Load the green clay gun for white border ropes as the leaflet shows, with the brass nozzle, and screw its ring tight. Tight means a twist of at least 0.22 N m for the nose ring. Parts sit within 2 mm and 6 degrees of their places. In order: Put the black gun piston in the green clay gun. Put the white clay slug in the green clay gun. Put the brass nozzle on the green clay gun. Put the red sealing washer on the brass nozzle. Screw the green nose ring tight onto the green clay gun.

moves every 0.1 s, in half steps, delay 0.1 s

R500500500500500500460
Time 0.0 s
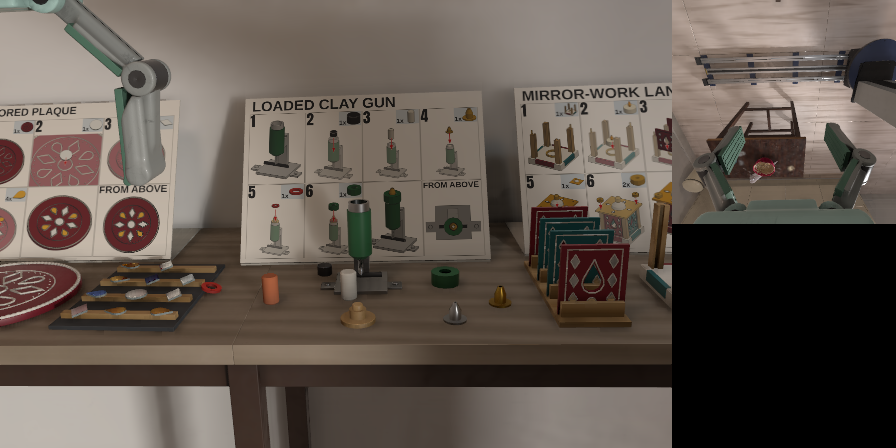C517 R464520330500600500600500494096e487472328

R502490507500498500460
R503476520500498500460
R506466547500494500460
R511466576500492500500
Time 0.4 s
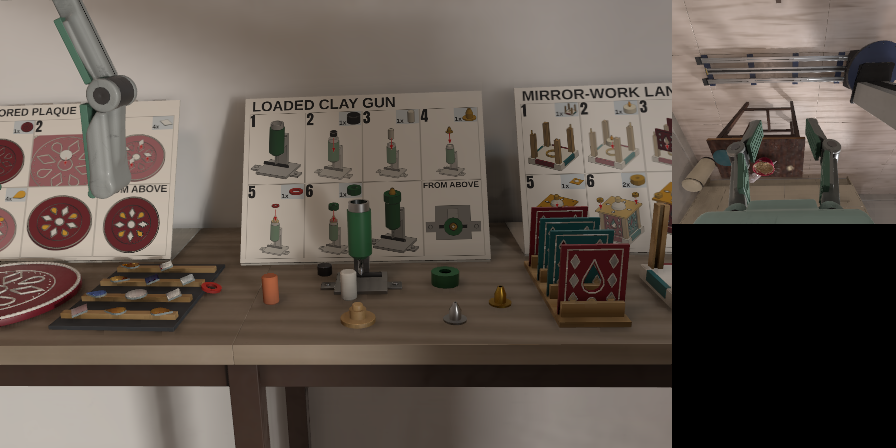C517 R464517333500600500600500496041e487469331

R517478604500490500500
R521490625500490500500
R523500636500490500500
R521506640500488500500
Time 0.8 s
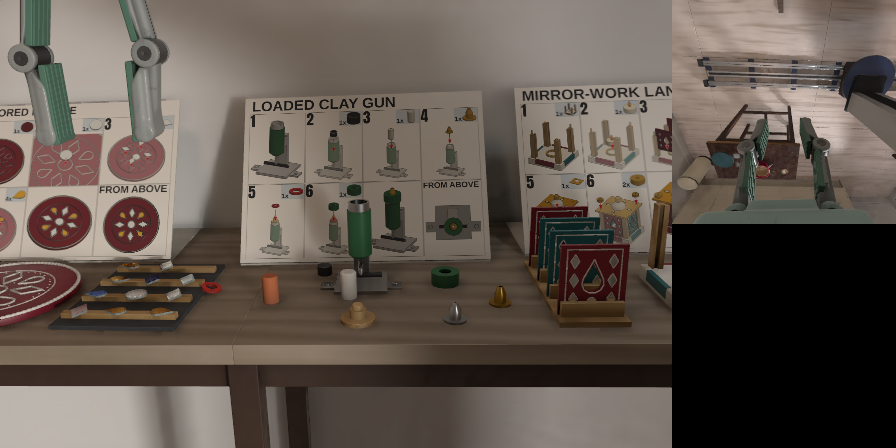C517 R467514352500600500600500502040e490466348

R521510640500488500500
R521514640500488500500
R522518638502488501500
R523520640503488499500
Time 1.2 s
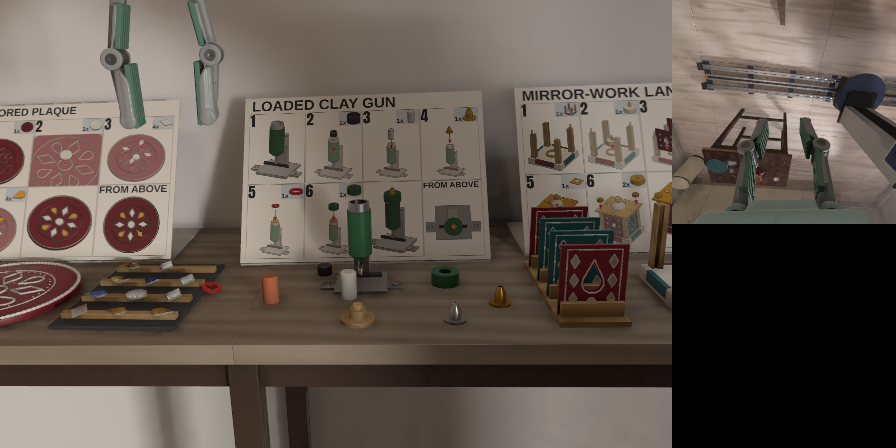C517 R471516376500600499600500509040e494468370

R524520639503488499500
R521520640500488500500
R522522638500488500500
R522524638500488500500
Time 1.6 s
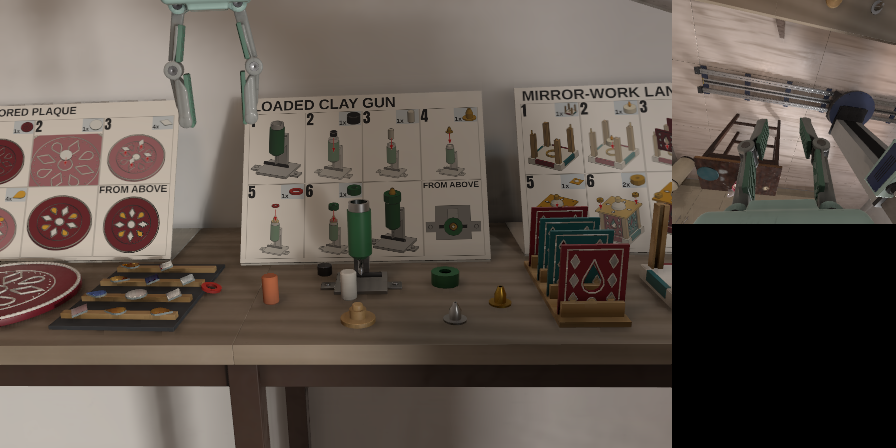C517 R475520401500600499599500516040e497471391

R522524638502488501500
R522524638502488501500
R522524638502488501500
R522526638500490500500
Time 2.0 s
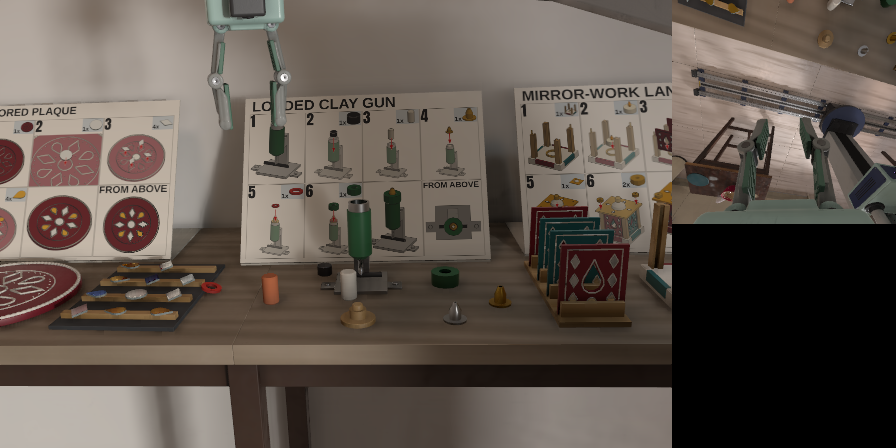C517 R479524424500600500597500524040e500475412

R522530638501492498500
R521534635
R522538633
R522544633502498501500
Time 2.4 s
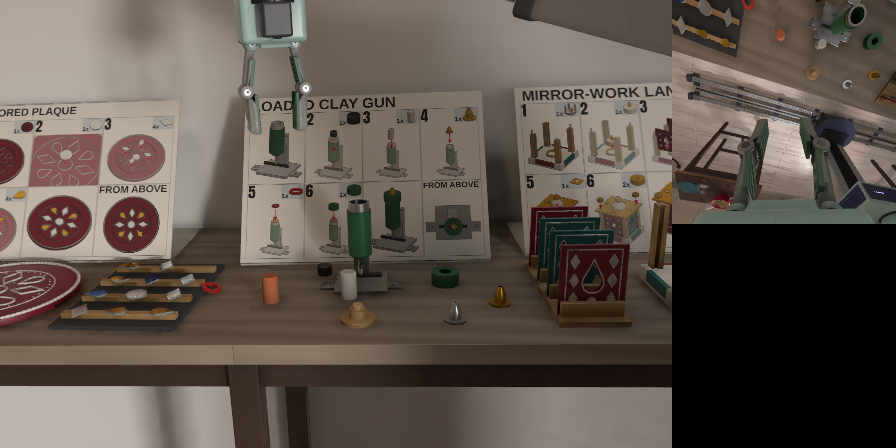C517 R483530448500600499596500527040e502480434

R522550632
R519556628
R519564624
R518572619
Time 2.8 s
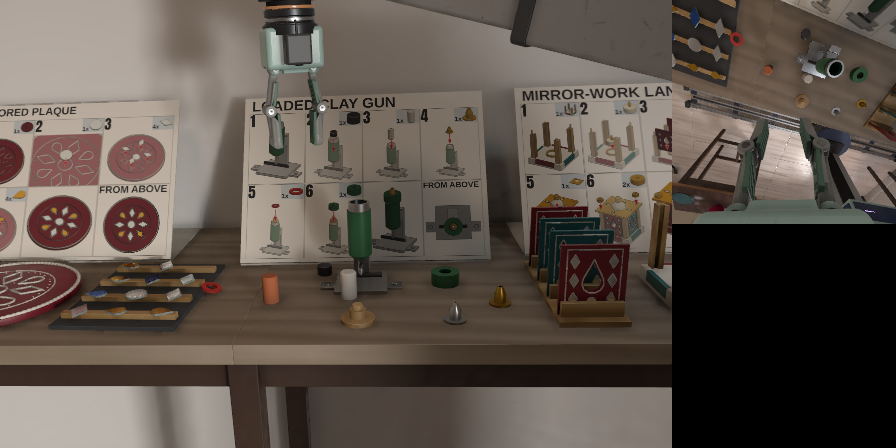C517 R486539470500600500596500528040e504488454

R519584611
R518594602
R515606593
R512614579
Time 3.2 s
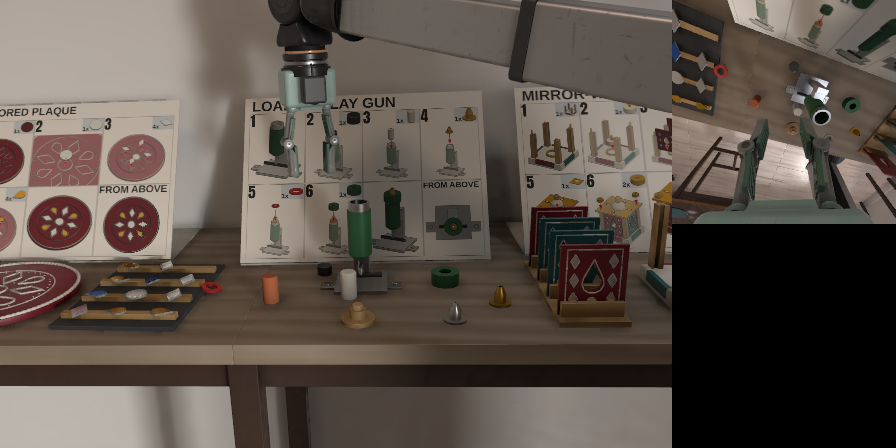C517 R489555489500600500596500528040e507501471

R510620565
R507624550
R505614534
R504602518
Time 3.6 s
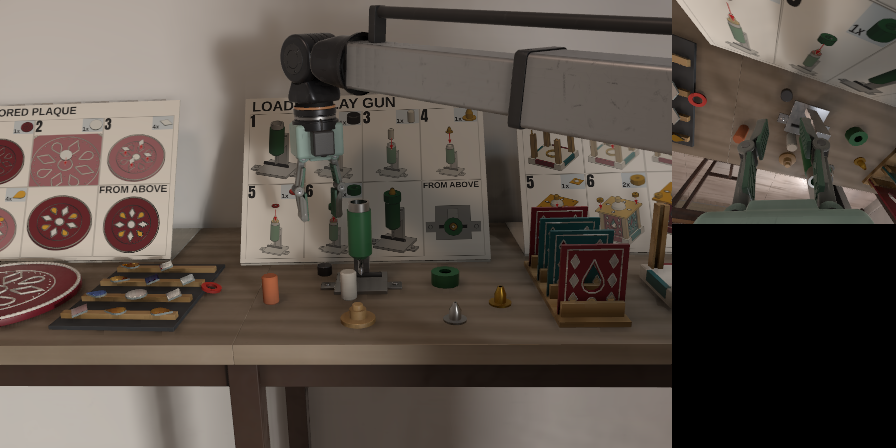C517 R491576499500600500596500528040e508520480

R503576510
R501552504
R501530503
R500514500
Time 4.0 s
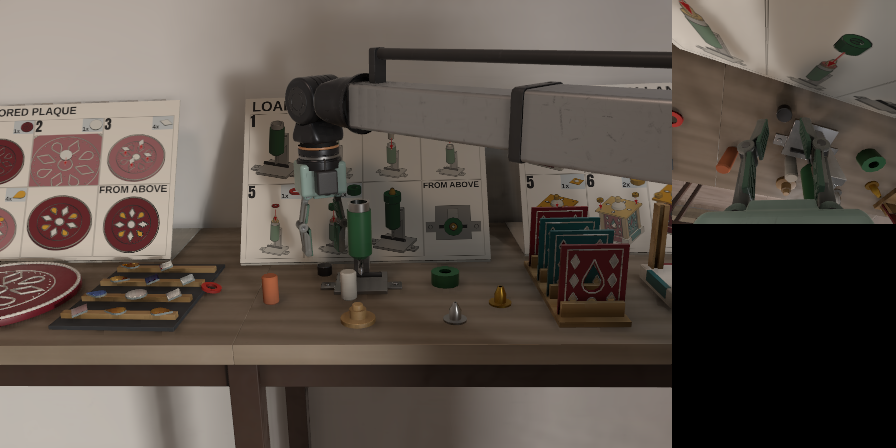C517 R491587500500600500596500528040e508530481

hold
hold
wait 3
R499512502
R501524504
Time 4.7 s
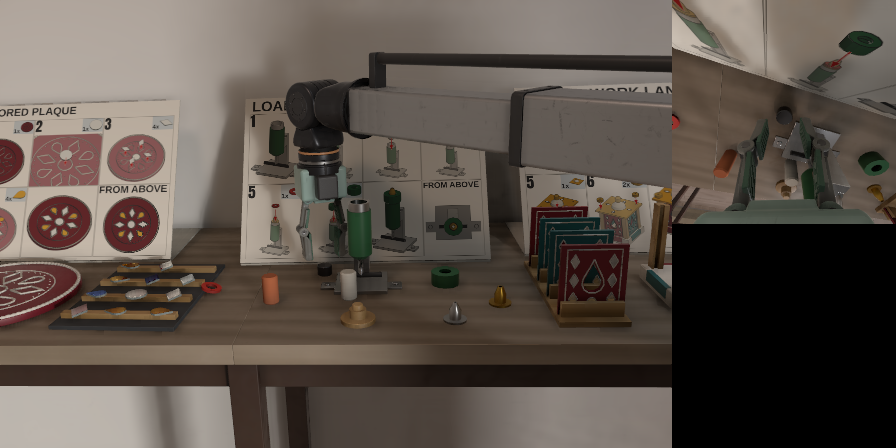C517 R491587500500600500596500528040e508531481

R501532504
R501528504
R500516500
hold
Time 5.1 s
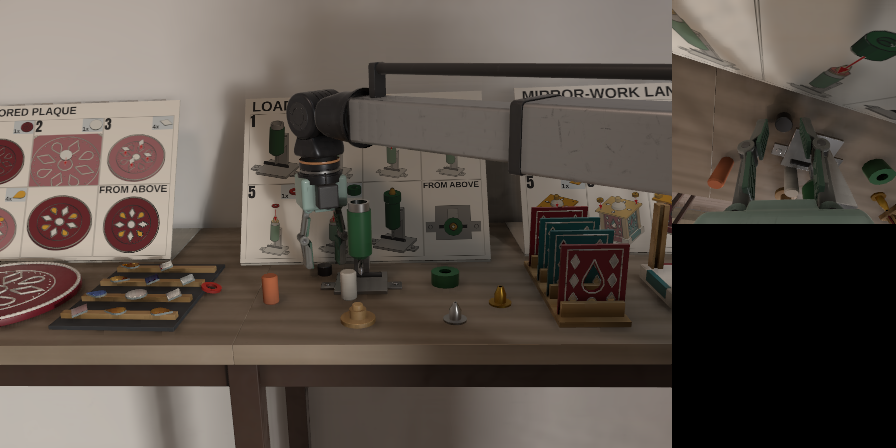C517 R491592501500600500596500528040e508535482

hold
R500500500500500500478
hold
hold
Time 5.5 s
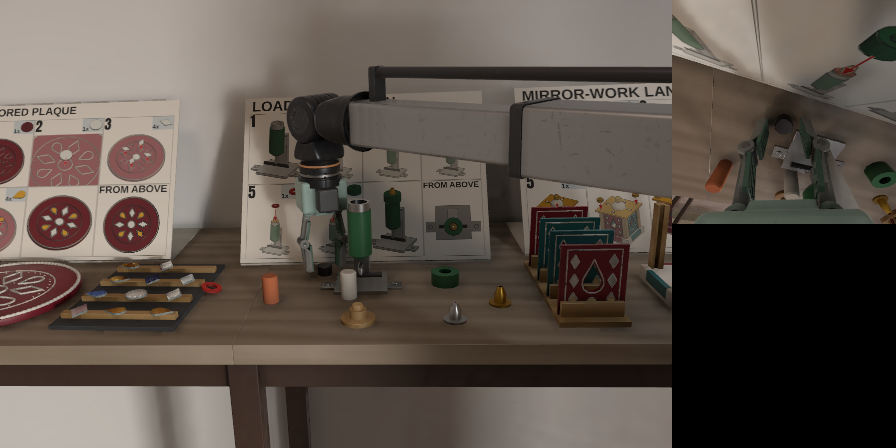C517 R491592501500600500596500528040e508535482

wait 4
R500500500500500500495
hold
hold
R500486500500502500500
R500468500500504500500
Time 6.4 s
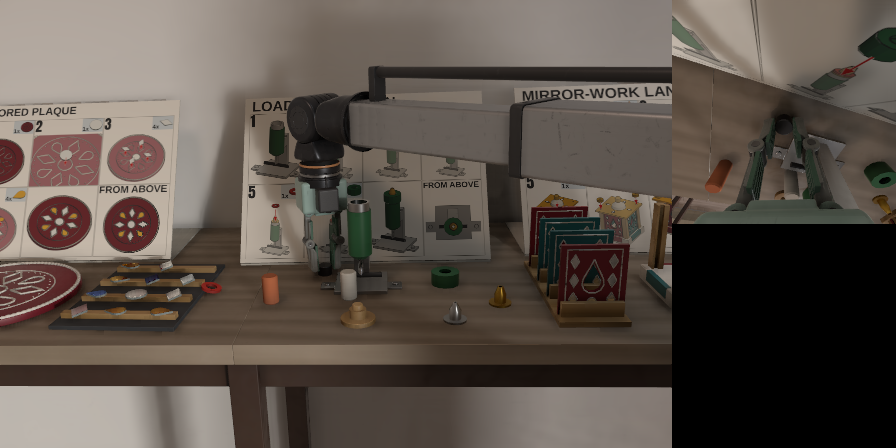C517 R491592501500600500596500528023e508535482

R501442498500506500500
R501422496500508500500
R505398493500510500500
R510380489500510500500
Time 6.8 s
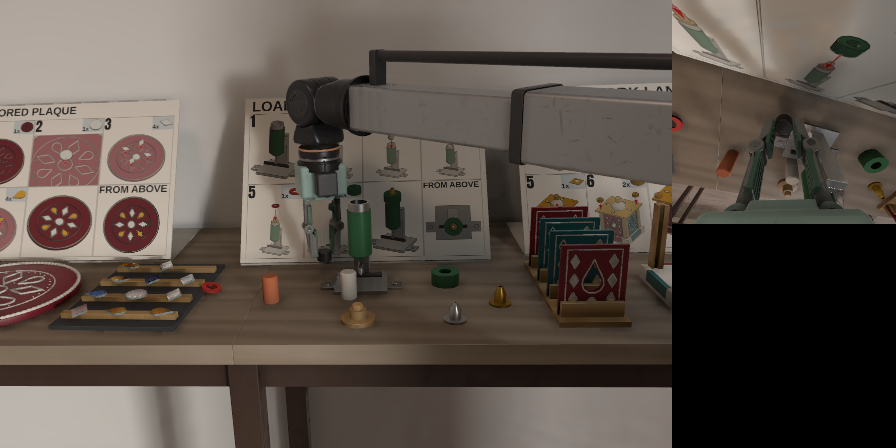C517 R491582500500600500597500524023e508524481

R520374480500512500500
R530376470500512500500
R544394454500512500500
R555418441500510500500
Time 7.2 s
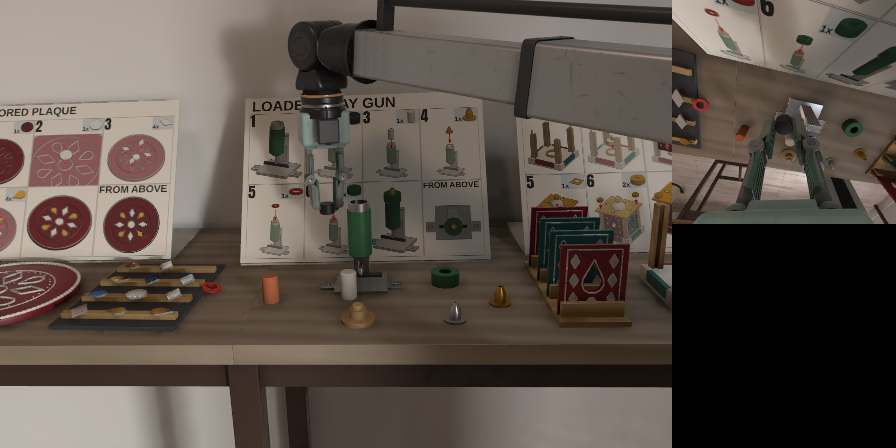C517 R495561497500600500598500517023e513505477

R559456438498510499500
R551488448498508499500
R534514466498506499500
R515524482500504500500
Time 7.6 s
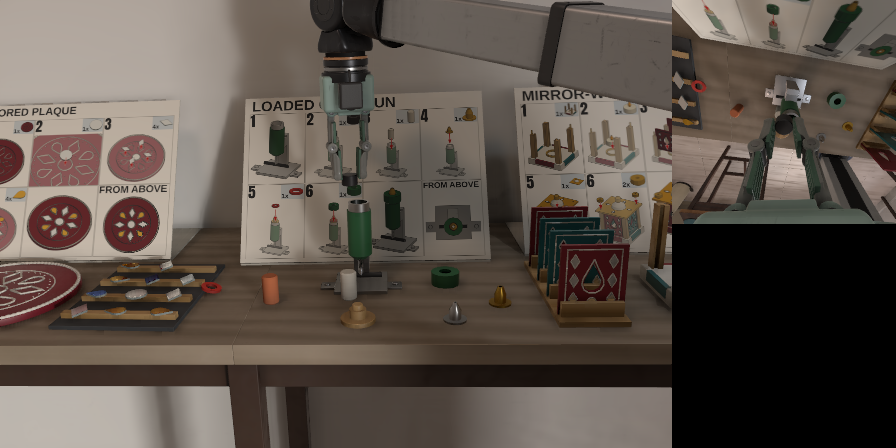C517 R504553487500600500599500512023e521501468

R505518493
hold
hold
hold
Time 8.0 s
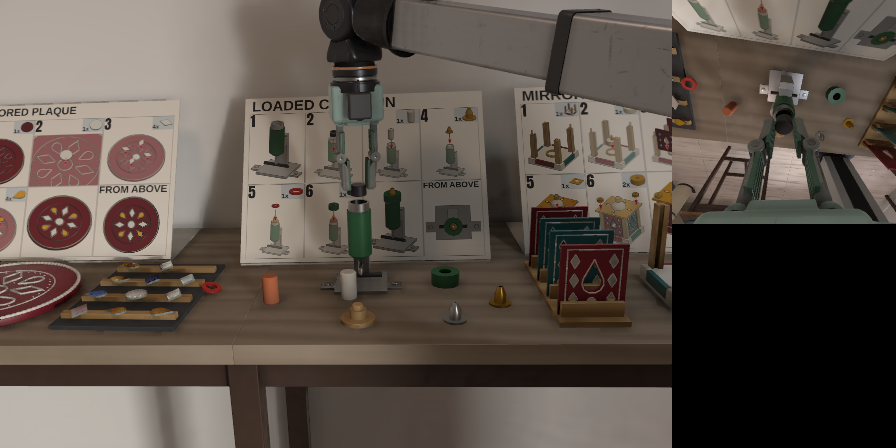C517 R506556485500600500599500510023e522503467

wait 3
R499506502
R499514502
R499518502
R499516502
R500516500
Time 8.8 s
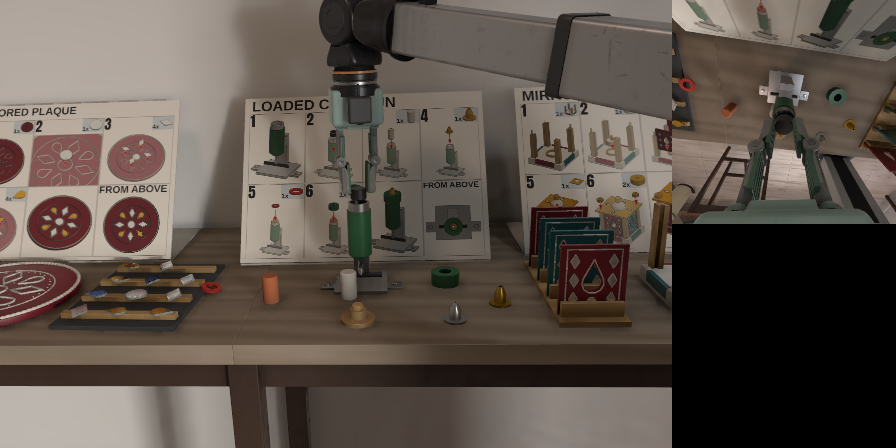C517 R506558486500600500599500510023e522505467

R500516500
R500516500
hold
hold
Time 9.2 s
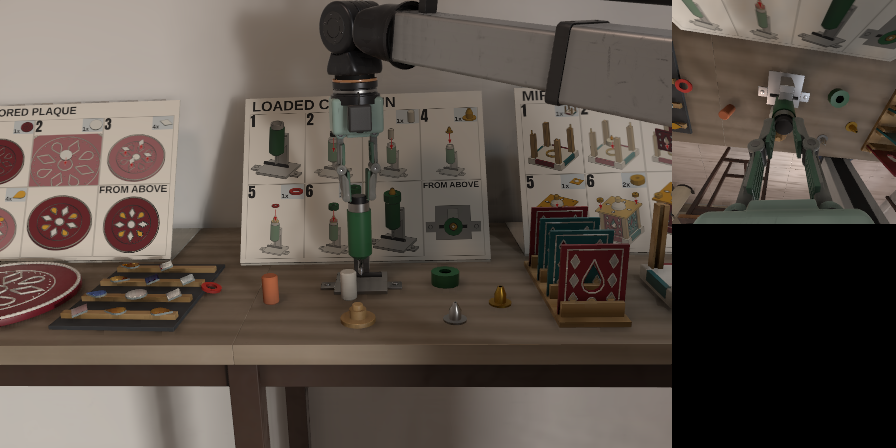C517 R506561486500600500599500511023e522507467

hold
R500500500500500500514
R500500500500500500511
hold
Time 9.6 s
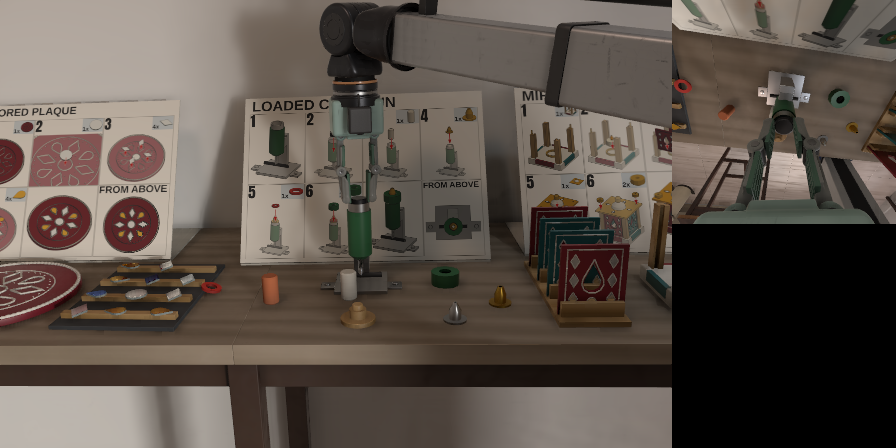C517 R506561486500600500599500510036e522507467

hold
hold
hold
R496492494504506499505
R492482486511510500500
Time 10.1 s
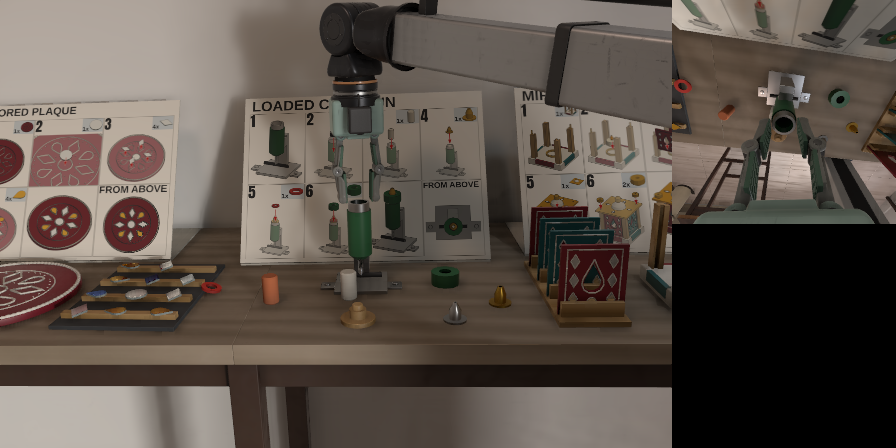C517 R506561486500600500599500510034e522507467

R486468474519518501500
R486466463523522502500
R481488453523522502500
R477524447519518501500
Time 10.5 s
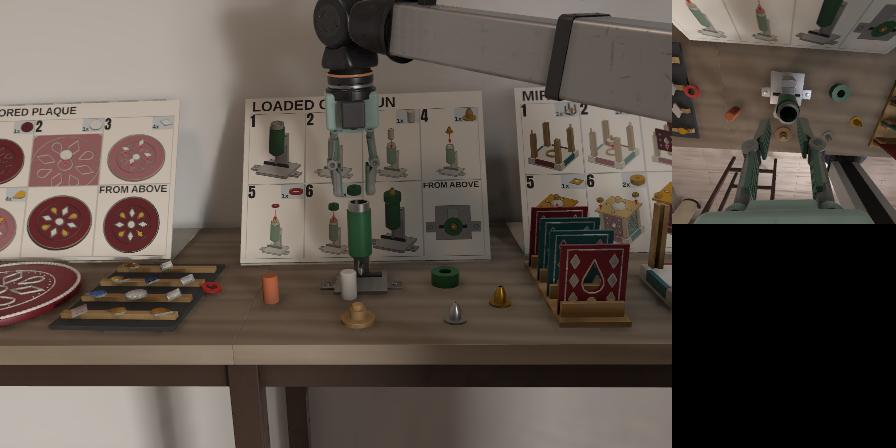C517 R503556481500599511600500500034e520503455

R483570460511512498500
R489600477
R498606495
R500594500
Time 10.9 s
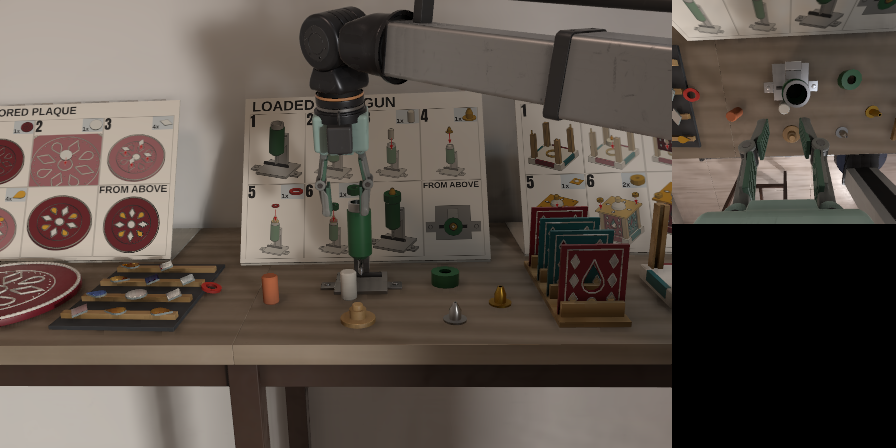C517 R501568475502598517600499493039e518516448

R500568500
R500544500
R500524500
hold
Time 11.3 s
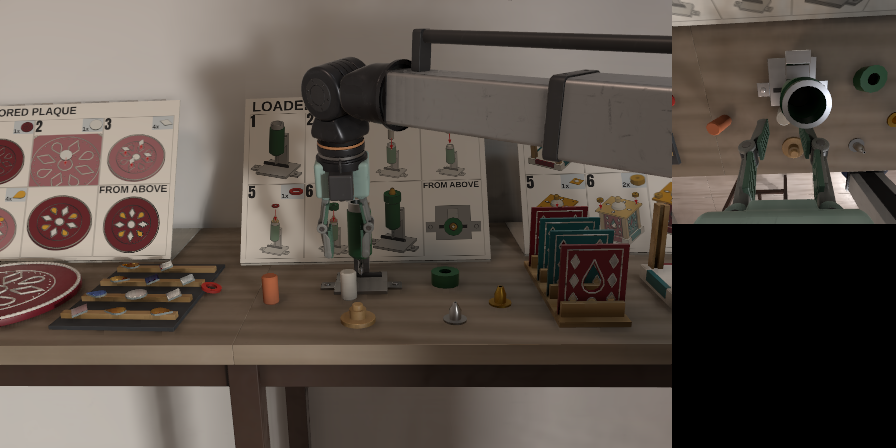C517 R501579475502599517600499493039e518525448

hold
hold
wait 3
R500508500
R500516500
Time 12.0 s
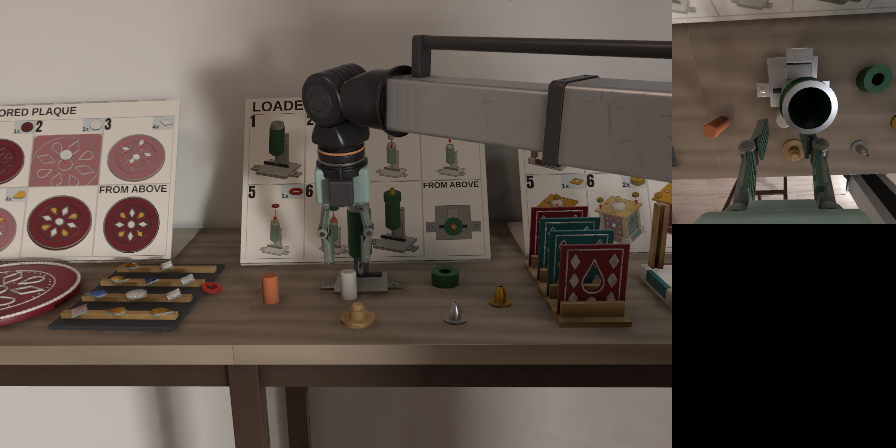C517 R501580475502599517600500493039e518525448

R500528500
R500534500
R500532500
R500522500
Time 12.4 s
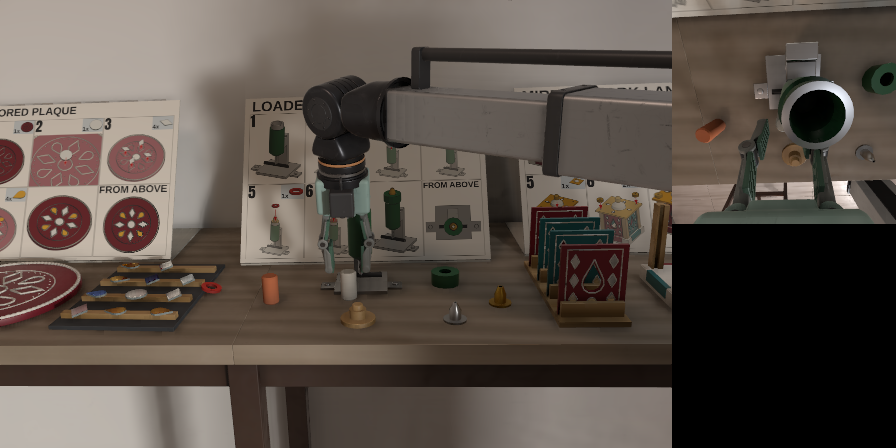C517 R501585475502599517600499493039e518530448

R500510500
hold
hold
R500500500500500500480
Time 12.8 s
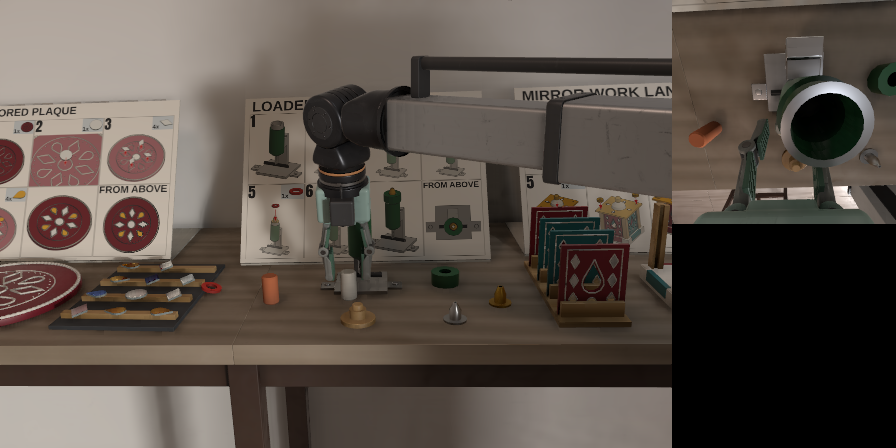C517 R501587475502598517600500493039e518531448

hold
hold
hold
hold
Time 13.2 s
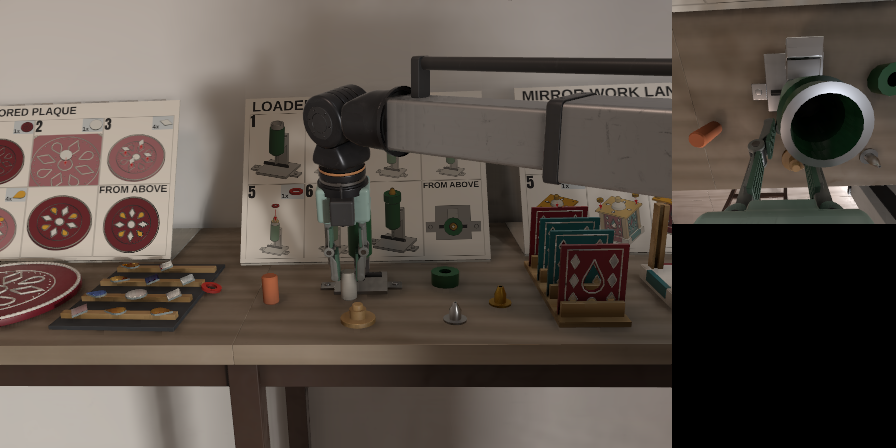C517 R501587475502599517600500493023e518531448

hold
R500488500
R500472500
R500448500
R500428500
R500406500
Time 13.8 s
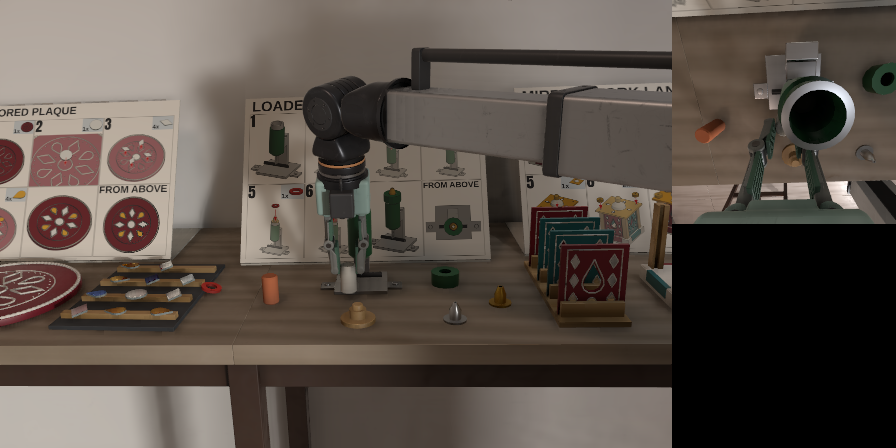C517 R501581475502598517600500493023e518525448

R500390500
R500380500
R501380503
R507392515
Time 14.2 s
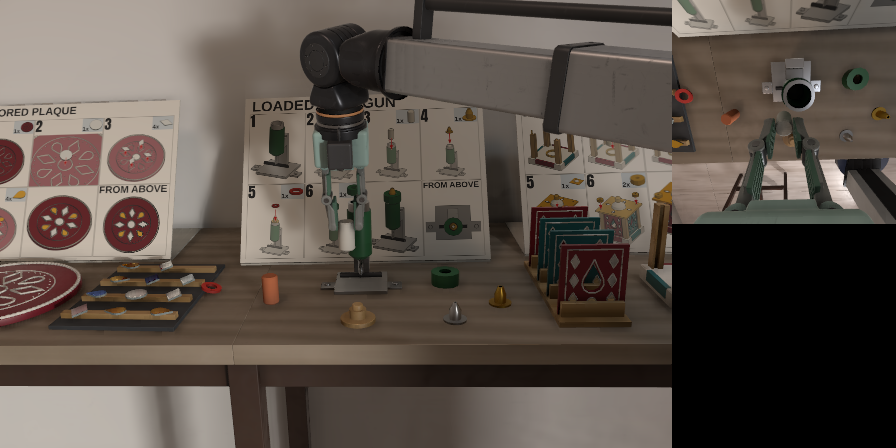C517 R501562475501598517600500493023e518507448

R516410533
R523446549
R525480554
R521508542
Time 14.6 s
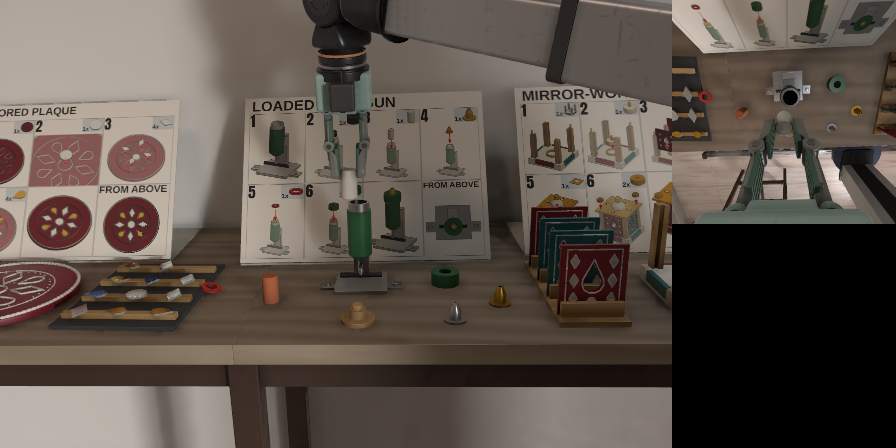C517 R503548480502599517600500493023e520497454

R512518526
R506514513
R501506504502500501500
hold
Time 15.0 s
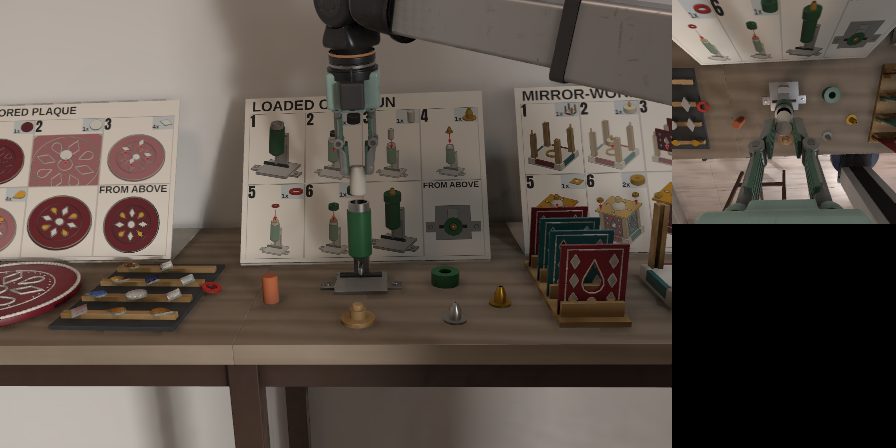C517 R505551485502599517600500493023e522499457

hold
hold
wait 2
R500506500
R500514500
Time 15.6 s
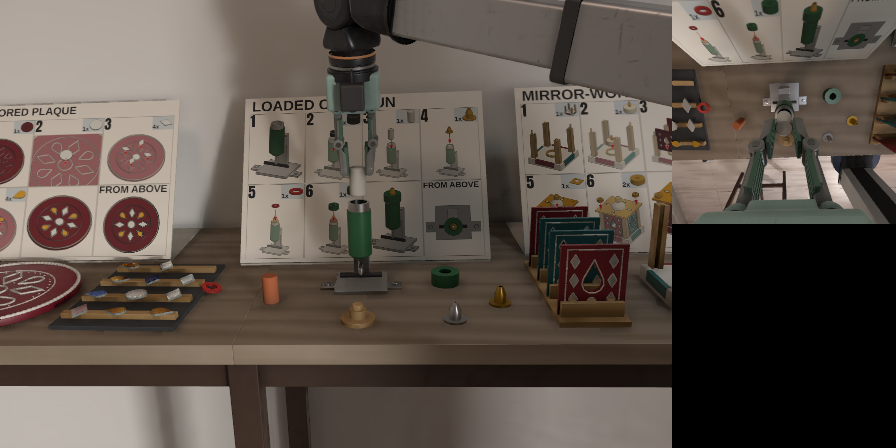C517 R505551485501598518600500493023e522499457

R500520500
R501524498
R501530498
R500538500
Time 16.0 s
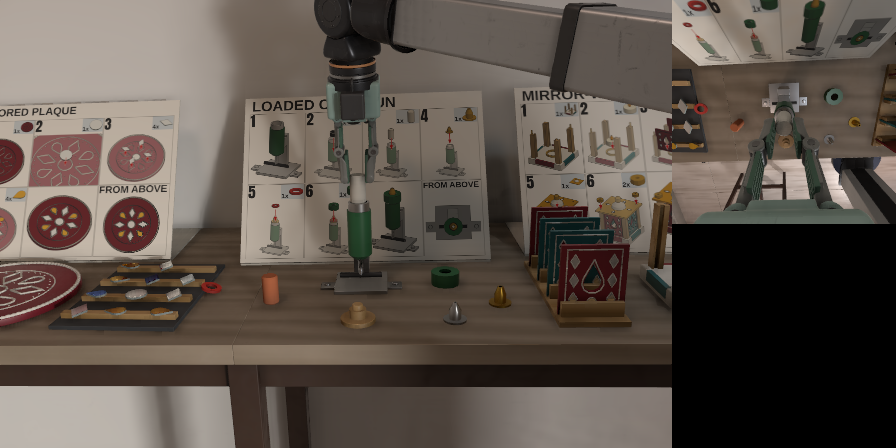C517 R505555485501598518600500493023e522502457

R500538500
R500532500500500500515
R500518500500500500511
R500508500
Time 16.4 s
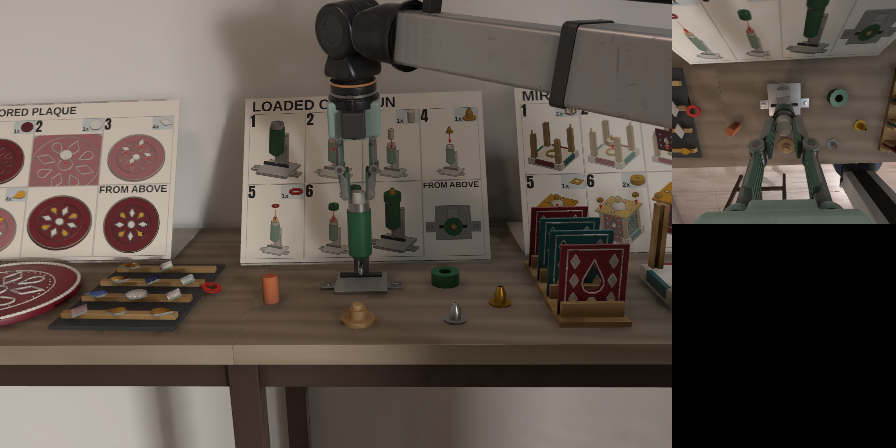C517 R505560485501598518600500493023e522508457

hold
hold
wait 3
R512488496497500501500
R527478491496500501500
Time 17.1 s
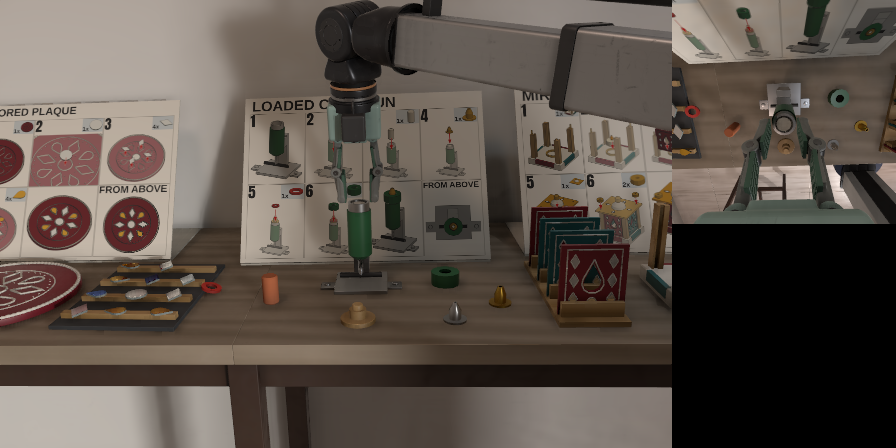C517 R505560485501598518600500493034e522508457

R552480479494500500500
R573494469494500500500
R593514461493500502500
R606526460491500501500
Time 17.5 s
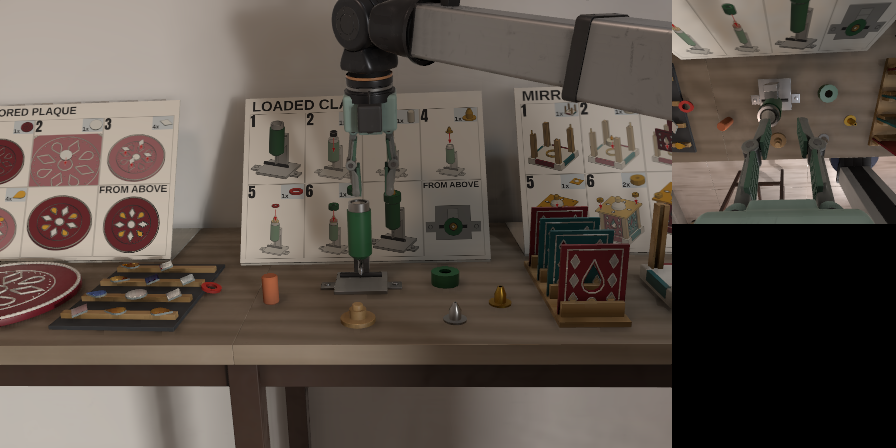C517 R514558481501599514600500493034e533506454

R611536458489500500500
R609542457489500500500
R607548458489500500500
R602554459491500501500
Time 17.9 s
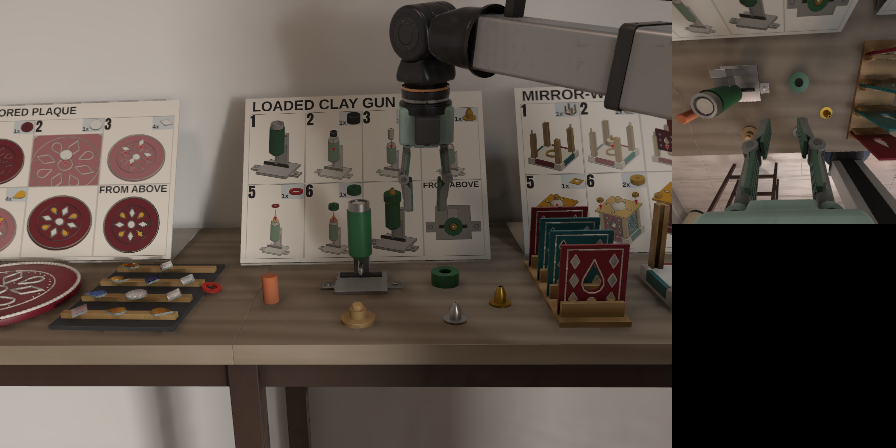C517 R533564474500600509600500493034e551512449

R597564463492500499500
R585570465492500499500
R565570475492500499500
R543566482492500499500
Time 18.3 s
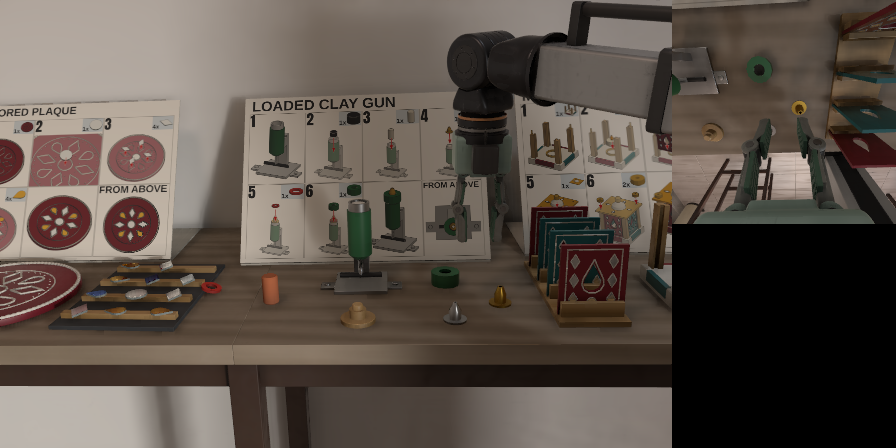C517 R550575467500600504600500493034e565522445

R524552492
R512538496496500501500
hold
R500508500
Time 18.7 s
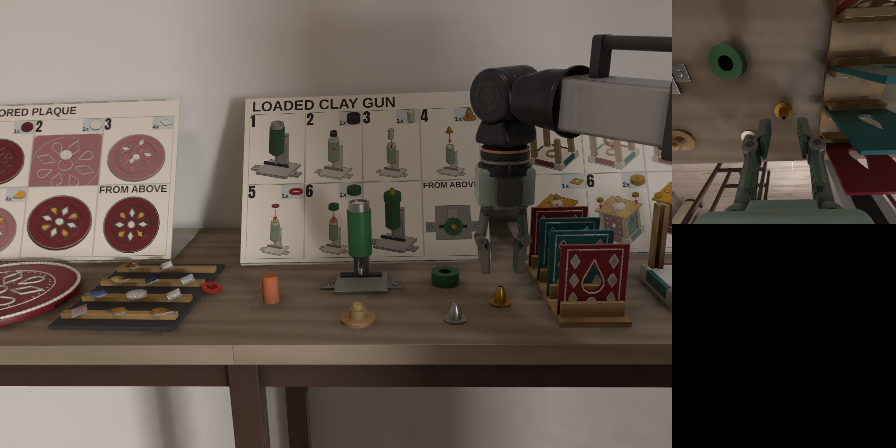C517 R554584466500600500600500493034e568528445

hold
hold
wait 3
R498512499
R498524499
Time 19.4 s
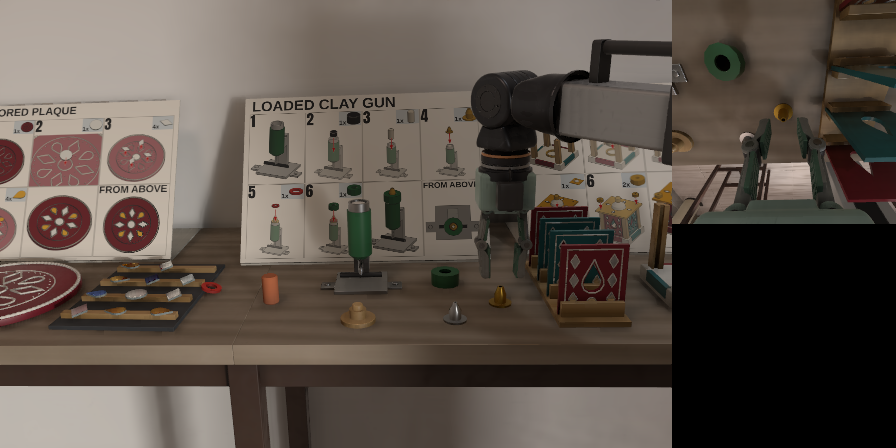C517 R554585466500600500600500493034e568529445

R498540499
R498544499
R500540500
R500530500
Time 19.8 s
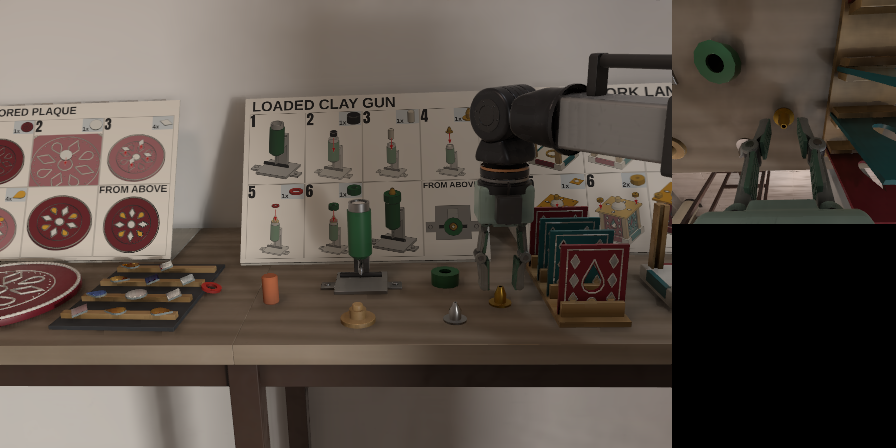C517 R554591465500600500600500493034e568535445

hold
R500506500
hold
R500500500500500500479
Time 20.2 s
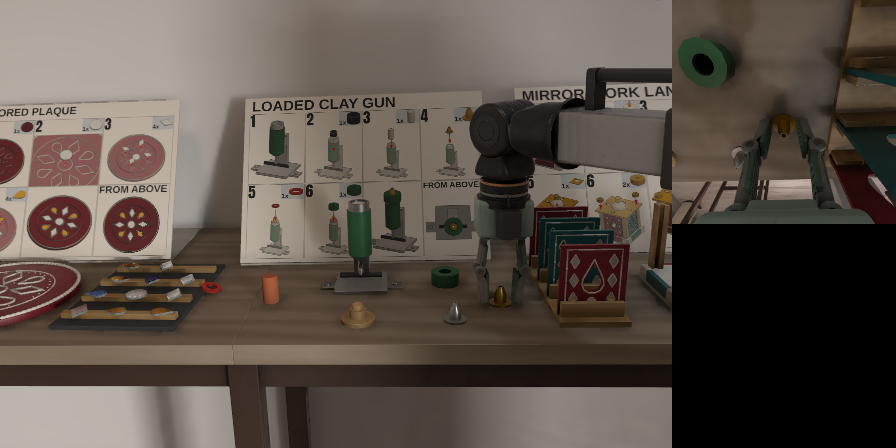C517 R554594465500600500600500493034e568536445

hold
hold
hold
hold
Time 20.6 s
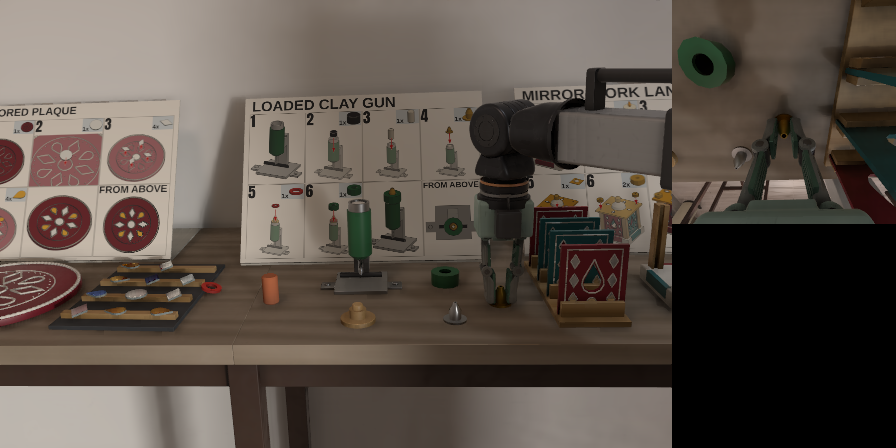C517 R554594465500600500600500493016e568536445

hold
R500500500500500500496
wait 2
R493488502500496500500
R483472506500490500500
R465454513500482500500
R448440521500474500500
R427430531500466500500
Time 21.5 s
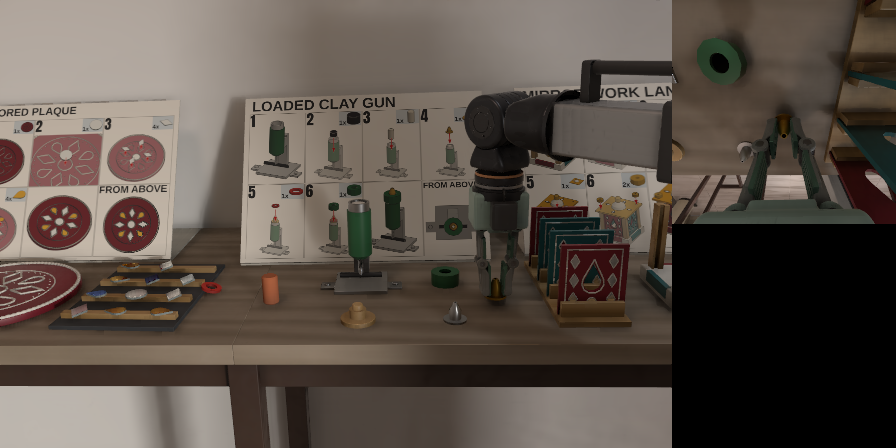C517 R550589467500600500600500500016e563531447

R412420538500462500500
R402414541500458500500
R400412542500456500500
R400414542500456500500
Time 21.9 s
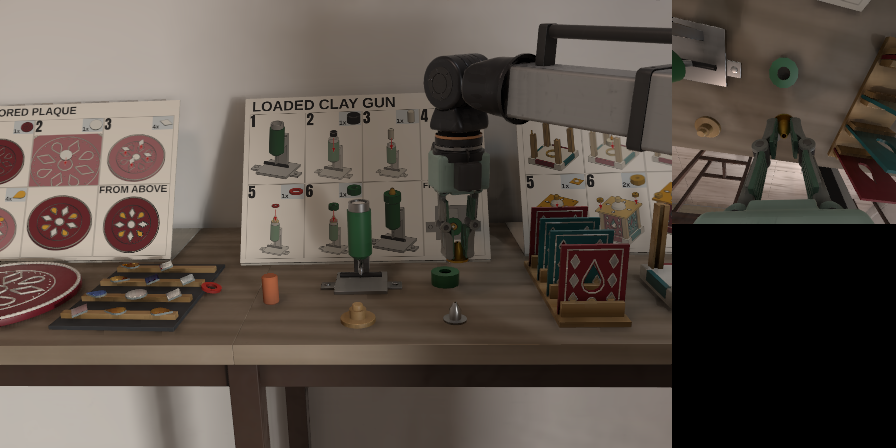C517 R535575473500600500597500523016e548518454

R400414542500456500500
R400418540500458500500
R403422539500460500500
R412446536500466500500
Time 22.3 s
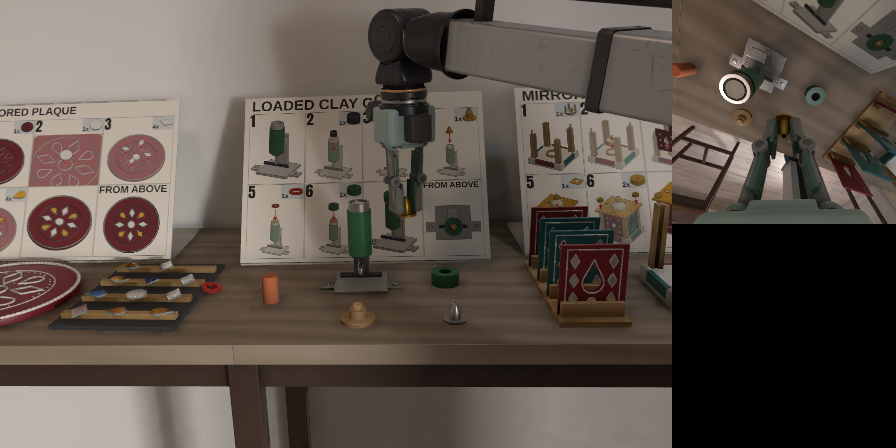C517 R518560480500600500588500547016e531505462

R427470531500470500500
R452500521499480502500
R473514509499486502500
R490516503
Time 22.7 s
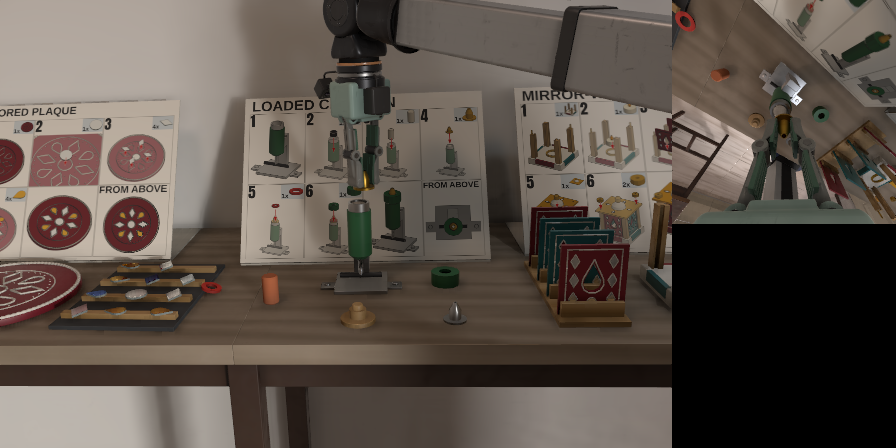C517 R506555485500600500579500561016e522503467

R497508501502496501500
R500502500
hold
hold
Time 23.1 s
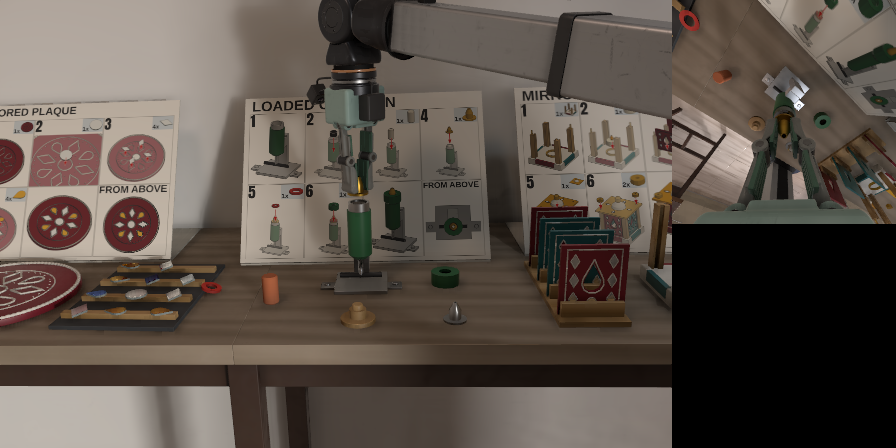C517 R505557486500600500577500563016e522504467

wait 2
R502508501
R502514501
R502518501
R500514500
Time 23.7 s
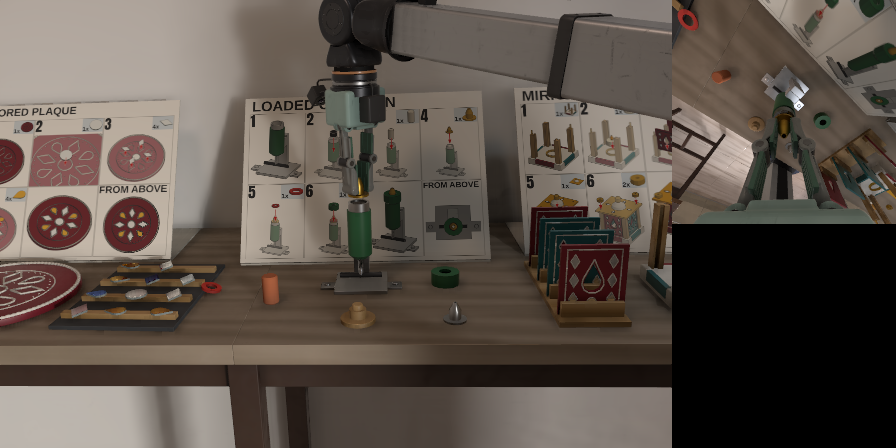C517 R506559486500600500578500563016e522505467

hold
R500506500500500500515
R500502500500500500511
R500502500
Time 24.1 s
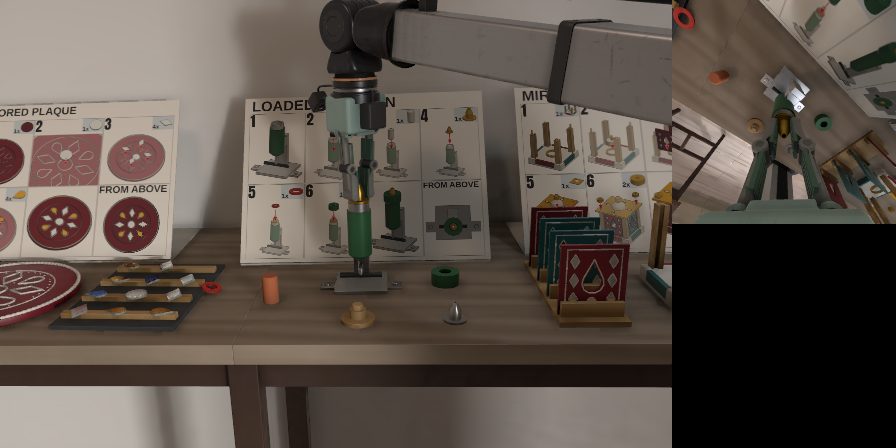C517 R506560486500600500578500563016e522507467

hold
hold
hold
hold
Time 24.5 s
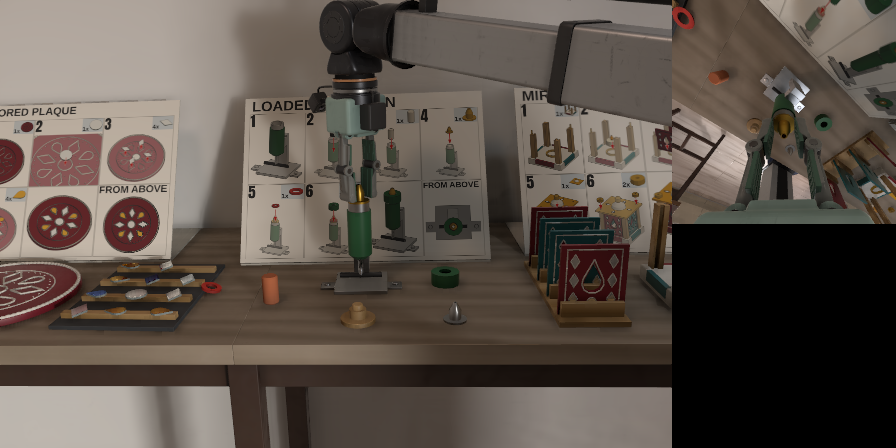C517 R506560486500600500578500563027e522507467

hold
R500480500502496501518
R496458501503490503500
R483432500505480504500
R464426500506474506500
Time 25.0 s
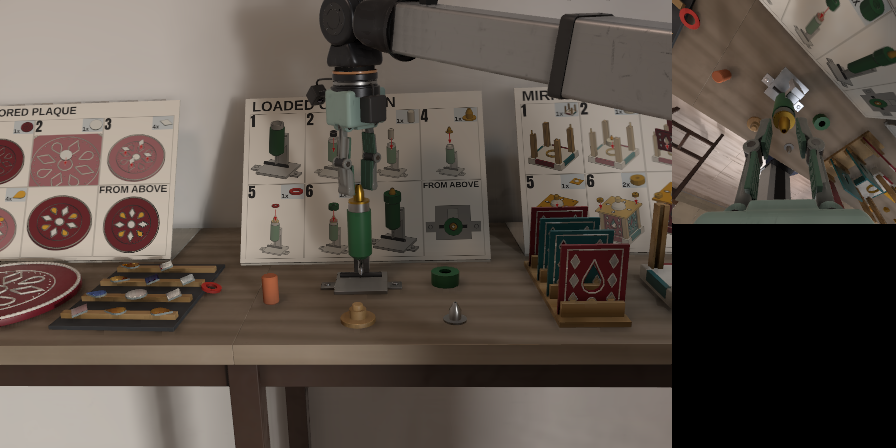C517 R505554486499600502574500567045e522501466

R429460502506470506500
R403506503507468509500
R385550505507466509500
R382570502507464511500
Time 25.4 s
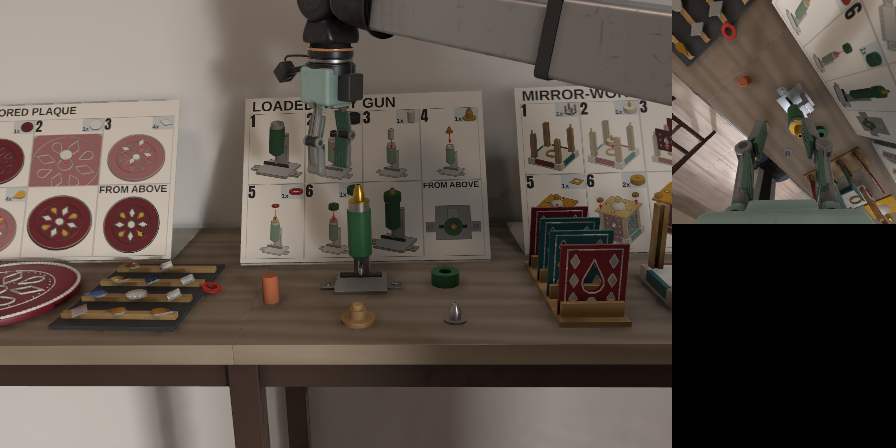C517 R490552486493600505560500580045e511500465

R384574503507464511500
R387578501507464511500
R385578501507464511500
R387578501504464512500
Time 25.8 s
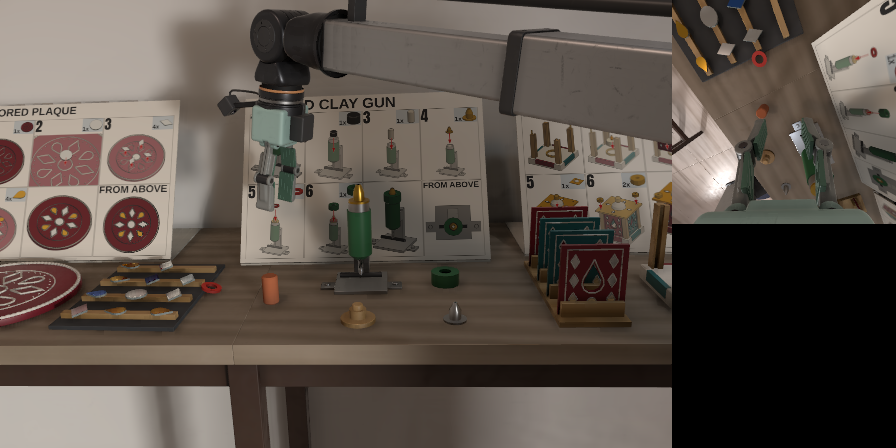C517 R470565486486599507542500591045e497512466

R391578501504464512500
R401580502502466511500
R423578502503472510500
R444572501503476510500
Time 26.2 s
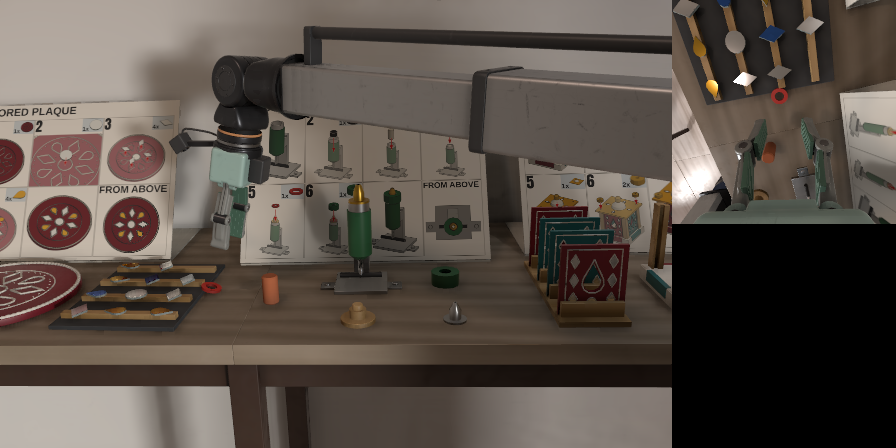C517 R453579487479598505522500598045e484525468

R468556499502484507500
R485538499501488504500
R496520501
R500508500
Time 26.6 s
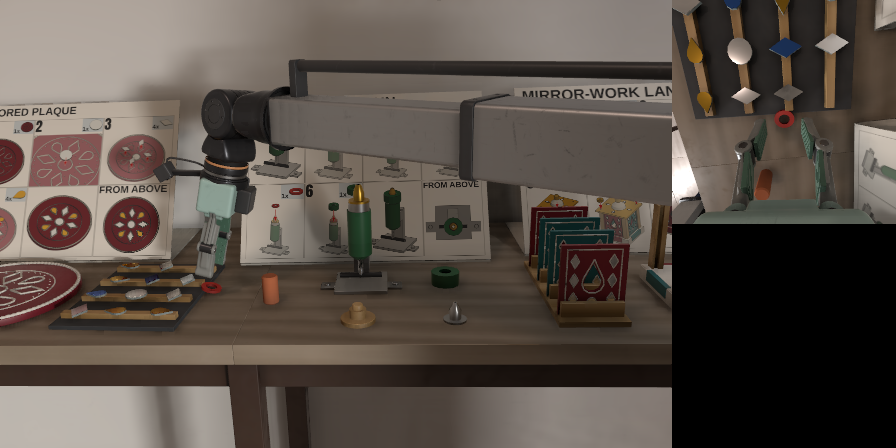C517 R449587487475597503514500599045e482532468

hold
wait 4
R500510500
R502520501499498502500
R502532501
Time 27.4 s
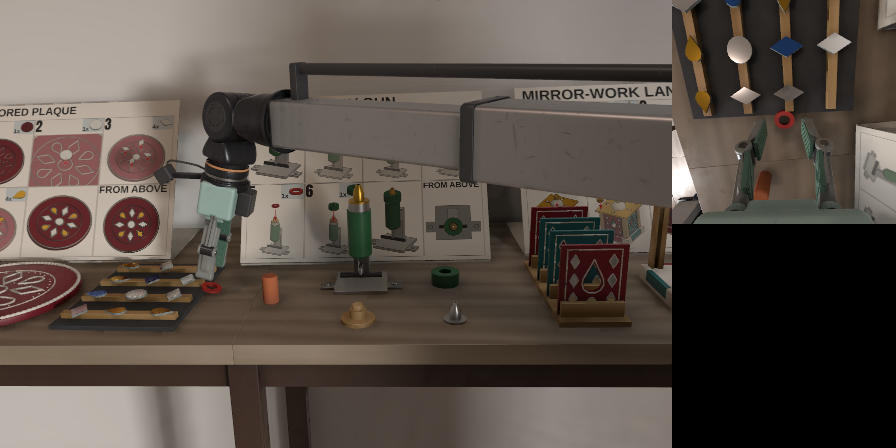C517 R449588487475597503514500599045e482534468

R502536501
R500530500500498500500
R498520499
hold
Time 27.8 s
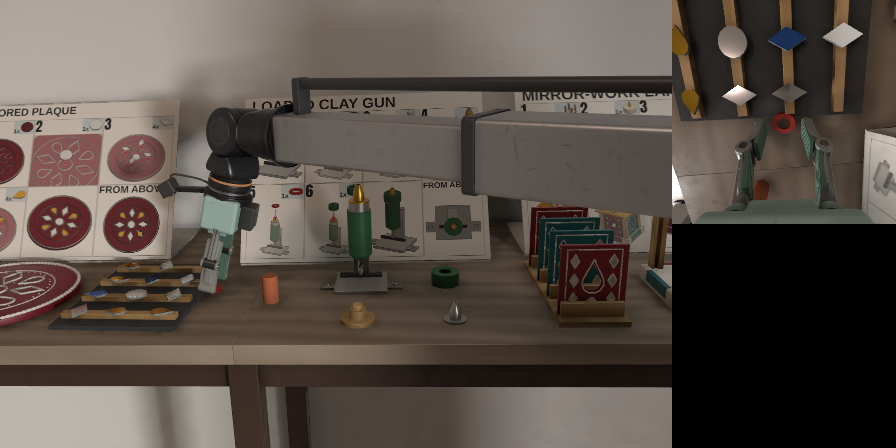C517 R449594487475597503512500599045e482538469

hold
R500500500500500500482
hold
hold
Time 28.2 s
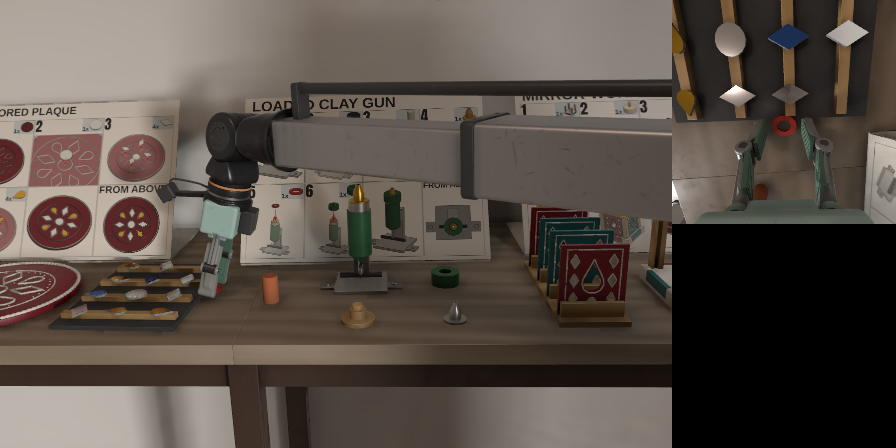C517 R449594487475597503512500599039e482539469

hold
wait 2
R502486501501504498500
R504470499501508498500
R513444498499514496500
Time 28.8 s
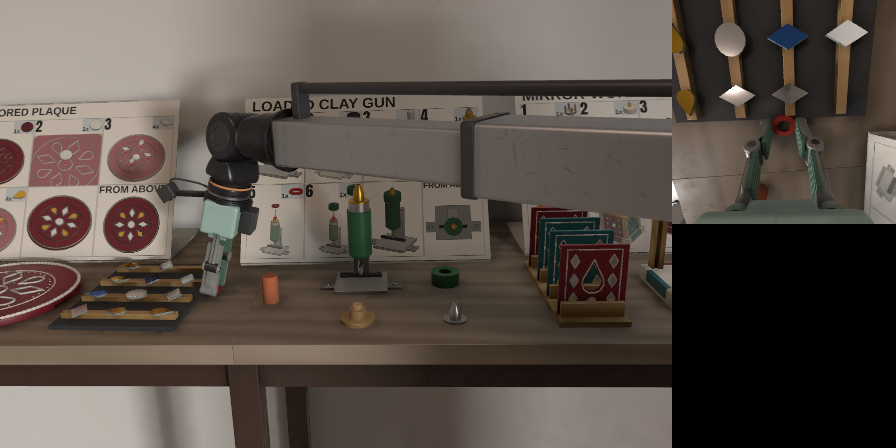C517 R449593487475597503513500599030e482537469

R526428499498518493500
R551414500497524490500
R575410500498530489500
R596412499496532488500
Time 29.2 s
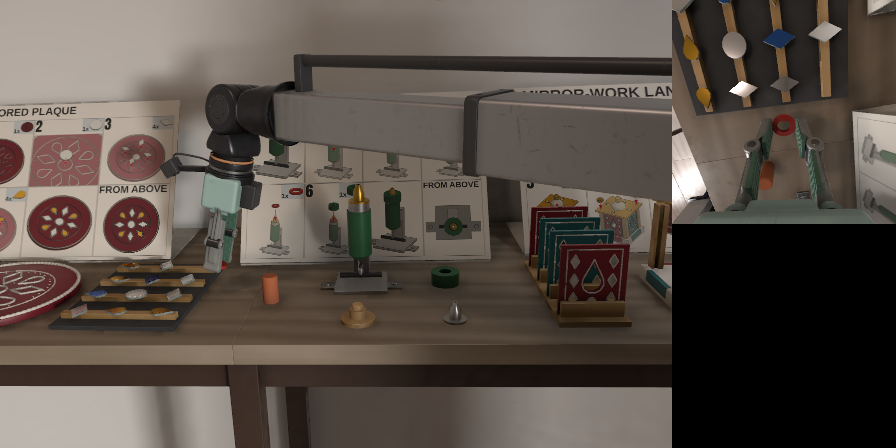C517 R455581487479598505525500597030e486524467

R606420496496532488500
R611426498494532487500
R614428497494532487500
R614426497494532487500
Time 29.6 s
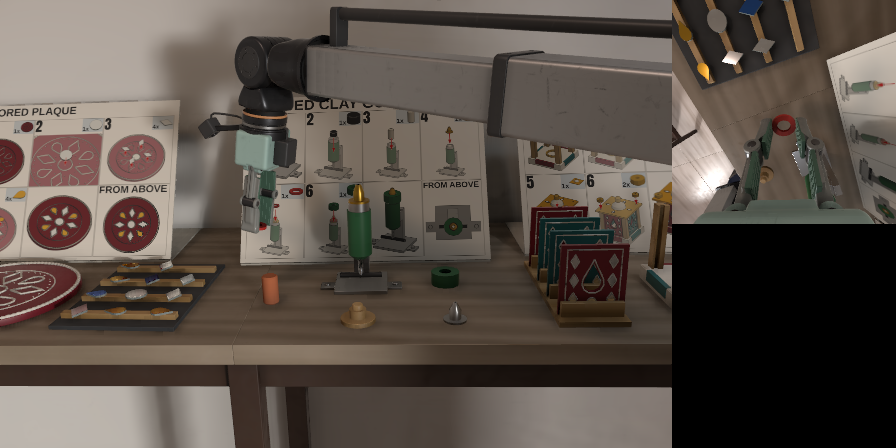C517 R473567486487599506543500590030e500511466

R614428497494532487500
R611432498493532489500
R608440497493532489500
R596460499493528491500
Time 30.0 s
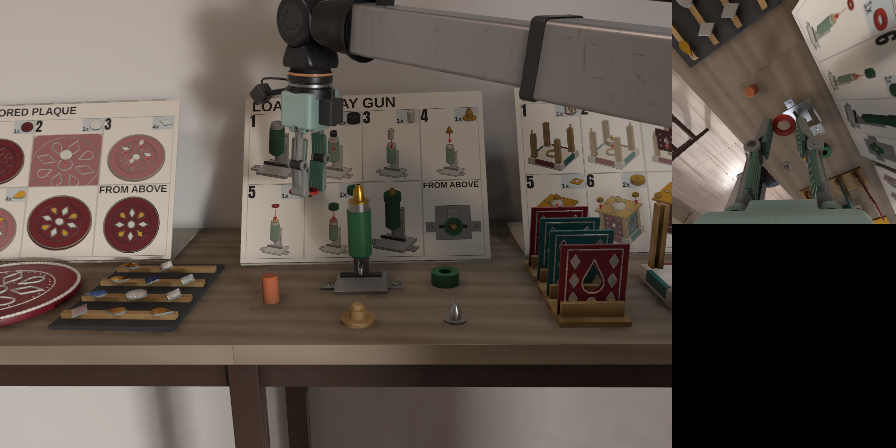C517 R492555486495600504560500580030e514500466

R580484497495522492500
R551508500496514494500
R526518499497510497500
R508516501
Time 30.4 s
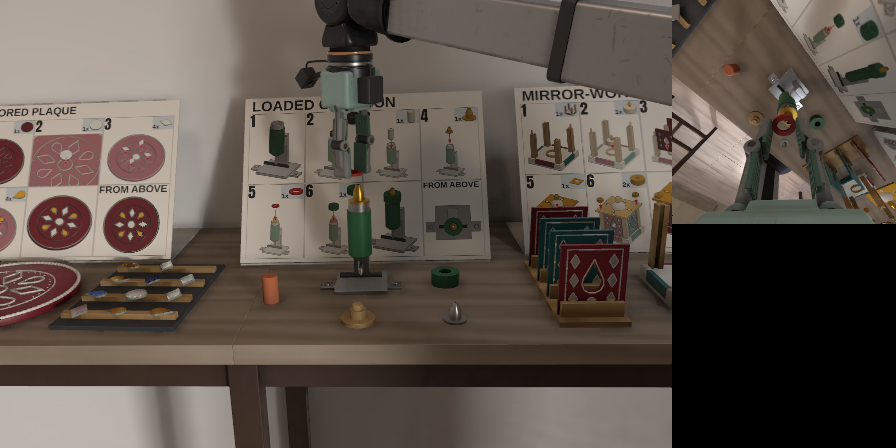C517 R505552485499600501569500572030e522500466

hold
R500502500
hold
hold
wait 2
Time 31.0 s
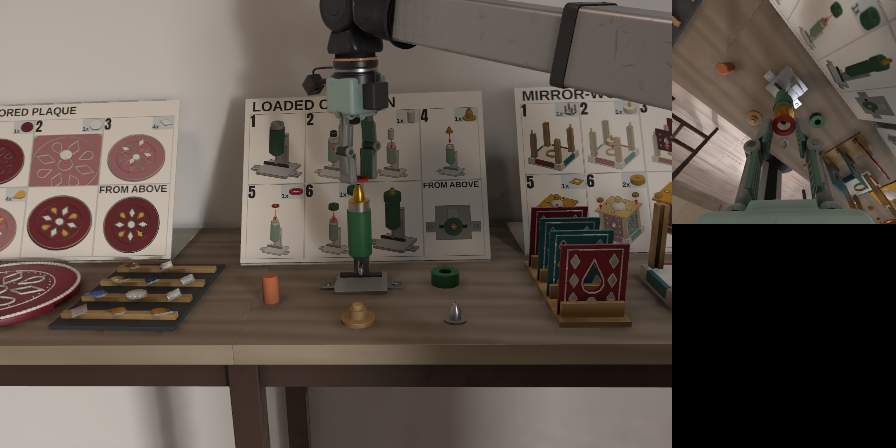C517 R506553485500600500571500571030e522500467

R500510500
R500520500
R500528500
R500528500
R500524500
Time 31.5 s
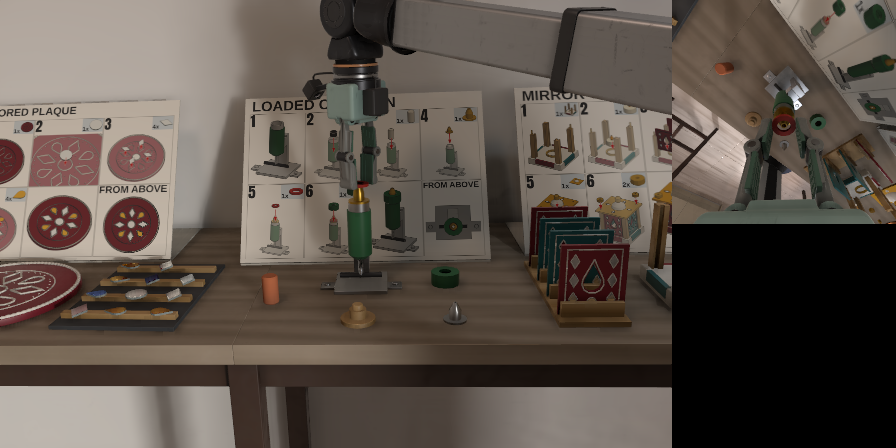C517 R506557485500600500570500571030e522504467

R500520500
R500516500
R500512500500500500514
R500506500500500500511
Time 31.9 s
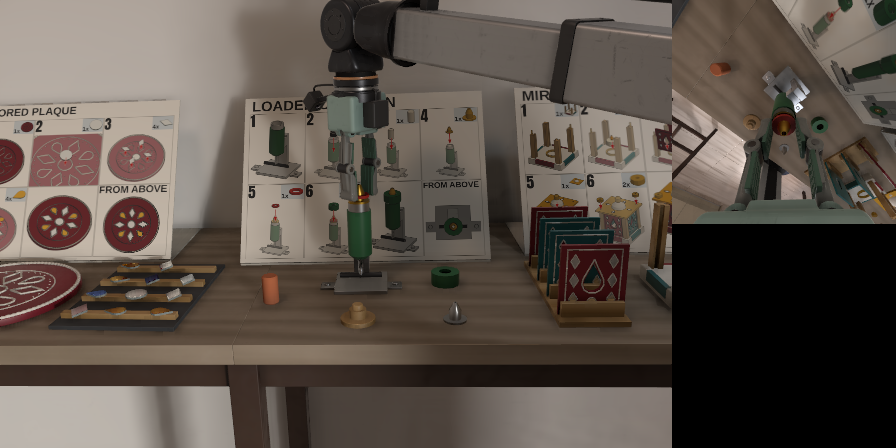C517 R506560485500600500570500571030e523507467

hold
hold
hold
hold
R503482499500506500517
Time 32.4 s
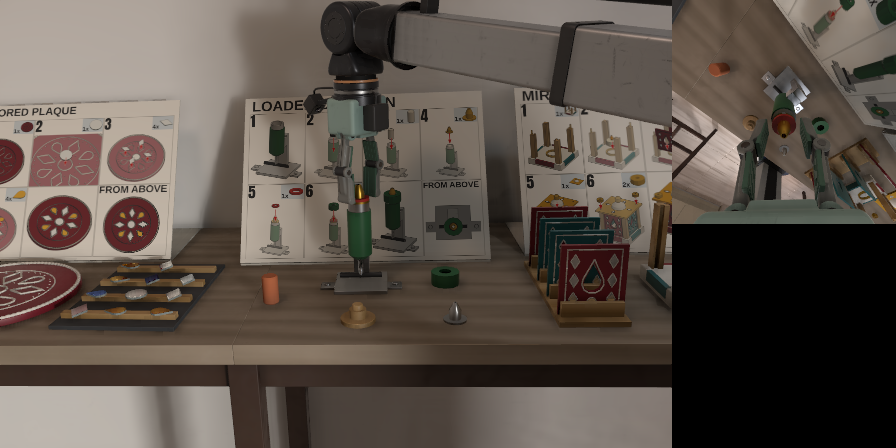C517 R506561485500600500570500571041e523507467

R509464499500512500500
R530446500500520500500
R557446502500526500500
R586464504500532500500
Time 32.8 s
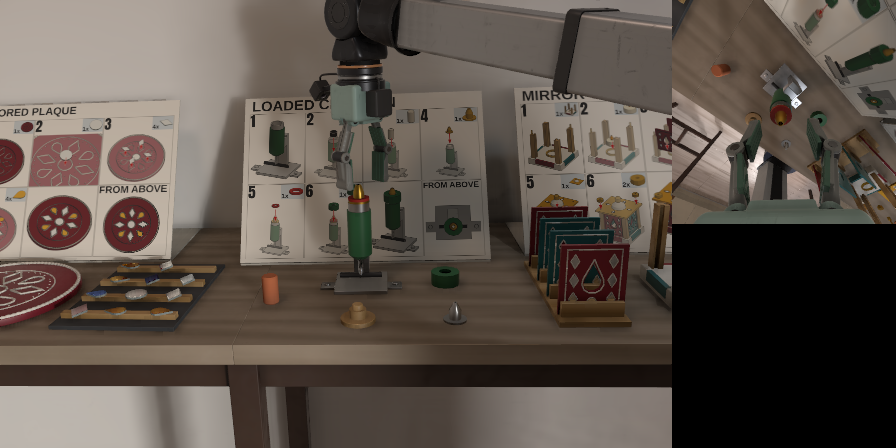C517 R510553485500600500577500564058e526500466

R605490504500534500500
R609524504500536500500
R601556503498536499500
R580584502498538499500
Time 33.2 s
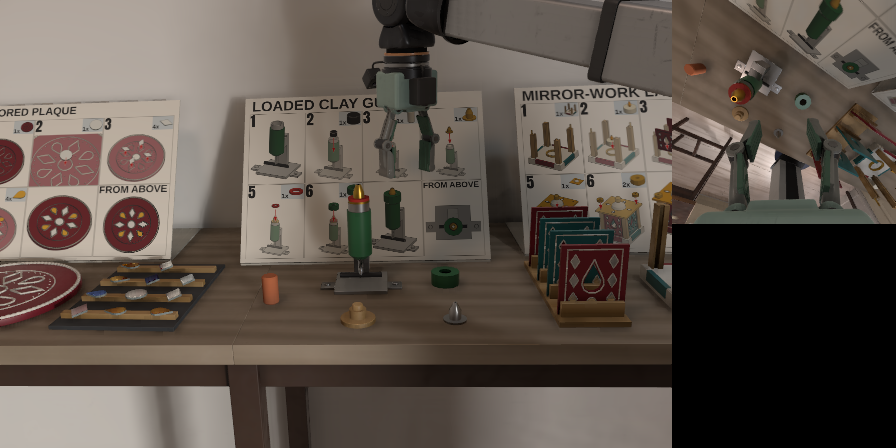C517 R528555486500600500589500546058e543502466

R561602503500536500500
R540612502501536498500
R525612501501534498500
R515600501501530498500
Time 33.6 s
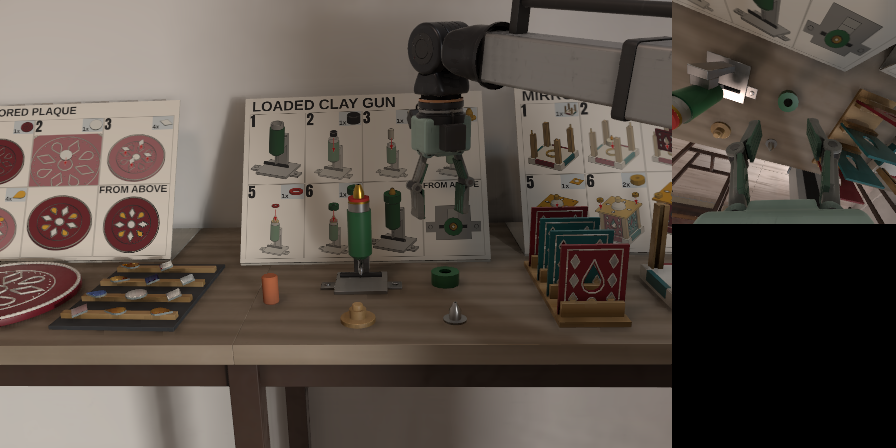C517 R536573486500600500597500526058e551518466

R509582499500524500500
R504558499500518500500
R502538501500512500500
R500520500
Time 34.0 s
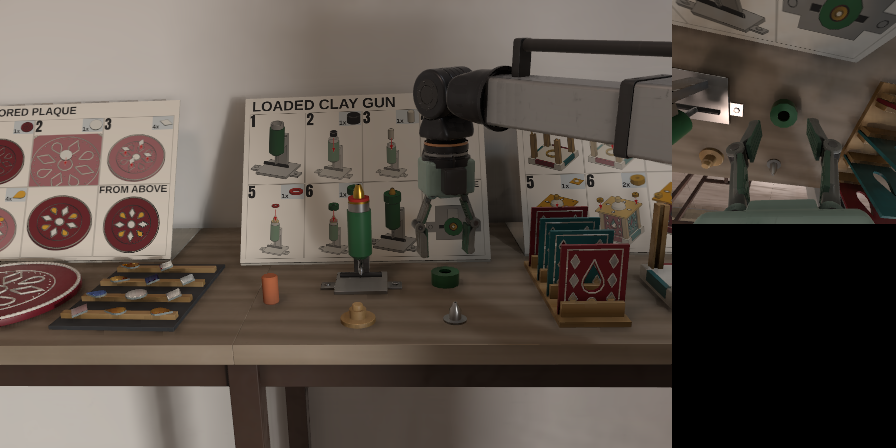C517 R538585486500600500599500513058e552529466

hold
hold
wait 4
R500510500
R500522500
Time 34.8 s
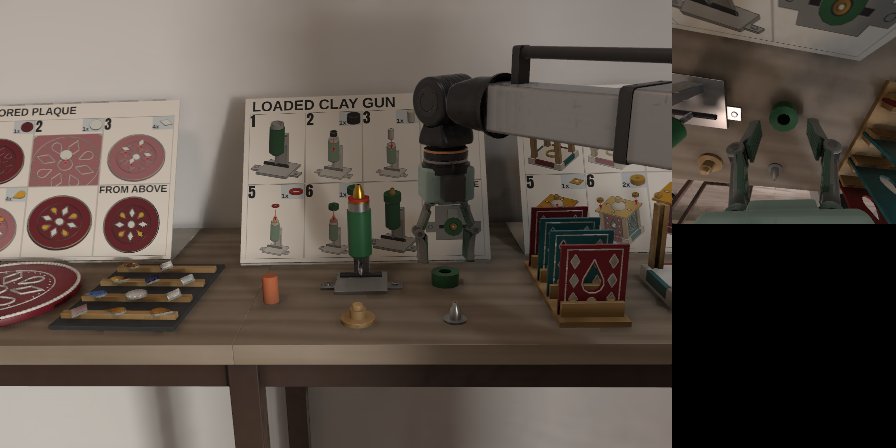C517 R538586486500600500599500513058e552530466

R500536500
R500540500
R500536500
R500526500
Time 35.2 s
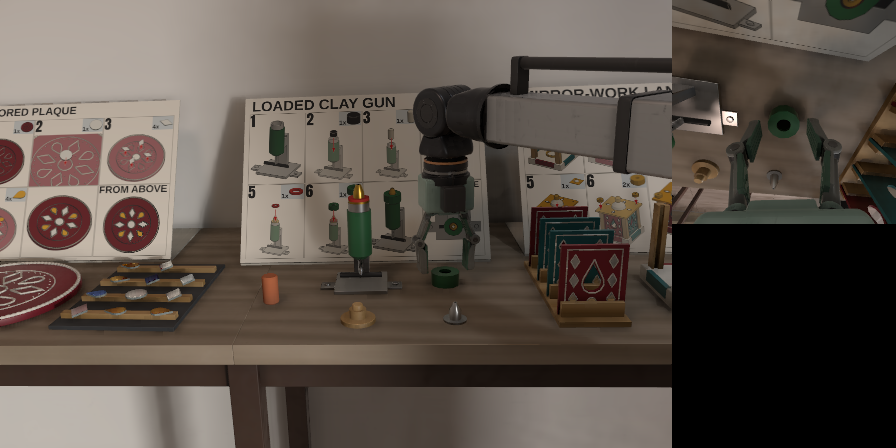C517 R538592486500600500599500513058e552536466

R500514500
hold
hold
R500500500500500500473
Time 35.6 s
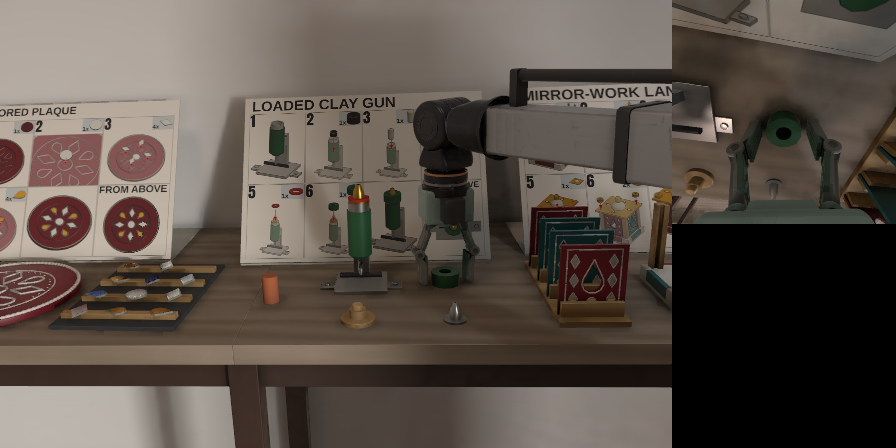C517 R538595486500600500599500513058e552537466

hold
hold
hold
hold
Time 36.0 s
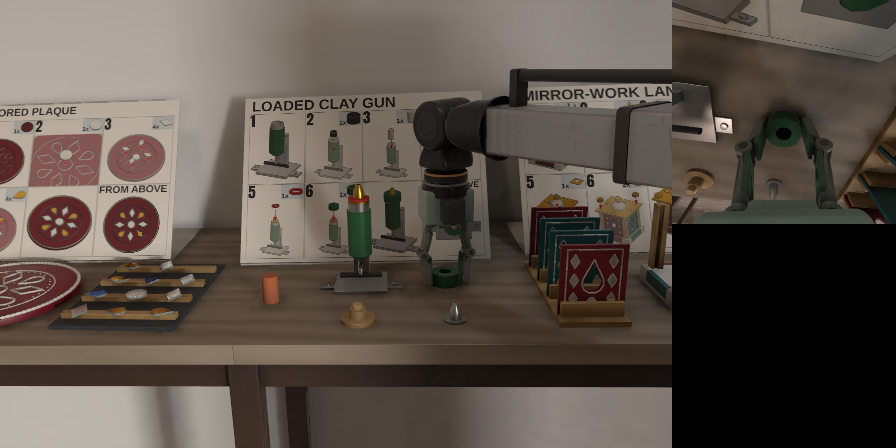C517 R538595486500600500599500513041e552537466

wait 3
R498490499500496500500
R498476499500490500500
R497458501500480500500
R497442501500474500500
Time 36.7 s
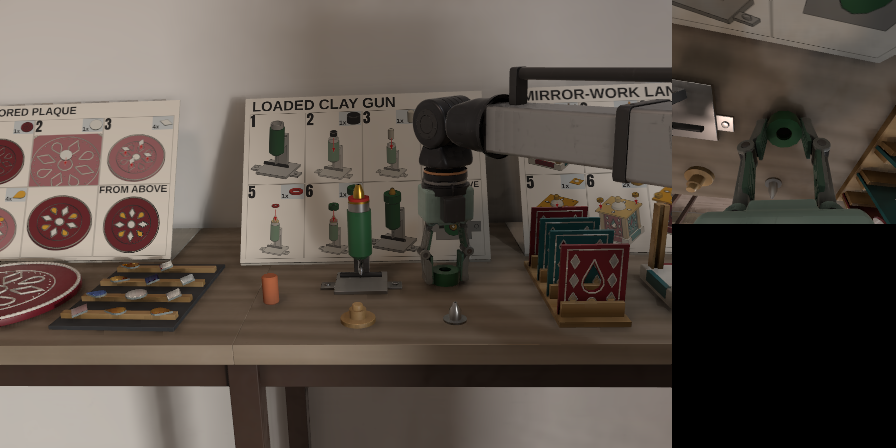C517 R537592486500600500599500516041e551534465

R496426501500466500500
R490414498500460500500
R484406498500456500500
R478406501500456500500
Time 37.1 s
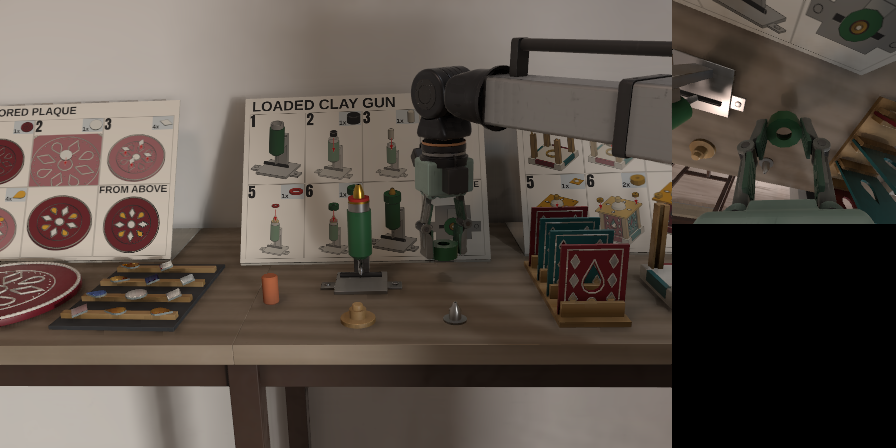C517 R536579486500600500593500536041e550522465

R470408500500456500500
R462412499500454500500
R451418499500454500500
R441424500500454500500
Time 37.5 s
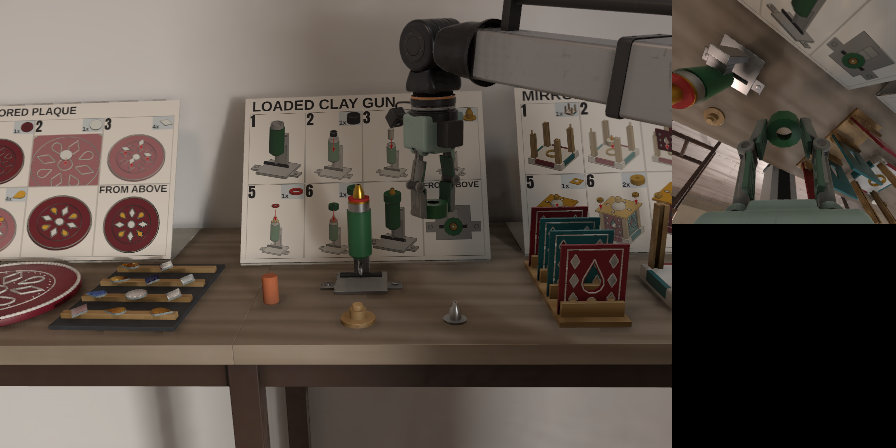C517 R531564486500600500580500560041e545508466

R430436500500456500500
R422446499500456500500
R416460497500456500500
R416470497500458500500
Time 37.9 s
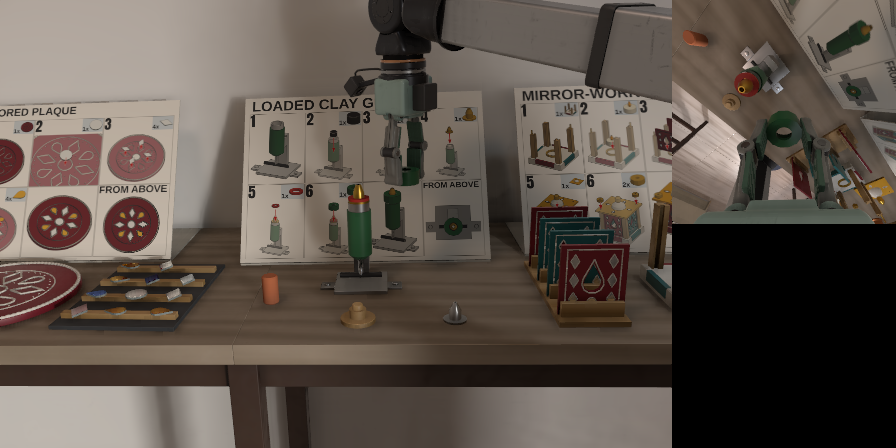C517 R519553486500600500561500579041e532499467

R426488499500464500500
R443504498500470500500
R466516500499478502500
R483518500499486502500
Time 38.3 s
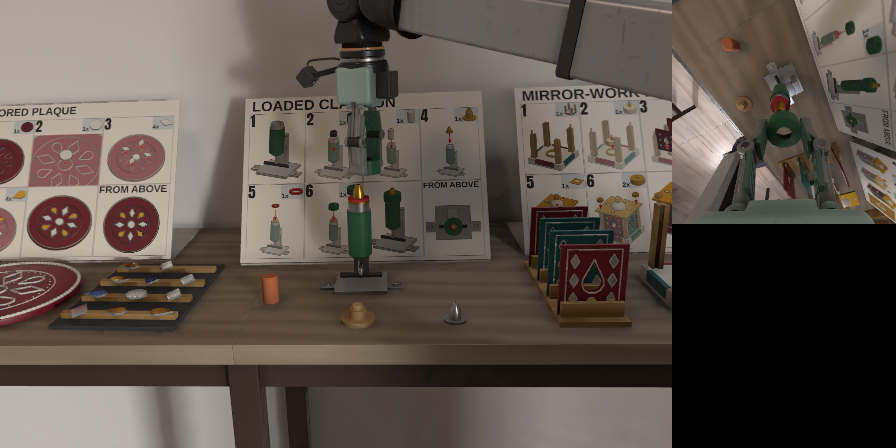C517 R507551486501600500543499590041e522499467

R494512500
hold
hold
hold
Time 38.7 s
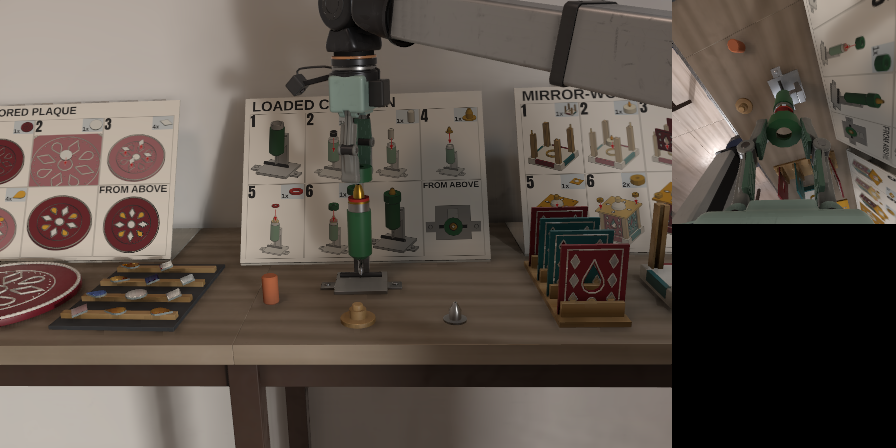C517 R505553486500600500539500592041e522500467

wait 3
R500514500
R500526500
R500534500
R500530500
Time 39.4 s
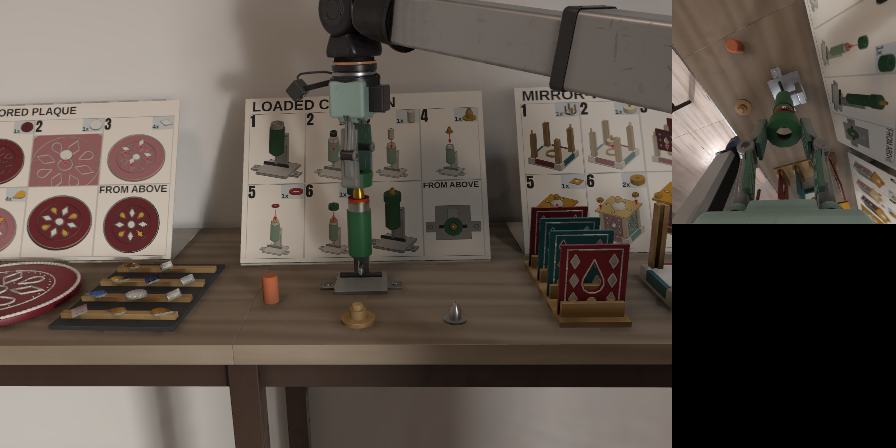C517 R505556486500600500539500592041e522503467

R501524498
R500518500500498500500
R500516500
R500514500
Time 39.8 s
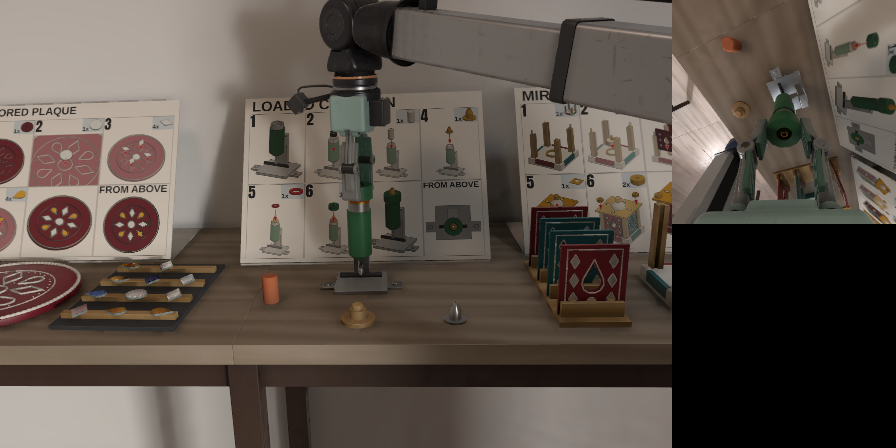C517 R505560486500600500538500592041e522506467

R500512500
R500512500
R500508500
hold
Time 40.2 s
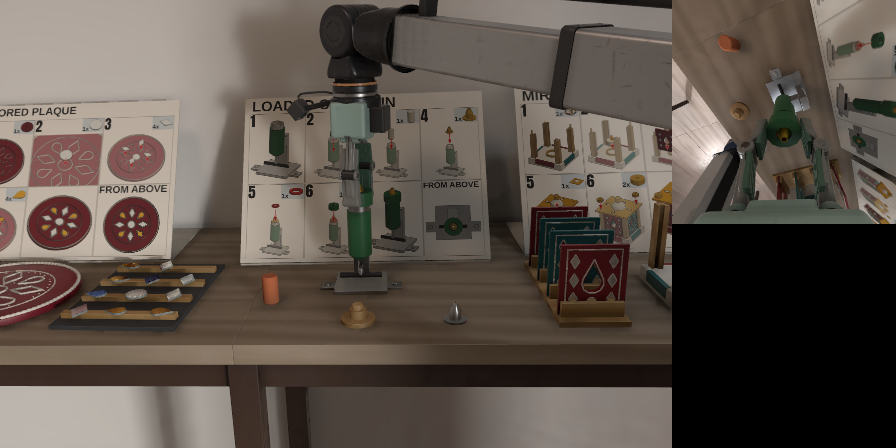C517 R506562485500600500538500592041e522508467

hold
R500504500500546500500
R500504500500590500500
R500504500500624500500
R500504500500632500500
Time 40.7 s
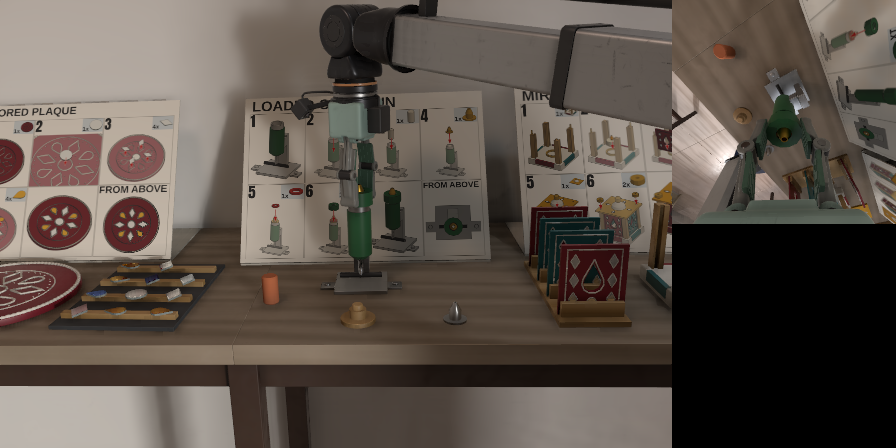C517 R506562485500600500564500577041e522508467

R500504500500636500500
R500504500500636500500
R500504500500636500500
R500504500500636500500
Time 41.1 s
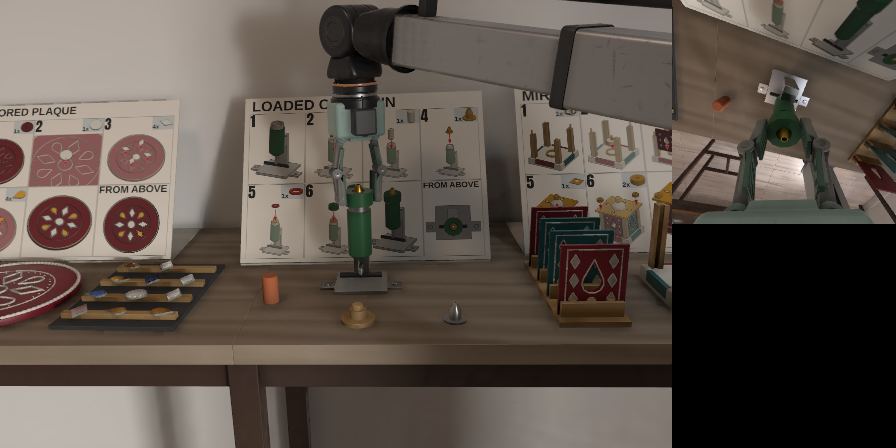C517 R506562485500600500600500508041e522508467

R500504500500636500500
R500504500500636500500
R500504500500636500500
R500504500500636500500
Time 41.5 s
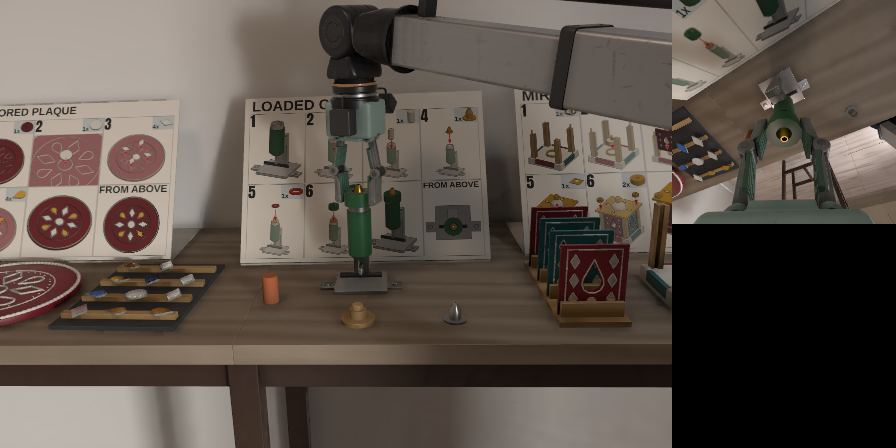C517 R505562485500600500575500434041e522508467

R500504500500636500500
R500504500500636500500
R500504500500636500500
R500504500500630500500
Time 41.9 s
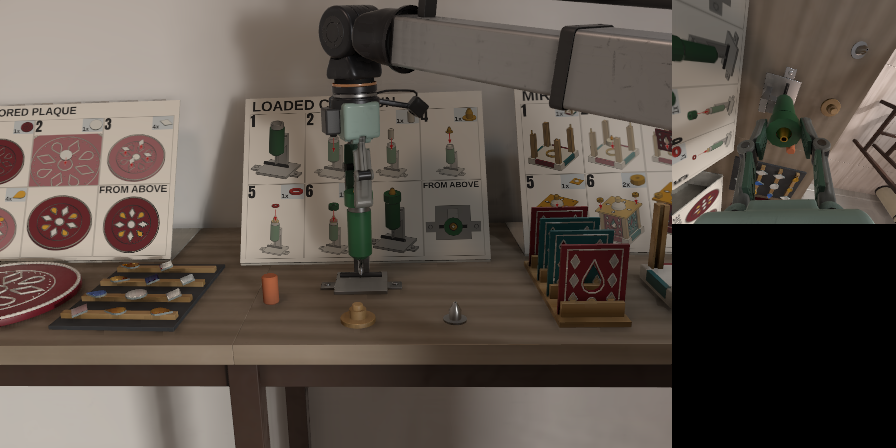C517 R505562485500600500504500400041e522508467

R500504500500608500500
R500504500500580500500
R500504500500546500500
R500504500500522500515
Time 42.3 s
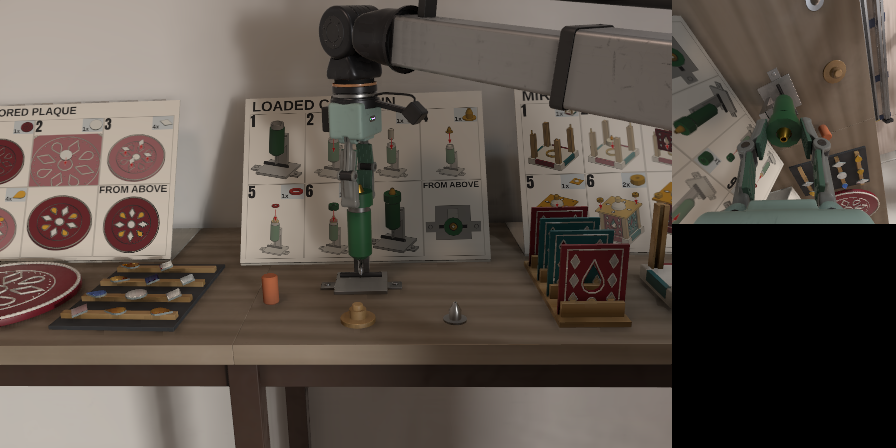C517 R505562485500600500447500415041e522508467

R500504500500506500512
hold
hold
R500500500500494500500
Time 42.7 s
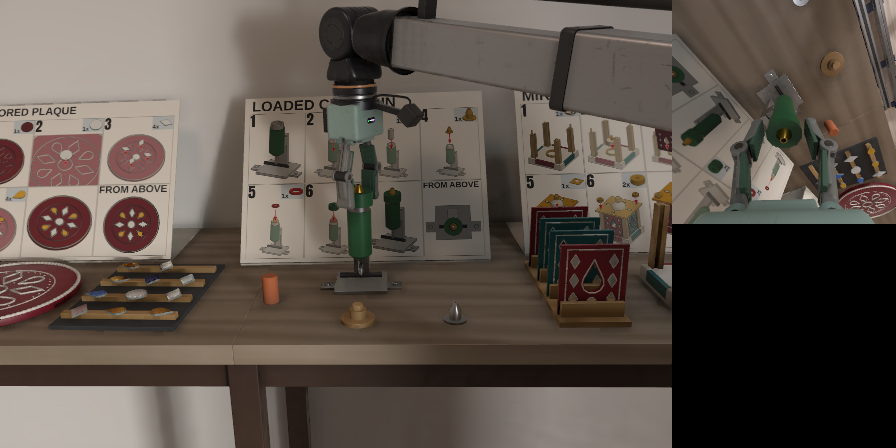C517 R505562486500600500442500418053e522509467

R500500500500456500500
R500500500500414500500
R500500500500380500500
R500500500500370500500
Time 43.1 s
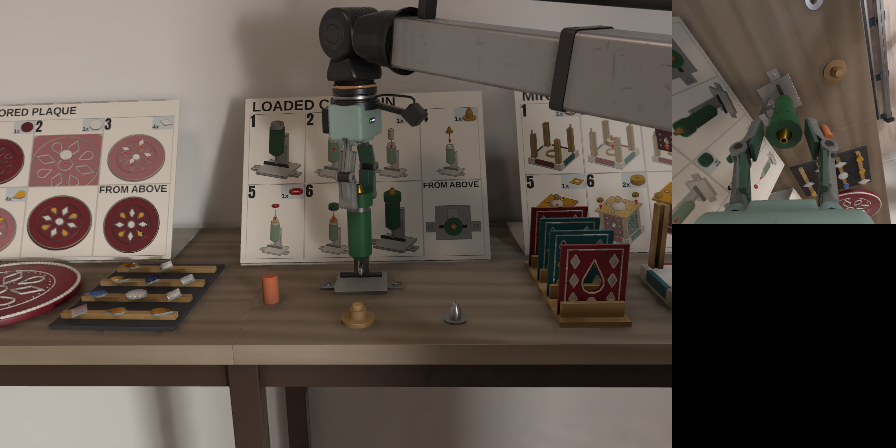C517 R505562486500600500470500405053e522509467

R500500500500366500500
R500500500500366500500
R500500500500366500500
R500500500500366500500
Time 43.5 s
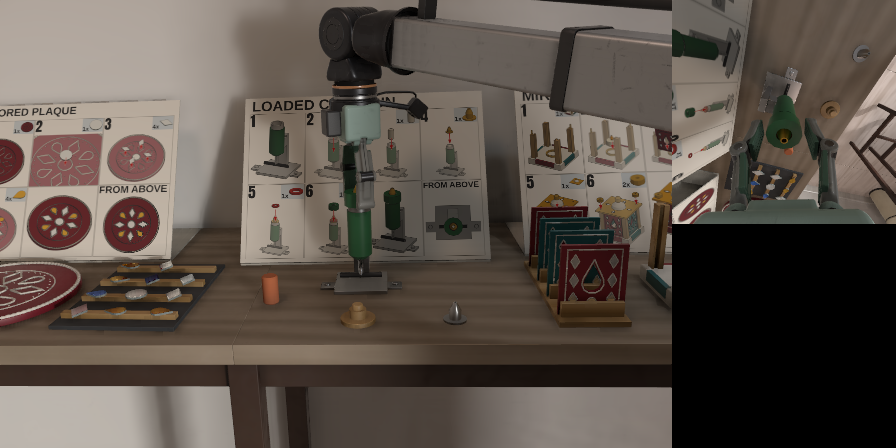C517 R505562486500600500547500412053e522509467

R500500500500366500500
R500500500500366500500
R500500500500366500500
R500500500500366500500
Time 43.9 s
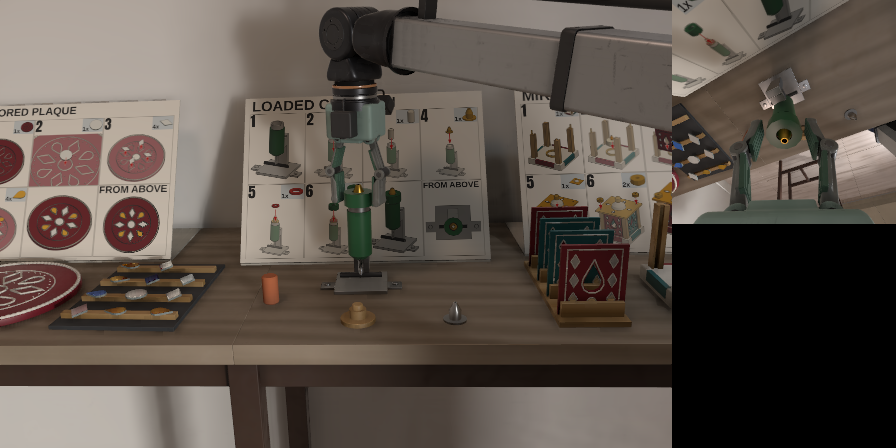C517 R505562486500600500596500472053e522509467

R500500500500366500500
R500500500500366500500
R500500500500366500500
R500500500500366500500
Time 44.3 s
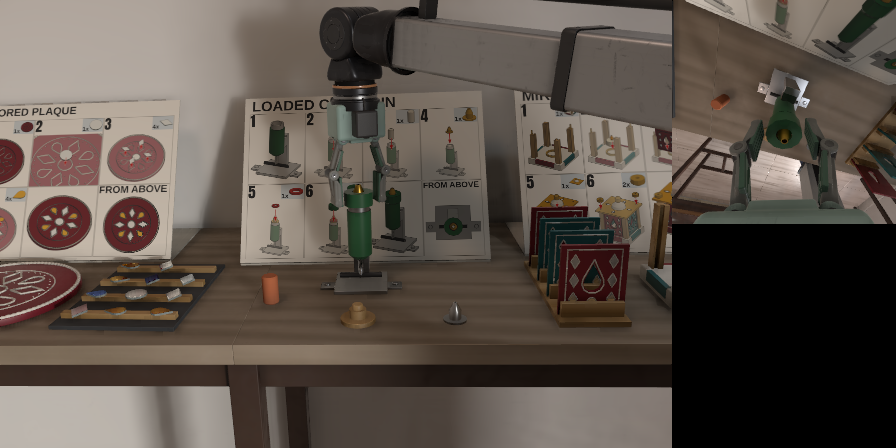C517 R505562486500600500587500549053e522509467

R500500500500366500500
R500500500500366500500
R500500500500366500500
R500500500501366498500
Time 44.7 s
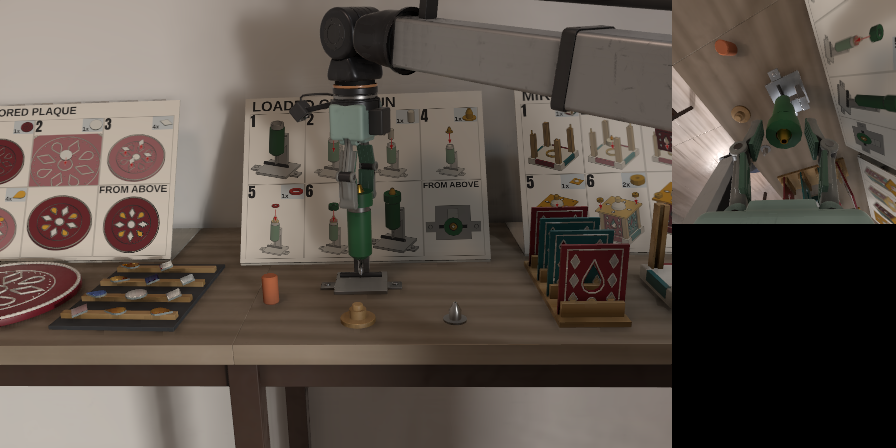C517 R505562486500600500525500597053e522508467

R500500500501366498500
R500500500500366500500
R500500500500366500500
R500500500500366500500
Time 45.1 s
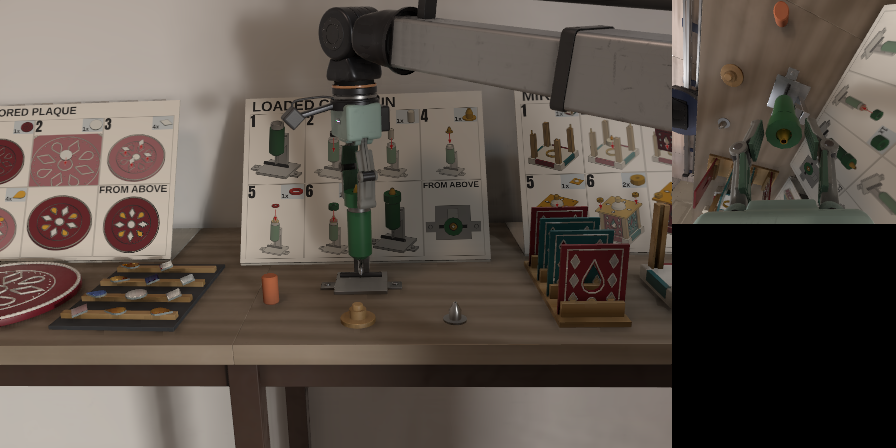C517 R505562486500600500448500586053e522508467

R500500500500366500500
R500500500500366500500
R500500500500366500500
R500500500500370500500
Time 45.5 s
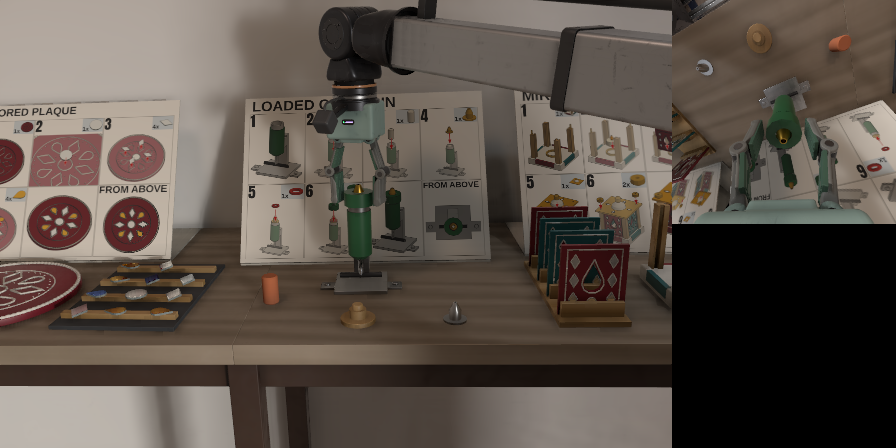C517 R506562486500600500403500523053e522508467

R500500500500392500500
R500500500500422500500
R500500500500456500500
hold
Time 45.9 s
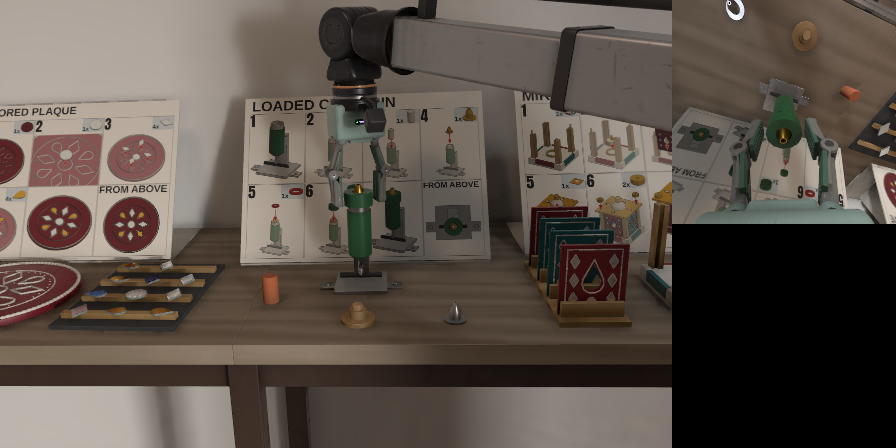C517 R506562486500600500407500463053e522508467

hold
hold
hold
R500500500500500500478
hold
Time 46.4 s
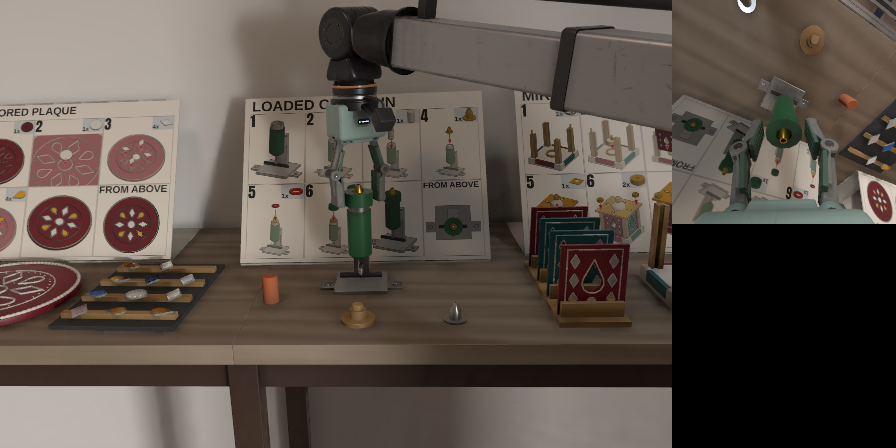C517 R505562486500600500409500458053e522508467

hold
hold
hold
hold
R500500500500524500500
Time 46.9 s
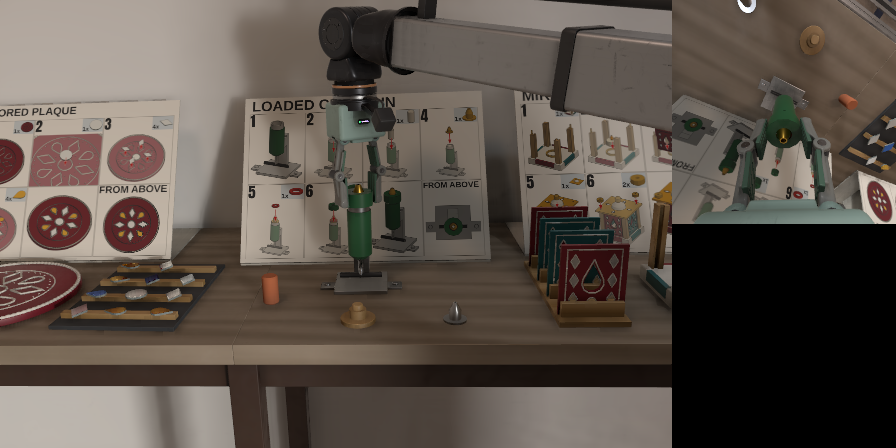C517 R505562486500600500409500458041e522508467

R500500500500566500500
R500500500500606500500
R500500500500626500500
R500500500500632500500
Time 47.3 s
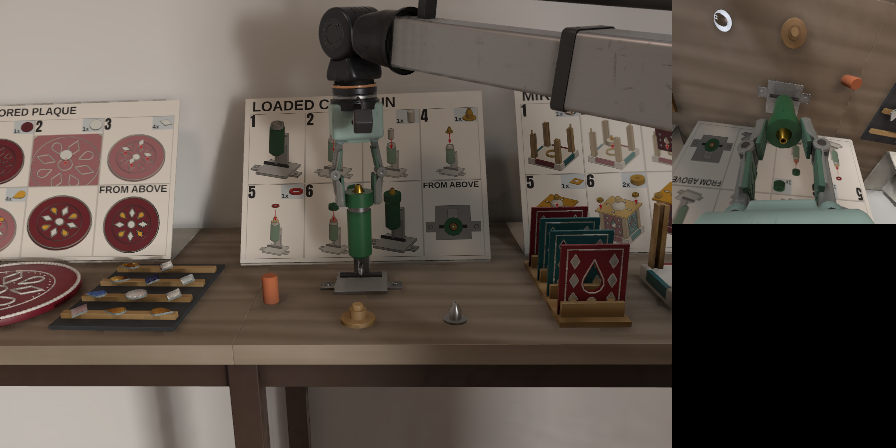C517 R506562486500600500400500507041e522508467

R500500500500634500500
R500500500500634500500
R500500500500634500500
R500500500500634500500
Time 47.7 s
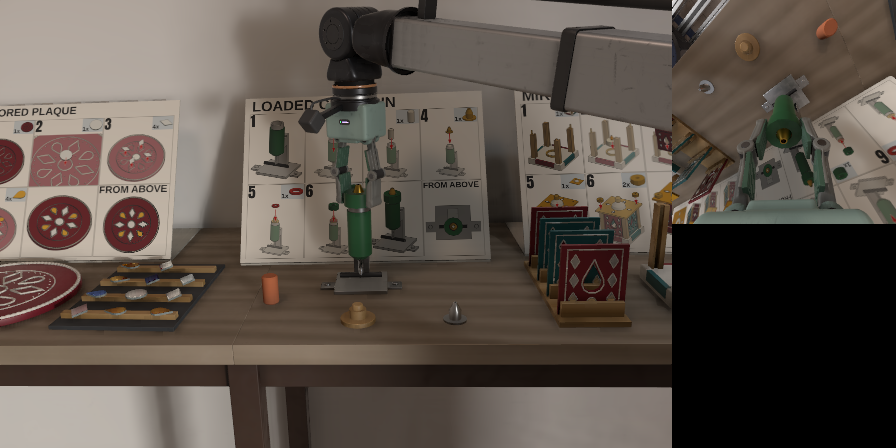C517 R506562486500600500435500576041e522509467

R500500500500636500500
R500500500500636500500
R500500500500634500500
R500500500500634500500
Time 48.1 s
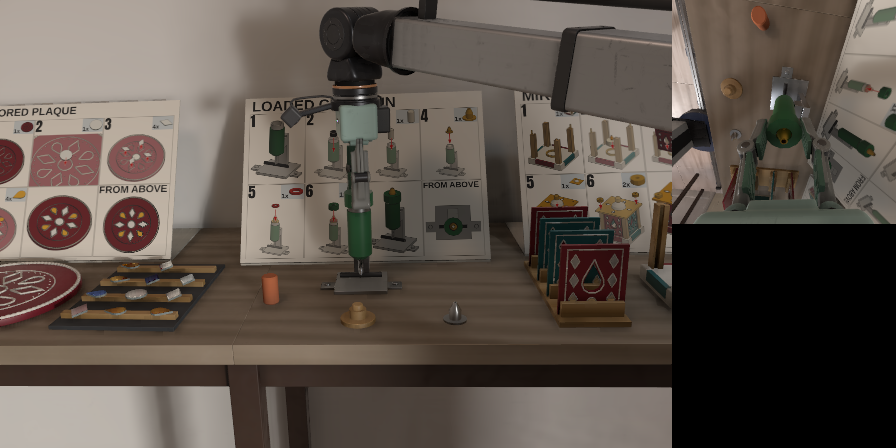C517 R506562485500600500510500599041e522509467

R500500500500634500500
R500500500500634500500
R500500500500634500500
R500500500500634500500
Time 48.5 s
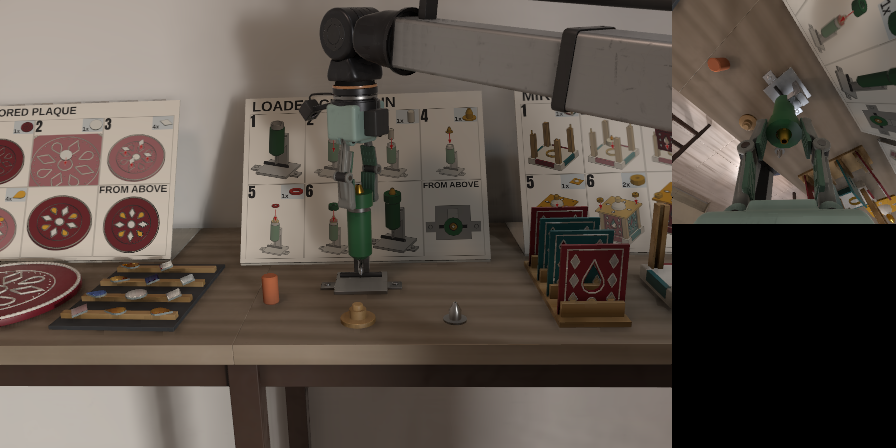C517 R506562485500600500578500562041e522509467

R500500500500634500500
R500500500500634500500
R500500500500634500500
R500500500500636500500
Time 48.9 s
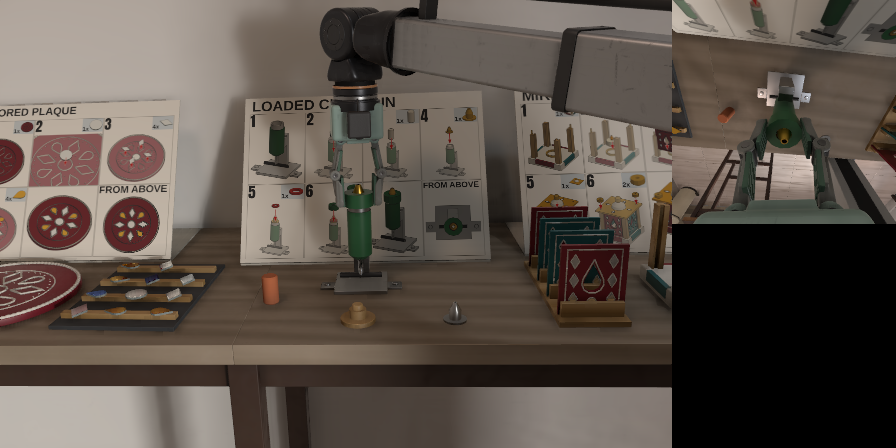C517 R506563485500600500599500487041e522509467

R500500500500636500500
R500500500500634500500
R500500500500634500500
R500500500500634500500
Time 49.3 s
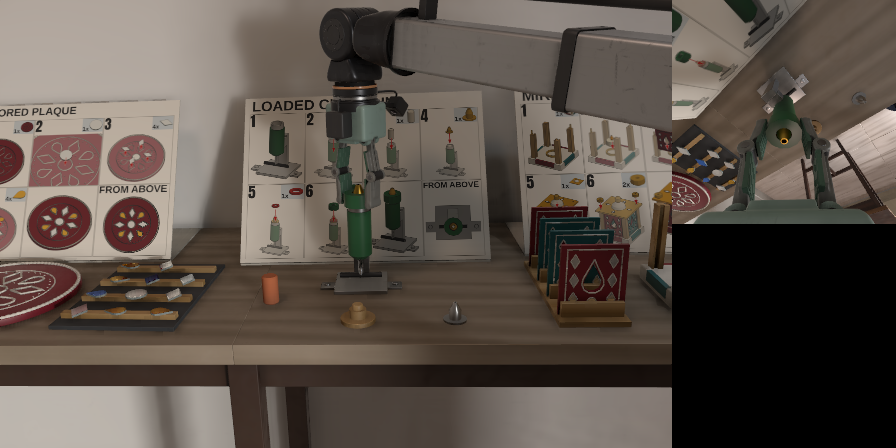C517 R505563485500600500560500420041e522509467

R500500500500634500500
R500500500500634500500
R500500500500634500500
R500500500500620500500
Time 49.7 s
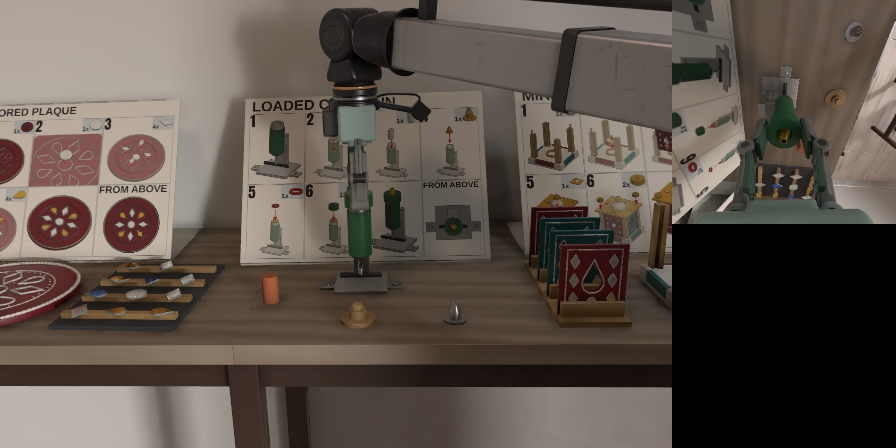C517 R505563485500600500484500401041e522509467

R500500500500594500500
R500500500500560500500
R500500500500532500500
R500500500500512500514
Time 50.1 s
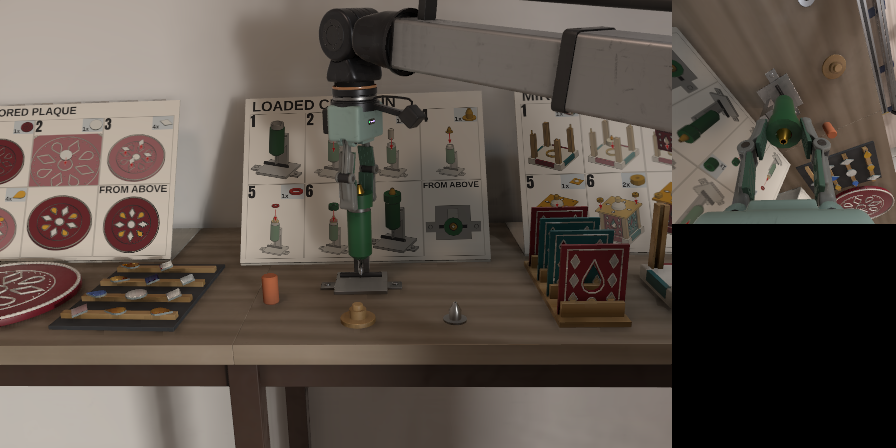C517 R505563486500600500443500418041e522509467

R500500500500502500512
hold
hold
hold
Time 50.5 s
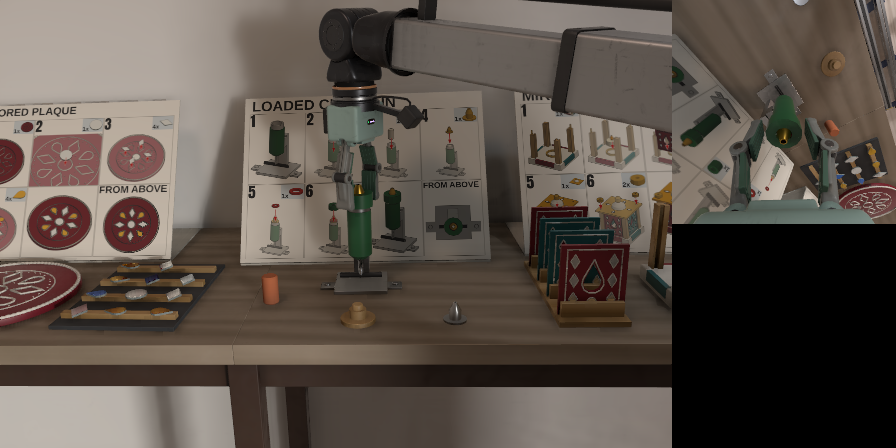C517 R505563486500600500442500418053e522509467

hold
R500500500500476500500
R500500500500434500500
R500500500500394500500
R500500500500374500500
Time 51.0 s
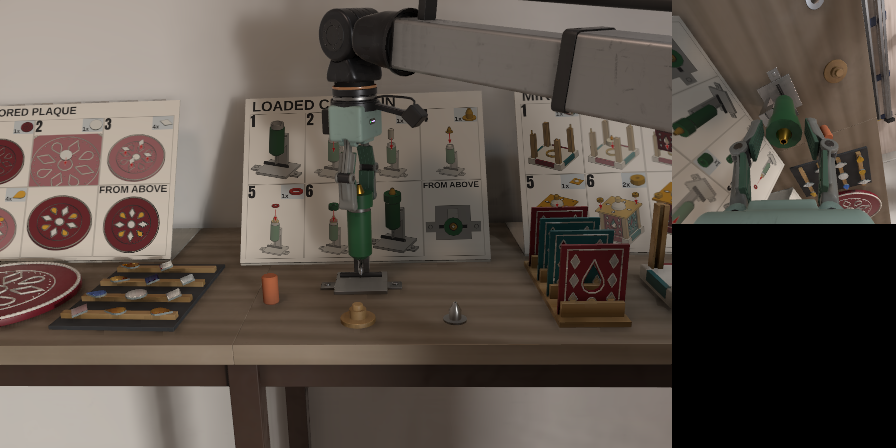C517 R505563486500600500470500405053e522509467

R500500500500368500500
R500500500500366500500
R500500500500366500500
R500500500500366500500
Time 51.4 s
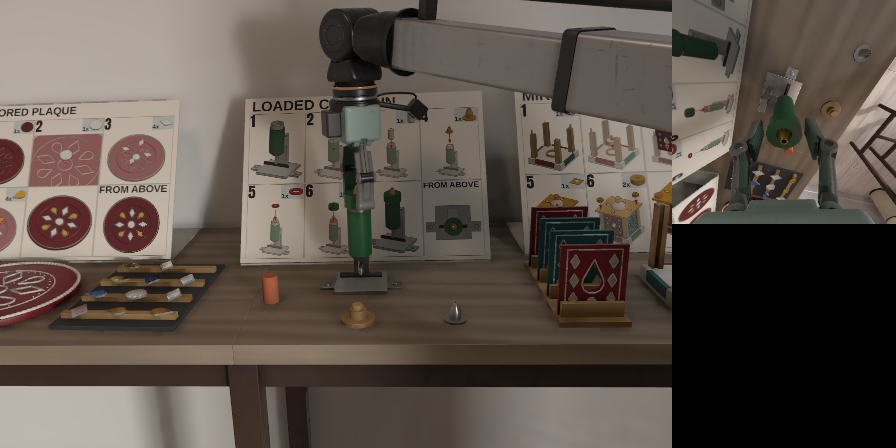C517 R505563486500600500547500412053e522509467

R500500500500366500500
R500500500500366500500
R500500500500366500500
R500500500500366500500
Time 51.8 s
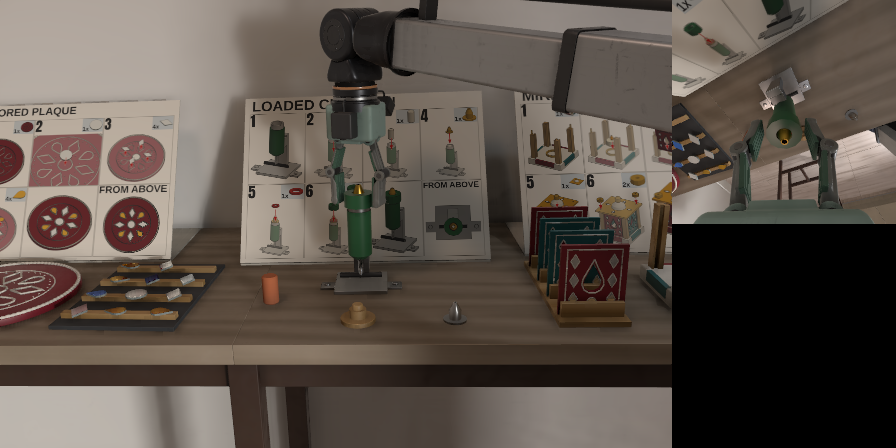C517 R505563486500600500596500472053e522509467

R500500500500366500500
R500500500501366498500
R500500500501366498500
R500500500500366500500
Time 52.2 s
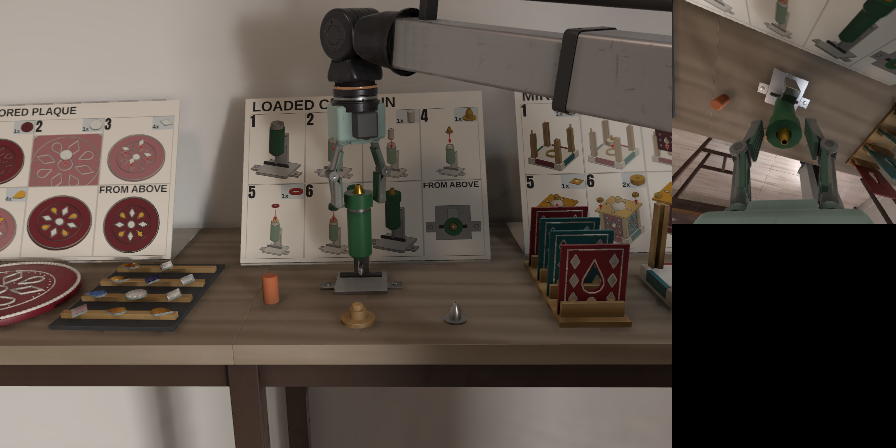C517 R505563486500600500587500549053e522509467

R500500500500366500500
R500500500500366500500
R500500500500366500500
R500500500500366500500
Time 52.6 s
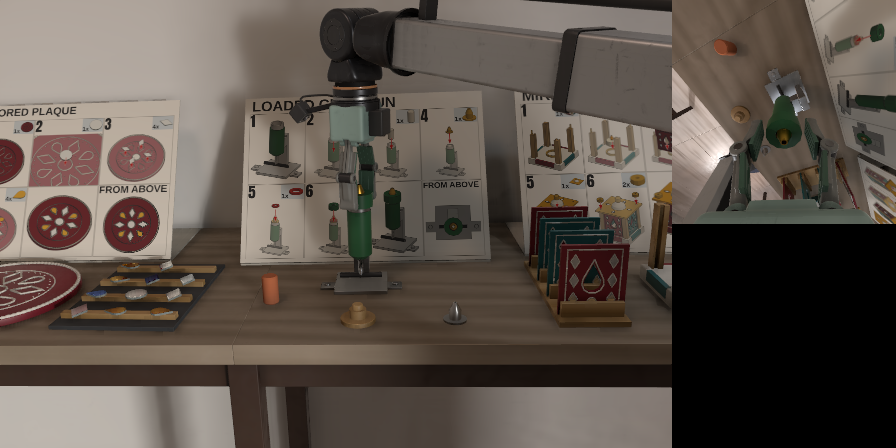C517 R505563486500600500525500597053e522509467

R500500500500366500500
R500500500500366500500
R500500500500366500500
R500500500500366500500
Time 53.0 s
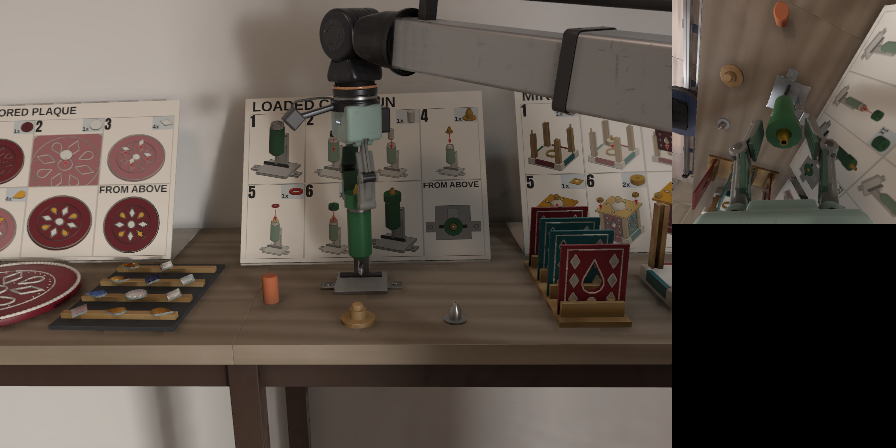C517 R505563486500600500448500586053e522509467

R500500500500366500500
R500500500500366500500
R500500500500366500500
R500500500500366500500
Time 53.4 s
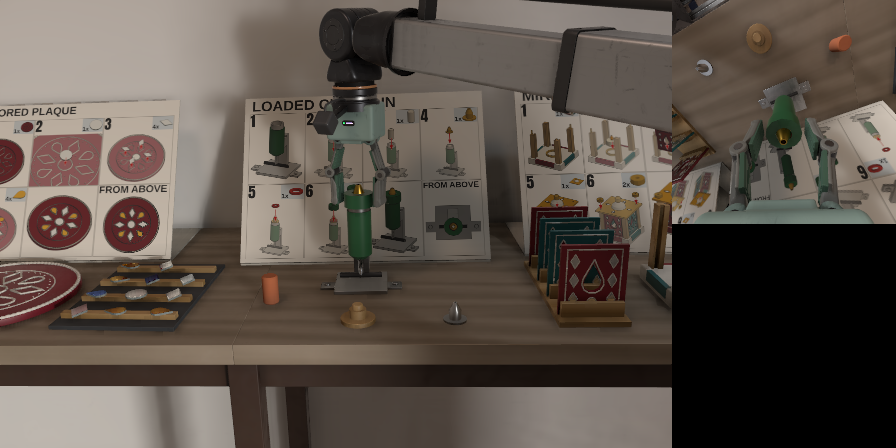C517 R505563486500600500403500522053e522509467

R500500500500380500500
R500500500500406500500
R500500500500440500500
R500500500500470500500
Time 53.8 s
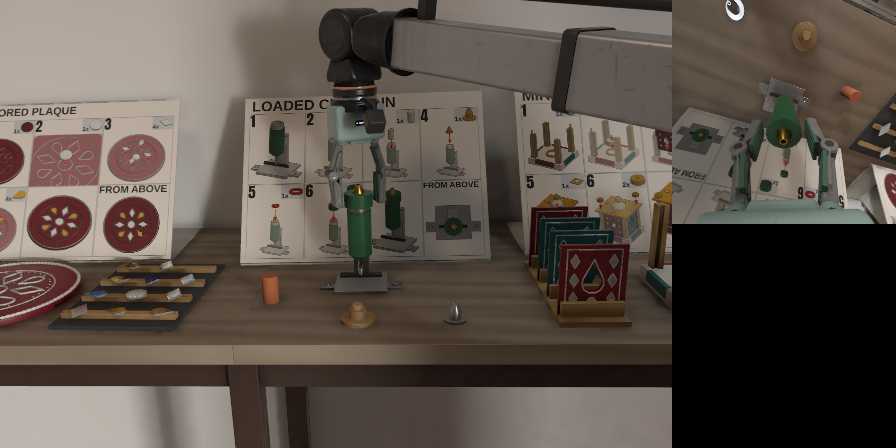C517 R506563486500600500407500463053e522509467

hold
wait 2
R500500500500500500478
hold
hold
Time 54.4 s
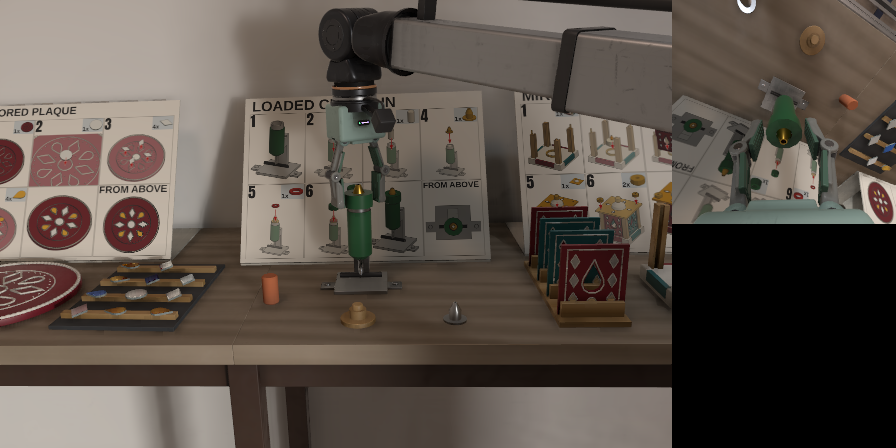C517 R505563486500600500409500458053e522509467

hold
hold
hold
R500500500500508500500
R500500500500544500500
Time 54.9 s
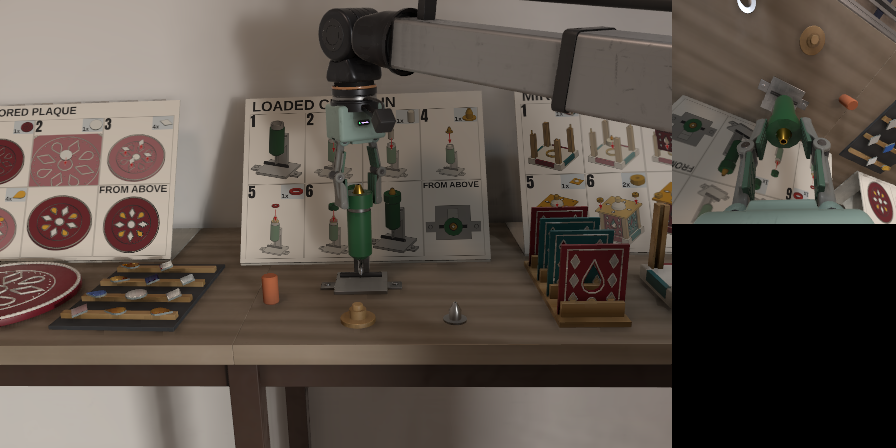C517 R505563486500600500409500458041e522509467

R500502500500586500500
R500502500500620500500
R500502500500632500500
R500502500500634500500
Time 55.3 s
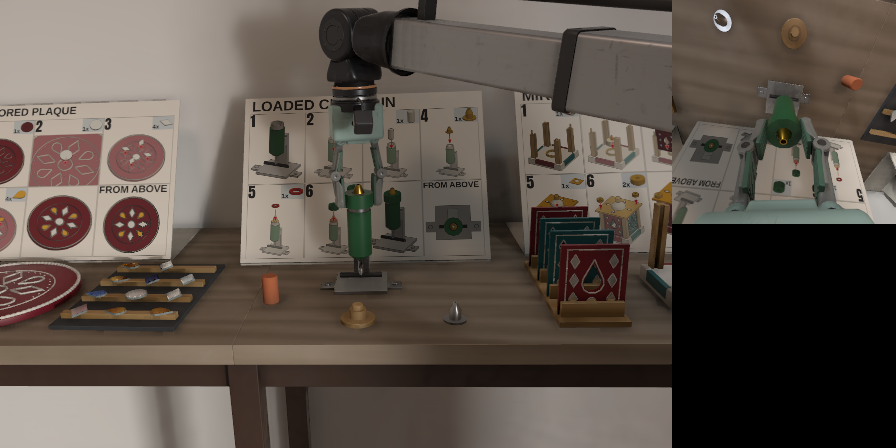C517 R506563486500600500400500507041e522509467

R500502500500634500500
R500502500500634500500
R500502500500634500500
R500502500500634500500
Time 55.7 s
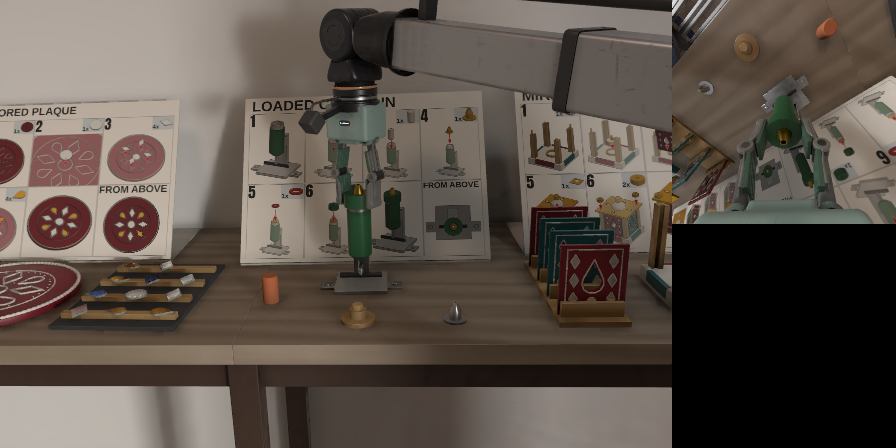C517 R506563486500600500436500577041e522509467

R500502500500634500500
R500502500500634500500
R500502500500634500500
R500502500500634500500
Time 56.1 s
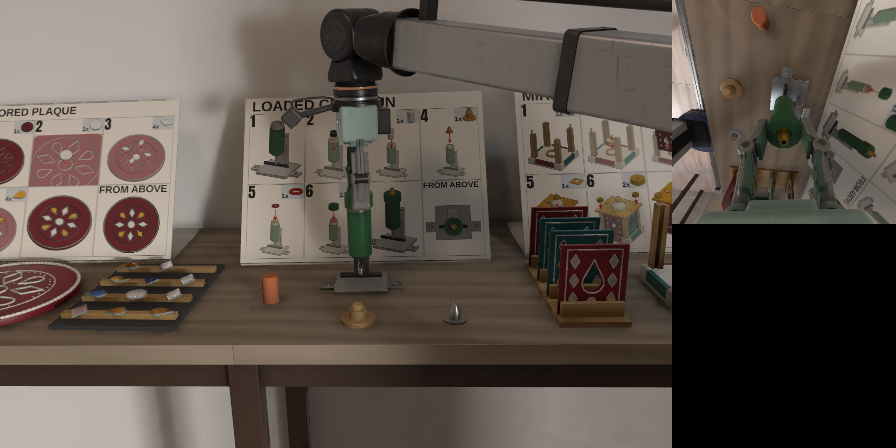C517 R506563485500600500510500600041e522509467

R500502500500634500500
R500502500500634500500
R500502500500634500500
R500502500500634500500
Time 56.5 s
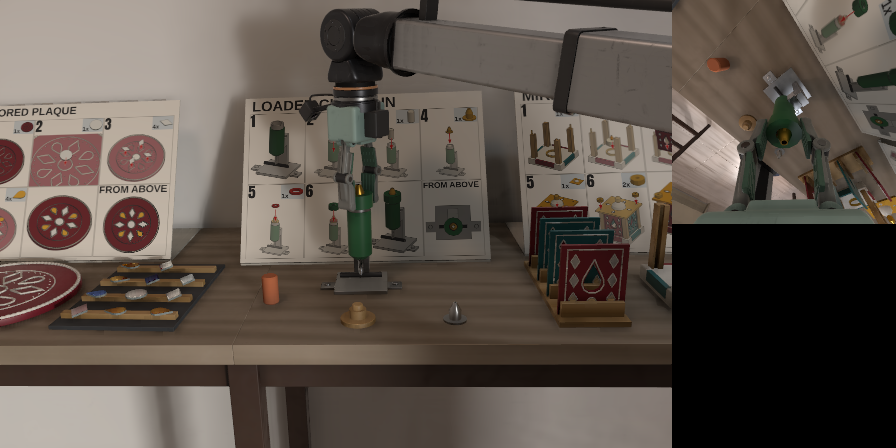C517 R506563485500600500578500562041e522509467

R500502500500634500500
R500502500500636500500
R500502500498636499500
R500502500500634500500
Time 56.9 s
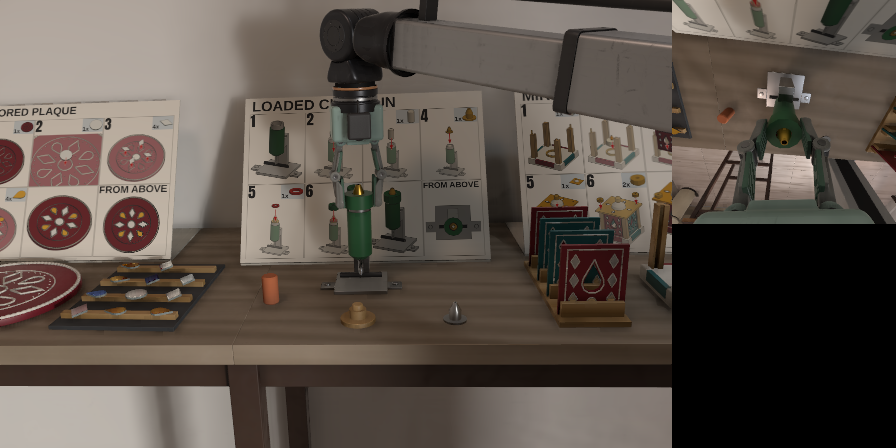C517 R506563485500600500599500487041e522509467

R500502500500634500500
R500502500500634500500
R500502500500634500500
R500502500500634500500
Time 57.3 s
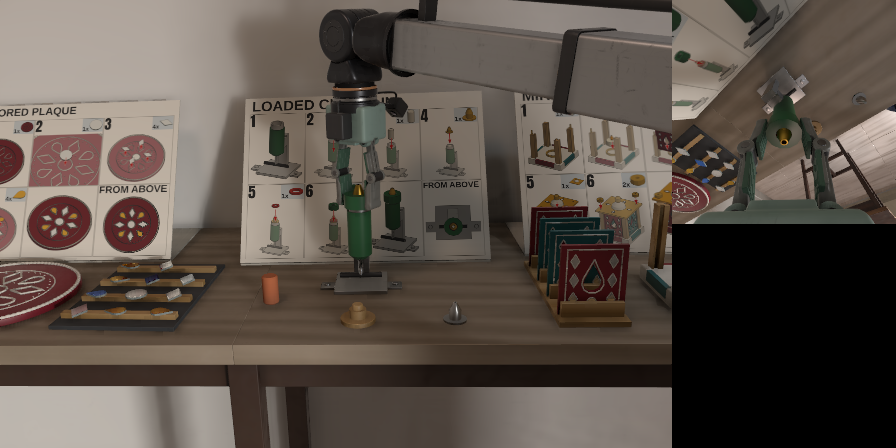C517 R505563485500600500560500420041e522509467

R500502500500634500500
R500502500500634500500
R500502500500630500500
R500502500500608500500
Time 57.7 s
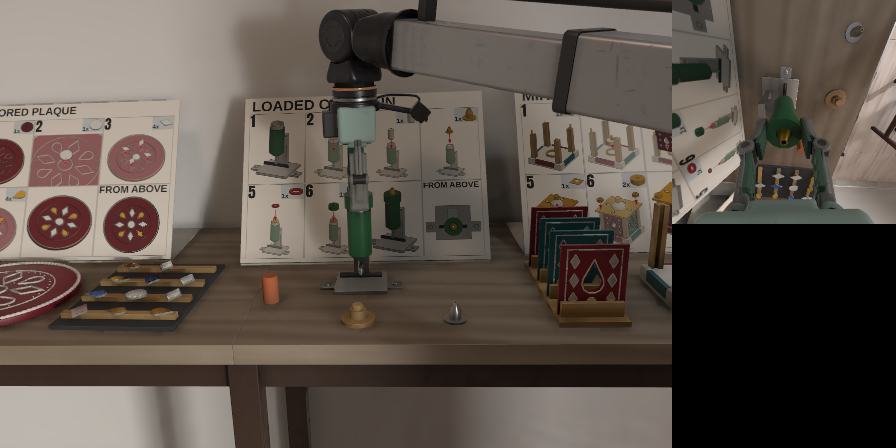C517 R505563485500600500484500401041e522509467

R500502500500580500500
R500502500500544500500
R500500500500520500514
R500500500500506500512
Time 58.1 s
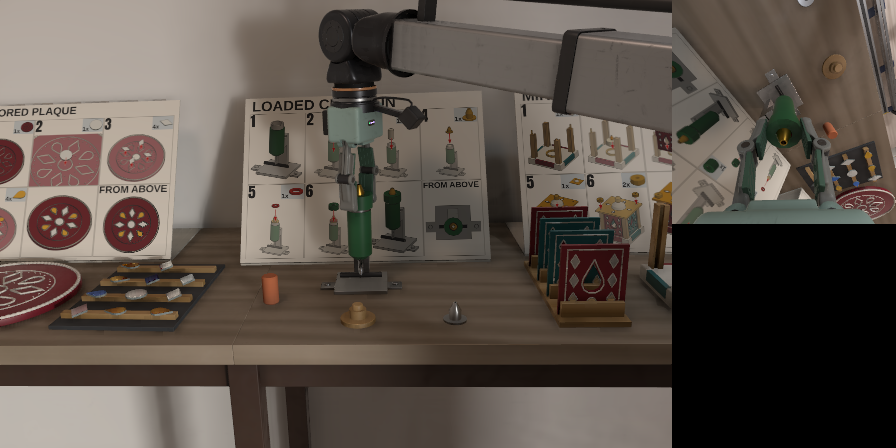C517 R505563486500600500443500418041e522509467

hold
hold
hold
hold
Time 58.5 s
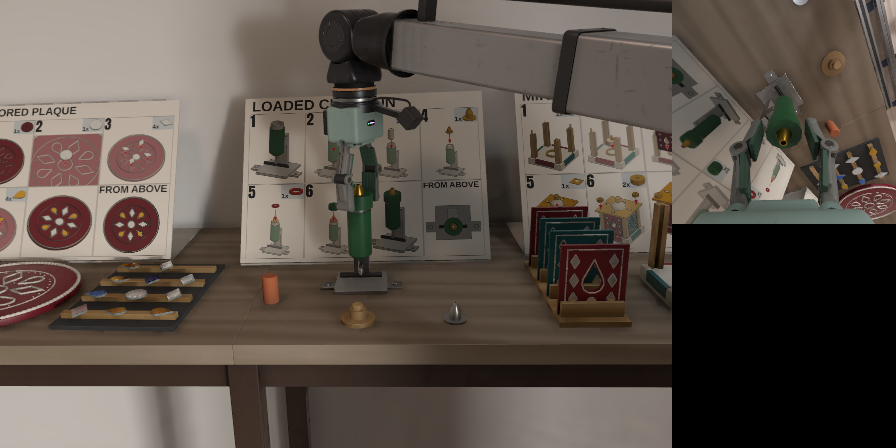C517 R505563485500600500442500419053e522509467

R500500500500492500500
R500500500500456500500
R500500500500414500500
R500500500500382500500
R500500500500372500500
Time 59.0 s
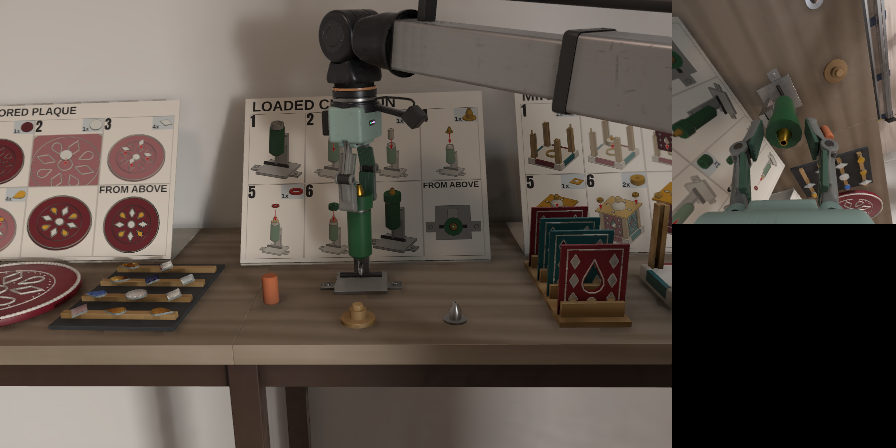C517 R505563485500600500469500405053e522509467

R500500500500370500500
R500500500500370500500
R500500500500370500500
R500500500500368500500
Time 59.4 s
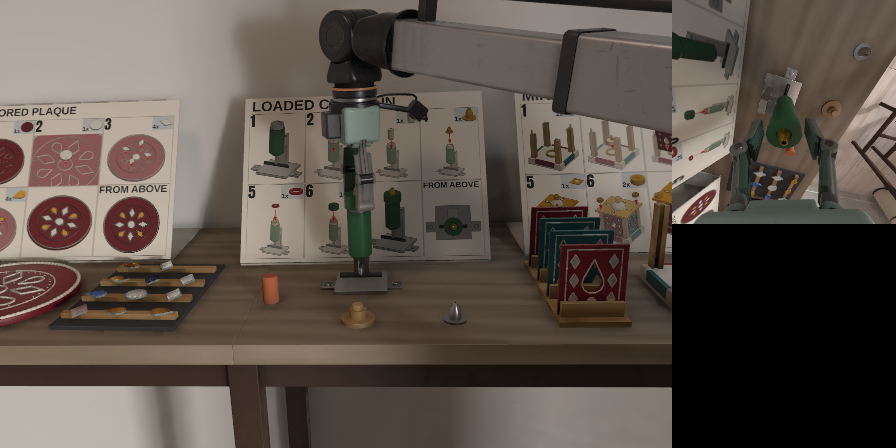C517 R505563485500600500544500410053e522509467

R500500500500368500500
R500500500498368499500
R500500500498370499500
R500500500500370500500
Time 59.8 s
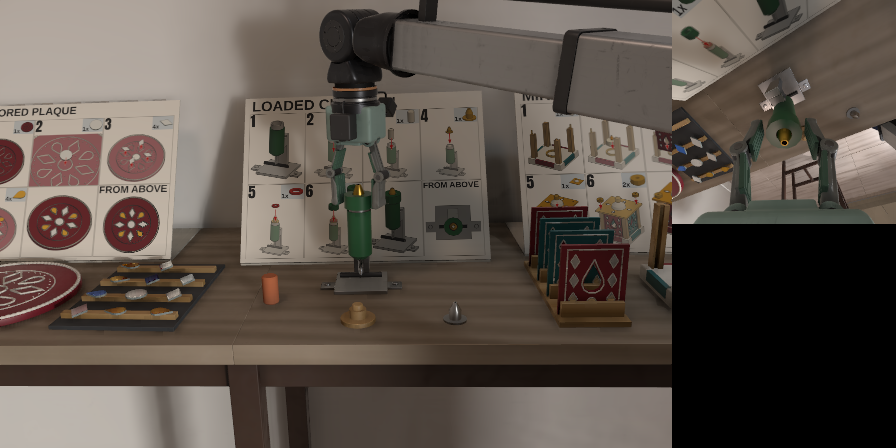C517 R505563485500600500595500468053e522509467

R500502500500370500500
R500500500500370500500
R500500500500370500500
R500500500500368500500
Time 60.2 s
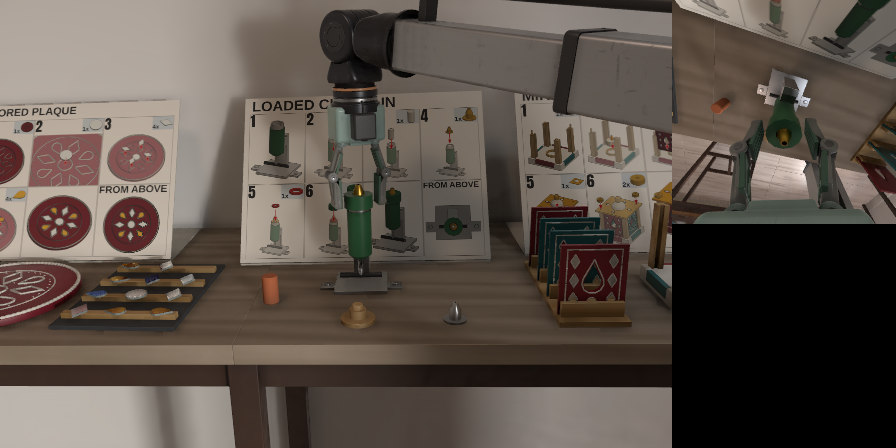C517 R505563486500600500590500543053e522509467

R500500500500368500500
R500500500500368500500
R500500500500370500500
R500500500500370500500
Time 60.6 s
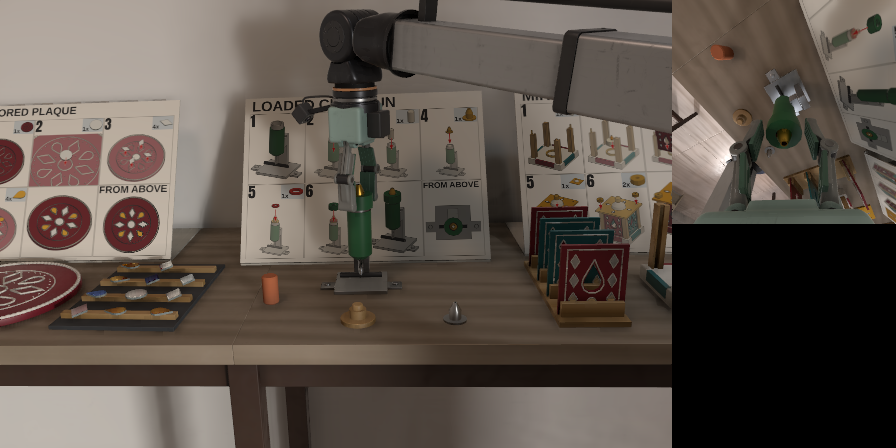C517 R505563486500600500533500594053e522509467

R500500500500370500500
R500500500500368500500
R500500500500368500500
R500500500500370500500
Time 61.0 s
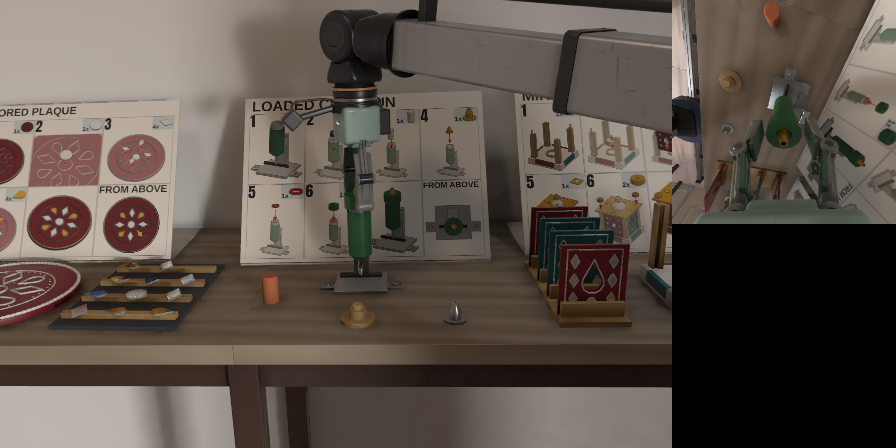C517 R506563486500600500457500590053e522509467

R500500500500370500500
R500500500500374500500
R500500500500394500500
R500500500500422500500
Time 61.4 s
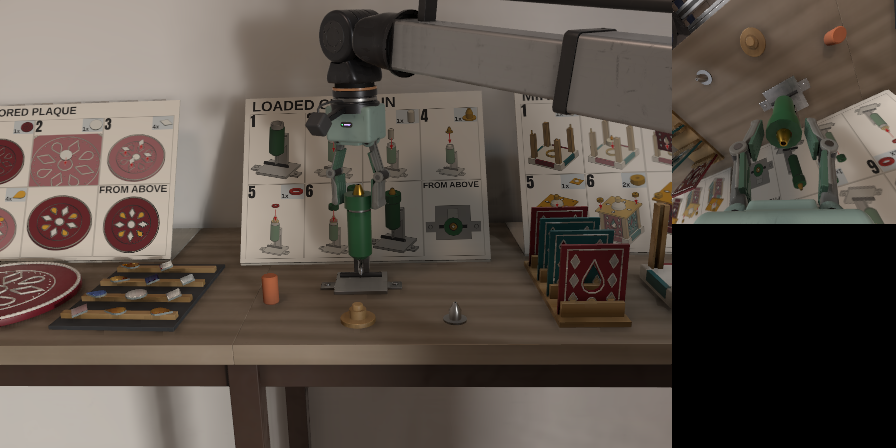C517 R506563486500600500406500535053e522509467

R500500500500456500500
hold
hold
hold
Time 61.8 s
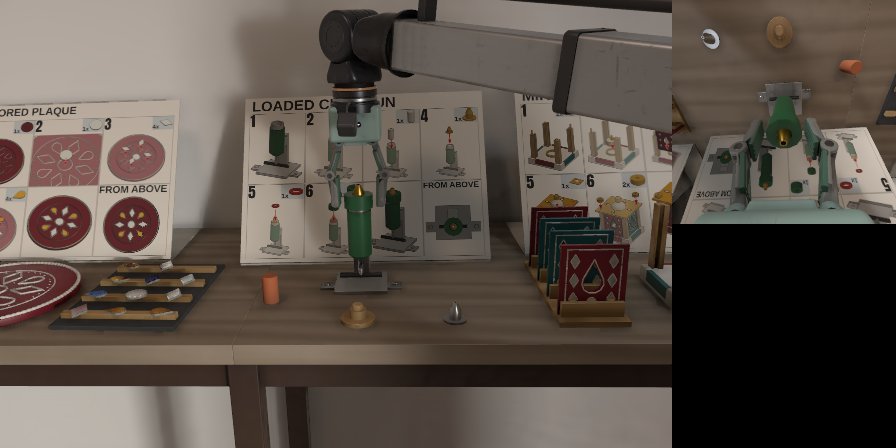C517 R506563486500600500400500509053e522509467

R500500500500500500478
hold
hold
hold
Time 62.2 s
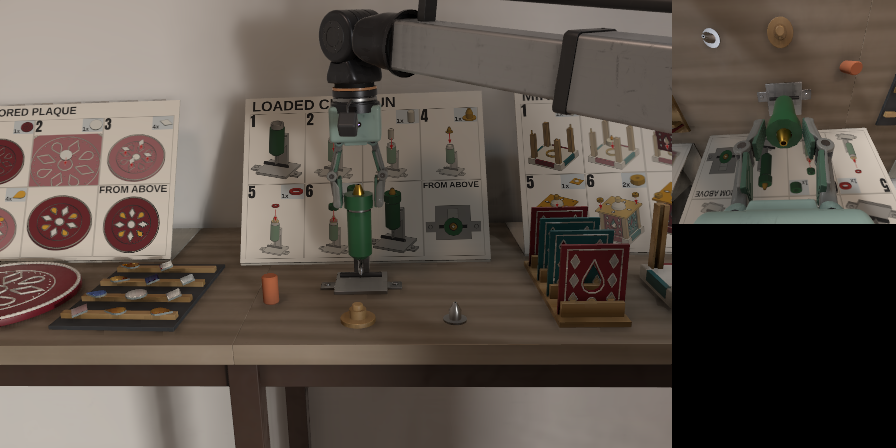C517 R506563486500600500400500509041e522509467

hold
hold
R500500500500508500500
R500500500500544500500
R500500500500586500500
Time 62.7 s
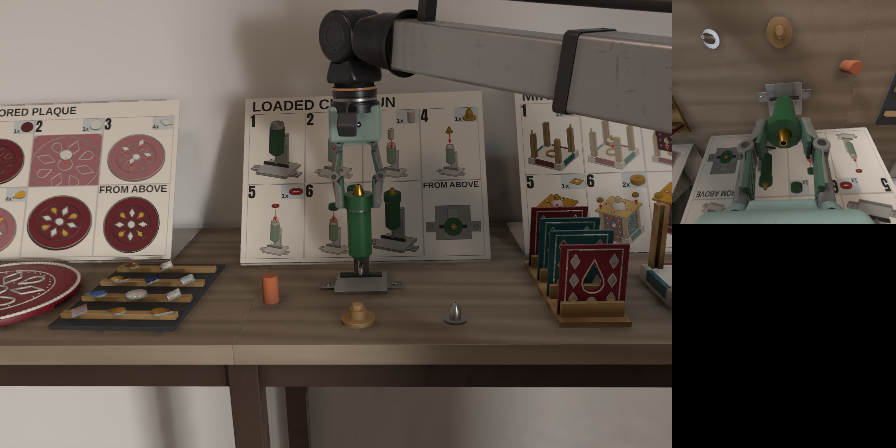C517 R506563486500600500401500516041e522509467

R500500500500616500500
R500500500500628500500
R500500500500630500500
R500500500500630500500
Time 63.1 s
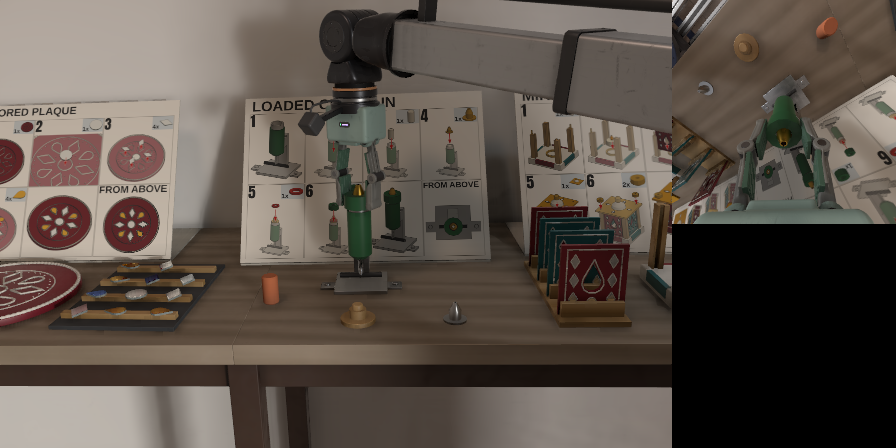C517 R506563486500600500436500577041e522509467

R500500500500630500500
R500500500500630500500
R500500500500632500500
R500500500500632500500
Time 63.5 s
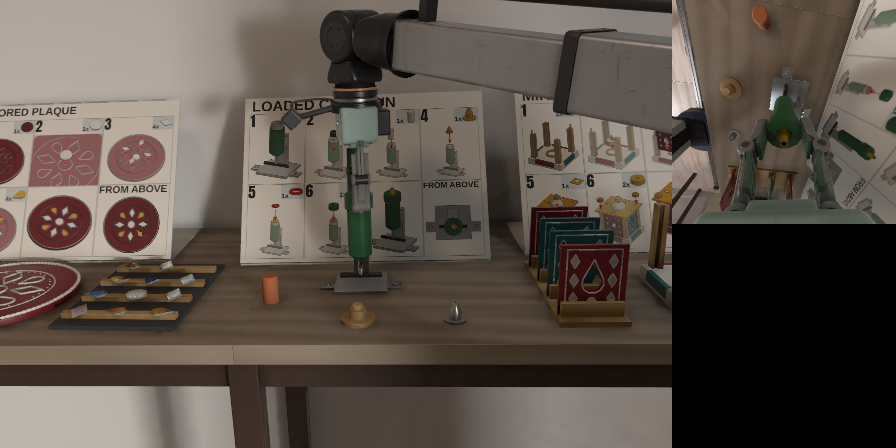C517 R506563485500600500508500600041e522509467

R500500500500632500500
R500500500500630500500
R500500500500630500500
R500500500500630500500
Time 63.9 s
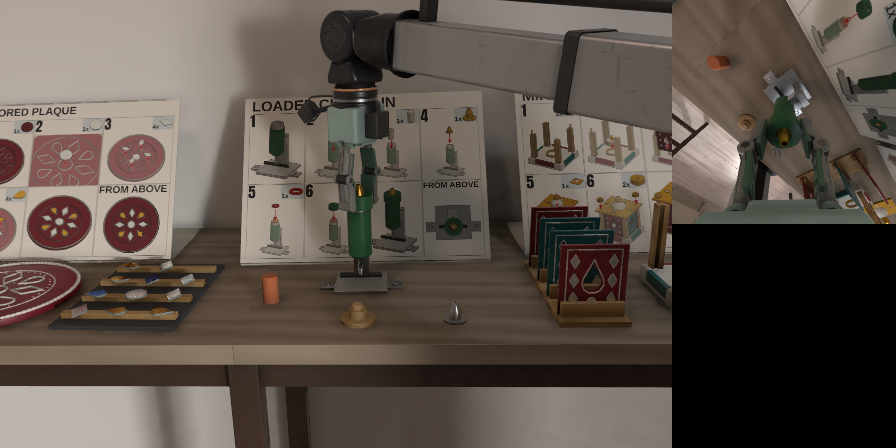C517 R506563485500600500576500565041e522509467

R500500500500632500500
R500500500500632500500
R500500500500632500500
R500500500500630500500
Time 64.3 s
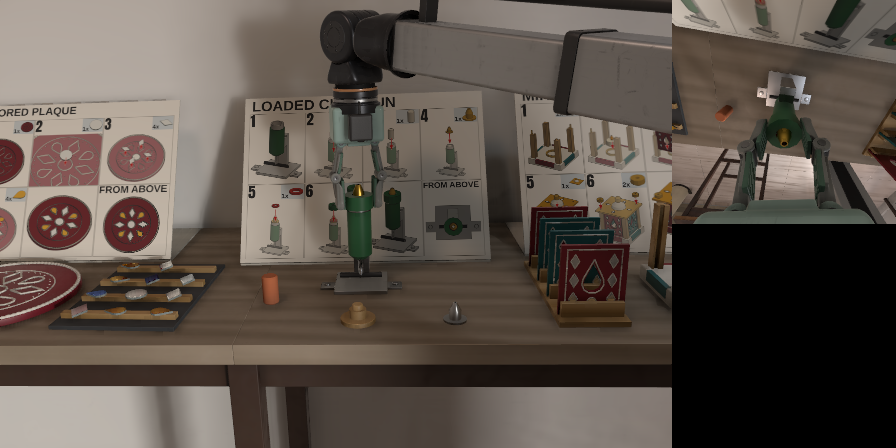C517 R506563485500600500600500493041e522509467

R500500500500630500500
R500500500500628500500
R500500500500614500500
R500500500500596500500
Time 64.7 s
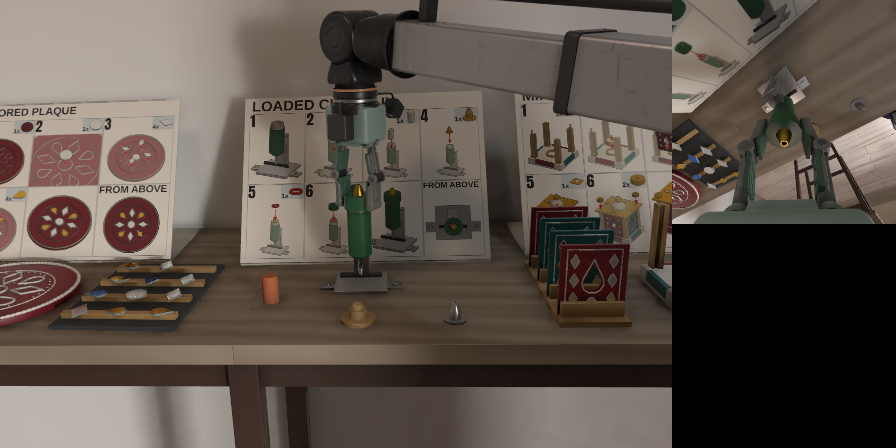C517 R505564485500600500568500426041e522510467

R500500500500574500500
R500500500500556500500
R500500500500534500500
hold
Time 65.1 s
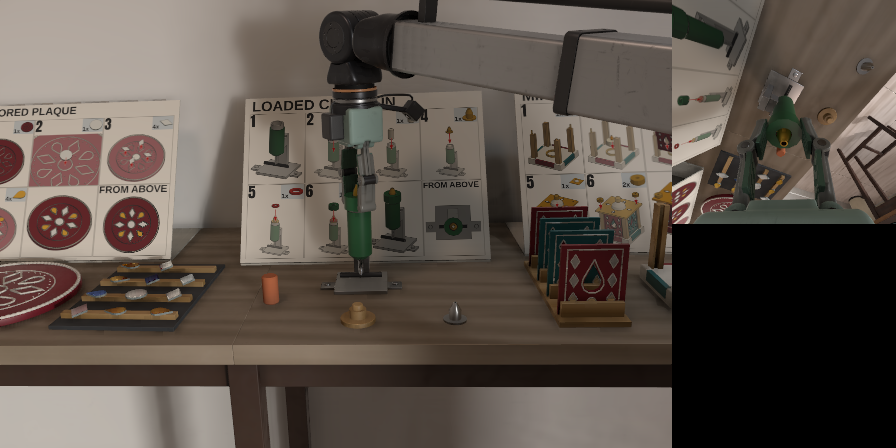C517 R505564485500600500538500407041e522510467

hold
hold
R502500501500504500519
hold
hold
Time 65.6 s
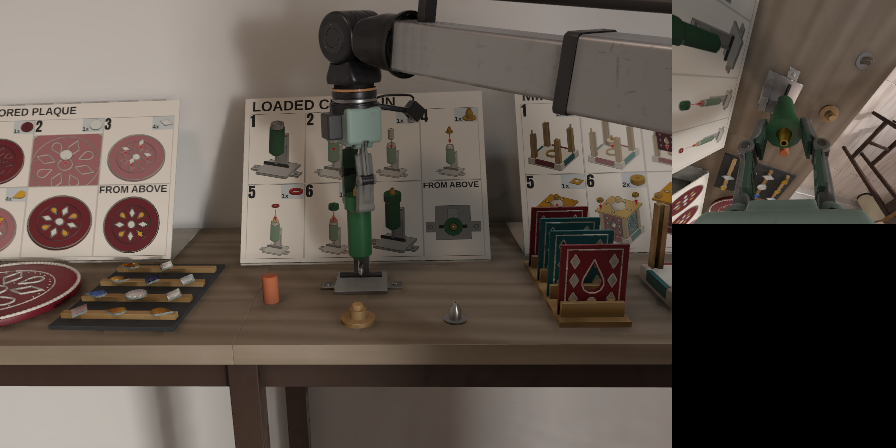C517 R506564486500600500536500407049e522510467

hold
R498498499
R498480499
R498456499
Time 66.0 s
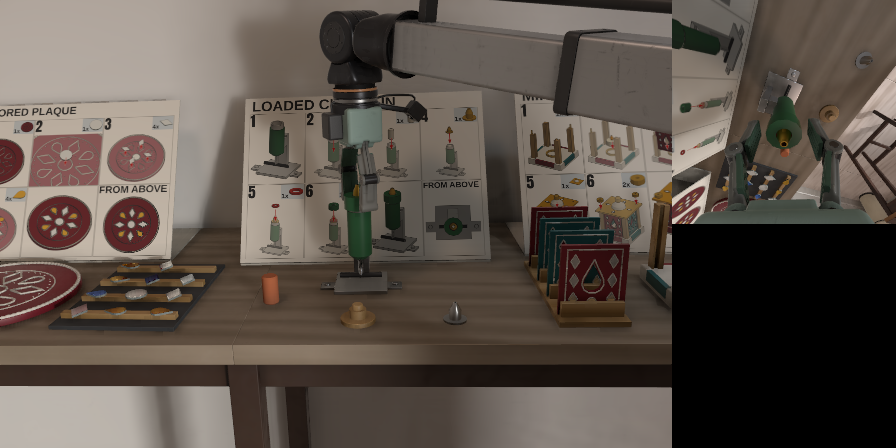C517 R506563486500600500535500406060e522509467

R503426499
R507410492
R522410476
R537426458
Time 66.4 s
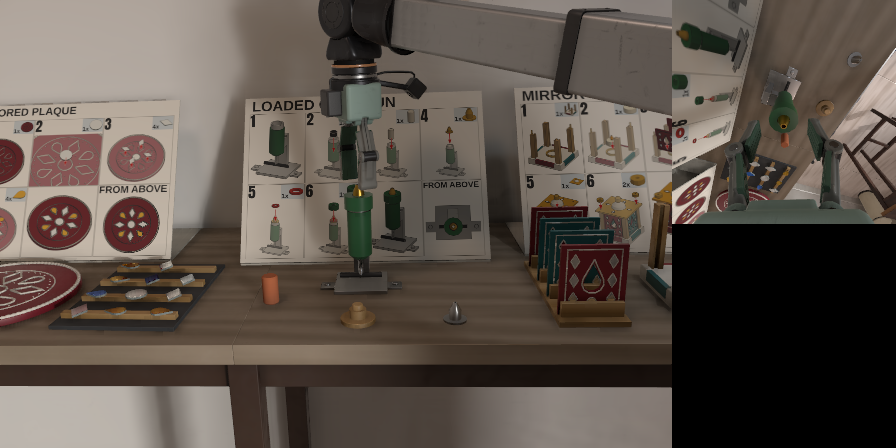C517 R506551485500600500535500406060e523497466

R543450452
R540472455
R525488471
hold
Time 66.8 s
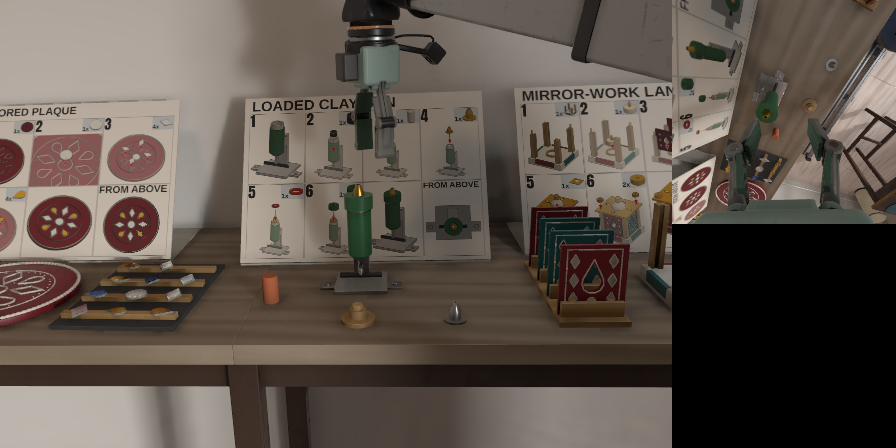C517 R513542477500600500535500406060e530491458

R503500497
hold
hold
hold
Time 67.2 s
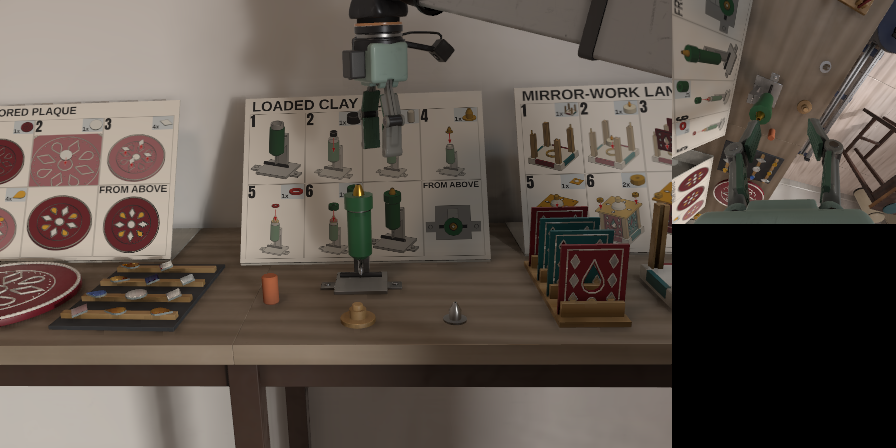C517 R514542476500600500535500406060e530491458

hold
hold
hold
hold
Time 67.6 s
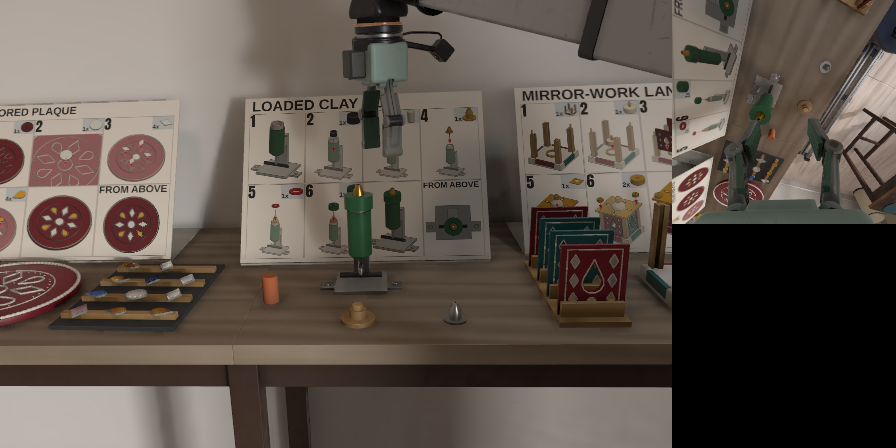C517 R514542476500600500535500406060e530491458

hold
hold
hold
hold
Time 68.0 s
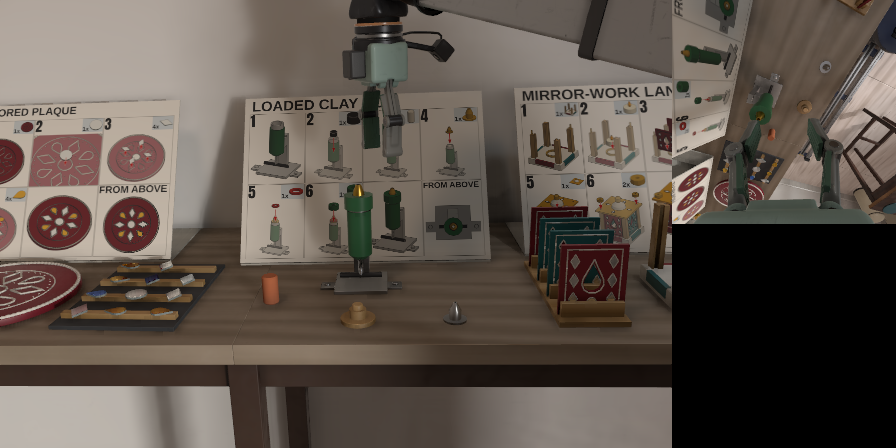C517 R514542476500600500535500406060e530491458

done
